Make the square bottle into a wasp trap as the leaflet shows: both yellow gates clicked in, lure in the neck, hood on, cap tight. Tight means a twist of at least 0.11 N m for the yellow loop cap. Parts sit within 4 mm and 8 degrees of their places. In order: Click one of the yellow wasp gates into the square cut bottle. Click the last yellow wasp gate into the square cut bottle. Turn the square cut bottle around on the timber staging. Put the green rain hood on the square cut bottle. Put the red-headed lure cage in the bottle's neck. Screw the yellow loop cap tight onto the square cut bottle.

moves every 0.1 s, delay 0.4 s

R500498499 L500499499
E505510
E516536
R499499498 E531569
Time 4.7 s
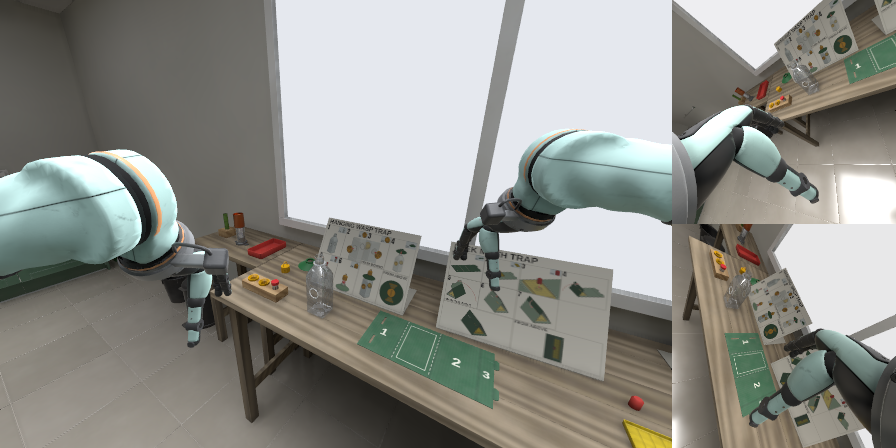C519 R559551344500600500494500600080t513490603i518589604m503590605e612519267 L457557323500600500506500400080t513510603i518411604m503410605e390530273 E497511

E544598
E550611
E548605
E536580
hold
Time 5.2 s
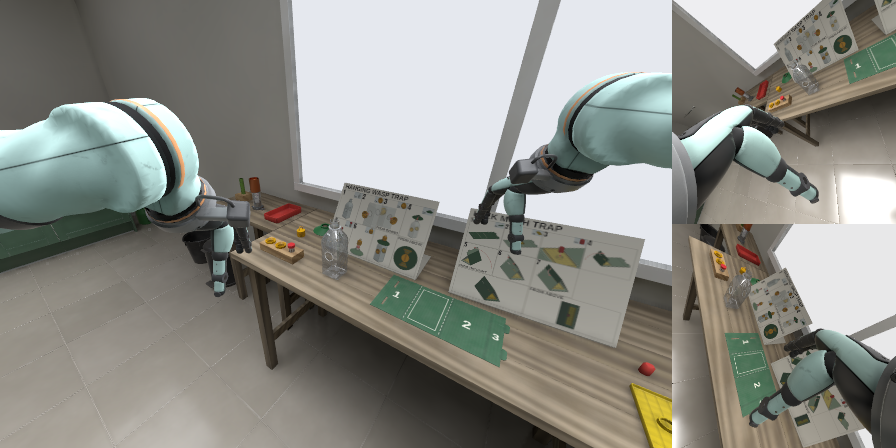C530 R568547339500600500503500600080t513490603i518589604m503590605e615515258 L465553326500600499498499400080t513510603i518411604m503410605e394526283 E501522

hold
hold
hold
hold
hold
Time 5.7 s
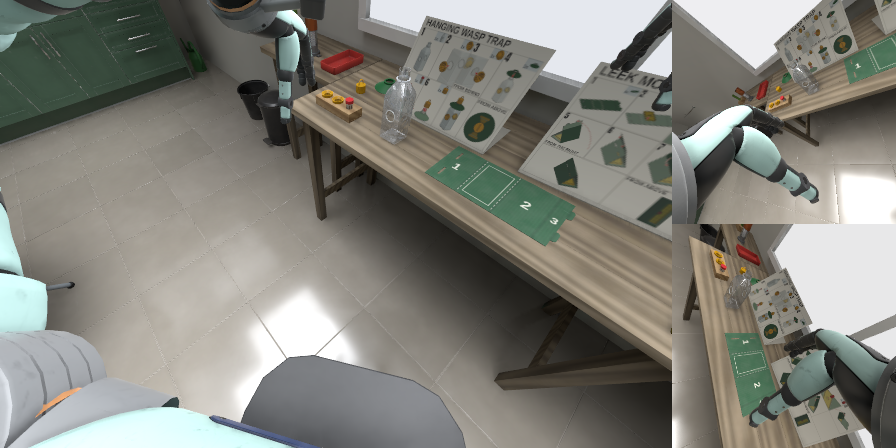C556 R590538327500600500523500597080t513490603i518589604m503590605e619506239 L486544336500600500478500403080t513510603i518411604m503410605e408517307 E513548

hold
B501501499
B503504497
B506508494
B510513490
B515519486
B519524482
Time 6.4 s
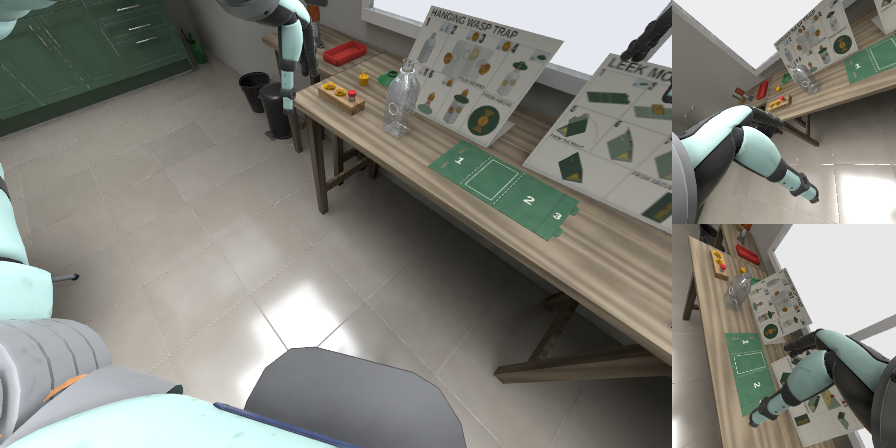C556 R590538327500600500523500597080t513490603i518589604m503590605e619505239 L487543336500600500477500403080t513510603i518411604m503410605e408517308 E513548

B522528479
B525531475
L499498498 B529535472
B532540469
B534543467
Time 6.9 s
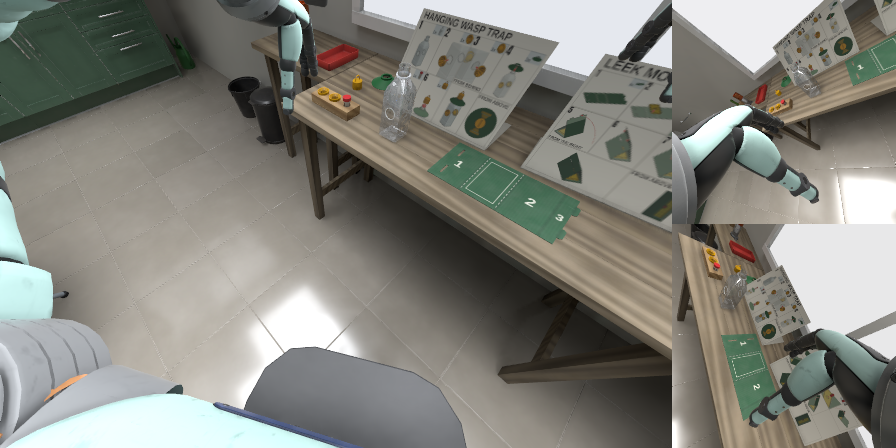C556 R590538328500600500523500597080t513490603i518589604m503590605e618505240 L487544337500600500477500403080t513510603i518411604m503410605e408517309 E513548

B537545465
R498498500 B540548462
L499499500 B542551460
B543553459
B544554458
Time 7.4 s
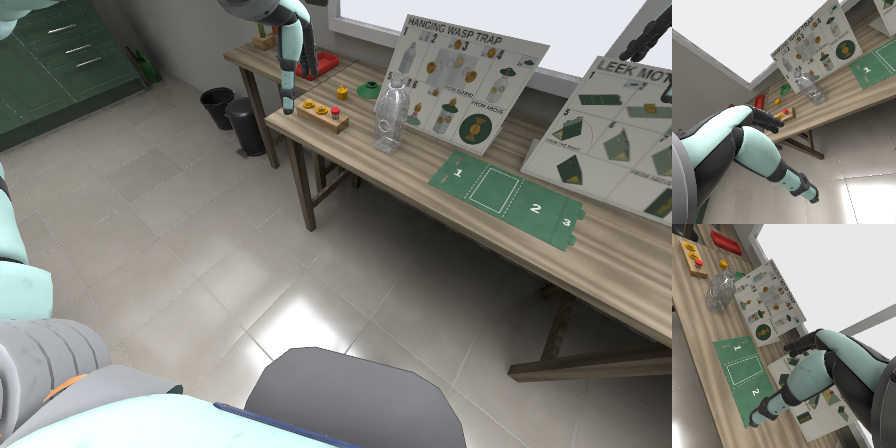C556 R590538327500600500523500597080t513490603i518589604m503590605e621506239 L487543336500600500477500403080t513510603i518411604m503410605e409517305 E513548

B545554458
B546555457
B545555456
B545555457
B545554458
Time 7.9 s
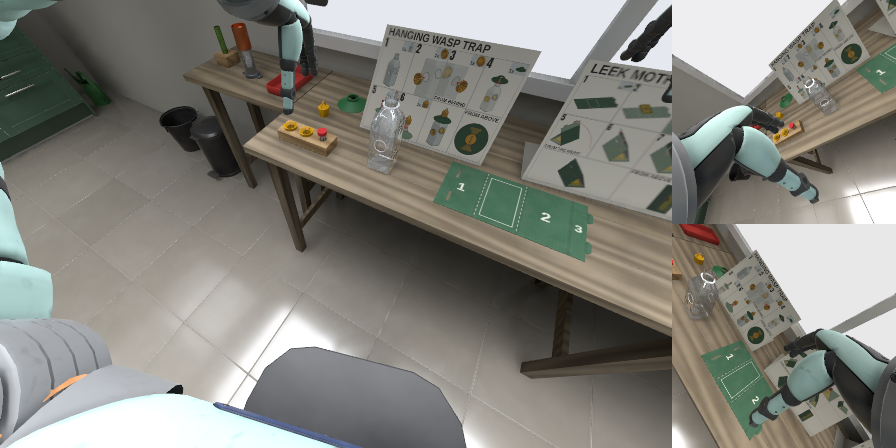C556 R590538327500600500523500597080t513490603i518589604m503590605e622506238 L487544336500600499477499403080t513510603i518411604m503410605e410517304 E513548

B544553459
B542551460
B540549461
B538546463
B536544466
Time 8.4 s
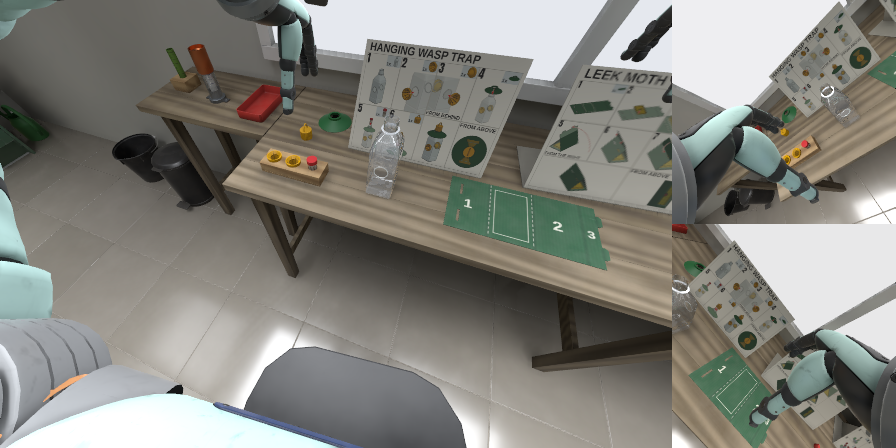C556 R590538327500600500523500597080t513490603i518589604m503590605e622506238 L487544336500600499477500403080t513510603i518411604m503410605e410517304 E513548

B533541469
B530537471
B527533474
B523529478
B519525481
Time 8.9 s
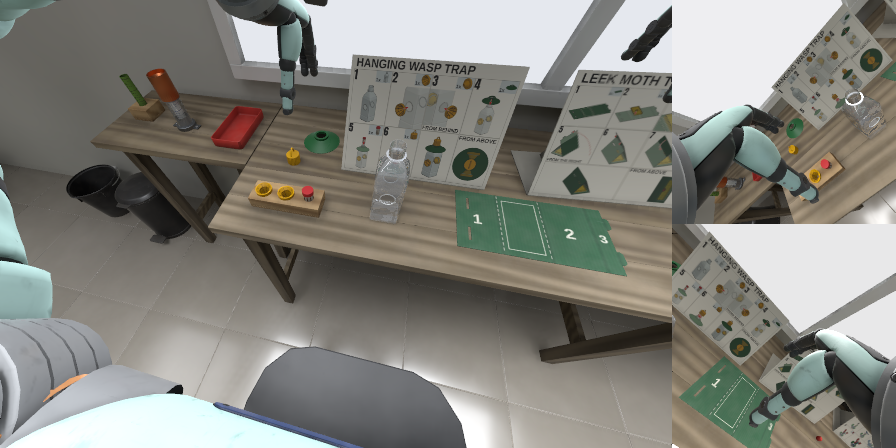C557 R590538327500600500523500597080t513490603i518589604m503590605e621505238 L487543336500600499477499403080t513510603i518411604m503410605e409517304 E513548

B516520484
B512515488
B508511492
B504506496
hold
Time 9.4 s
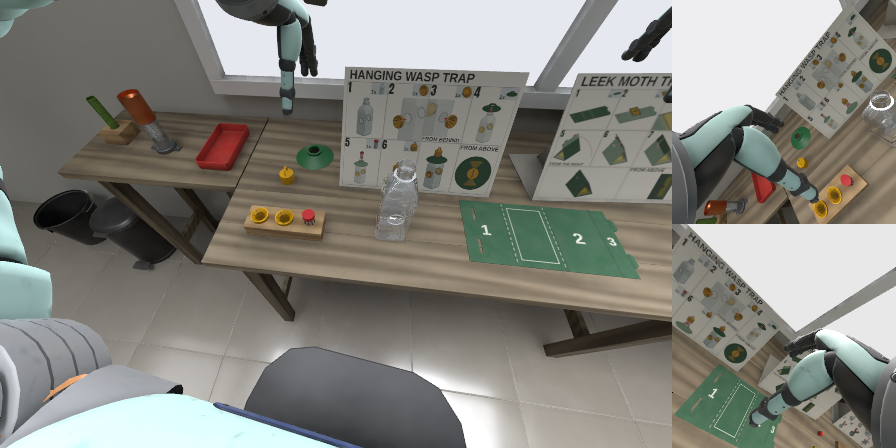C557 R590538327500600500523500597080t513490603i518589604m503590605e621505237 L487544336500600499477499403080t513510603i518411604m503410605e409517305 E513548

hold
R494503499t500502501i500498501m500497500 L497506498t500498501i500502501m500503500
R483509502t500508501i500492501m500492500 L491517501500499500500t500492501i500508501m500508500
R468515506500501500500t500511501i500489501m500488500 L483530503500498500500t500489501i500511501m500512500
R455519508t500513500i500488500m500488500 L476540503500498500500t500488500i500512500m500512500
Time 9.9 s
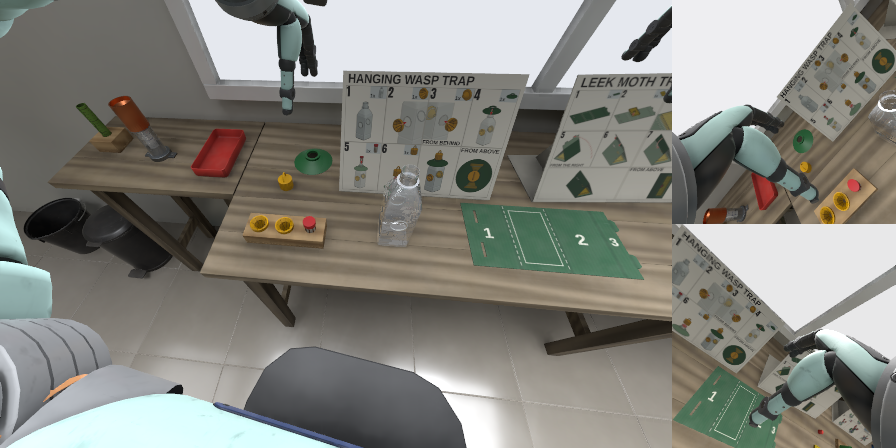C557 R590538327500600500523500597080t513490603i518589604m503590605e620505238 L487543336500600499477499403080t513510603i518411604m503410605e408517307 E513548

R448521507500501500500t500504500i500498500m500499500 L472546503500497500500t500493501i500503500m500501500
R446521506t500508500i500496500m500497500 L471548502500496500500t500499500i500501500m500501500
R447522506501501500500t500503500i500498500 L471548501500496500500t500496500i500502500m500501500
R448523506t500504500i500496500m500495500e467492535 L471547501500496500500t500485499i500510500m500507500
R449525505500501501500i500499500m500499500 L470547501500496500500t500500499i500501500m500502500
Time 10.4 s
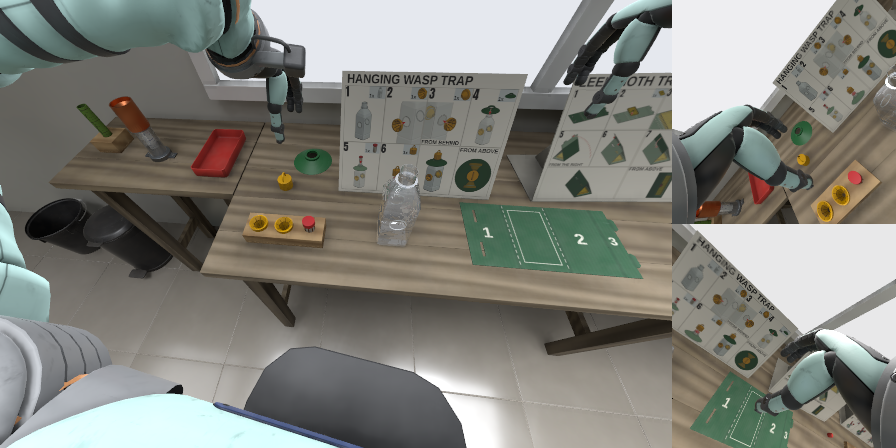C557 R575546330500600500524500597061t513503605i518576605m503577605e615504245 L479559337500600500480500402061t513498605i518424605m503423605e401523306 E513548

R451527504t500513499i500493500m500496500 L469547500500496500500t500503500i500499500m500501500
R457531503500501501500t500501500i500499500m500498500 L471547500501496500500
R466533502t500506500i500495500m500496500 L473548499501496500500
R479528500501500500500t500494500i500502500m500499500 L477547498500497500500
R490520499 L481544499500497500500
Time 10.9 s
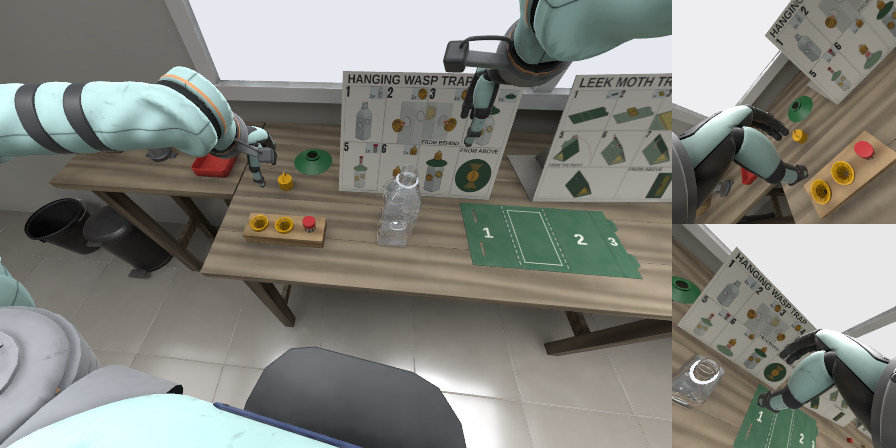C556 R546560334500600500527500596054t513507605i518573606m503574605e600499264 L462587339500600500487500401051t513491604i518428606m503426605e388535297 E513548

R497509498i500502500 L488533499
L495521498
R501499499 L499509498501499500500
R501499499 L500502498
L500499499
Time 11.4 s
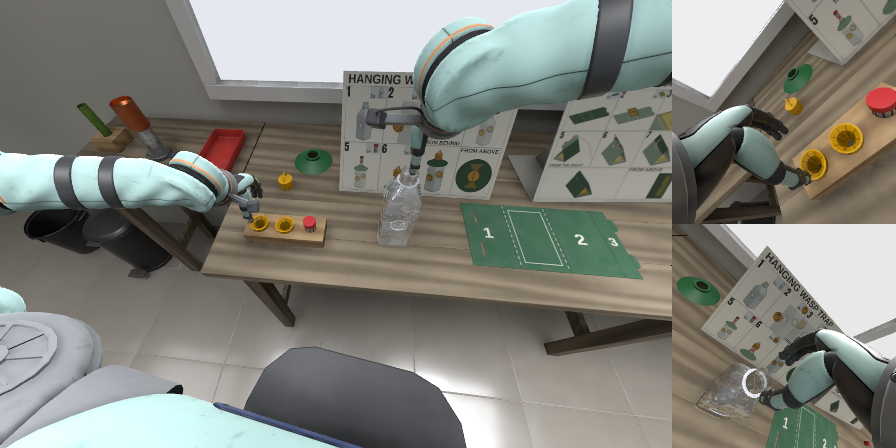C557 R532574335500600500527500596049t513509604i518571606m504571605e587503276 L450611339500600500493500400057t513495605i518426606m503426605e381544290 E513548

hold
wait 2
R501497498 L501497499
R502497498 L502496499
hold
hold
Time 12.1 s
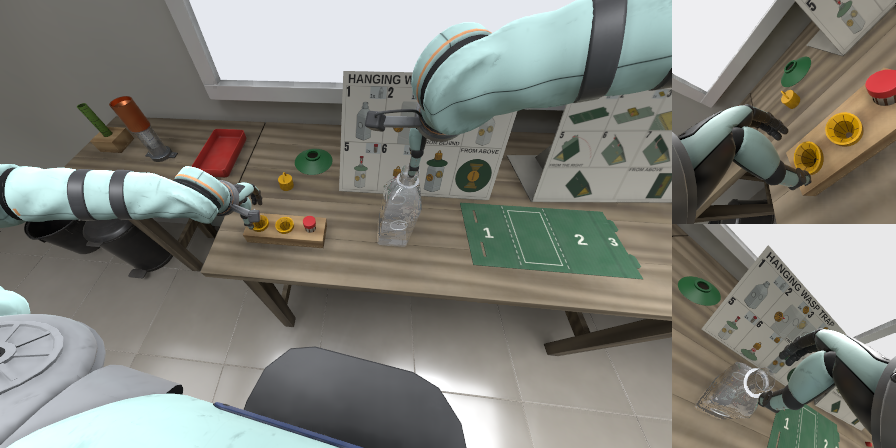C556 R532575335500600500527500596051t513507604i518571606m504571605e586504277 L448617339500600500495500400057t513495605i518426606m503426605e381547289 E513548

hold
R500506499 L500505499500500501500
R499513500 L499513499
R499518500 L500518499
R500520500 L500519500
R500516499 L500514499500500500500
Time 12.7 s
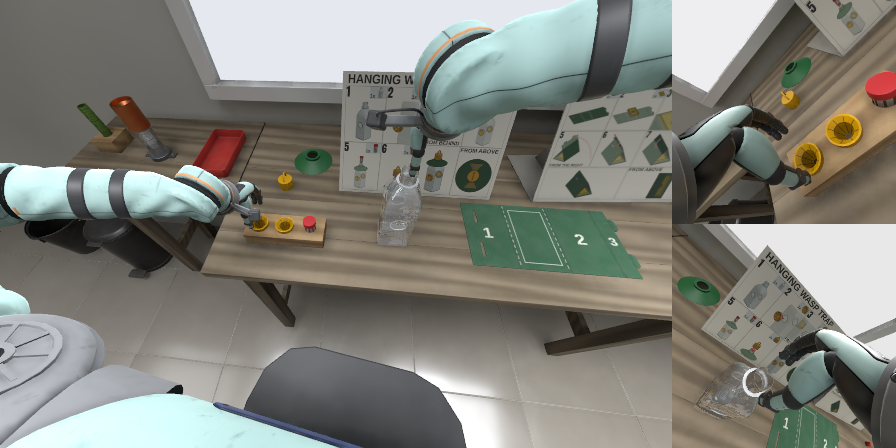C556 R532575335500600500527500596051t513507604i518571606m504571605e587503277 L448617339500600500495500400057t513495605i518426606m503426605e381547290 E513548

R500510498 L501508499
R501503498 L501503498
hold
hold
Lm500501500
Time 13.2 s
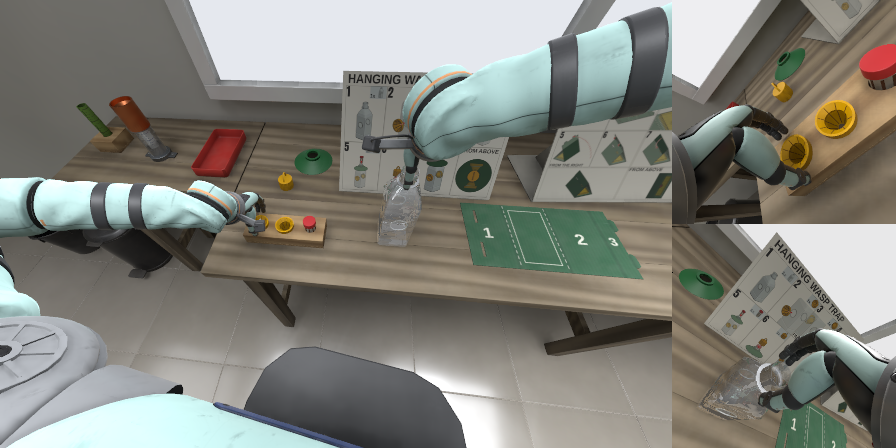C557 R532584335500600500527500596051t513507604i518571606m504571605e585508280 L448626339500600500495500400057t513495605i518426606m503426605e382553291 E513548

Rt500504500i500498500m500497500 Lt500498500i500502500m500503500
Rt500509500i500493500m500492500 L500498499t500493500i500507500m500508500
Rt500513500i500489500m500488500 L500497499t500489500i500511500m500512500
Rt500512500i500488500m500488500 Lt500489500i500501500m500512500
Rt500510500i500487500m500488500 Lt500490500i500495500m500512500
Rt500503500i500493499m500499499 L501498499t500497499i500505499m500500499
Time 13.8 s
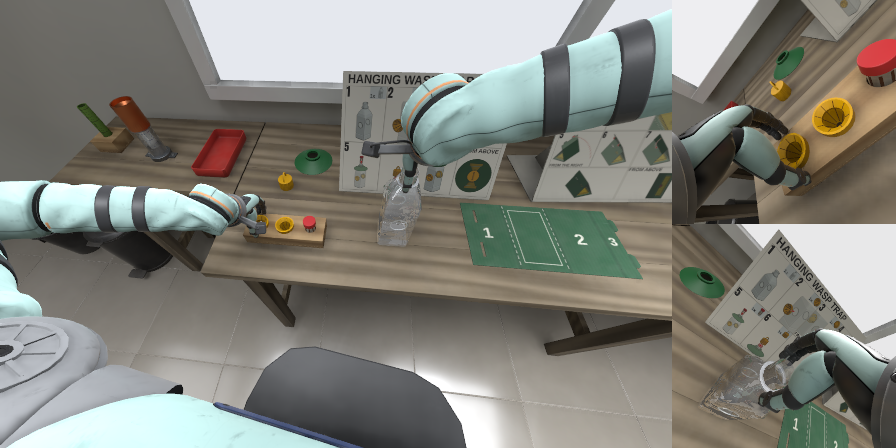C556 R532586335500600500527500596050t513508604i518571606m504571605e585509281 L448627339500600500495500400057t513495605i518427606m503425605e382554291 E513548

R501499499t500505499i500497499m500498499 Lt501486497i500514498m500503498
Rt501516495i499492497m500496498 L501497499t501476494i499520496m500507497
R501498499t502524492i499486495m500493497 L501494499t502474494i499517497m500509498
R501496499500502500500t502518495i499488497m500494498 L502488500500500499500t502473493i499519496m501511498
R502495500500506500500t502518495i500487497m501492498 L505482502501499496500
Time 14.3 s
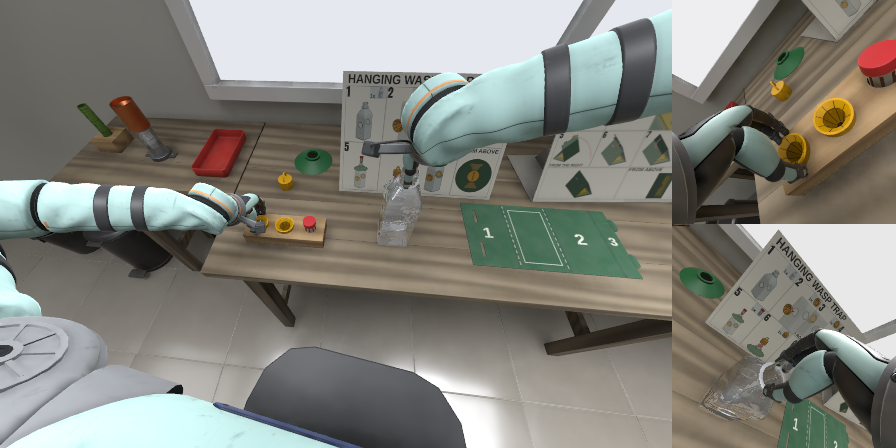C556 R532585335500600500527500596027t513518605i518557606m503558606e585509281 L448627339500600500495500400042t513488605i518431606m503435606e382554291 E513548

R504496503500516500500 L514477508503497489500
R507497506500527500500i500487496 L524476515504496481500
R509498509500537500500t501520494i499486496m500492497 L535481520505494474500
R511498511500543500500t502523493i498485495m500491497 L544486522506493469500
R512498511500545499500t502525491i498483494m500490496 L549490519506493466500e511534509
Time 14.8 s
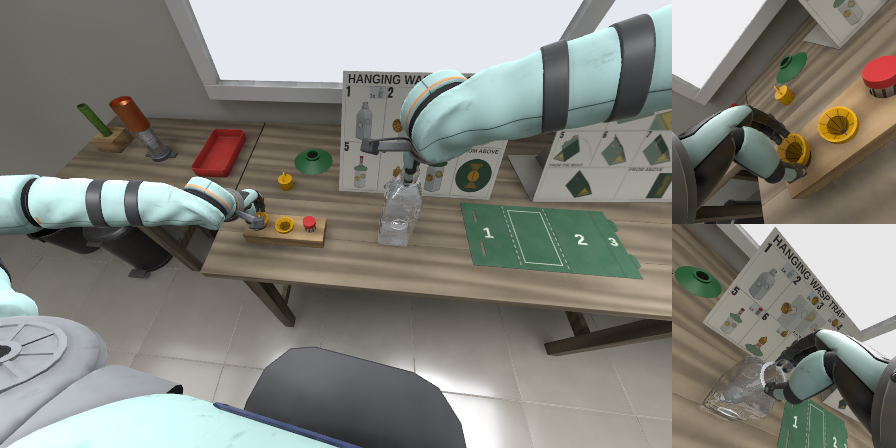C557 R532585336500600500531500595025t513520604i518558606m503558605e584508281 L449622339502600501495501400038t513487605i518436605m503436605e381551290 E513548

R512498511500545499500t503526491 L553493513506493465500e516546508
R509499509500538500500 L555497505505494465500e521560502
R507500506501529500500 L557500498504494464500e527571493
R505502502501517499500 L556503488503495464500e534582478
R503503499500507499500 L554506479503496465500e545595456
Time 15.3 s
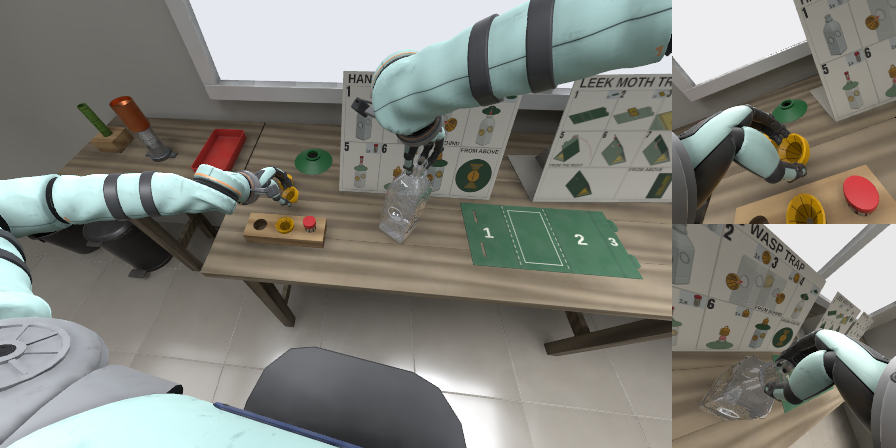C557 R537585341500600499585501552024t513520604i517557605m503558605e567505284 L471613350549586512509508401038t513487605i518436605m504436605e385560293 E513548

R501503498 L548509474502496466500e555592437
L542510472502497468500e563575427
L532508477502498476500e556549438
R501503499 L521506485501498484500e541526457
L511503492500499492500e523512478
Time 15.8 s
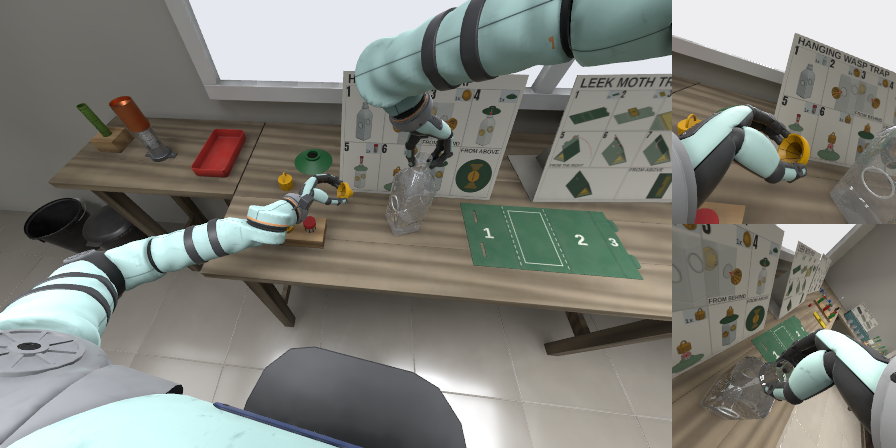C557 R540586344500600500600500508024t513520604i517557605m503557605e556509287 L502613348590538522523502403038t513487605i518436605m504436605e401599285 E513548

Rt502527490m501491497 L503500497500500497500e508504492
Le502501499
L501499499
Rt502530488i500480493m501489497 L502499499t503468490i499521495m500512497
R501505498t503533486i500478492m501488496 L508498501t503465488i499523494m500513496
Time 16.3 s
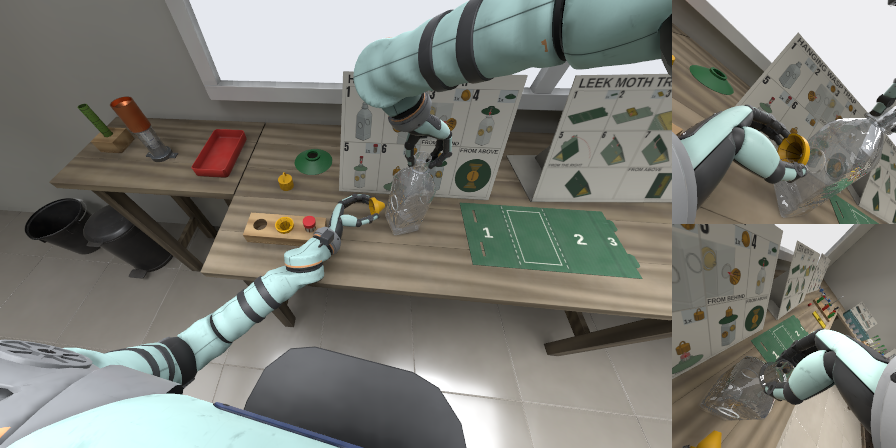C556 R540586345500600500600500508024t513520604i517557605m503557605e555510288 L517615339597501525525495403038t513487605i518436605m504436605e425623260 E513548

R501507499t503534485 L514498503t504464487
R501510499i498478491 L516499504i499524493
R501512499t503534485i497478491m500488495 L517499505
R501513500 L515500505
L514500504
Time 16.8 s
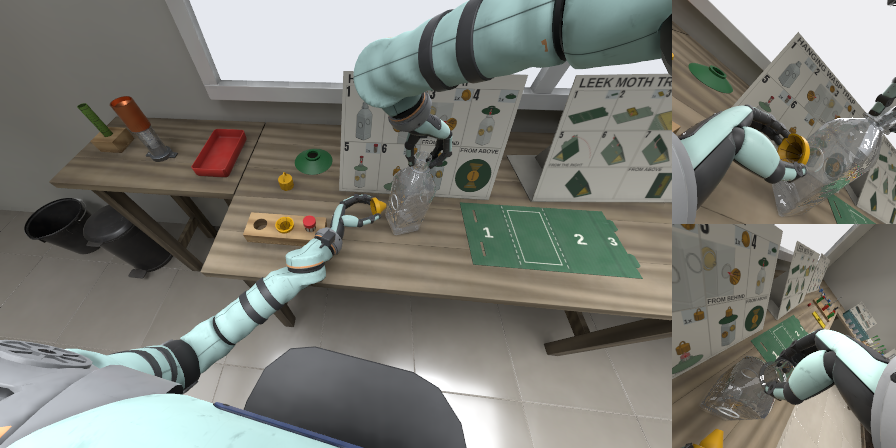C556 R540586345500600500600499508023t513521604i519556605m504557605e555510288 L519615339597500525525494403038t513486605i518436605m503436605e427623259 E513548

R499512498 L514499503
R498512498 L515499504
L515499504
R498512498 L516499504
L514499503
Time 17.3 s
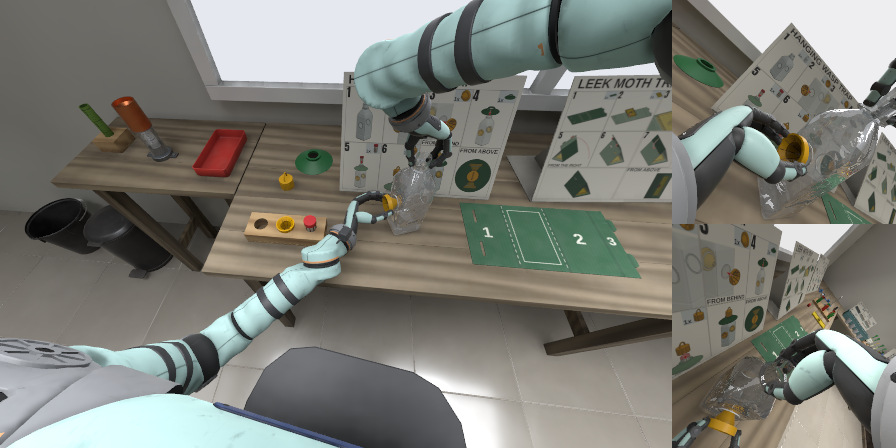C556 R541586346501600501600499508023t513521604i519556605m503557605e556511290 L526616342597500525525495403037t513486604i518436605m503436605e435624263 E513548

Le505499504
R498512498 L505499501
R499512499 L501499500
L501499500
L501500500
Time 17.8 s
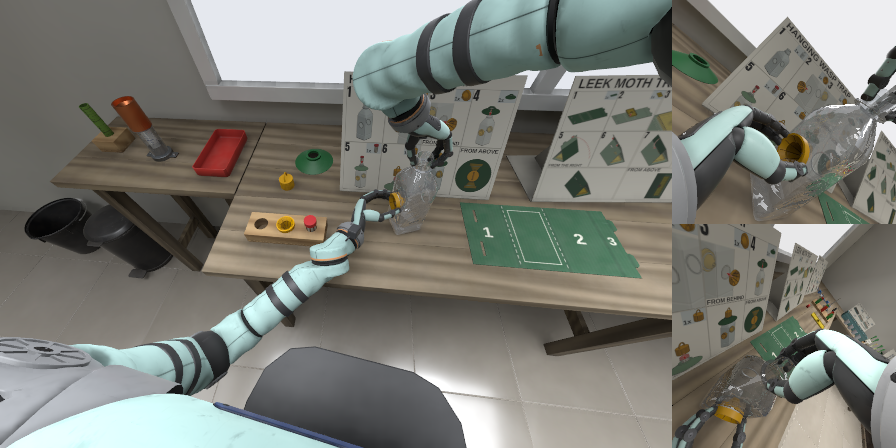C556 R541586346502600501600498508022t514525603i520559605m503560605e555511289 L530615343597500525525495403037t514487604i518436605m503437605e438624264 E513548

hold
hold
R500510499 L501499500
R500508499 L500499500
R500506499 L499500500
R500504498
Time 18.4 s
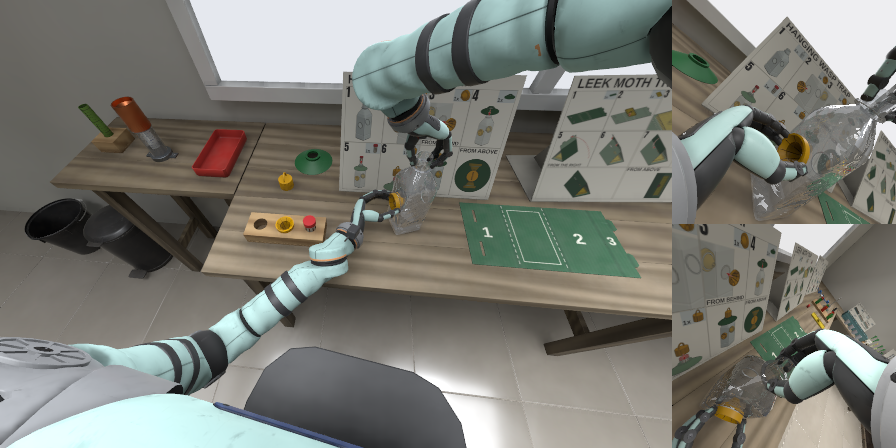C556 R540586346502600501600498508022t513524604i519559605m503559605e555511289 L529615343597500525525495403037t514486604i518436605m503437605e437624264 E513548

L499499499
hold
hold
Rt503529487i498477492m501487496 Lt501481496i499513497m501506498
Rt503527489i498478493 L500499500t501500500i500501500m500501500
Rt502526489i497479493m501488496 Lt500501500i500499500m500499500
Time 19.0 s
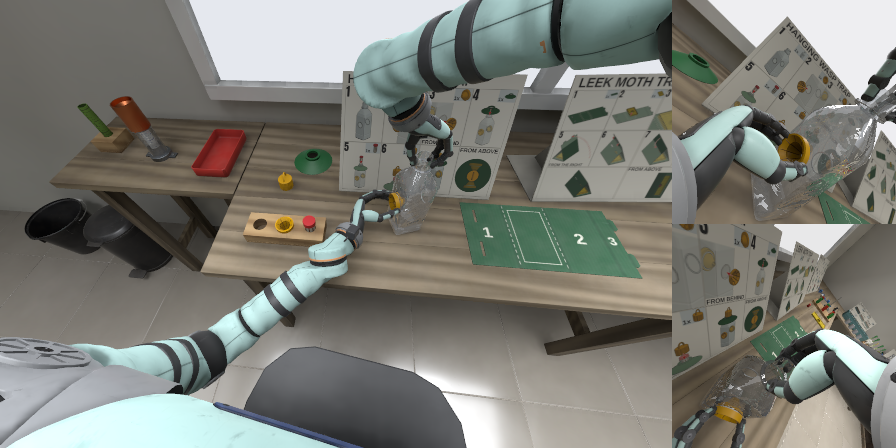C556 R540586345501600501600499508022t513523604i519558605m503559605e555510288 L529615342597500525525495403037t514486604i518436605m503437605e436624263 E513548

Rt502526490i497480494m501489497 Lt500501500i500498500m500498500
R499504499t502525490 Lt500501500i500498500m500498500
Ri498481494 L499499499t500501500i500497500m500497500
L494499498500500502500t499508499i500492500m500492500
L486498496501500504500t499507500i500492500m500492500
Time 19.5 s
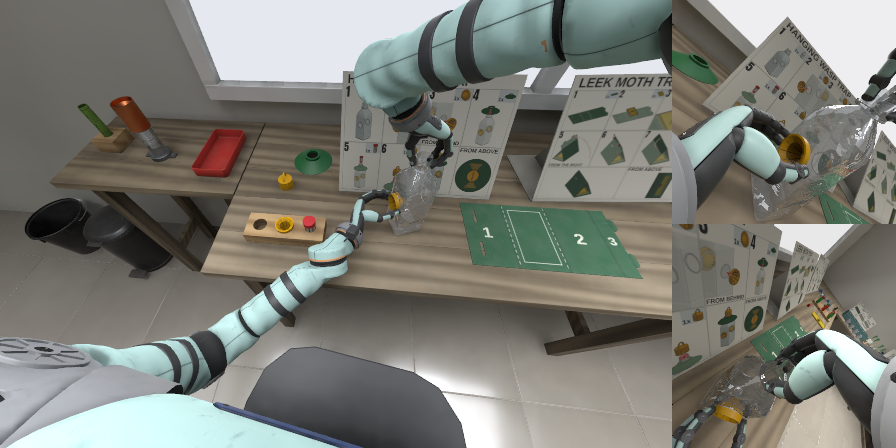C556 R540586345501600501600499508023t513523604i519558605m503558605e555510288 L529615342597500525525495403042t514489604i518435605m503435605e436624263 E513548

R499503499t502524491 L474496495502500511500t499505500i500495500
L464493494503501520500t499501500i500499500e445480527
R499500499i498482494m500490497 L458490495504503528500e436465539
R499497498500499501500t502525491 L454488496504504534500e438452542
R500496498500495501500 L453487497503506537500
R501494498500489500500 L454486497503508537500
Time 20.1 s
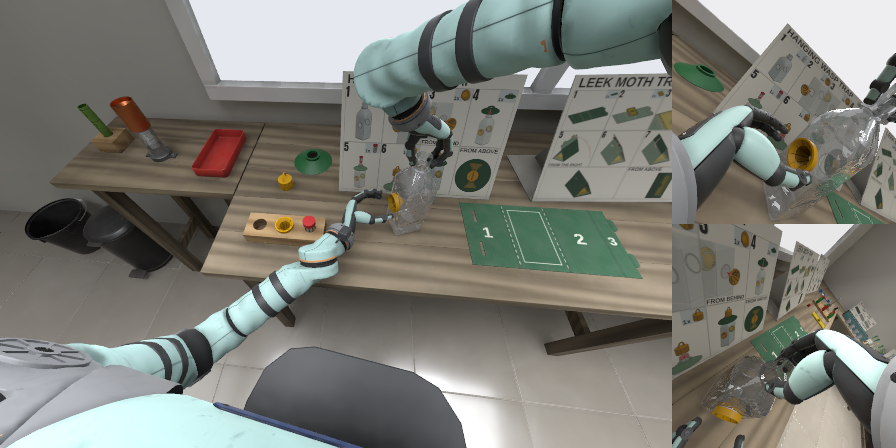C556 R540586345501600500600499508023t513522604i519558605m503558605e555510288 L522615341596509526526498403057t513496604i518426605m503427605e427622265 E513548

R502495498500477500500 L455486498502510537500
R503497497500466501500 L455488498500511537500m501500500e466423526
R502499498500460501500 L455493498499512536500
R502499498500458501500 L456498498497513536500
R501499498500457501500 L461507498496513534500
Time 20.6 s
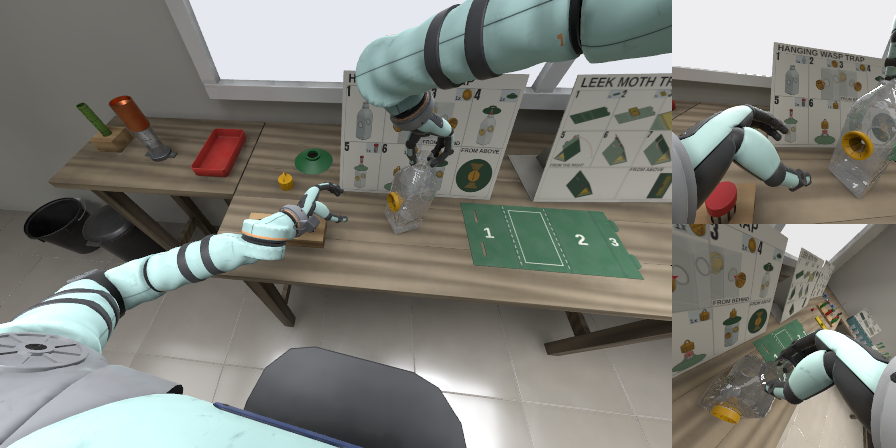C557 R540585345500600500599500516023t513522604i519558605m502558605e557508286 L497611338576562520512518402057t513496604i518426605m503426605e396596283 E513548

R501499498500456500500 L469515498495512531500
R502499499500456500500 L479517498495509524500
R502499499500456501500 L490514499496506515500
R502499498500456501500 L497507499498503508500
R502499498500456501500 L499501499
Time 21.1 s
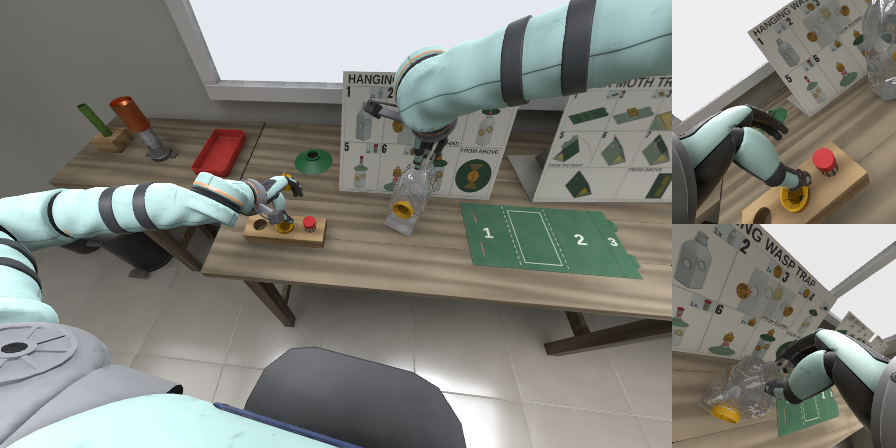C556 R540584344500600500561500579023t513522604i518558605m502558605e579508283 L471611337525597507478512403057t513496604i518426605m504426605e384562291 E513548

R502499498500456501500
R502499499500458501500
R502500499500466502500
R501501499500475502500
R500503499500485501500e502511502
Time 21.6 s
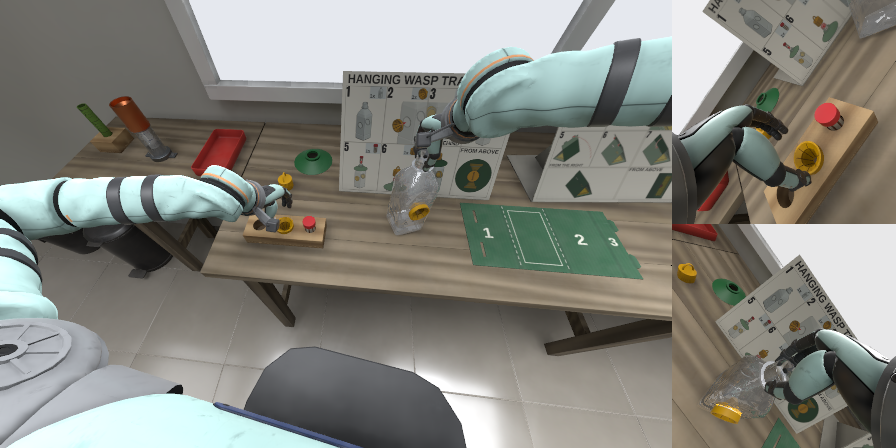C557 R540584344501600499481501598023t513522604i518558605m502558605e600518276 L464618337499600500467500406057t513496604i518426605m504426605e385560294 E513548

R500504499
R500503499
hold
R501503499 L501499499
hold
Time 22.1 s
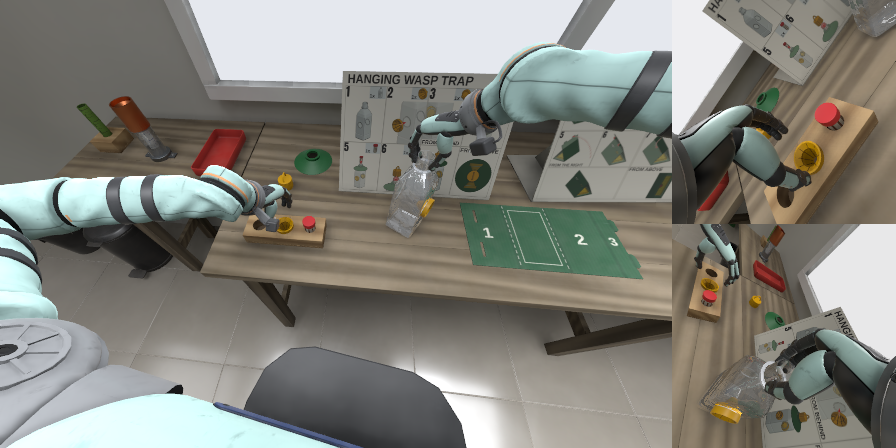C557 R541585344500600500432500573023t513522604i518558605m502558605e607528275 L464618337499600500467500406057t513496604i518426605m504426605e385560294 E513548

hold
hold
hold
hold
L500499500
L500500500
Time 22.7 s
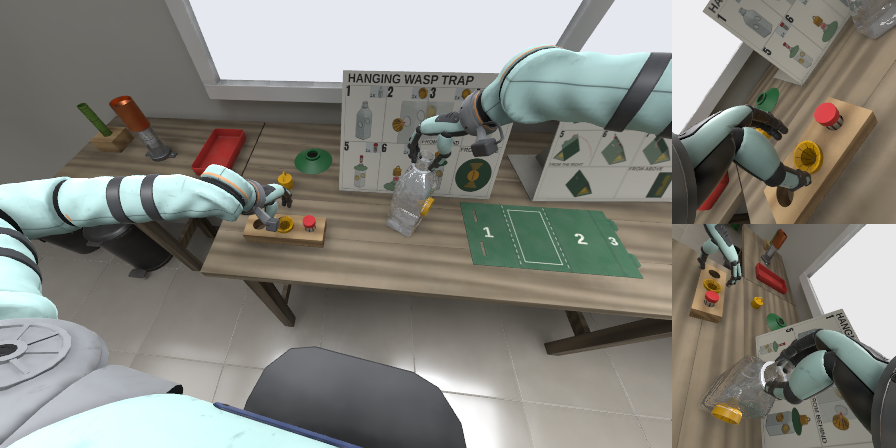C556 R541586344499600500431499572023t513521604i518557605m502558605e607528275 L464618337499600500467500406057t513496604i518426605m504426605e385560295 E513548

hold
Rt501525491i499483495
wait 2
L501504499
L501510499
L501514500
L501516500
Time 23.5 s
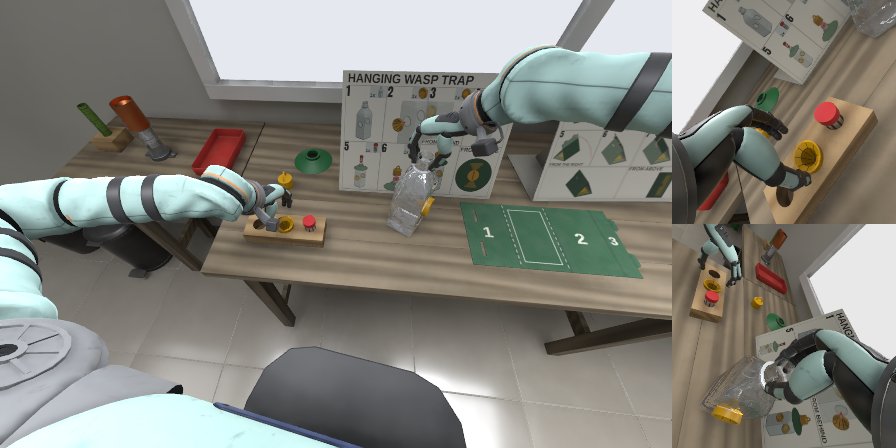C556 R541586344499600500431499572023t513521604i519557605m502557605e607528275 L464618337499600500467500406057t513496604i518426605m504426605e385561295 E513548

L500512500
L500507499
L501503499
hold
hold
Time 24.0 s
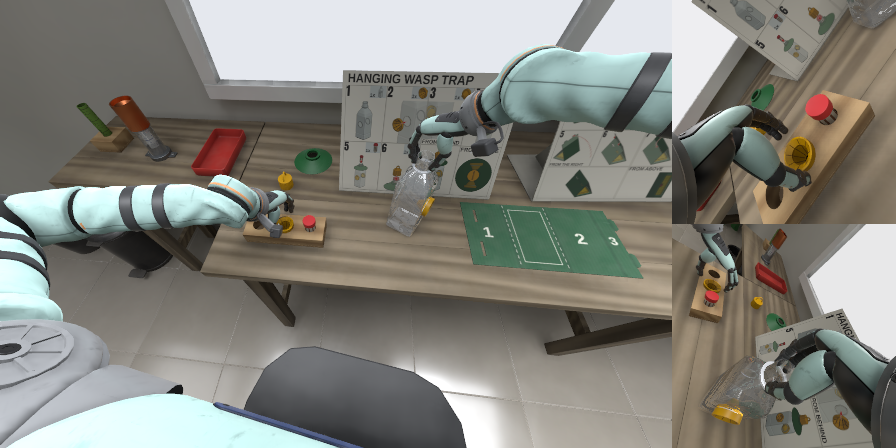C557 R541586344499600500431499572023t513521604i519557605m502557605e607528275 L464624337499600500467500406057t513496604i518426605m504426605e386565294 E513548

hold
Lt500493500i500506500m500506500
Lt500487500i500511500m500511500
Lt500487500i500512500m500512500
Lt500489500i500512500m500512500
Lt500496500i500503500m499500500
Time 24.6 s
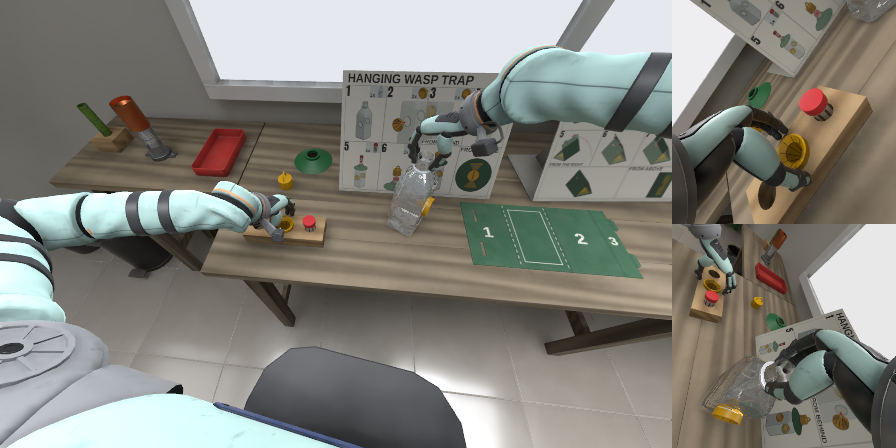C557 R541586344499600500431499572023t513521604i519557605m502557605e607528275 L464626337499600500467500406057t513496604i518426605m504426605e386567294 E513548

Lt501485497i499508498m500502498
L500497499t502474494i499513497m500505498
L500493500t503473493i499517496m500507498
L501486501499499498500t503472492i499520495m500510497
L502478501496497495500
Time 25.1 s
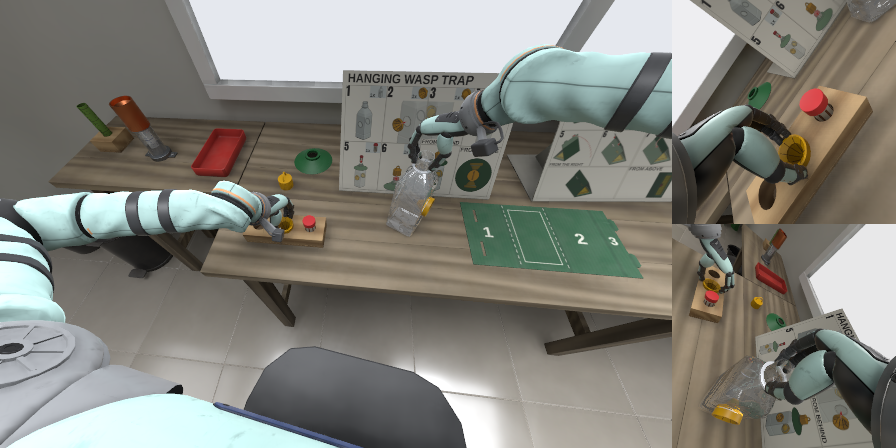C556 R541586344499600500431499572023t513521604i519557605m502557605e607528275 L464626337499600500467500406040t512488605i518435606m503435606e386566294 E513548

L506471504491492490500
L511468509487487485500m501510498
L519470514482483482500
L525475517478481481500
L530482520475482481500
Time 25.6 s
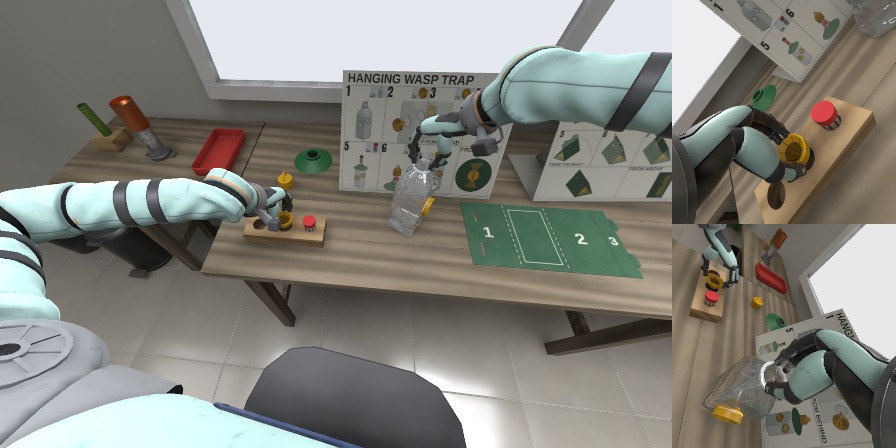C557 R541586344499600500431499572023t513521604i519557605m502557605e607528275 L465619338505600496471497404038t513486604i517435605m503436605e385563294 E513548

L533488521474483481500
L535495520473484483500
L536500519471485484500
L537505519469487485500
L538509518469489486500
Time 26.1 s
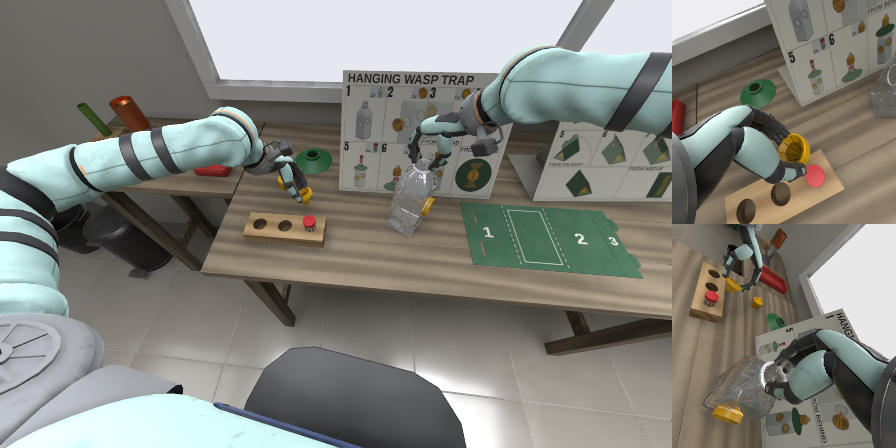C556 R541586344499600500431499572023t513521604i519557605m502557605e607528275 L477607345540586469495469405038t513486604i517435605m503436605e391559302 E513548

L538513515468491487500
Rt503525491 L539517512468493487500
L540518508472495489500t501473492
L540518504478497492500
L533514499487498495500e552513499
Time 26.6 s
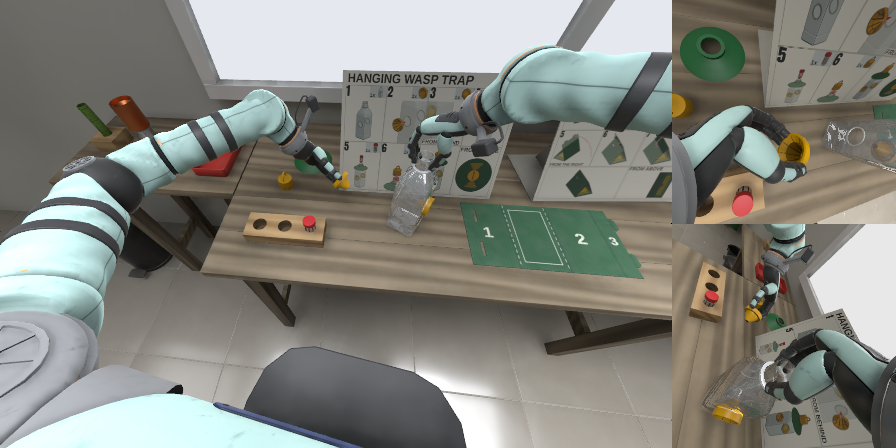C557 R541585344499600500431499572023t513521604i519557605m502557605e607528275 L500607356573538444499418443038t513486604i517435605m503436605e411567313 E513548

L522510495494499498500e533509497
Rt503526490 L511505495498500500500
hold
hold
hold
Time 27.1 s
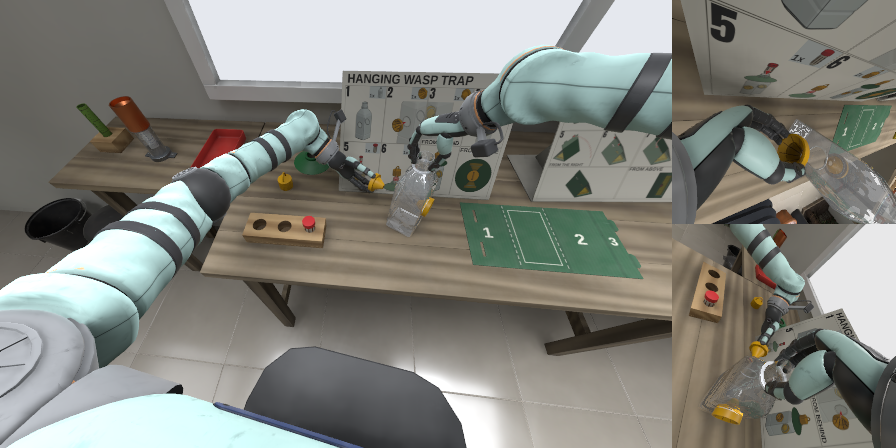C556 R541586344499600500431499572023t513521604i519557605m502558605e607528275 L520615359580500440487403481038t512486604i517435605m503436605e441577317 E513548

hold
hold
hold
L499498499
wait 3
R500505499t504532486i498479493m501489496 L505498495t504466489i500524494m501512497
R500508499t504534485i498478492m501488496 L510498492t505464488i499525493
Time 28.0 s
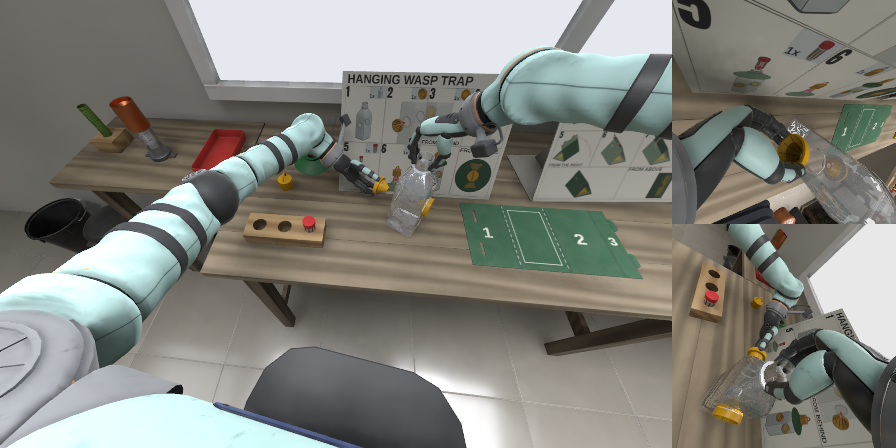C556 R541586344499600500431499572023t513521604i519557605m502558605e607528275 L522616358580500440487403482038t512486604i517435605m503436605e445578317 E513548

R500511499t504534484 L513498490t505464487i499525493
R500513499t504533485i497477491m501487495 L514498489
L512499491
L510500493
R499513500 L511499492i498525492m500512496
R498513500 L513498491
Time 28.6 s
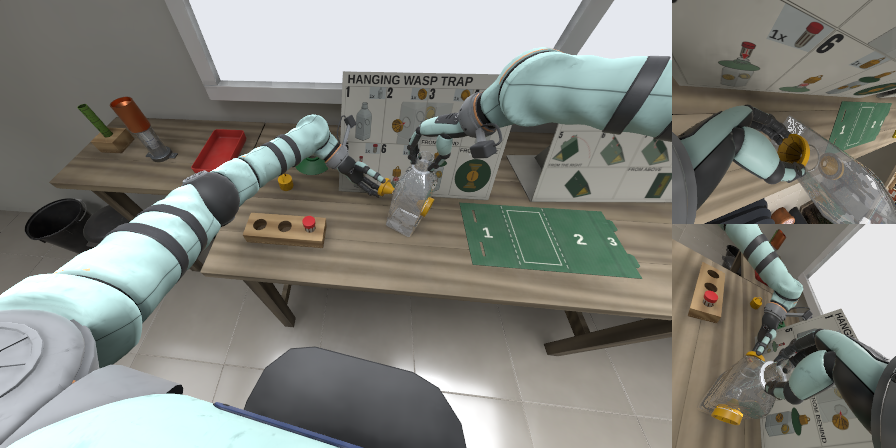C556 R541586345499600501431498573023t513521604i520556605m503557605e607529275 L525615357580500440487403482037t512486604i518436605m504436605e445579317 E513548

L512498492
L513498491
R499512500i495484493m501493497 L511498492
hold
R500512500 L504498497
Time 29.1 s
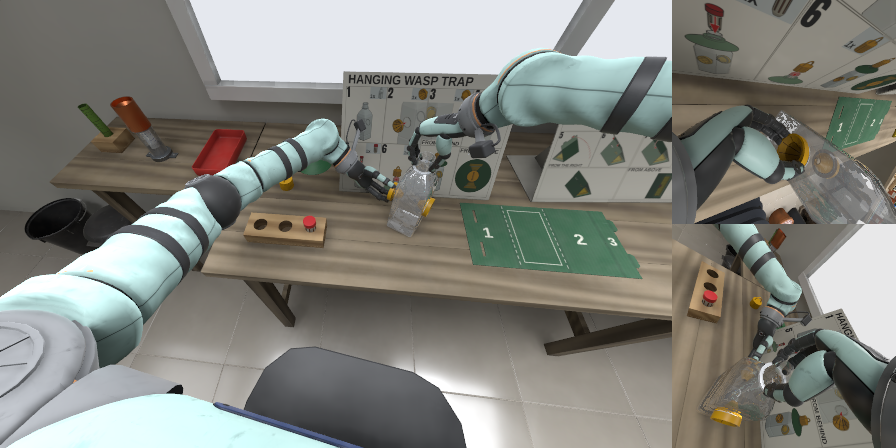C556 R541586345499600501431499573022t513518604i522552604m503554604e607529276 L531616353581501441487403481034t512483604i517436605m503437605e446580316 E513548

R502512499 L501498500
hold
hold
hold
R503510500 L501499500
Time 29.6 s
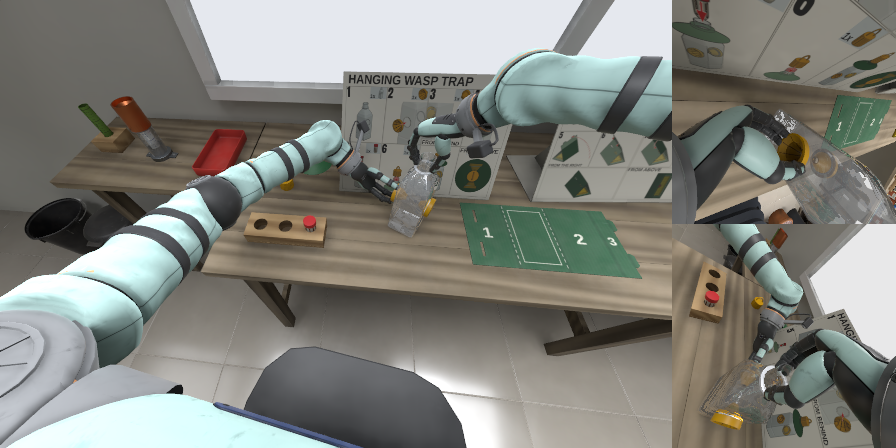C556 R540587345500600500431500572023t510515604i516550603m503552603e607529277 L532615352581501441487403481035t513484604i517436605m503437604e446580316 E513548

R504508500 L500499501
R504506500 L499499501
R503505500 L499499501
hold
R502505499
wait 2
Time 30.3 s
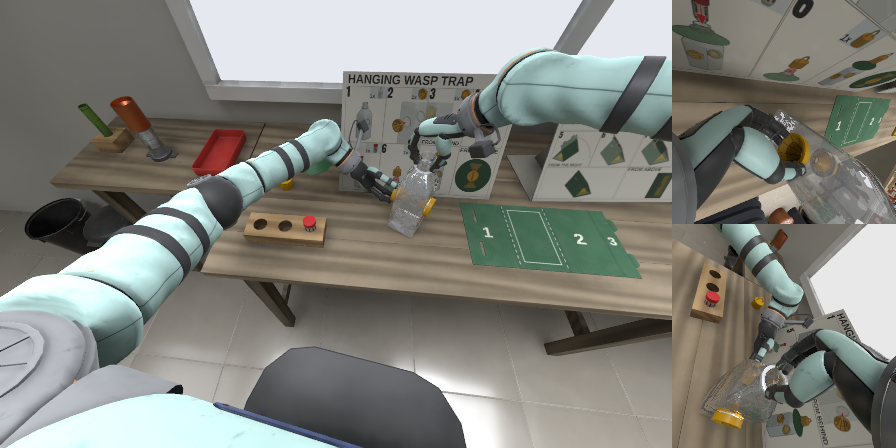C556 R541586344499600500431499572023t510517604i515552603m503554604e607529276 L532615352580500440487403482036t513485604i517436605m503436605e446580316 E513548

Rt506534487i502483494 Lt501481496i500513498m500506499
Rt505532488i502484494 L499499499t500501500i500501500m500501500
Rt504531489m500491497 Li500499500m500499500
Rt503530489i498485494 Lt500501500i499499500m500499500
Rt503530490i498485495m500492497 Lt500501500i500498500m500498500
Rt503529490 L499499500t500502500i500498500m500497500
L495498503501500500500t500508500i500491500m500491500
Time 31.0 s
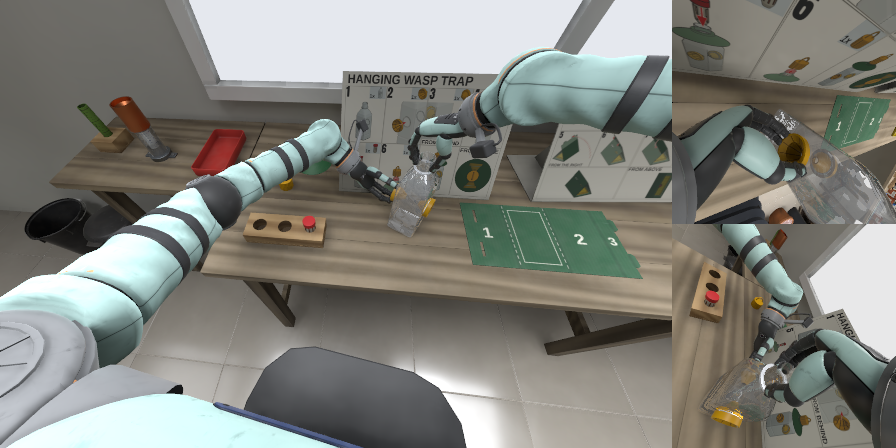C556 R541586344499600500431499572023t512518604i519553604m504555604e607528275 L532615351580500440487403482039t513487604i518435605m503436605e446580316 E513548

L488497507504500501500t500510500i500489500m500489500
Rt503528491i498486495 L475492511511500504500t500507500i500493500m500493500
R500504499 L464486515518501506500i500499500
R500501499 L456479517526504508500
R501499499 L453474519531506510500
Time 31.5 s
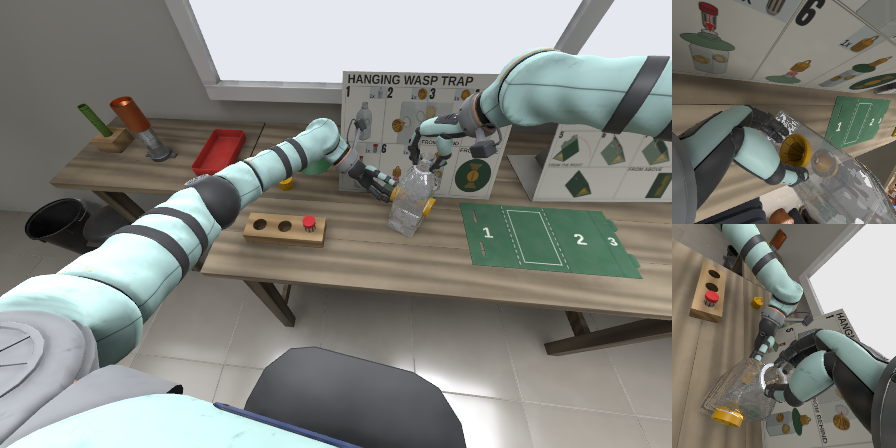C556 R541586344499600500431499572023t512518604i519553604m503555604e607528275 L530615353580501440487403480052t513493605i517427606m503428605e445580316 E513548

R501496499500497500500 L454472522532508511500
R500493498500492500500 L455473526532510512500
R500494497500482499500t502520495i499488496m501493498 L459478531532512513500
R500497497500473499500t502519495i499489496 L463483537531514514500
R500500498500473500500t502521495i500488496 L468492543529516515500
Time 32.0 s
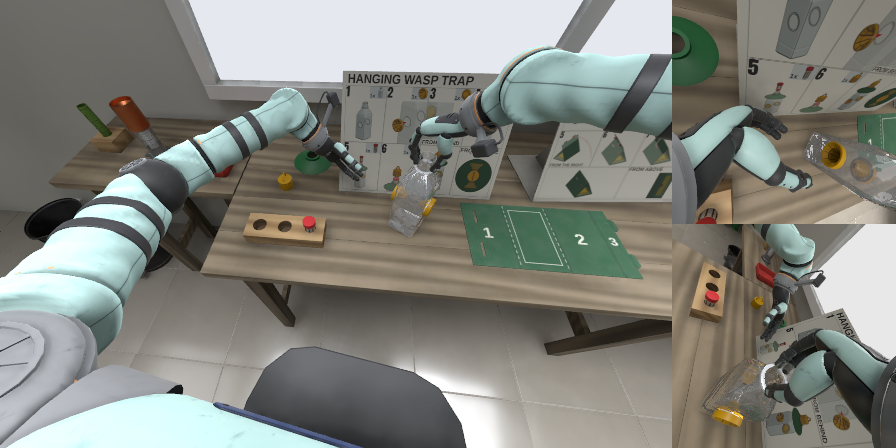C557 R541586344499600500430500572024t511518604i517554604m503556604e607528275 L508606362574539445498420440061t513498605i517424606m503424605e426572316 E513548

R500501498500478501500t502524493i500486495m501492497 L473502546527517516500
R500501499500487501500t503527492i500485495m501491497 L479512545526518517500
R500501499500496500500t503528491i499484494 L483522541525519519500
R500501498t502524493i499486495m501492497 L489532533522519519500
R501500498t502519495i499488496m500493497 L494538524519518519500
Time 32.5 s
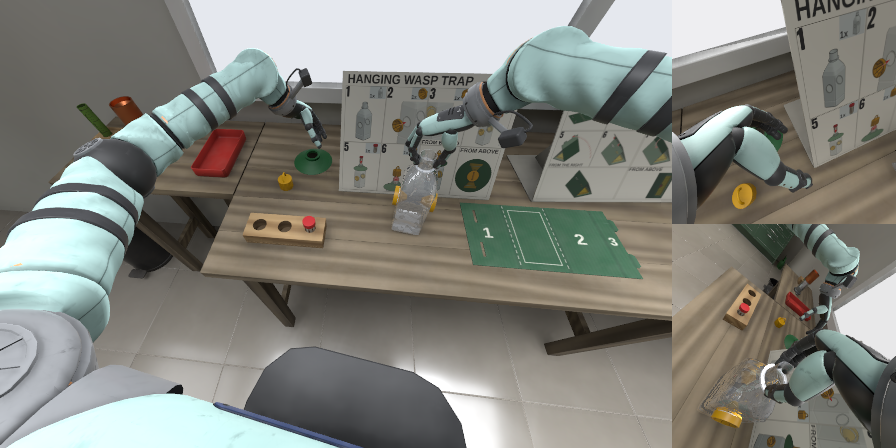C557 R541585343500600500408500540024t511518605i517554605m503556605e606535277 L486600384545582466491466406061t513498605i517424606m503424605e418562317 E513548

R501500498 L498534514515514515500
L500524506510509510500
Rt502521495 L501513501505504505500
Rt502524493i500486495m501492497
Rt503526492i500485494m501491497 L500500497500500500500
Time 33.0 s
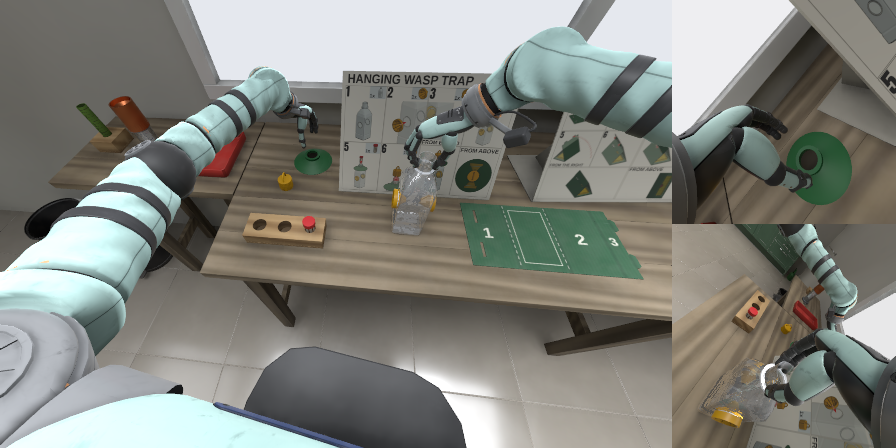C557 R541586343500600500406500533024t511518605i517554605m504556605e606538278 L477615404506600494462497407061t513498605i517424606m503424605e431566319 E513548

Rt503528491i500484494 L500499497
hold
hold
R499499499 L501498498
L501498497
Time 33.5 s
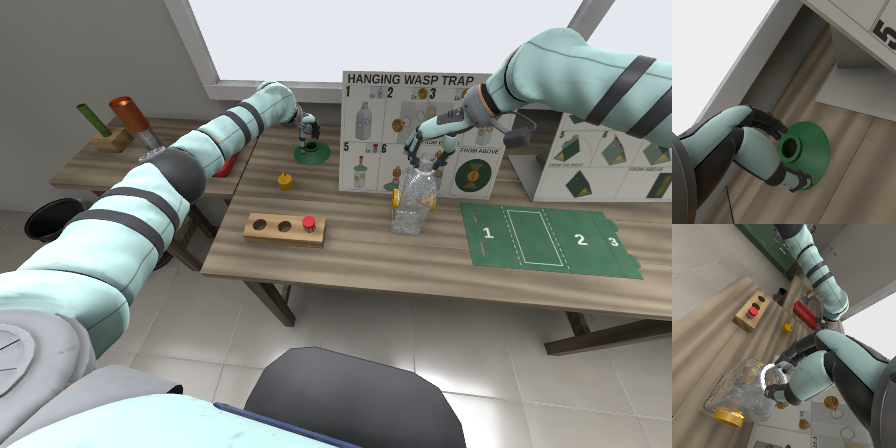C557 R541586343500600500406500533024t511518605i518554605m504556605e606538278 L477621406500600500457500410061t513498605i517424606m503424605e434569319 E513548

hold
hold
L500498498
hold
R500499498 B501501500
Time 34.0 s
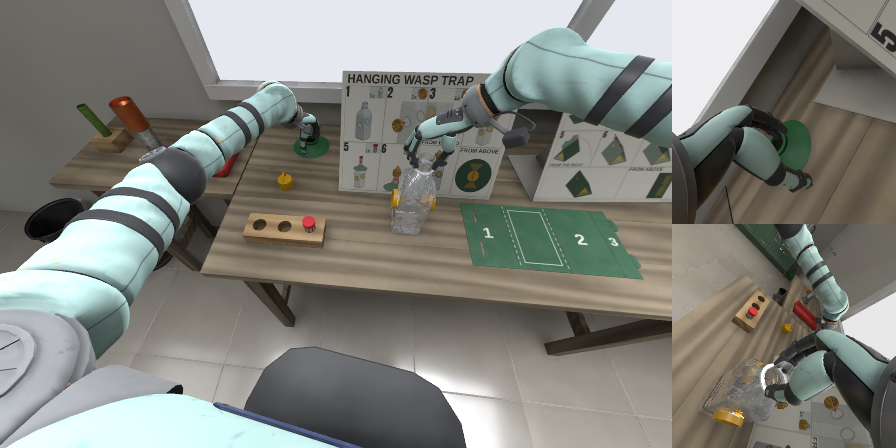C557 R541586343500600500406500533024t511518605i518553605m504556605e605538278 L477621405500600500457500410061t513498605i517424606m503424605e434569319 E513548

R500499496 B503501500
R500499494t505527491i498484493 B505502500
R501499492 B506503500
R501499490 B508503500
R501499487 B511504500
R502499486 B513504500
R501499487 B513505500
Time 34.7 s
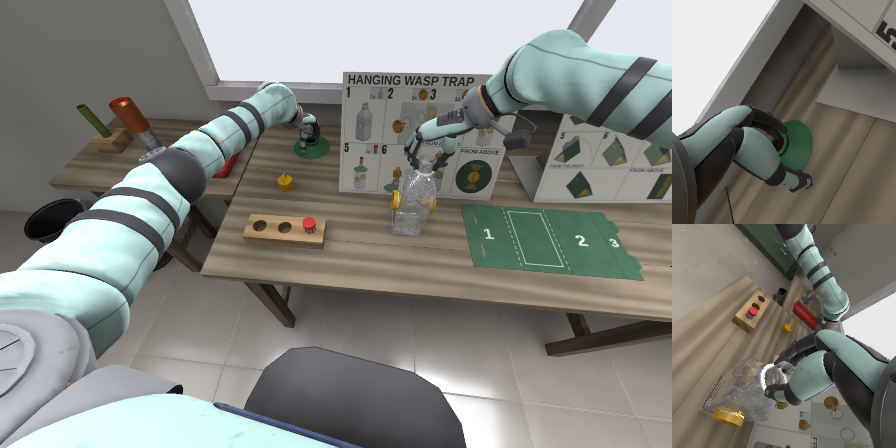C556 R541586342500600500406500533024t511518605i518554605m504556605e606538278 L477621406500600500457500410061t513498605i517424606m503424605e434569319 E513548

R502499486 B513505500
R501499484e506495493 B514505500
R501499484t502527491i501484494 B514505501
R502499486 B513505500
R502499487 B512504500
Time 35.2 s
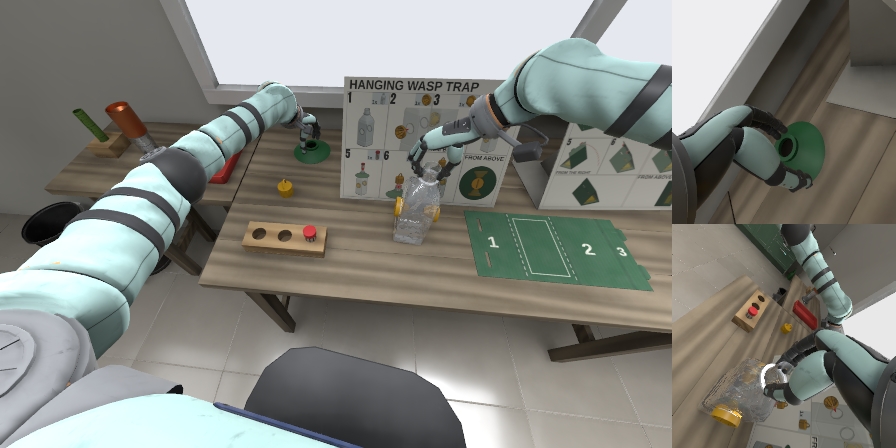C557 R541586335499600500406500533024t512518605i516554604m504556605e610537273 L477621405500600500457500410061t513498605i517424606m503424605e434569319 E513548

R502499488 B511504500
R501499489 B509504500
R500499492 B506503500
R500499494 B504501500
hold
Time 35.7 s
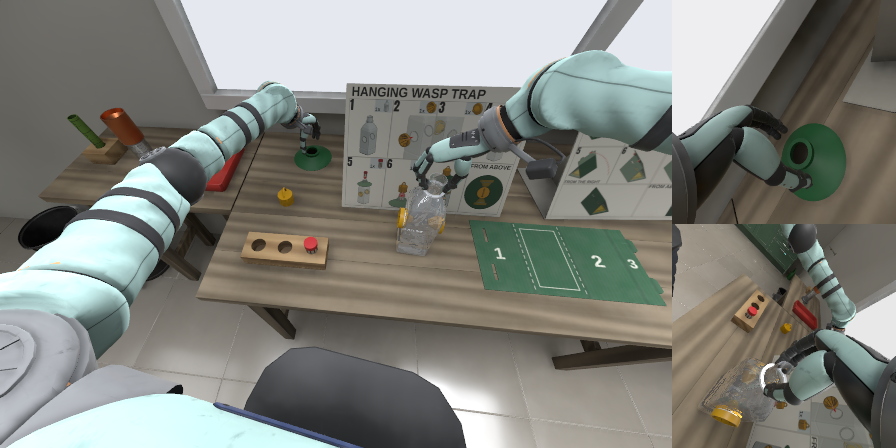C557 R542586328500600500406500533024t512518605i518554604m504556605e614535268 L477621405500600500457500410061t513498605i517424606m503424605e434569319 E513548

Rt501527491i499483493
hold
hold
hold
Rt502523493i499486495m501492497 L500506499
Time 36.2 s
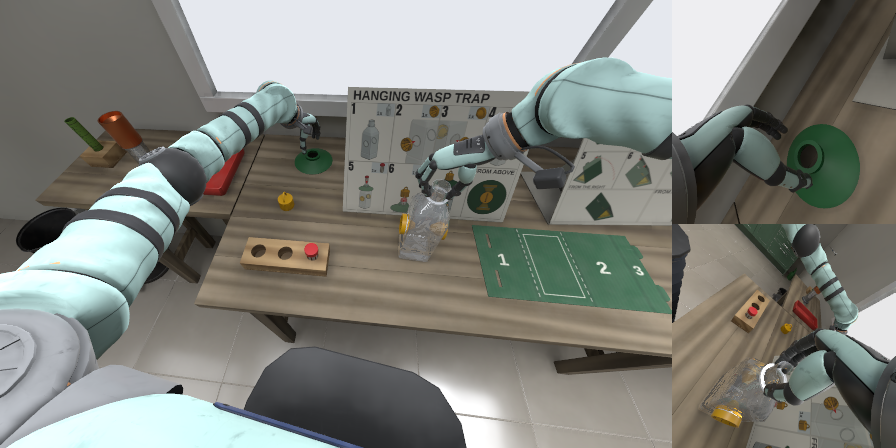C557 R543586324500600500406500533024t512518605i518554604m504556605e616534266 L477621405500600500457500410061t513498605i517424606m503424605e434569319 E513548

Rt501510498i500494498m500497499 L500513500
Rt500499500i501500500m500501500 L500517500
Ri500501500 L500519499
Rt500499500i500502500m500502500 L499515498
Rt500499500i500502500m500502500 L499508498
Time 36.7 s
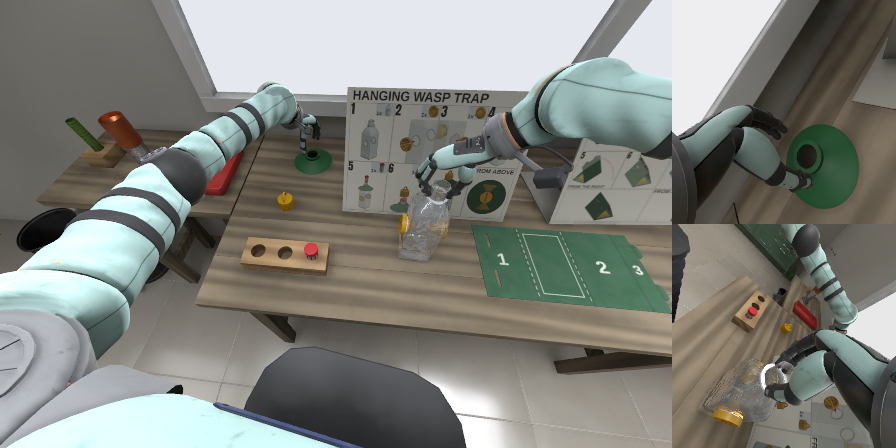C557 R543586325500600500406500533024t511518605i517554604m504556605e616535267 L477621406500600500457500410061t513498605i517424606m503424605e435569319 E513548

R500496499t500496499i500504500m500505500 L500503498
R500492499t501492499i500511500m500512500
R498486498i500511501
R495481498500501500500t501496500m500507500
R485483496500504500500i500504500
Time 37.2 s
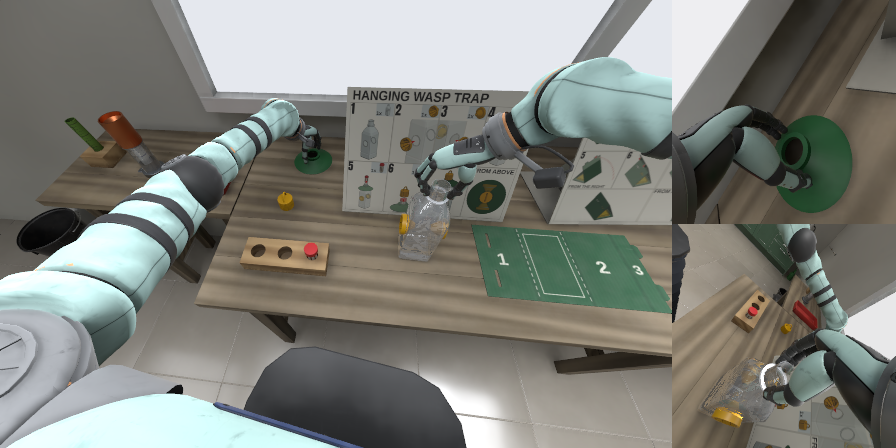C557 R543586325500600500406500533029t511515605i518557605m504558605e616535267 L477631406500600500457500410061t513498605i517424606m503424605e440572318 E513548

R473489495500506500500t501501501
R461501493500508500500i500501500
R451512492500511500500
R447519491501512500500
R447522491501511500500
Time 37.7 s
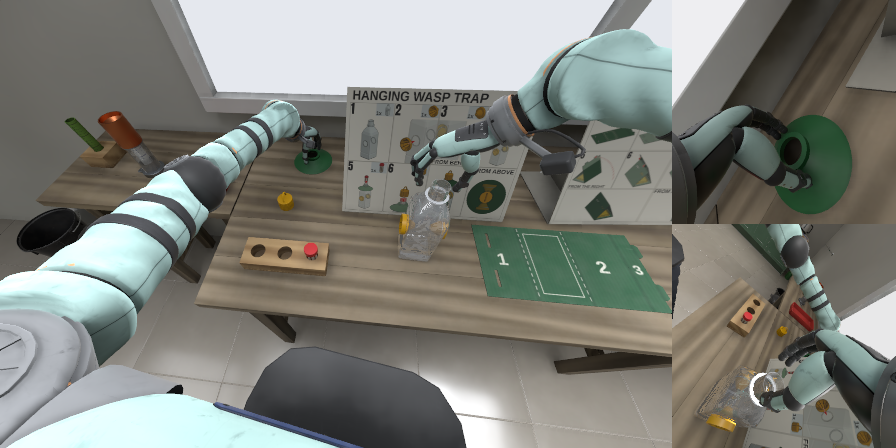C557 R541580324499600500406500534048t512508604i518568605m504569605e614531267 L477631406500600500457500410061t513498605i517424606m503424605e441572318 E513548

R447523491500511500500
R448524491501512501500
R450527492501512501500
R452530493501512500500
R459534494501511500500
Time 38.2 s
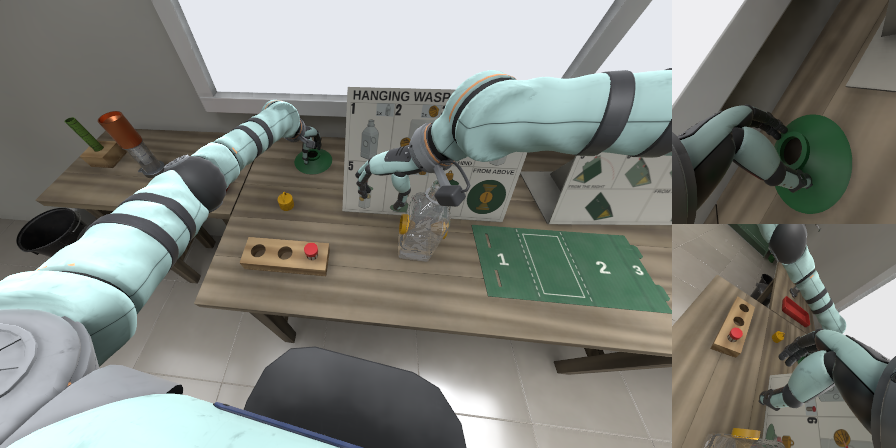C557 R515586321500600500415501553048t513509605i518569605m504570605e600526280 L477631406500600500457500410061t513498605i517424606m503424605e441572318 E513548

R468535495501510501500
R480529496501508501500
R490520497501505501500
R497510498
R500503498501501500500
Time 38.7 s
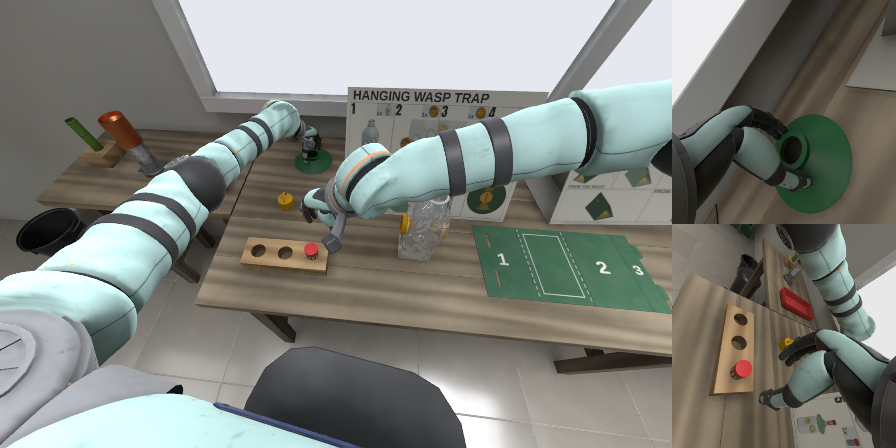C557 R488603317501600499429501570048t513509605i518569605m504570605e574533293 L478632406500600500457500410061t513498605i517424606m503424605e441572318 E513548

hold
hold
hold
hold
L501497497
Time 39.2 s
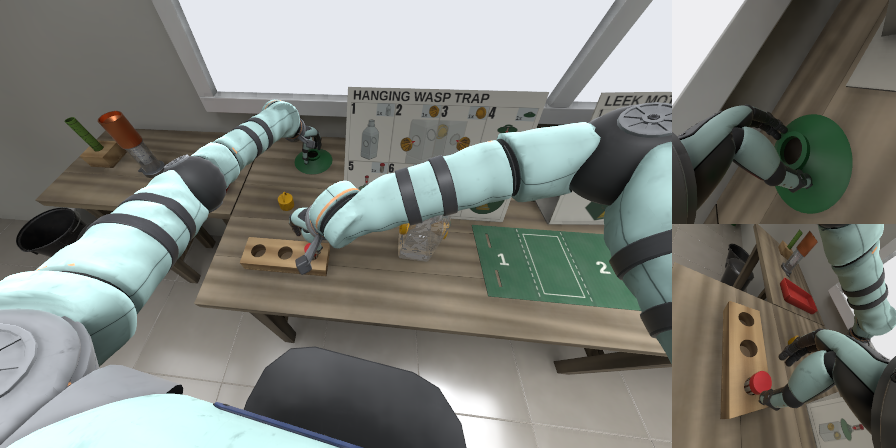C557 R482613316500600500435500576048t513509605i518569605m504570605e567542295 L478631406500600500457500410061t513498605i517424606m503424605e441572318 E513548

R502498499 L501497496
hold
hold
hold
R501505498 Lt500494500i500505500m501506500
R501512498 Lt500489500i500510500m501511500
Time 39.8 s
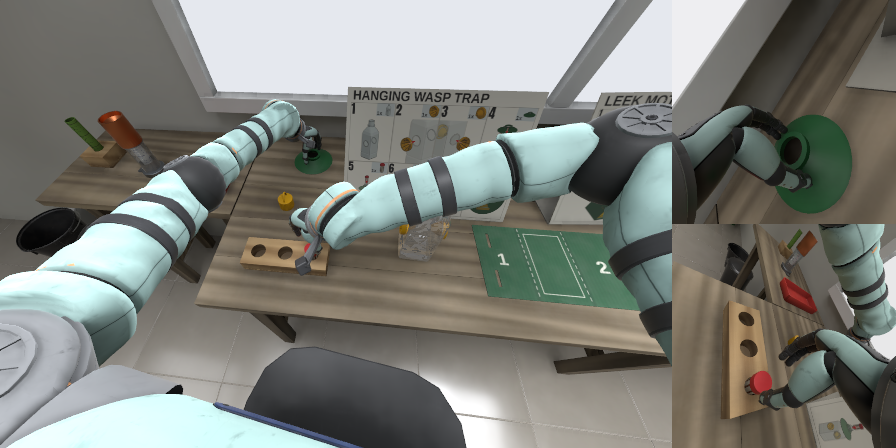C557 R482613316500600500435500576048t513509605i518569605m504570605e567542295 L478631406500600500457500410061t513498605i517424606m503424605e441572318 E513548

R501516498 Lt500488500i500511500m500512500
R501516499 Lt500489500i500511500m500512500
R501513499 L500497497t500501500i500512500m500512500
R500508499e498505500 L500494497500501500500t500495499i500502499m500501499
R500503498 L499485495500505500500t501486499i500503499m500500499
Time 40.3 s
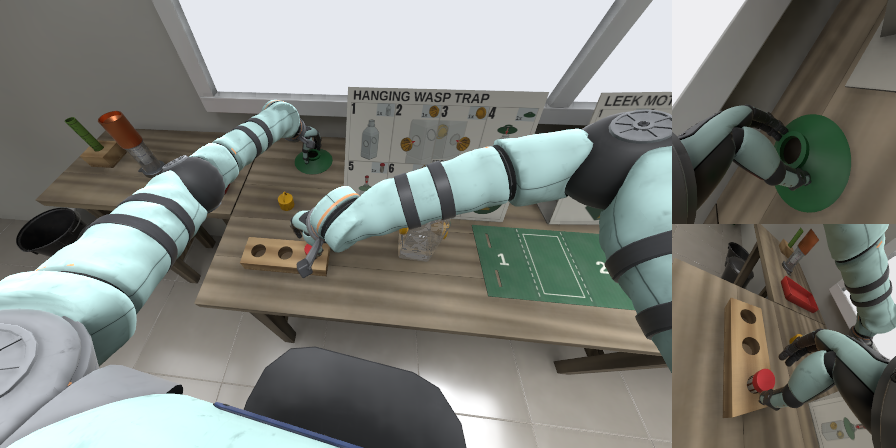C557 R482616316500600500435500576048t513509605i518569605m504570605e567544295 L478631406500600500457500410051t513493605i517429606m504429605e441572318 E513548

L499474490500510500500t502478497i500505498m500499499
R501499498 L498462482500517500500t501482498i500509498m500502499
L498453474500525500500t501483497i499514497m500507498
L499452465500529500500
L501454459499531499500
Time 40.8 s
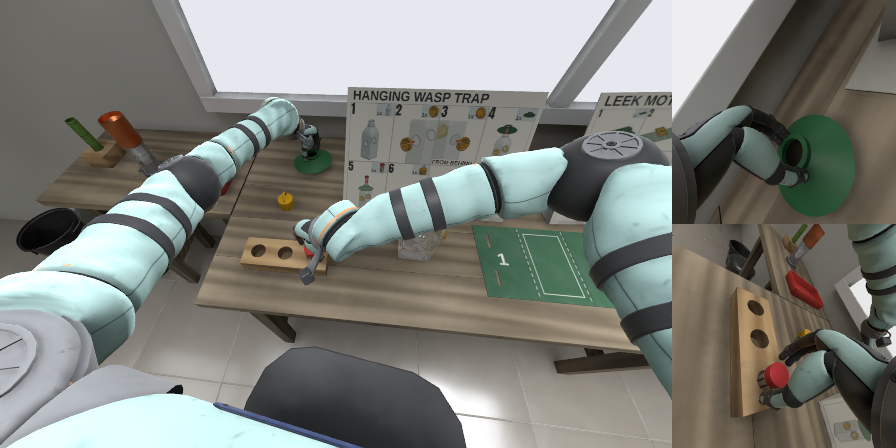C557 R482622316500600500435500576048t513509605i518569605m504570605e566549295 L477629406500600500454500411043t512491605i518435606m503435605e438572318 E513548

L504458455499532500500i500514498m501505499
L509460453499532500500e483486497
L513463452498532500500
L518465452498532500500
L523468453499532500500
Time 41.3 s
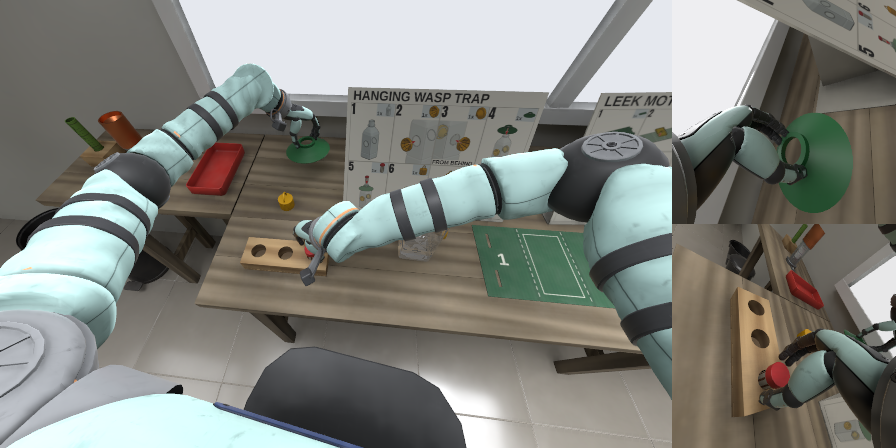C557 R483622316500600500435500576048t513509605i518569605m504570605e566549295 L477606391500600501420501441040t512488604i517434605m503436605e419568316 E513548

L528470454499532500500
L533472455498532500500
L537474456498532500500
L541477459499531500500
L545479462499528500500
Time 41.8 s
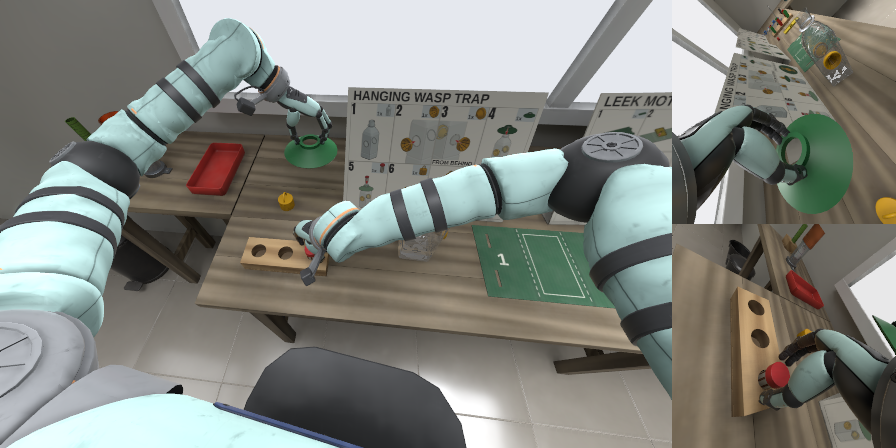C556 R483623316500600500435500576048t513509605i518569605m504570605e567549295 L484588366500600501400500496040t512488604i518435605m504436605e413561315 E513548

L548482465499521500500t503483497
L550484468500515500500
R500498499 L552487470500508500500
L553491473500503500500
L551497478500501499500
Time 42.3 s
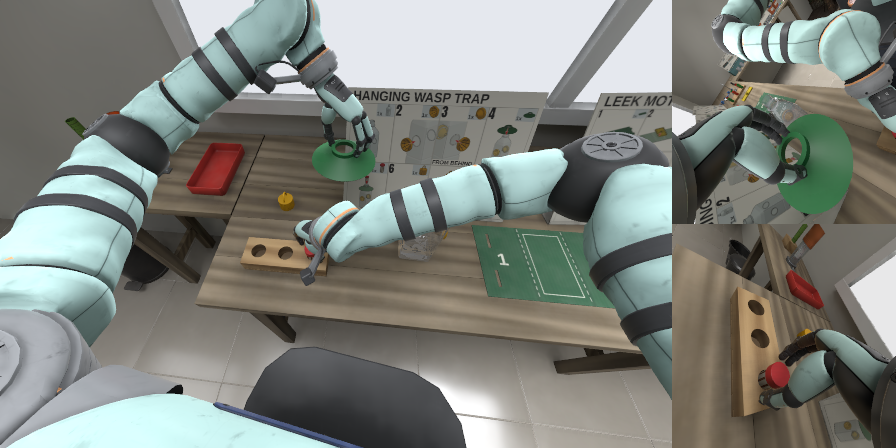C557 R483623316500600500435500576048t513509605i518569605m504570605e566549295 L505575343500600500415500552040t512488604i518435605m504436605e429555321 E513548

L548502482
L536505488
L522505493
L510503496
hold
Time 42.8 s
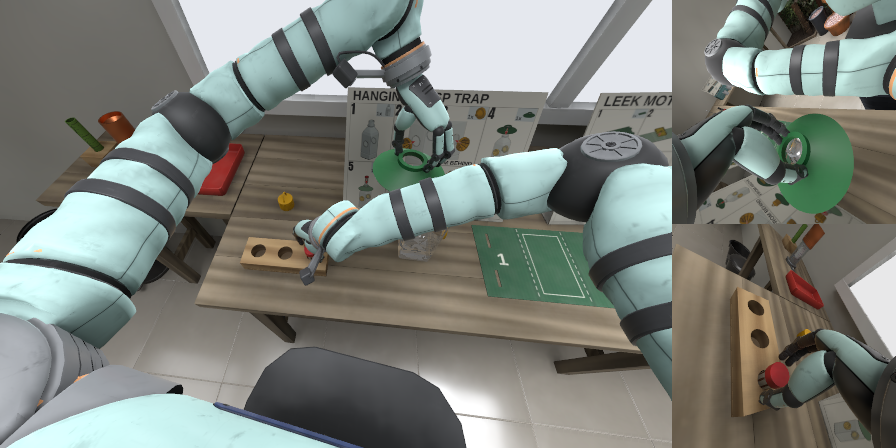C556 R482622316500600500435500576048t513509605i518569605m504570605e566549295 L533570328499600500424499564040t513488604i518435605m504436605e453550322 E513548

hold
hold
hold
hold
L500499500
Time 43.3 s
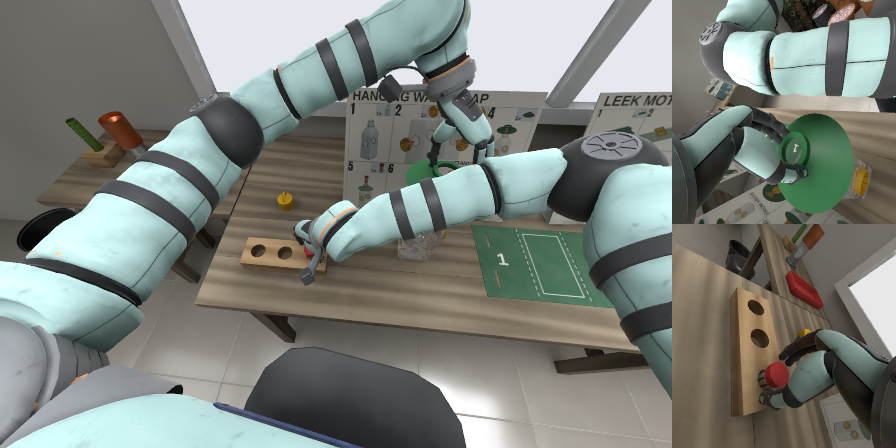C556 R482622316500600500435500576048t513509605i518569605m504570605e566549295 L544573325500600500423500564040t513488604i518435605m504436605e462550320 E513548

hold
L499499500
hold
hold
hold
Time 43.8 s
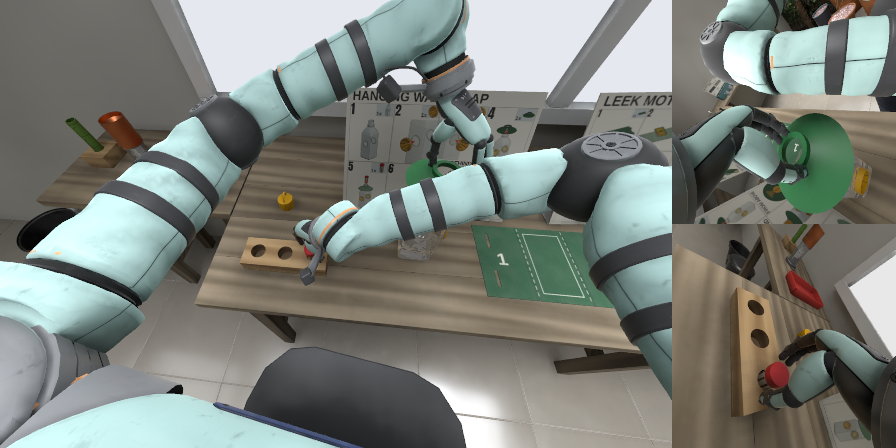C556 R482622316500600500435500576048t513509605i518569605m504570605e566549295 L544573325500600500423500564040t513488604i518435605m504436605e462551320 E513548

L501502498
L501507499
L501511499
L501513499
L500514499
L500515499
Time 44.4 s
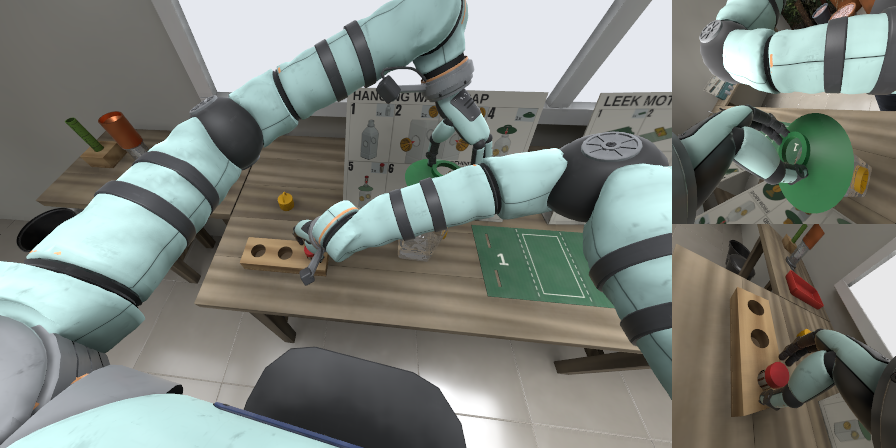C556 R482622316500600500435500576048t513509605i518569605m504570605e566549295 L544573325500600500423500564040t513489604i518435605m504436605e462551320 E513548

L500514499
L500513498
L500508498
L500504498
hold
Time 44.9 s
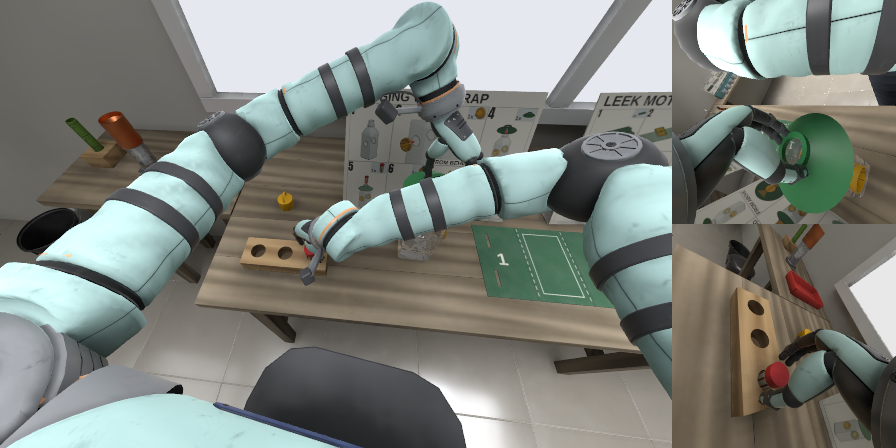C556 R482622316500600500435500576048t513509605i518569605m504570605e566549295 L544581326500600500423500564040t513489604i518435605m504436605e462556320 E513548

L499500499
hold
hold
Rt500502500i500497500m500498501 Lt501487498i499510498m500503500
Rt500507500i500492500m500492501 Lt500495500i499503500m500501500
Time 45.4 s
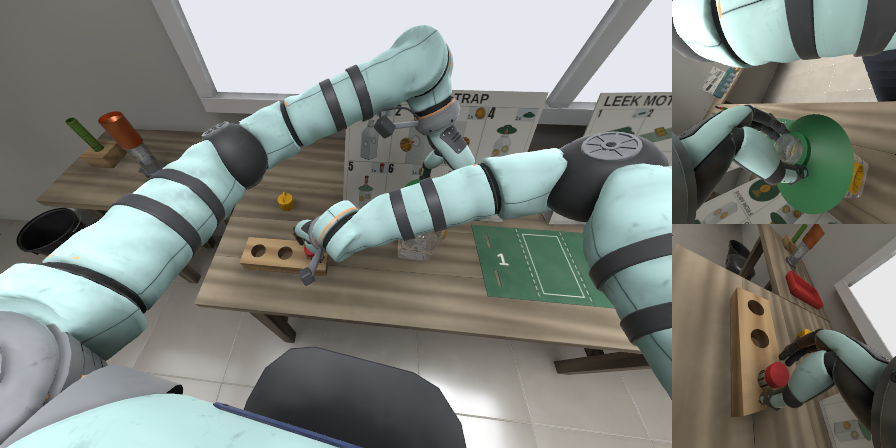C556 R482622316500600500435500576048t513509605i518569605m504570605e566549295 L544586325500600500423500564040t513489604i518435605m504436605e462559320 E513548

Rt500511500i500488500m500488500 Lt500501500i500499500m500499500
Rt500511500i500488500m500488500 Lt500501500i500499500
R500498499t500511500i500487500m500487500 Lt500502500i500498500m500498500
R500496499t500506500i500499500m500495500 L500498499t500502500i500498500m500497500
R500491499t500505499i500497499m500500499 L500494499t500505500i500494500m500493500
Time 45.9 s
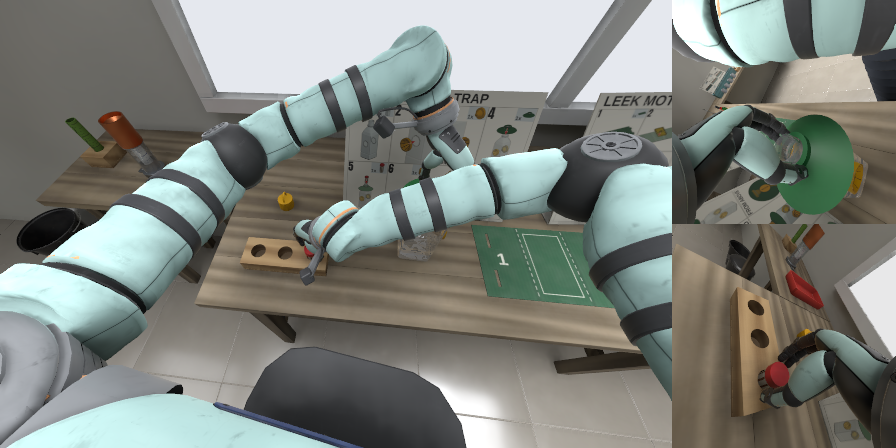C556 R482622316500600500435500576039t513513605i518564605m504565606e566549295 L544586326500600500423500564042t513490604i518434606m504436605e462560320 E513548

R501484499t501512496i500494497m500499498 L500489498t500505500i500493500m500491501
R502476498t501517494i499489496m500495497 L497482499500499500500m500494501
R504469497t501518495i499488497 L493477502500496500500
R511462496i499488497m500494498 L481479508500490500500
R518457494 L469486514500483500500
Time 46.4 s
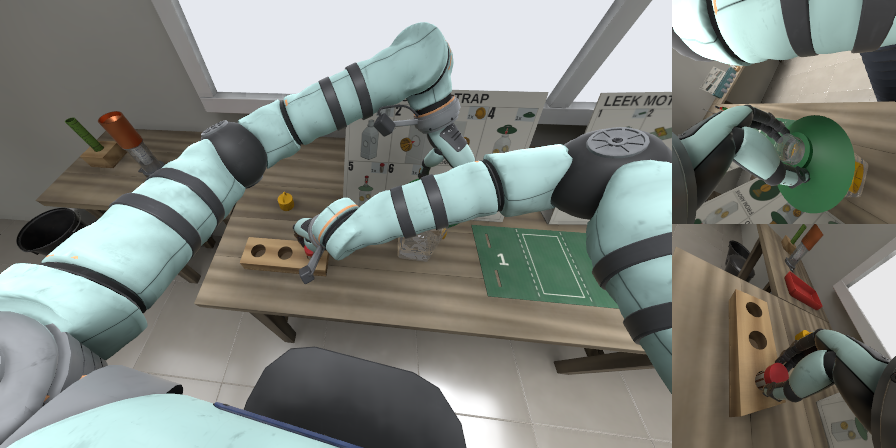C557 R482620316500600500435500576026t513519605i518557606m504557606e566548295 L544585326500600500423500564051t513494605i518429606m504430605e462559320 E513548

R527456493499501500500 L458498519500476500500i499500500
R534456492 L451508522499472500500
R538457493500501499500 L449515522499470500500
R542458494500501499500e539467472 L450518521500469500500
R544459496 L451520520500469501500
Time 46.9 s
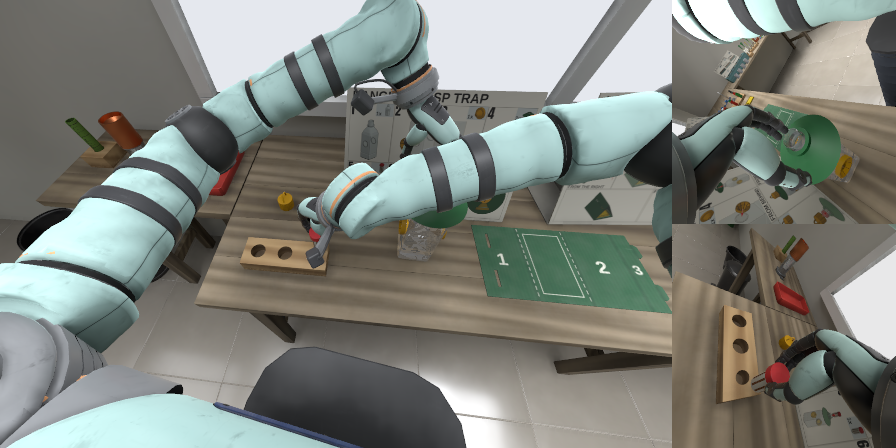C556 R489601315500600501435499576024t512520604i518557606m503556605e572534293 L534576331500600501412500547058t513496605i518426606m504426606e452554322 E513548

R544460499499501500500 L451521520499470501500
R545462502 L451522520500470500500e457509480
R546465506499501499500 L451523520500469500500t500499500e461509479
R546468512499502499500 L452525519500469501500
R545473518 L453526518500470501500
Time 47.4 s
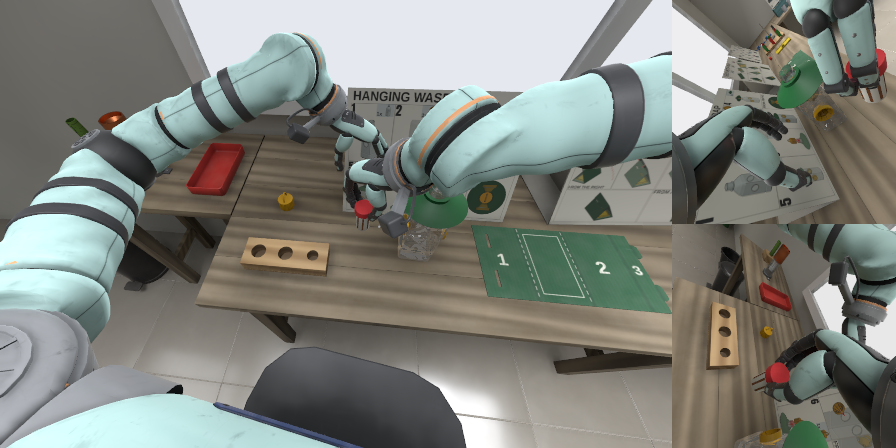C556 R511578312499600501437499577024t512520604i518557606m503556605e594516280 L506586343500600500401500490058t513497605i517425606m504426606e420560318 E513548

R541486522 L454527517500470500500
R534499522 L455530516500470500500
R522508517500501499500 L460533514500470501500
R511511510 L467534511501473501500
R505507504 L478528507501480501500
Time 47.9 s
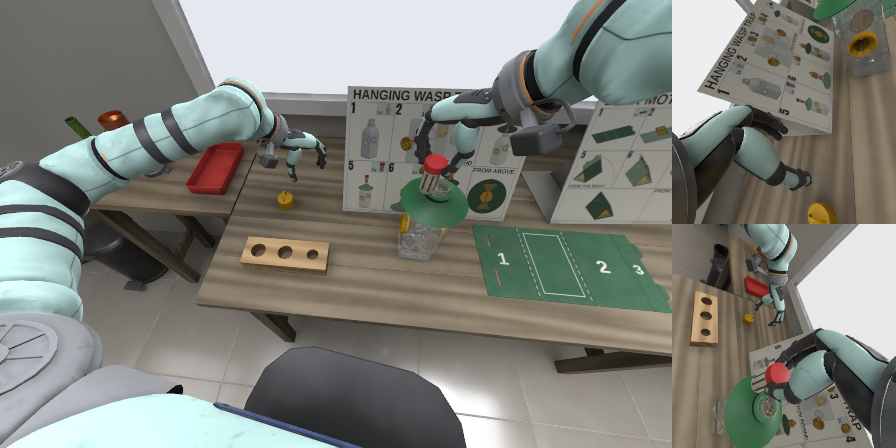C557 R535561319499600500438500579024t512520604i518557606m503557605e611512262 L479600355501600500423500436058t513496604i517426606m504426606e398562306 E513548

L488519503500486500500
L495509501500493500500
hold
hold
hold
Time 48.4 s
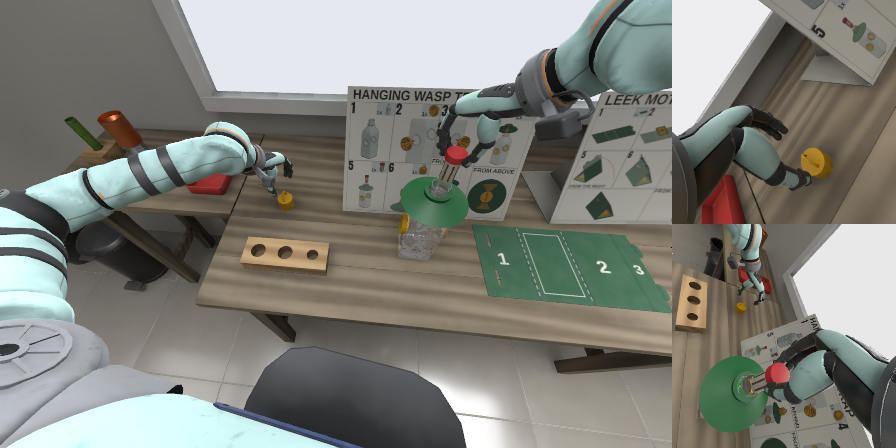C557 R544565326500600500439501579024t512520604i518557606m503557605e615517260 L461617361500600500461500408058t513496604i517426606m504426606e390567297 E513548

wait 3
R499498498
hold
R500499499
hold
L501500498
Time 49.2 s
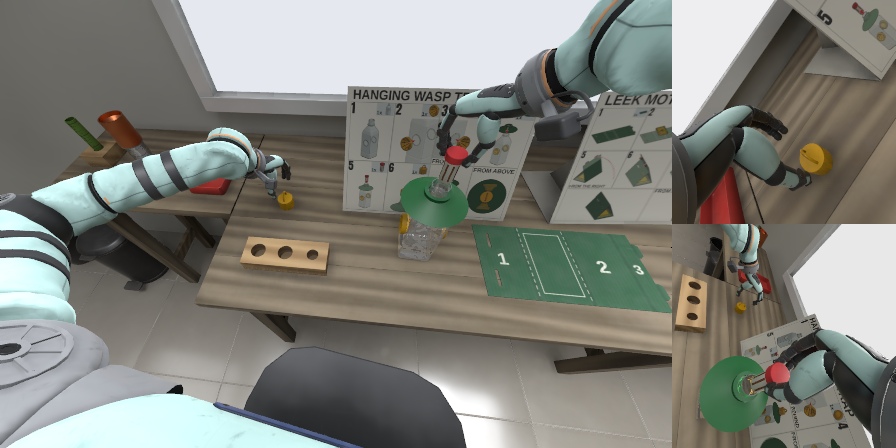C557 R544565326500600500439500579024t512520604i518557606m503557605e615517260 L460619361500600500464500407058t513496604i517426606m504426606e390569297 E513548

R500502498 L501508498
R500506498 L502516498
R500510498 L502521498
R500513498 L501522499
R500516499 L500518499
R500517499 L501511498
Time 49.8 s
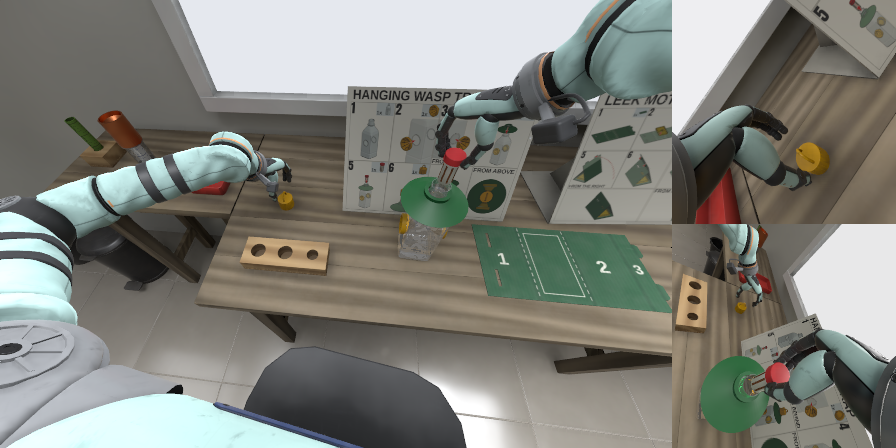C557 R544567325500600500439500579024t512520604i518557606m503557605e615517261 L461622361500600500464500407058t513496604i517426606m504426606e391570297 E513548

R500517498 L500505499
R500514498
R500510499
R500506499
R500503499
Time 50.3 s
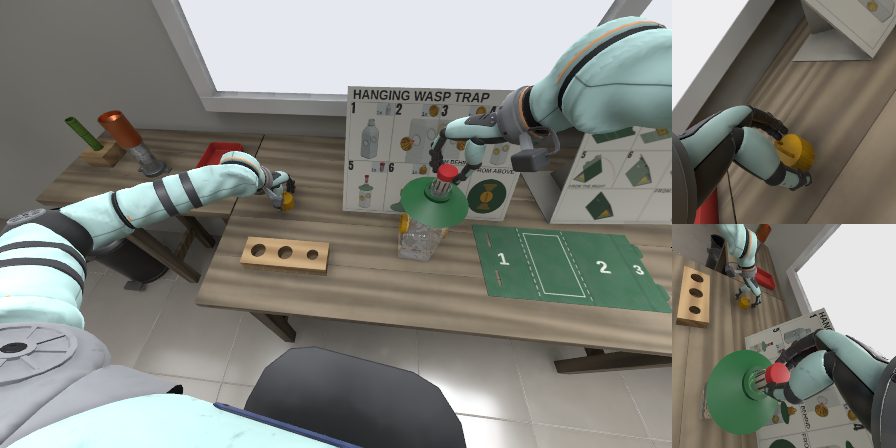C557 R543575325500600500439501579024t512520604i518557606m503557605e615520262 L461632361500600500464500407058t513496604i517426606m504426606e392576296 E513548

hold
hold
Rt502513497i500490498m500496499 Lt500497500i500502500m500503500
Rt501504499i500497499m500498499 L500498499500499500500t500492500i500507500m500508500
Rt500499500i500501500m500501500 Lt500488500i500511500m500512500
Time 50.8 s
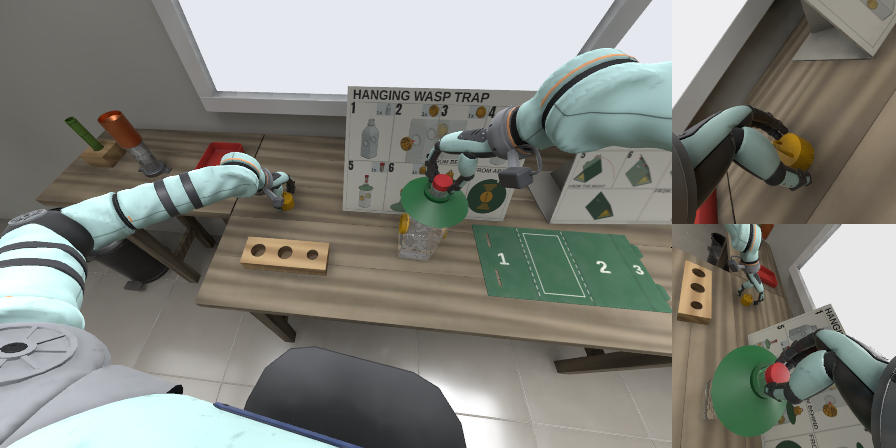C557 R543580325500600500439500579024t512520604i518557606m503556605e616523263 L461632361500600500464500407058t513496604i517426606m504426606e393577296 E513548

Rt500499500i500501500 Lt500489500i500511500m500512500
Rt500499500i500502500m500502500 L500497499500501500500t500490500i500512500m500513500
R501498498t500498500i500502500m500503500 L501494499t500499500i500505500m500503500
R501495498t500495500i500507500m500506500 L503484498t500494499i500503499m500500499
R500490499501500501500t500490500i500511500m500511500 L507473496500499500500t501486497i500505498m500501498
R502484499501503505500t500486500i500515500m500514500e502495494 L515462494500498500500t501482496i500508498m500503498
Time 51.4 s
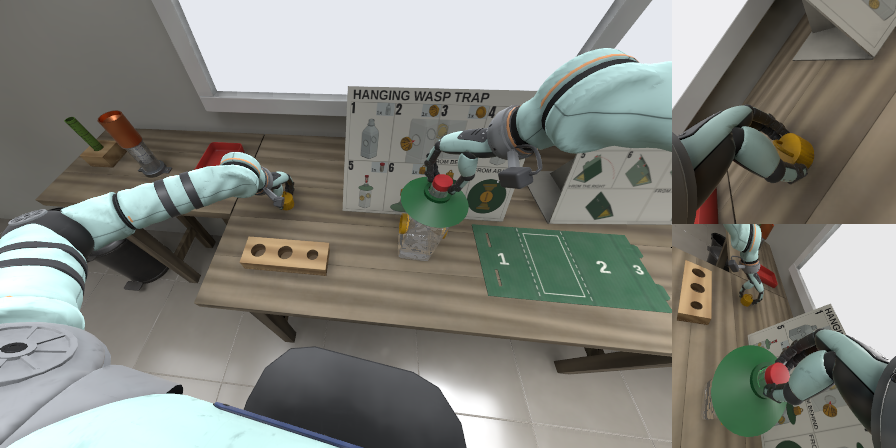C557 R543580325500600500439500579027t513518605i518558606m503558605e616523263 L461632361500600500465500406037t513486605i517435606m504437606e393577296 E513548

R505480498501506511500t500484500i500516500m500517500e508496486 L523454491500498500500t501484497i500510498m500505498
R511480497502509519500t500483499i500517499m500517500 L532453488500498501500t501484496i500513497m500508498
R517484496502512525500t500486498i500514498m500515500 L539456485500498501500t501484497
R522493496500514529500 L544459484500498500500
R524501495498514531500 L546461483500498500500
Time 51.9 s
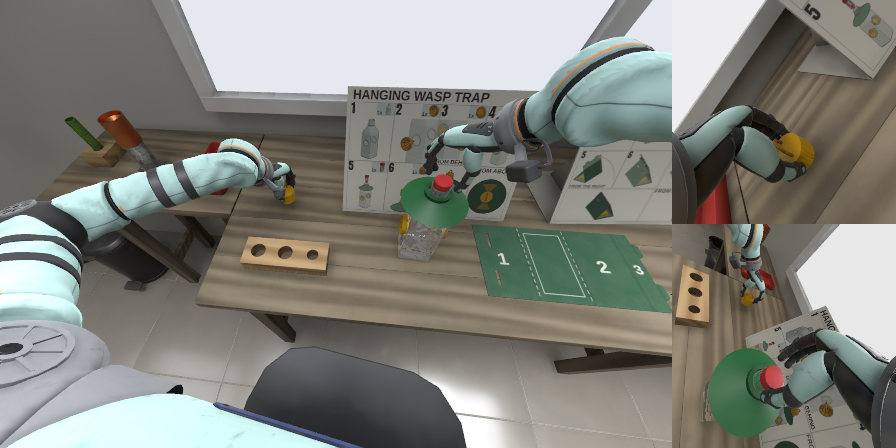C557 R544576325497600500441498580048t513509605i518570606m503569605e617522261 L465621360501600500466500406034t513484604i518437605m503438605e393572298 E513548

R523509495497513532500 L546464481500498500500
R520515496496513532500 L546466480500498500500t501482496i499511498m501505499
R517519497494512531500 L546468480500498500500
R514522497493510530500 L546469480499498500500
R511525497492509531500 L547470479499497499500
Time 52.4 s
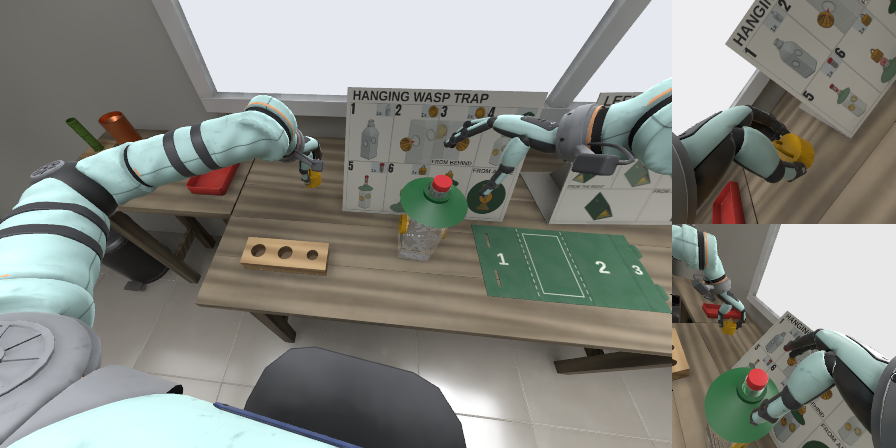C556 R550570325458591506463477590080t512491603i518589604m503589606e627528245 L483601353500600500469500405034t513485604i518438605m503439605e406565311 E513548

R509526497491508533500e494587478 L547471477
R507527498491506533500e483593478 L548472476500498500500
R505529498491505531500e471588479 L548473475500498500500
R501534498492503525500e464576483 L545480475500498499500
R496536498495502518500e462560489 L540487476
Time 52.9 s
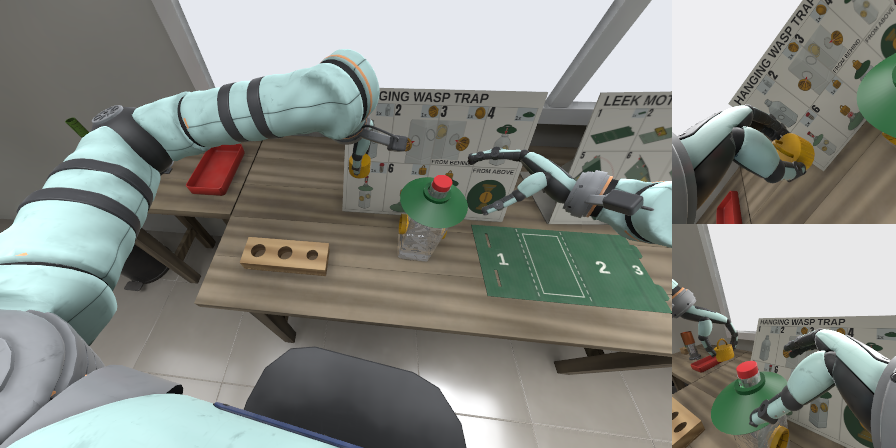C556 R559580323414549513502478598080t512490603i518589604m503589605e632554232 L512582342500600500474500403034t513485604i518438605m504439605e432552322 E513548

R492530499497501510500e471540495 L530495482500499499500
R492521500 L518501488
R495511500 L508502494t502483496m500506498
R497502500500500500500
hold
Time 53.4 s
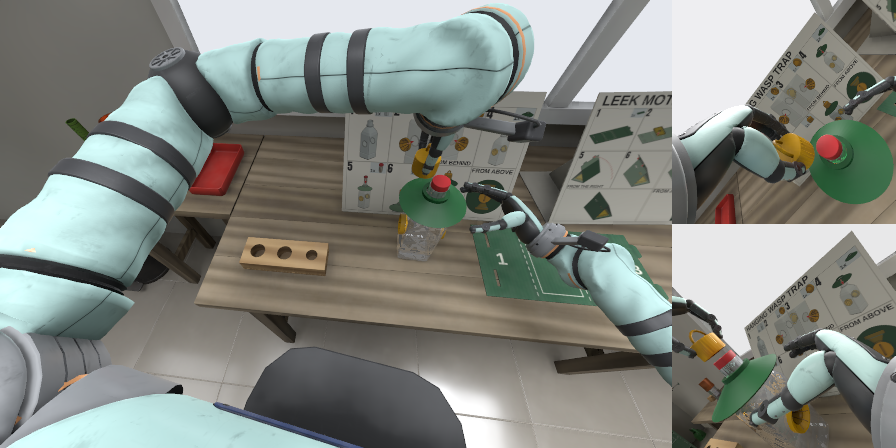C556 R561597323401503516516498599080t512490603i518589604m503589605e617597222 L537570329500600500478500402034t513485604i518438605m504439605e459538321 E513548

hold
hold
hold
L498498499
R498498500 L497498499
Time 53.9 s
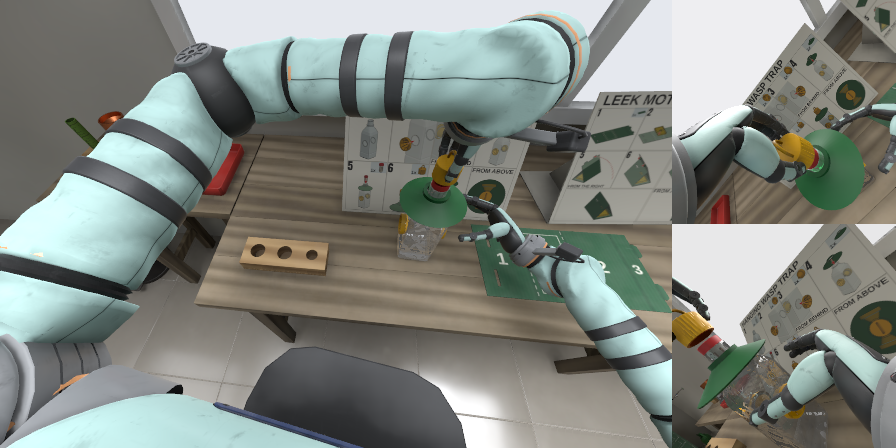C556 R559603323401500516516500599080t512490603i518589604m503589605e612602221 L543571326500600500479500402034t513485604i518438605m504439605e465537319 E513548

hold
hold
R499498499
hold
hold
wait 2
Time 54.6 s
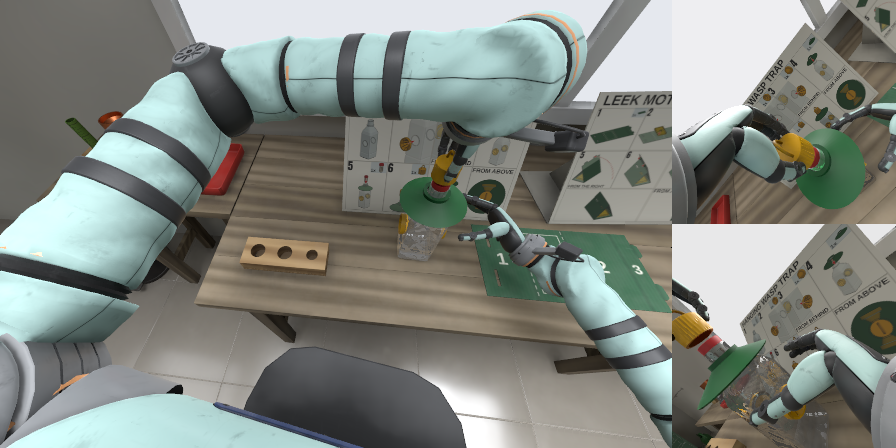C556 R559603323401500516516500599080t512490603i518589604m503589605e612602221 L543571326500600500478500402034t513485604i518438605m504439605e465537320 E513548

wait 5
R492498500
R486498501
R482498501
R481498501
R486499501
R492498501
R496498500
hold
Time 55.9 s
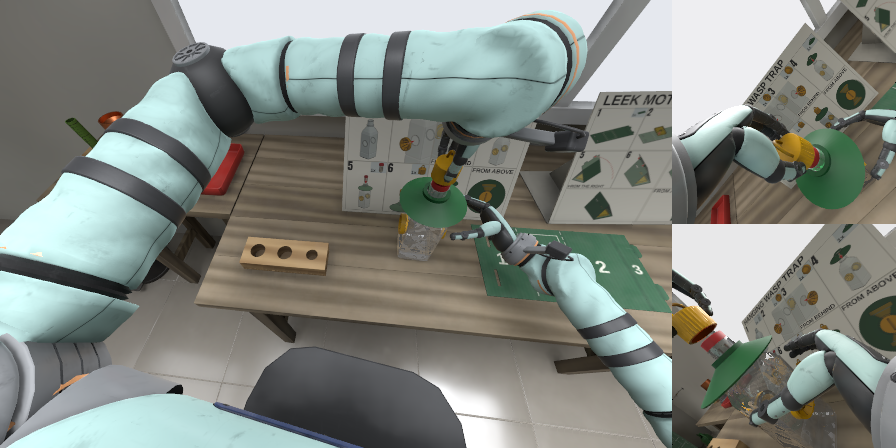C556 R554603324401500516516500599080t512490603i518589604m503589605e612603223 L543571326500600500478500402034t513485604i518438605m504439605e465537320 E513548

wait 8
Rt500508502i500494502m500498500
Rt500510502i500491502m500492500
Rt500509501i500493501m500489500
Rt500504500i500497500m500490500
Rt500513501i499494501m501500500
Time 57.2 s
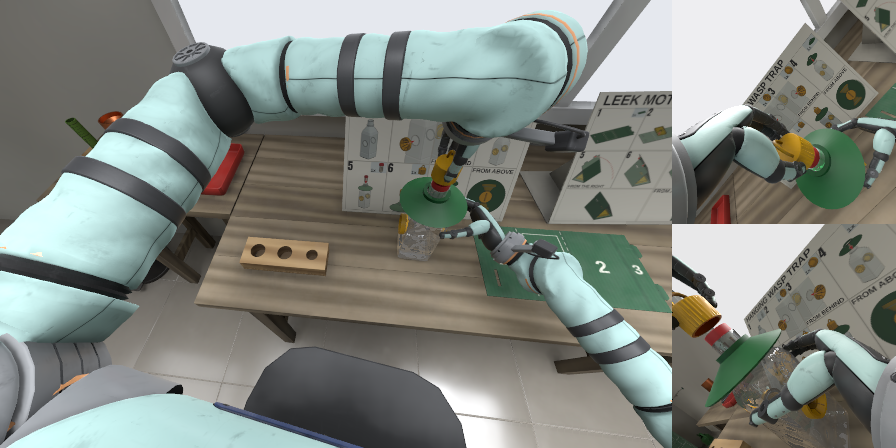C556 R550603324401500516516500599080t512490603i518589604m503589605e611603225 L543571326500600500478500402034t513485604i518438605m504439605e465537320 E513548

Rt501529500i499485502m500497500
Rt502540496i499476501m500491500
Rt502536496m500489500
Rt502537494i499472499m500486499
hold
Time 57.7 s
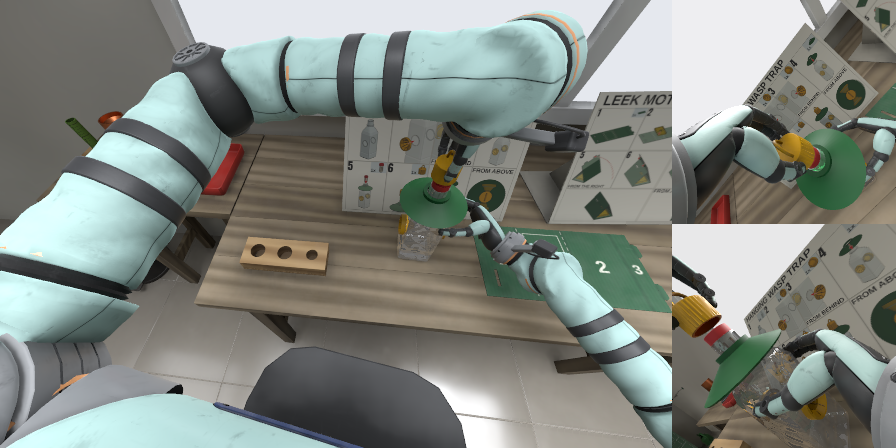C556 R550603324401500516516500599072t513497604i518582606m503581605e611603225 L543571326500600500478500402034t513485604i518438605m504439605e465537320 E513548

hold
Ri500475499 L499502500
L499505501
L498508501
L498511500
L499511499t503483497i498512498e500513501
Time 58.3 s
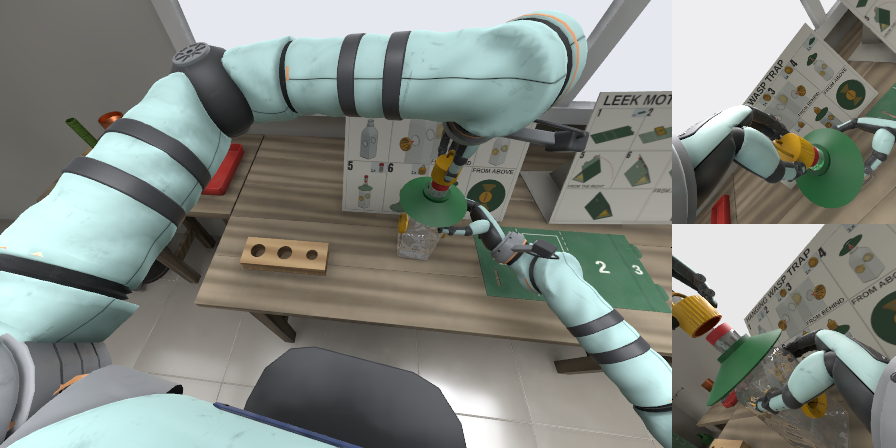C556 R550603324401500516516500599065t512502605i517580606m503580605e611603225 L543571326500600500478500402034t513485604i518438605m504439605e465537320 E513548

L499510499e502512500
L499507499e501509500
L498504499
Lt500482496
hold
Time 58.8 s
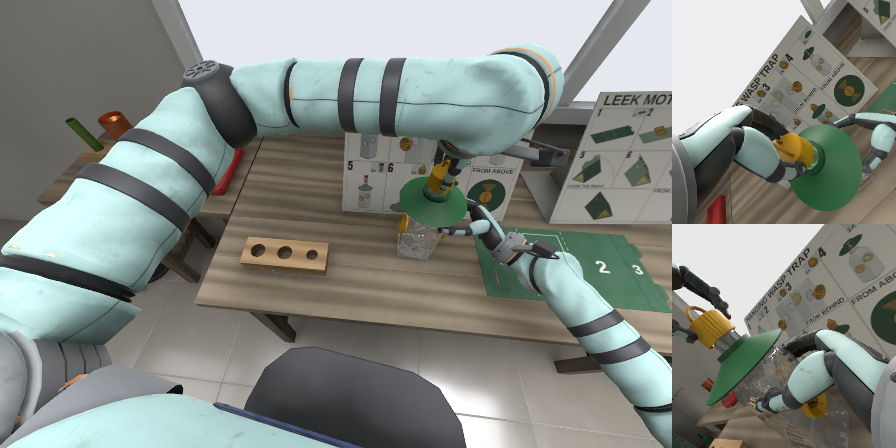C556 R550603324401500516516500599065t513502605i518580606m503580605e611603225 L543577326500600500478500402034t514485604i517438605m503439605e465541320 E513548

R499499499 Lt498483497
hold
L499500499500502500500t499479495i500514497m501506499
L499500500501511500500t500468489i500521494m501510497
L498500500501522500500t501464486i500524492m501512496
L498500500500536500500t501463486i500525492m500513496
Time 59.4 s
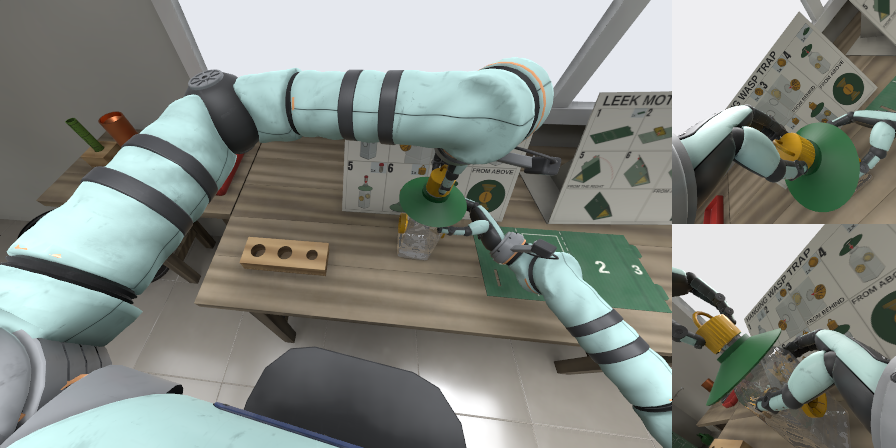C556 R550603325401500516516500599065t513502605i518580606m503580605e611603225 L543579326500600500478500402034t515485605i516438605m503440605e464543320 E513548

L498500500500547501500
L498500500500552500500e480537499
L499501500500553500500
L499501500500553500500
L499501500500553499500e505516495
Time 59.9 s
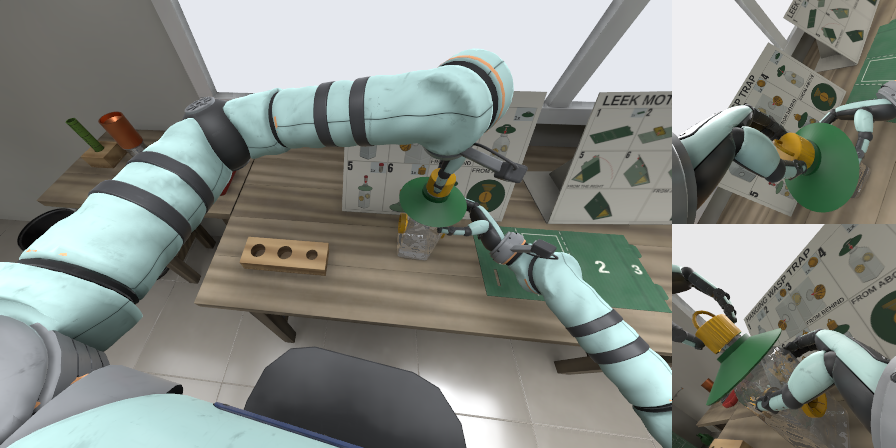C556 R550603325401500516516500599065t513502605i518580606m503581605e611603225 L543579326500600500440500420032t515484605i516438605m503440605e459552322 E513548

L499500500500552499500
L499501499500552500500e524500495
L499501499500553500500t500464486
L499500499500551500500
L499500499500541500500
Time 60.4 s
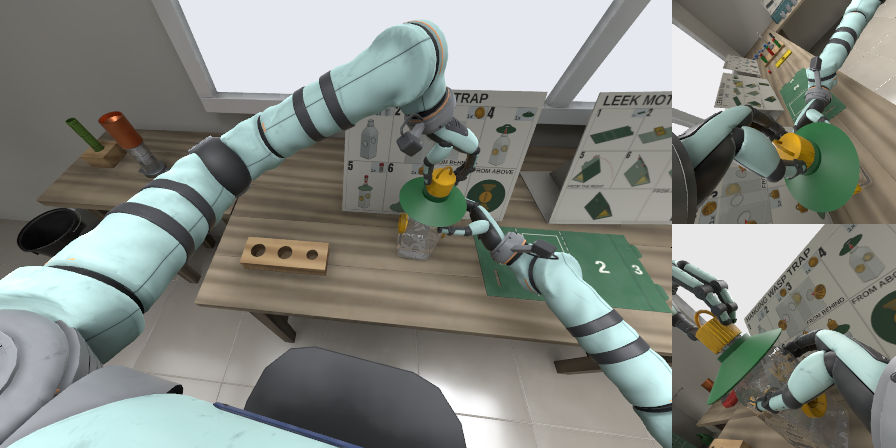C556 R550603325401500516516500599065t513502605i518580606m503581605e612603225 L543579326500600500400500507032t515484605i515438605m503440605e454565320 E513548

L499500499500530500500
L499500499500517500500
hold
hold
L499499499
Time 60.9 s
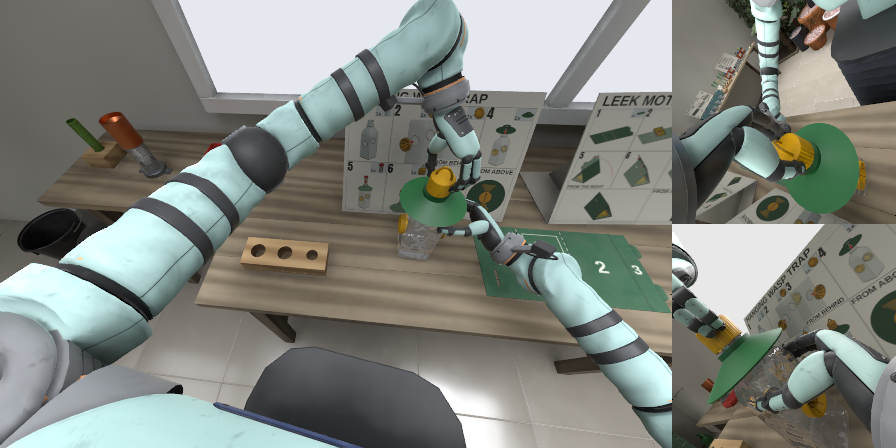C556 R550603325401500516516500599065t513502605i518580606m503581605e611603225 L543579326500600500442501581032t513484604i515438605m503440605e469559318 E513548

hold
L499499499t500464486
hold
hold
hold
hold
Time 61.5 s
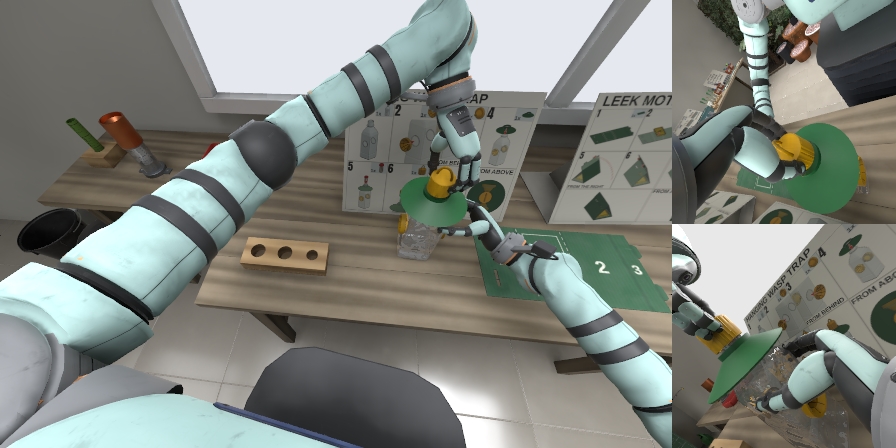C556 R550603324401500516516500599065t513502605i518580606m503580605e611603225 L544579326500600500450500586032t513484605i515438605m503440605e473557317 E513548

hold
Lt502466487i501524492
Lt501483496i501512498m501507498
L498500500t500501500i499500500m500500501
Li499499500m500499500
Lt500501500i499498500m500498500
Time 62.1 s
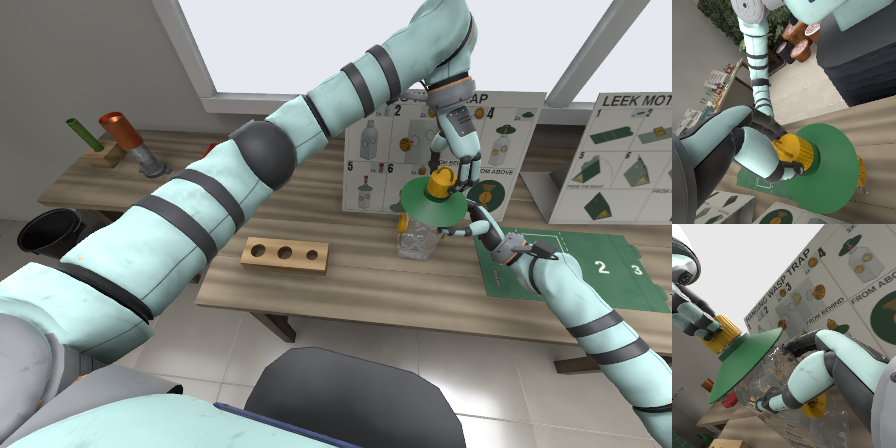C556 R550603325401500516516500599065t513503605i518580606m503581605e611603225 L544579326500600500450500586032t511484604i516438605m503439606e473557317 E513548

Lt500501500i500498500m500498500
L499499499501498500500t500503500i500497500m500497500
L499499499501490500500t501508499i500491499m500492499
L498499499500479500500t501509500i501490500m500491499
L498498500500465500500t501506500i502494500
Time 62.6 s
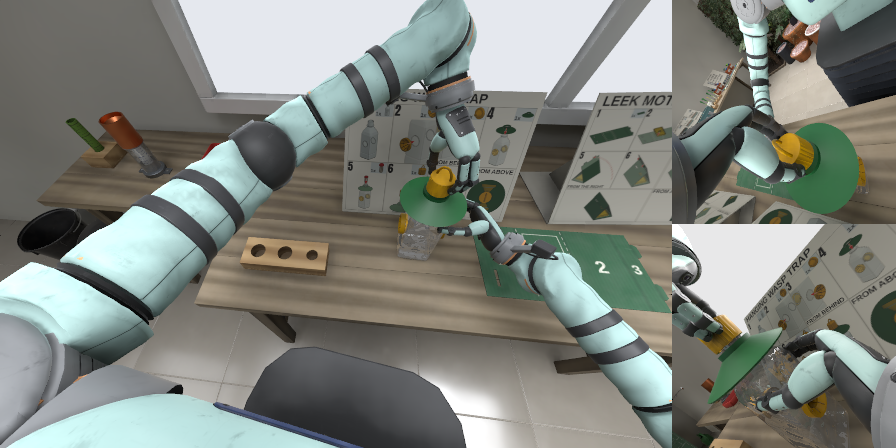C556 R550603325401500516516500599065t513503605i518580606m503581605e611603225 L543580326500600500450500586037t511486604i516436606m503437606e473557317 E513548

L498498500500454500500t501502500i502500500
L498499500500449499500e468514505
L498499500500447499500
L498498499500447499500e480498504
L498498499500448499500
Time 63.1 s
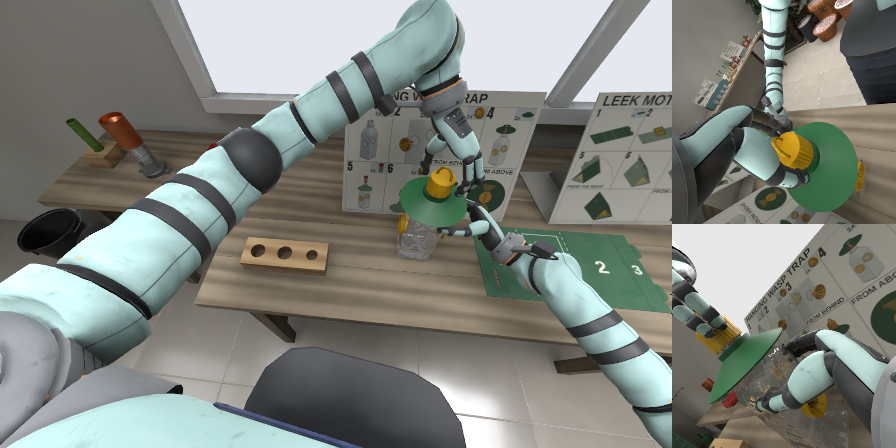C556 R550603324401500516516500599065t513503605i518580606m503581605e611603225 L543580326499600501425499566055t512495604i517426605m503428605e465561318 E513548

L499498499500448499500
L499498499500448499500e509477502
L499498499500447499500
L499498499500449499500
L498498499500459499500
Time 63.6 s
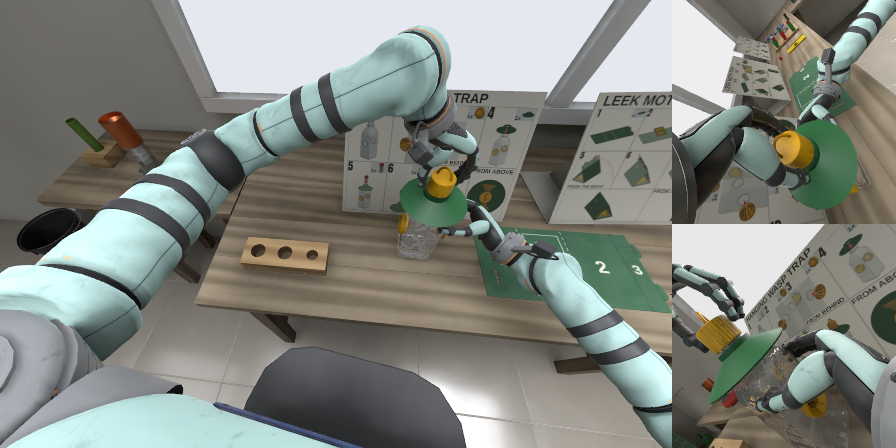C556 R550603324401500516516500599065t513503605i518580606m503581605e611603224 L543580326499600500404499472055t513495604i518427605m503427605e452562321 E513548

L498498499500470500500
L498498499500484501500
L499498499500495500500
L499498499500499500500
hold
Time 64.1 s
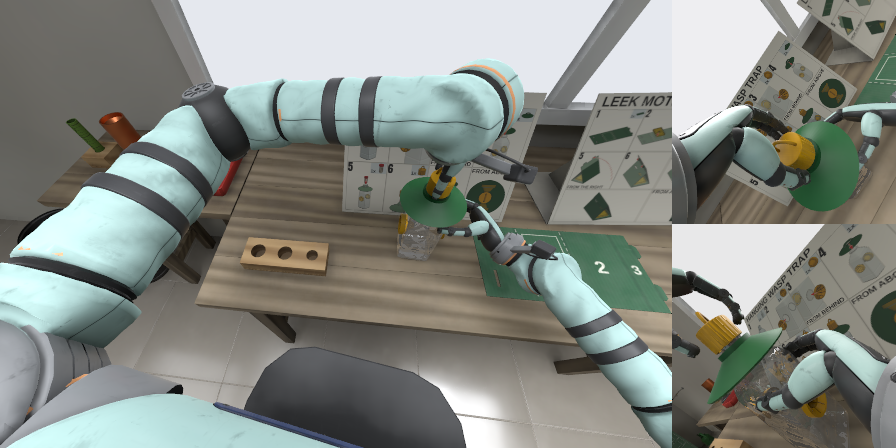C556 R550603325401500516516500599065t513503605i518580606m503581605e611603225 L543580327501600500465500406055t513495604i518427605m503427605e461546321 E513548

hold
hold
Rt501535494i499474499m500487500
Lt500493500i500506500m500506500
L500499498t500487500i500512500m500511500
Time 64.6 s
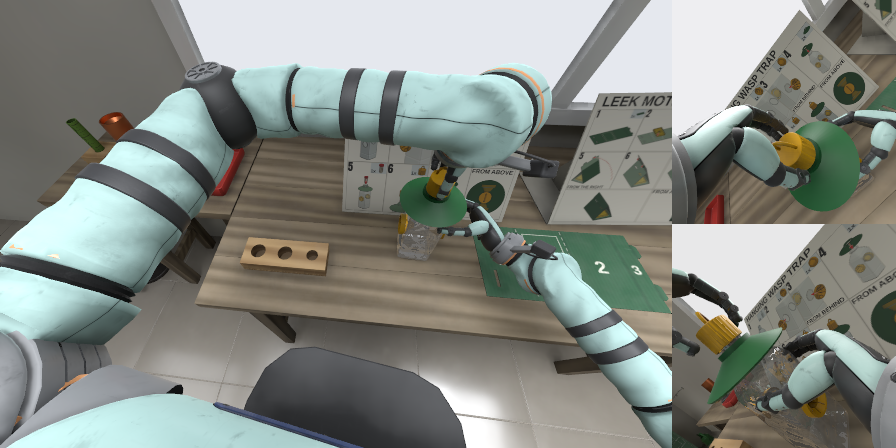C556 R550603325401500516516500599065t513503605i518580606m503581605e611603225 L543580327500600500479500402055t513495604i518427605m503427605e465541320 E513548

L501499498t500487500i500512500m500512500
Lt500489500i500512500m500512500
L500498499t500496500i500504500m500502500
Rt501534496i499476500m500488500 Lt502482496i499511497m500503498
L499499499500507500500t503468490i499519494m501507497
L499499499500518500500t504464487i499522492m501509496
Rt501535495i500475500 L499499499500531500500t504464486i499525491m501512496e480532505
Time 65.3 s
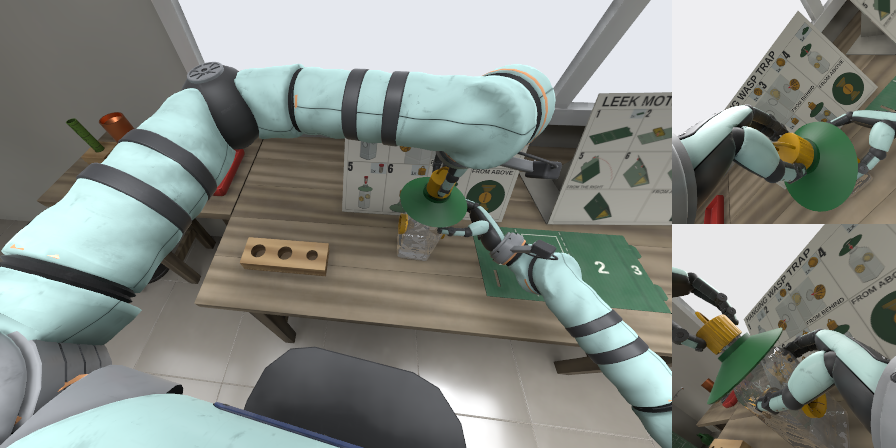C556 R550603325401500516516500599065t513502605i518580606m503580606e611603225 L543580326500600500479500402035t512486605i518438606m503439606e465541320 E513548

L498499499500543500500t504464486
L498499499500550499500
L499499499500552499500
L500499499500552500500e492526497
L500499499500551500500
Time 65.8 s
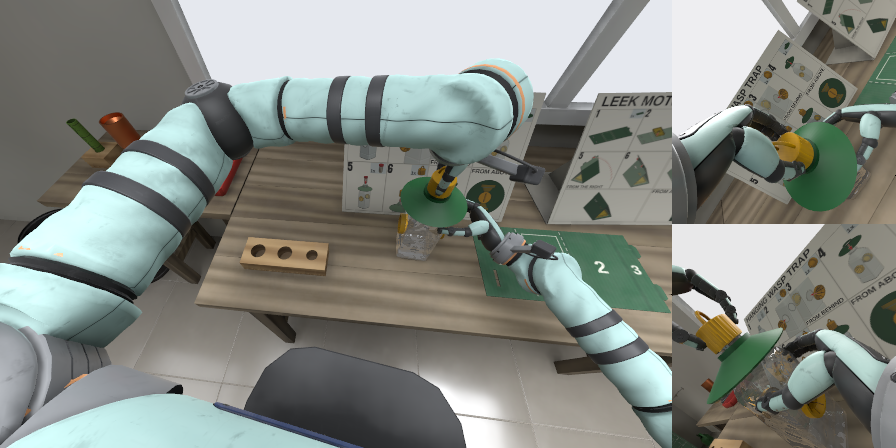C556 R550603325401500516516500599065t513502605i518580606m503580606e611603225 L544580326499600500460500408033t512484604i518438605m504439605e460549321 E513548

L499499499500552500500
L499499499500552499500e519505495
L499499498500552499500
L499499498500552500500
L499499498501546500500
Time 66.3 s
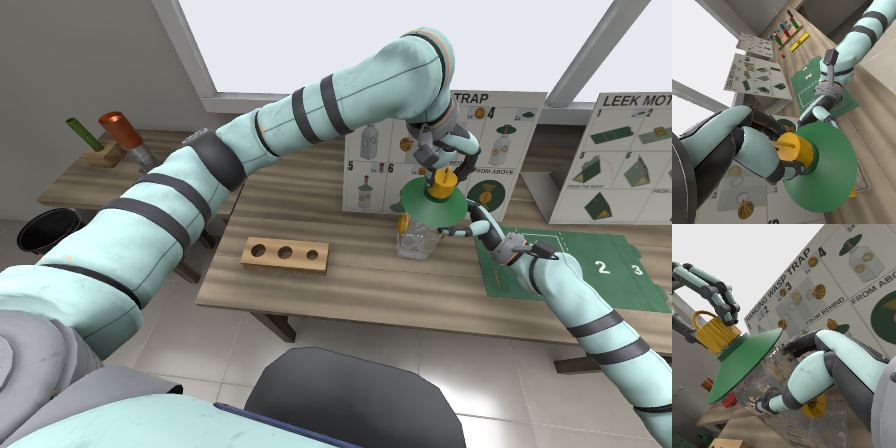C556 R550603324401500516516500599065t513502605i519579606m504580606e612603225 L544580326499600500401499488032t513484605i517438605m503439605e453563321 E513548

L500499498501535500500
L499499499501522500500
L498499499501510500500
hold
hold
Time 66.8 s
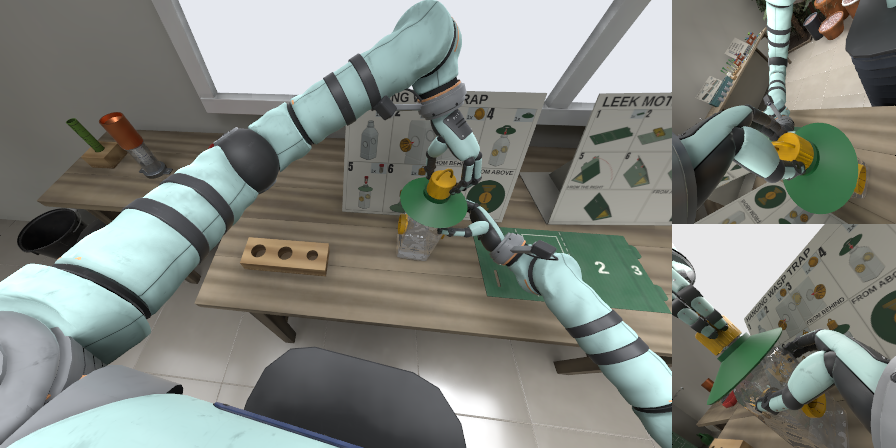C556 R550603324401500516516500599065t513502605i519579606m504580606e611603224 L544580326500600500434501575032t513484605i517438605m503439605e467560318 E513548

Rt502536494i498475499m500488499
Lt501481495i500513497m500506498
L499499499500499500500t501500500i500501500m500501500
Lt500501500i500499500m500499500
L498499499500500500500t500501500i500498500m500498500
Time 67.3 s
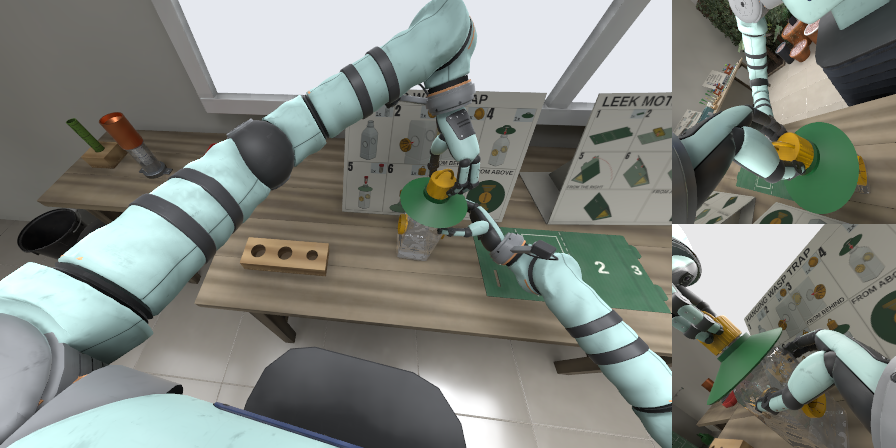C556 R550603324401500516516500599065t513502605i518579606m504580606e611603225 L544580326500600500450500587032t513484604i517438605m503439605e472557317 E513548

Li500498500m500497500
Lt500501500i500497500m500497500
L499498499500495500500t500508500i500492500m500492500
L499498499500485500500t500510499i500491500m500491500
Rt502535495 L499499499500472500500t500507500i501494500
L498499500500458500500t500502500e471520506
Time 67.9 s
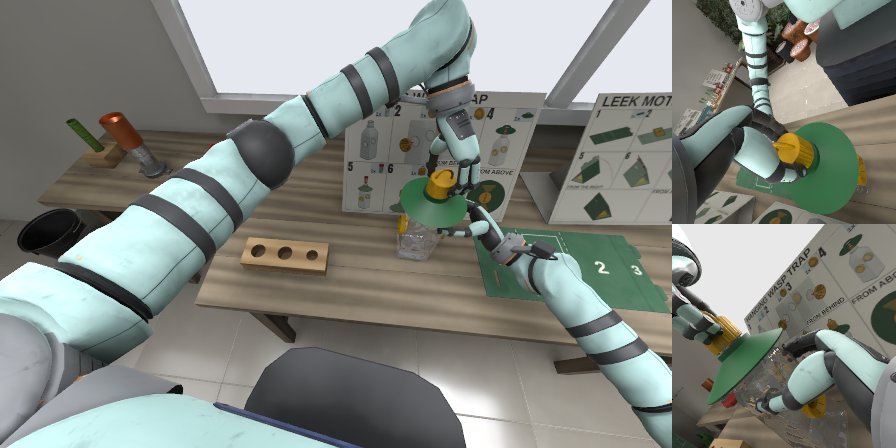C556 R550603325401500516516500599065t513502605i518579606m504580606e611603225 L544580326500600500450500586038t513487605i517436605m503437605e472557317 E513548

L498498500500450499500t500499500
L499498500500448499500t500498500
L499499499500448499500e477500504
L499499499500448499500
L499498499500448499500
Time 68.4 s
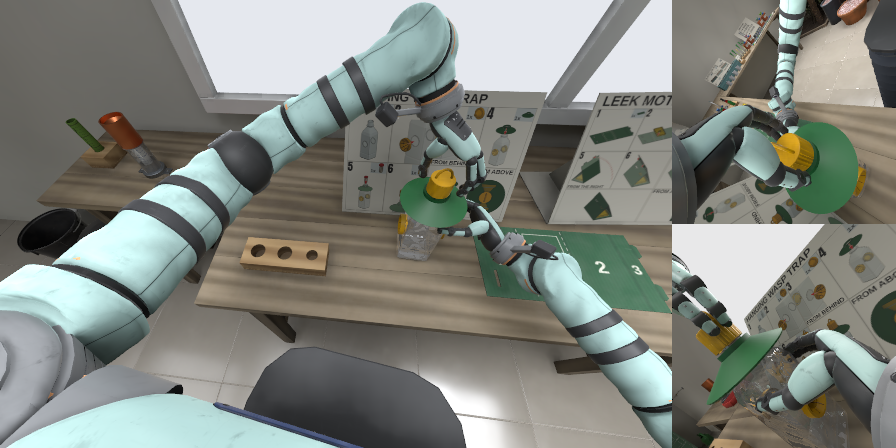C556 R550603324401500516516500599065t513502605i518579606m504580606e611603224 L544580326499600500413499550056t512496604i518427605m503428605e463562319 E513548

L499498499500448499500e505479503
L499498499499448499500
L500498499499448500500
L499498500500453500500
L499498500501463500500
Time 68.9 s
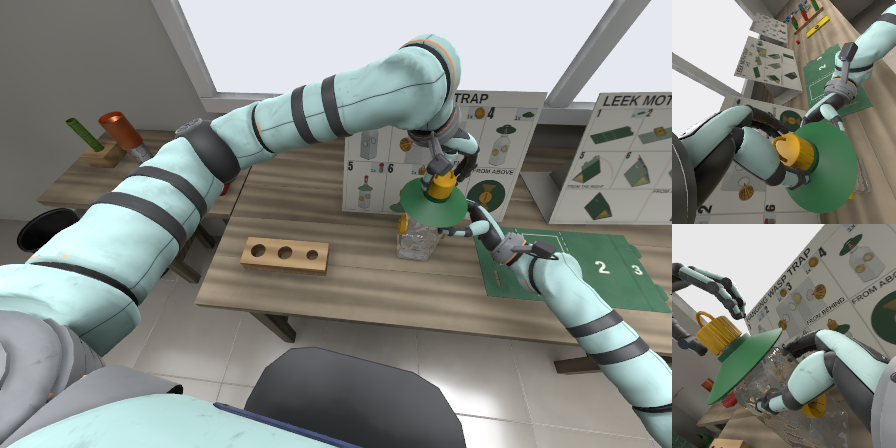C556 R550603324401500516516500599065t513502605i518579606m504580606e611603225 L544580326499600500411500454054t512494604i518427605m503427605e452559322 E513548

L498498499501477500500e517484495
L498498499500490500500
hold
hold
hold
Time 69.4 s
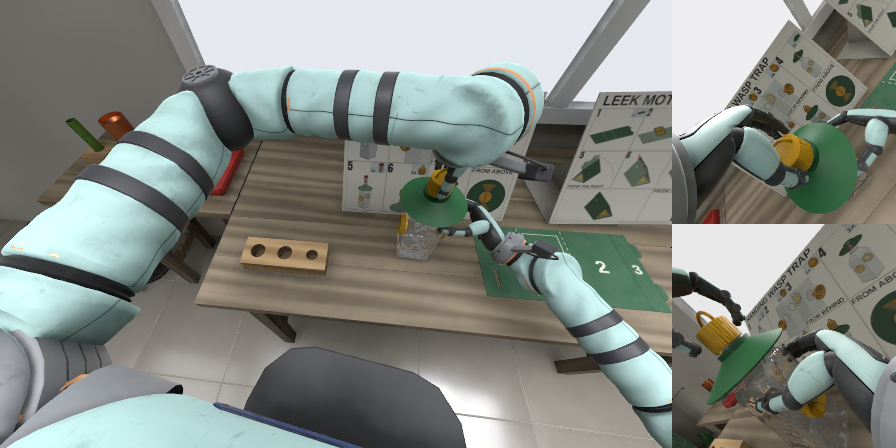C556 R550603324401500516516500599065t513502605i518579606m504580606e611603225 L544580326501600500474501403054t512494604i518427605m503427605e463542321 E513548

hold
hold
L499499498
hold
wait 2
Lt500494500i500505500m500506500
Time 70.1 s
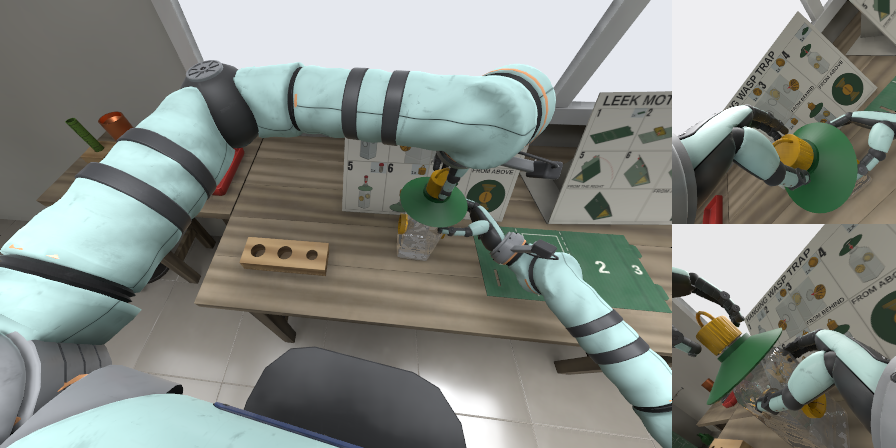C556 R550603324401500516516500599065t513502605i518579606m504580606e611603225 L544580326500600500479500402054t512494604i518427605m503427605e465541320 E513548

Rt501535495i500475499 L499498500t500488500i500511500m500511500
Lt500488500i500512500m500512500
Lt500489500i500512500m500512500
Lt500499500i500503500m500501500
L499499500500502500500t501485497i499508498m500502499
L499499500500512500500t503471491i499515495m501507497
L499499499500525500500t503464487i499520493m501510496
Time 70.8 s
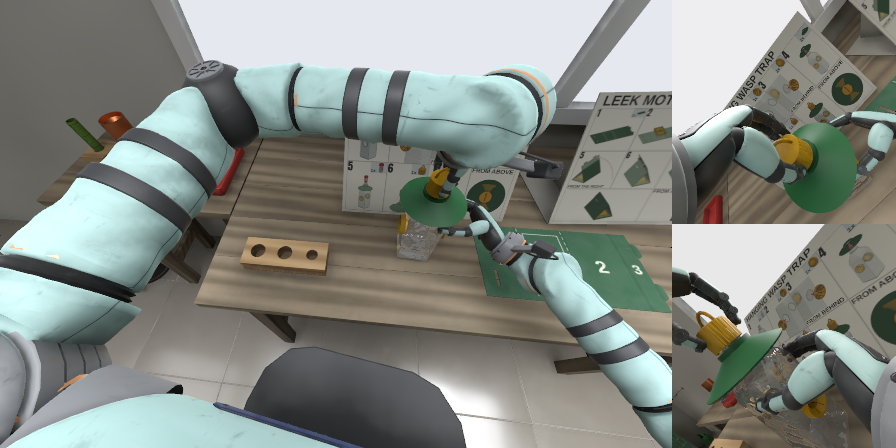C556 R550603324401500516516500599065t513502605i518579606m504580606e611603225 L544580326500600500479500402037t513487605i518436606m503437605e465541320 E513548

L498499499500538500500
L498499500500547500500t503464487i499524492m500514496
L499499500500551500500
L499499500501552499500t502464486
L499499500500552499500e495525496
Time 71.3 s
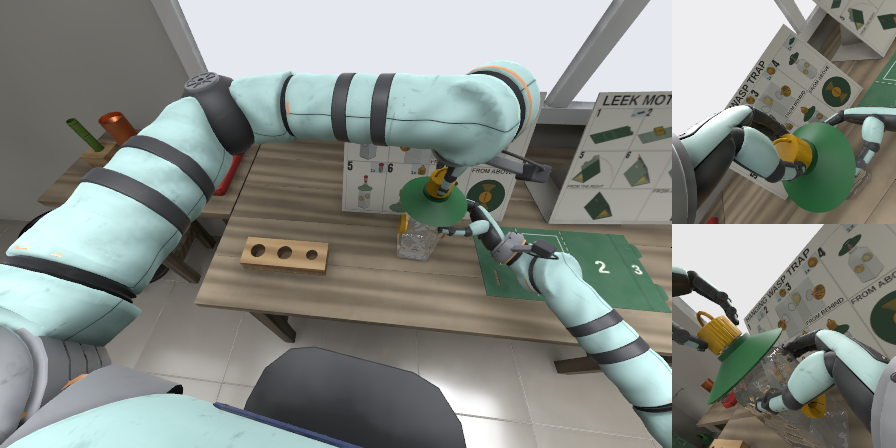C556 R550603325401500516516500599065t513502605i518579606m504580606e611603225 L544580326500600500460500408033t513484604i518439605m503438605e461546321 E513548

L499499500500552500500
L499499499500552499500
L500499499500552499500e524503495
L500499499500552500500
L499499499500551500500
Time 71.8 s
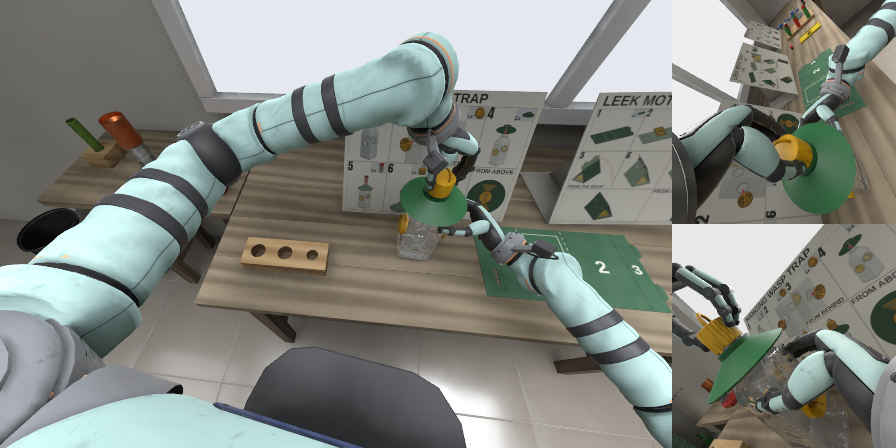C556 R550603325401500516516500599065t513502605i518579606m504580606e612603225 L544580326499600500402499478032t514485605i516440605m502440605e453561321 E513548

L499499499500541500500
L500499499500529500500t500464486
L499499499500516500500
hold
hold
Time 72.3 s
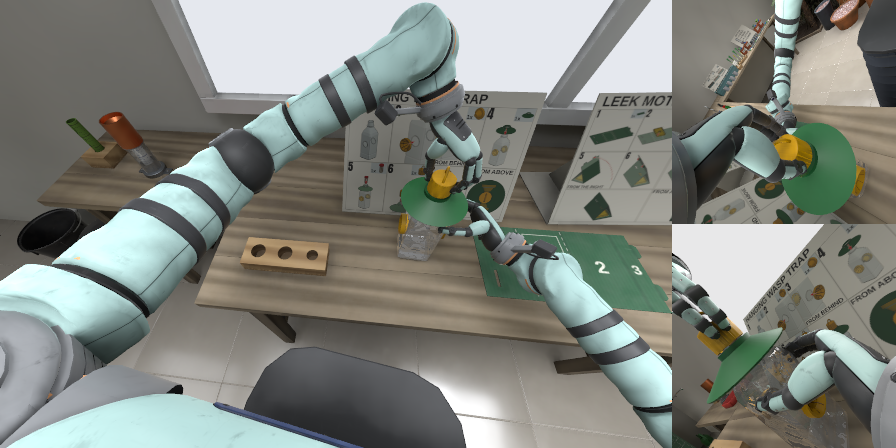C556 R550603325401500516516500599065t513502605i518580606m503580606e611603225 L544580326500600500428500569032t514484605i516439605m502439605e465560319 E513548

hold
hold
L499499499t499464486m502513495
hold
hold
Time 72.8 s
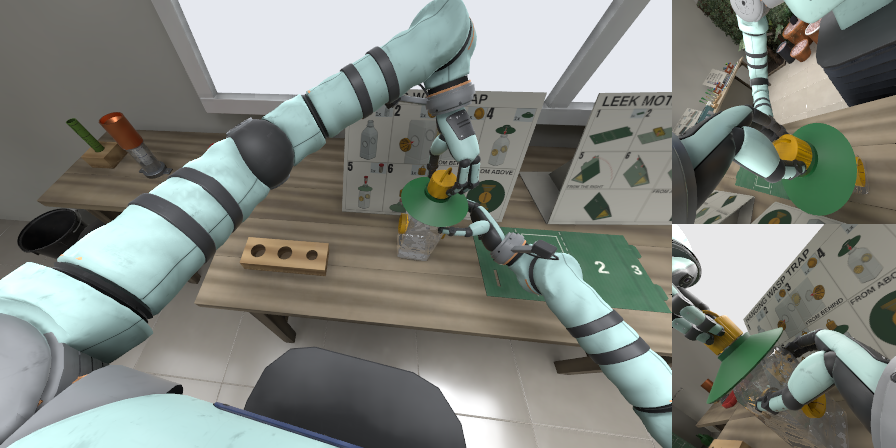C556 R550603325401500516516500599065t513502605i518580606m504580606e611603225 L544580326500600500449500586032t514484605i516439605m502439605e472556317 E513548

Lt500469489i500520494m501512496
Lt500486497i500509498m500505498
L500499500t501500500i500499500m499500500
Lt501501500m500499500
L499499499t500501500i499498500m500499500
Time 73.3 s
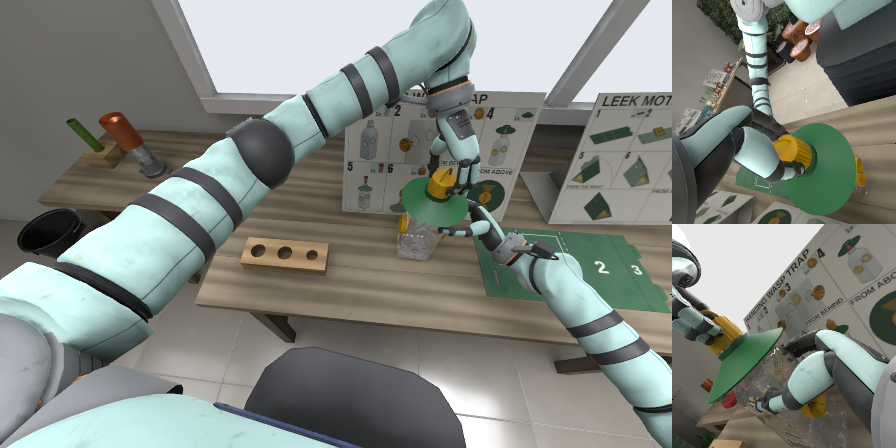C556 R550603325401500516516500599065t513502605i518580606m504580606e611603225 L544580326500600500449500586033t512484605i517439605m503439605e472556317 E513548

L499499499500498500500t500501500i499498500m500498500
L499499499500486500500t499504500i499496500m500496500
L499499499500471500500t499509499i500490500m500491500
L498498500501458500500i501490500m500491500
L498498500501449499500t500504500i501495500m500494500
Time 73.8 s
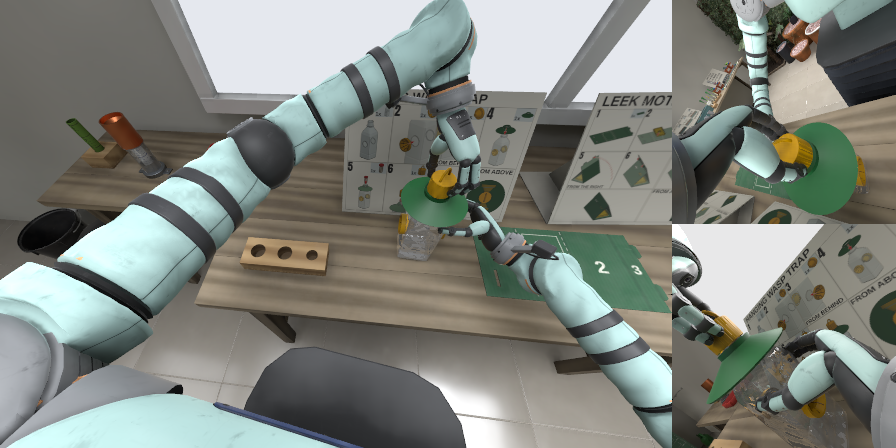C556 R550603325401500516516500599065t513502605i518579606m504580606e611603225 L544581326500600500449500586038t513487605i517437605m503437605e472556317 E513548

Rt500534495i499476499m499489499 L499498499500445499500m500498500e468508505
L499498499500445499500i501501500
L499499500500445499500t500499500e485491504
L499498499500445499500
L499498499500445499500
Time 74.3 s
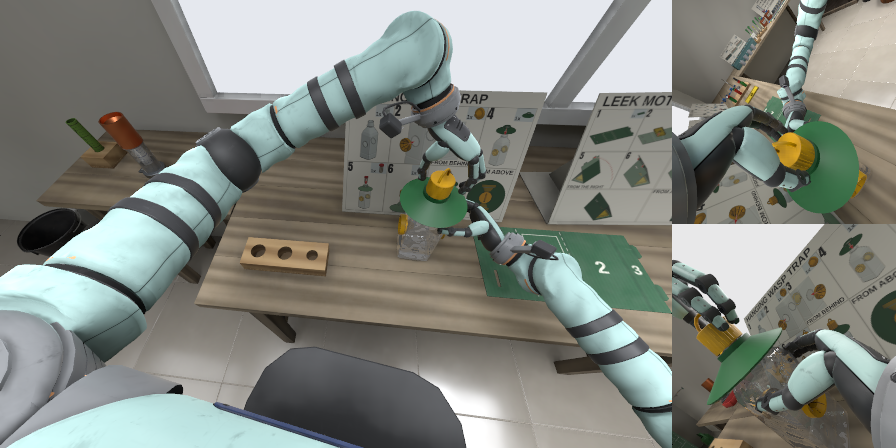C556 R550603324401500516516500599065t513502605i518579606m504580606e611603224 L544581326499600501405499531056t512495604i517427605m503427605e459562320 E513548

Rt501533496i500476500 L499498499500444499500
L499498500500444499500
L499498500500446500500
L499498500500456500500e533467489
Rt501535495i499475499 L499497499501469500500
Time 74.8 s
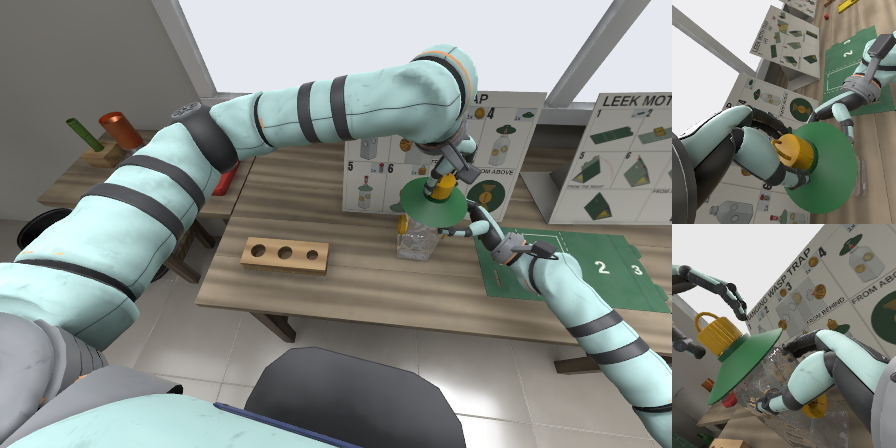C556 R550603324401500516516500599065t512502605i518579606m503580606e611603225 L544581326499600500426499432054t513494604i518427605m503427605e454554322 E513548

L498497499501483501500
hold
hold
hold
Rt502534495i497478499m501488499 L499499499t500497500i500503500m500503500
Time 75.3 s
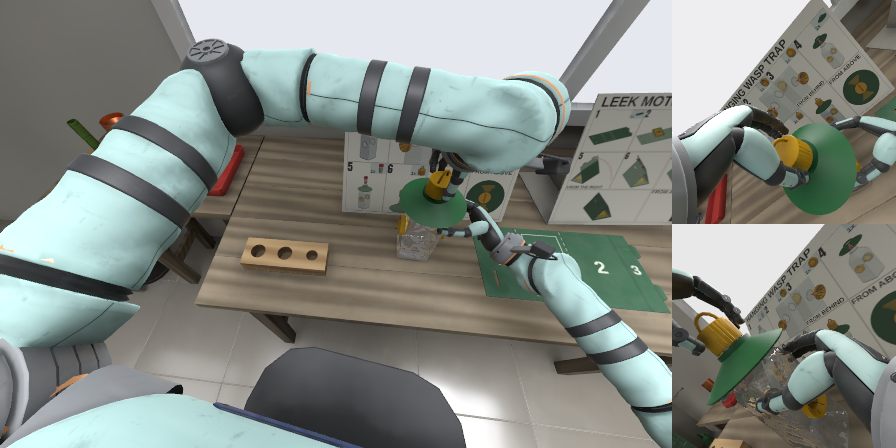C556 R550603325401500516516500599065t512502605i519579606m503580606e611603225 L544581327500600500497500400054t513494604i518427605m503427605e468535318 E513548

L498499498t500491500i500508500m500509500
Lt500488500i500512500m500512500
Rt502533496i497479500m501489500 L498498498t500488500i500512500m500512500
Rt503532496 Lt500500501i500512500m500512500
L499499499500503500500t501492499i499505499m500502499
Rt503533496i496478500 L499499499499516500500t502477494i499512496m501505497
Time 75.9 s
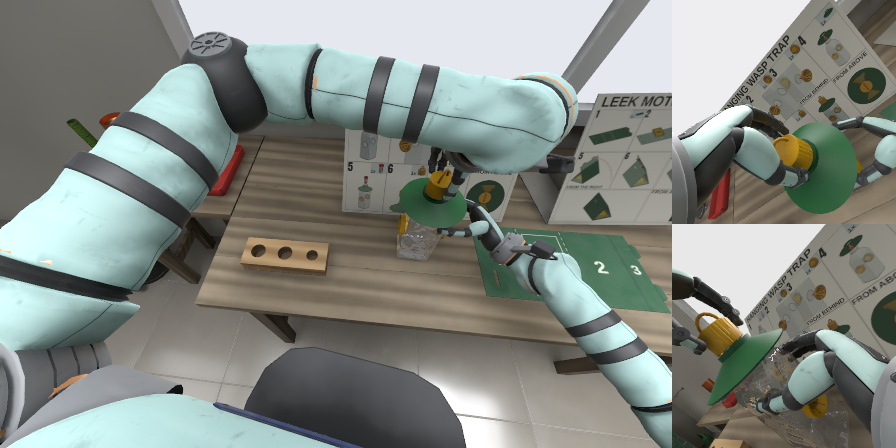C556 R550603325401500516516500599065t512502605i520578606m503580606e611604225 L544581326500600500499500400048t513491604i518431605m503431606e470534318 E513548

Rt503535495i496477499m501488499 L499499499499530500500t503464487i499519493m501508495
Rt503536495i496475499m501487499 L498499499500542499500t503466487i499522492m501510495e470543511
Rt504536495 L498499499500551499500t503465486i499526491m500515495
L499499500500554500500t503466487
L500499499500554500500m501514496
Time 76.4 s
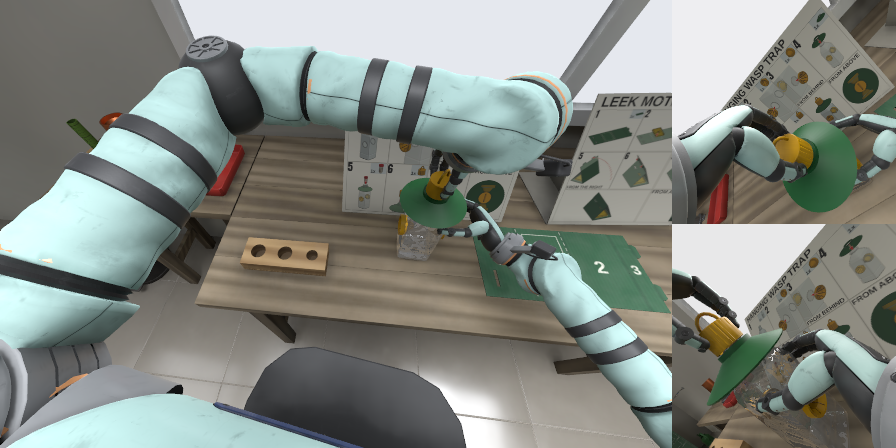C556 R550603325401500516516500599065t512502605i521578606m503581606e611604225 L544581326499600500494500400035t513486605i518438606m503439606e467536319 E513548

L500499499500554500500
L499499499500554499500e499522496
L499499499500554499500t502464486
L499499499501553500500
L499499498501547500500
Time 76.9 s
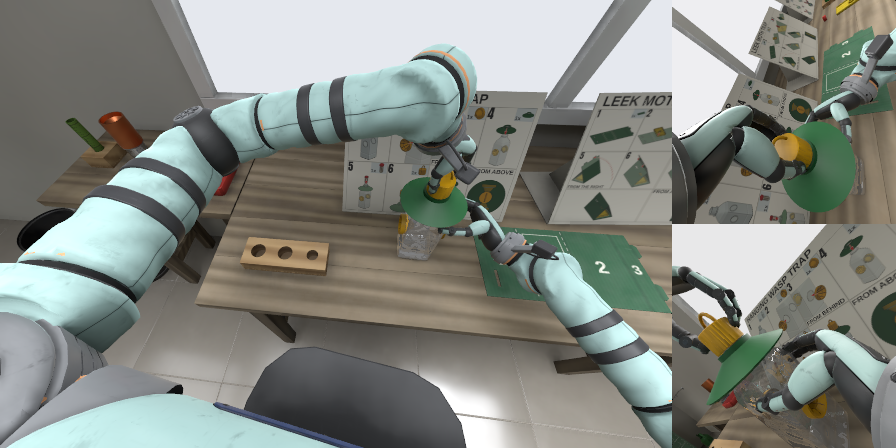C556 R550603324401500516516499599065t512502605i520578606m503580606e611603224 L544581326499600500413499450033t513484604i516438605m502439605e453556322 E513548

L500499498500538500500e526497495
L500498498500528500500
L499498498500520500500
Rt505536494 L498499498501514500500t499464486m501512496
L498498498501510500500
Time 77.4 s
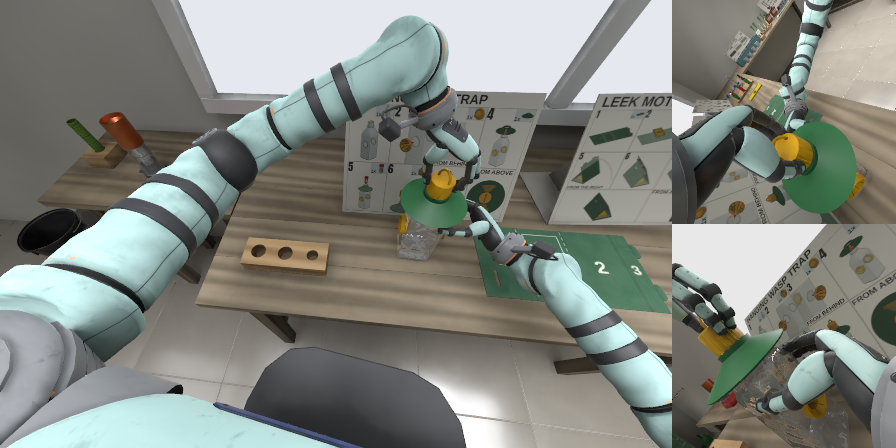C556 R550603325401500516516499599065t512502605i520578606m503580606e611604224 L544581326500600500410500545033t514484605i516438605m503439605e458562320 E513548

Lt497464486
hold
hold
R499498499500500500500
Lt496464486
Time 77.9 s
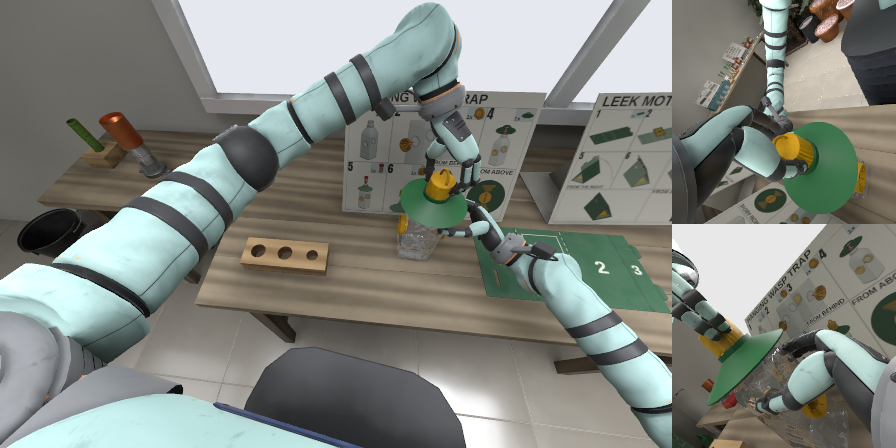C556 R550603324401500516516499599065t512502605i520578606m503580606e611604224 L544581326501600500432501573032t516484605i516438605m503440605e466560319 E513548

hold
hold
R499498499500500500500t505535495i496476499 Lt495464486
hold
hold
hold
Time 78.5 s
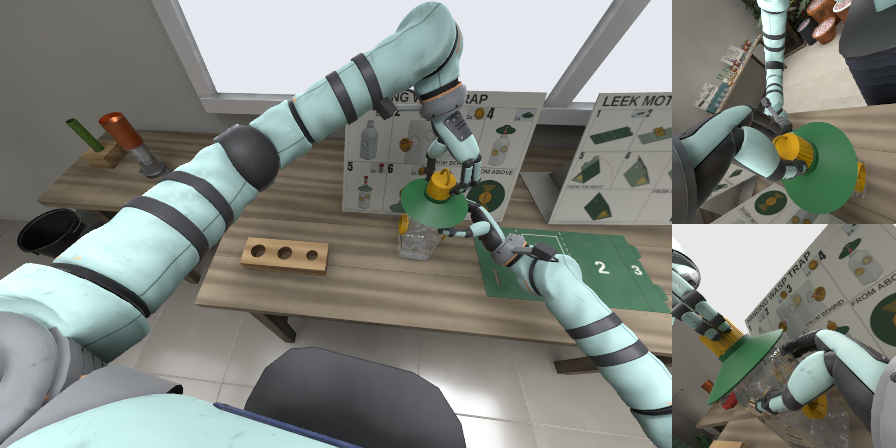C556 R550603324401500517517498599065t513502605i520578606m503580606e611604224 L544581325501600500432501573032t515484605i516438605m502440605e466559318 E513548

R498499500499499500500t503525498i498483500m501492500 Lt498474492i502519495m501508497
R497500501498498500500t501507500i499495500m501498500 Lt498492498i501505499m500503499
Rt500499500i500501500m500501500 Lt500501500i499499500m500499500
Ri499502500m500502500 Lt499501500i499498500m500498500
Rt500500501i499502500m500502500 L498499499501501501500t499501500i499498500m500497500
Rt500500501i499501500m500502500 L498498500501500501500t499501500i500498500m500497500
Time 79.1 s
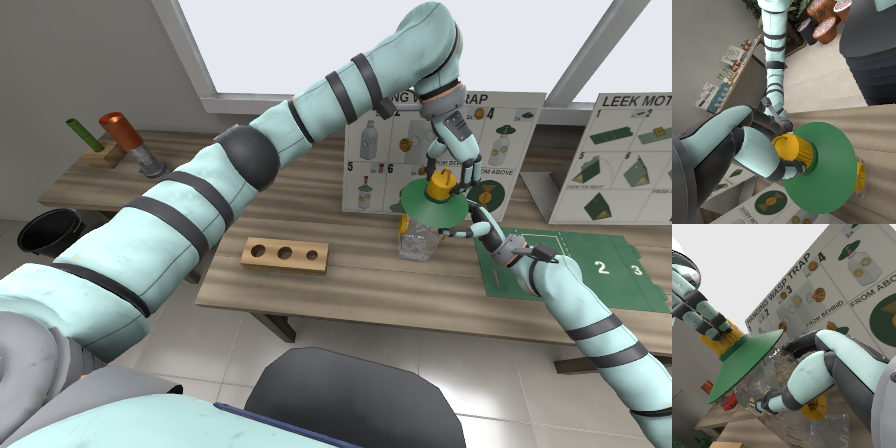C556 R550603324402500517517498598065t513501605i519578606m503580606e610604223 L544581325501600499432501573032t514484605i516438605m502440605e466560318 E513548

Rt500494500i499505500m500506500 L499494499500495500500t499505500i500494500m500494500
R501498499t500491498i499507499m500507500 L499488499500487500500t498509500i501489500m501490500
R507498498t500491497i499506498 L498479499500478500500t498511500i501486500m501487500
R514498496t500496499 L498472499500471500500i502491500
R521498495t499500500i499501500 L498469499500469500500t499504500i501497500
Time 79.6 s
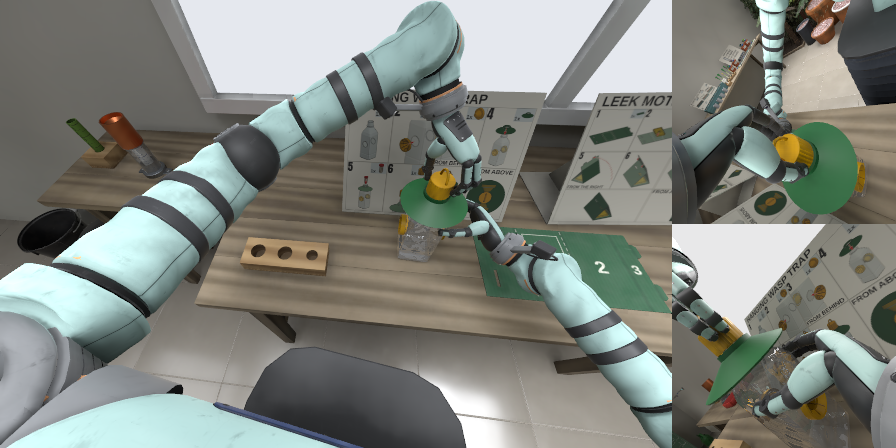C556 R550603324401500516516499599073t513497605i520582606m503583606e611604224 L544581325500600500432500574039t515488605i515436605m502437605e466559319 E513548

R526498493 L499469499500471499500
R525496487e501500485 L499471499500476499500
R520494481m501500500e501500480 L498474499500481500500t500499500
R514492476e503497477 L498479499500486500500
R509491473e504494475 L499486498500492499500
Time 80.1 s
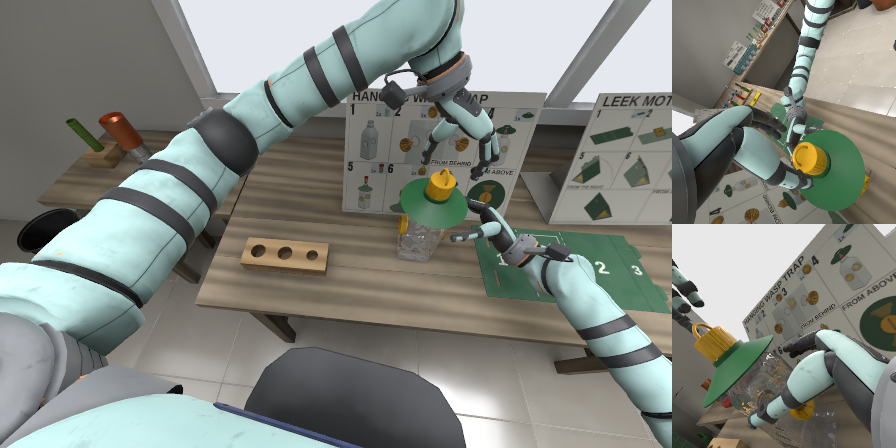C556 R555603323401500516516500599080t513488603i518587605m503589606e612603222 L544571325499600500410499544064t513499605i517422605m503424605e458554321 E513548

R505493478e501497480 L498493499500496499500
R503495486e498500488 L498497500
R501496493e498502495
Re499501500
hold
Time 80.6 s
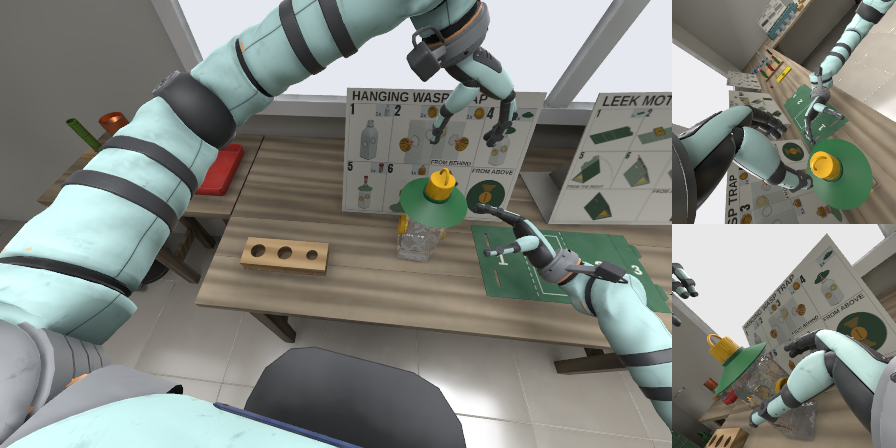C556 R567600313401500516516500599080t512489603i518589604m504589606e614601210 L544557325500600500400500506064t513499605i517422605m503423605e454544322 E513548

hold
hold
hold
hold
hold
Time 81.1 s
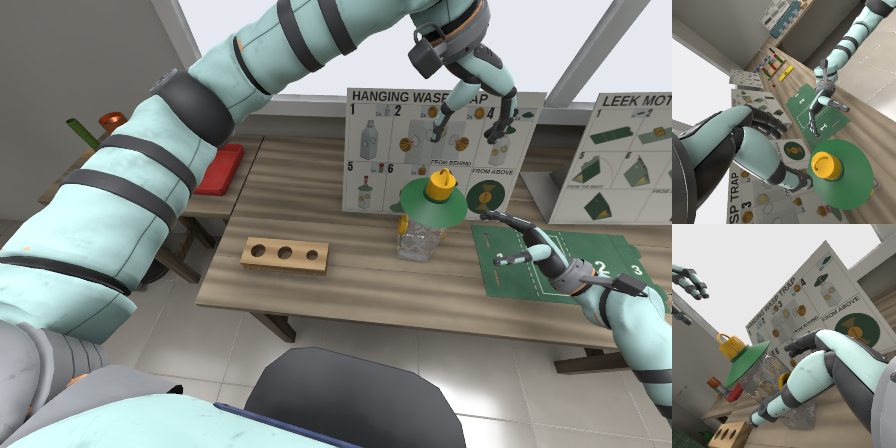C556 R568599309401500516516500599080t512489603i518589604m504589606e613601206 L544557325500600500400500505064t513499605i517422605m503423605e454544322 E513548

hold
hold
hold
hold
hold
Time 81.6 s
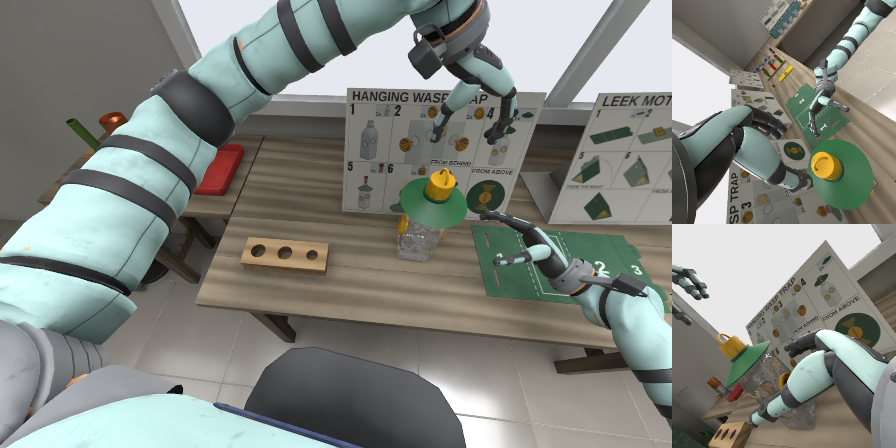C556 R568599309401500516516500599080t512489603i518589604m504589606e613601206 L544557325500600500400500505064t513499605i517422605m503423605e454544322 E513548

hold
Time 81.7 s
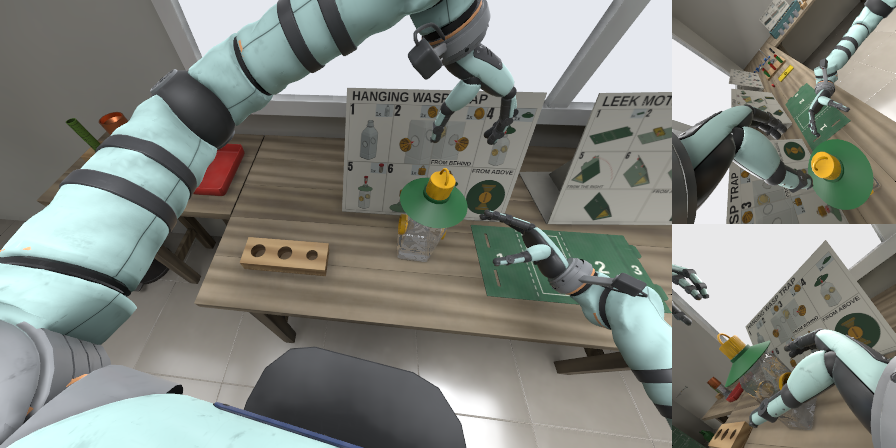C556 R568599309401500516516500599080t512489603i518589604m504589606e613601206 L544557325500600500400500505064t513499605i517422605m503423605e454544322 E513548

hold
hold
hold
hold
hold
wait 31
done
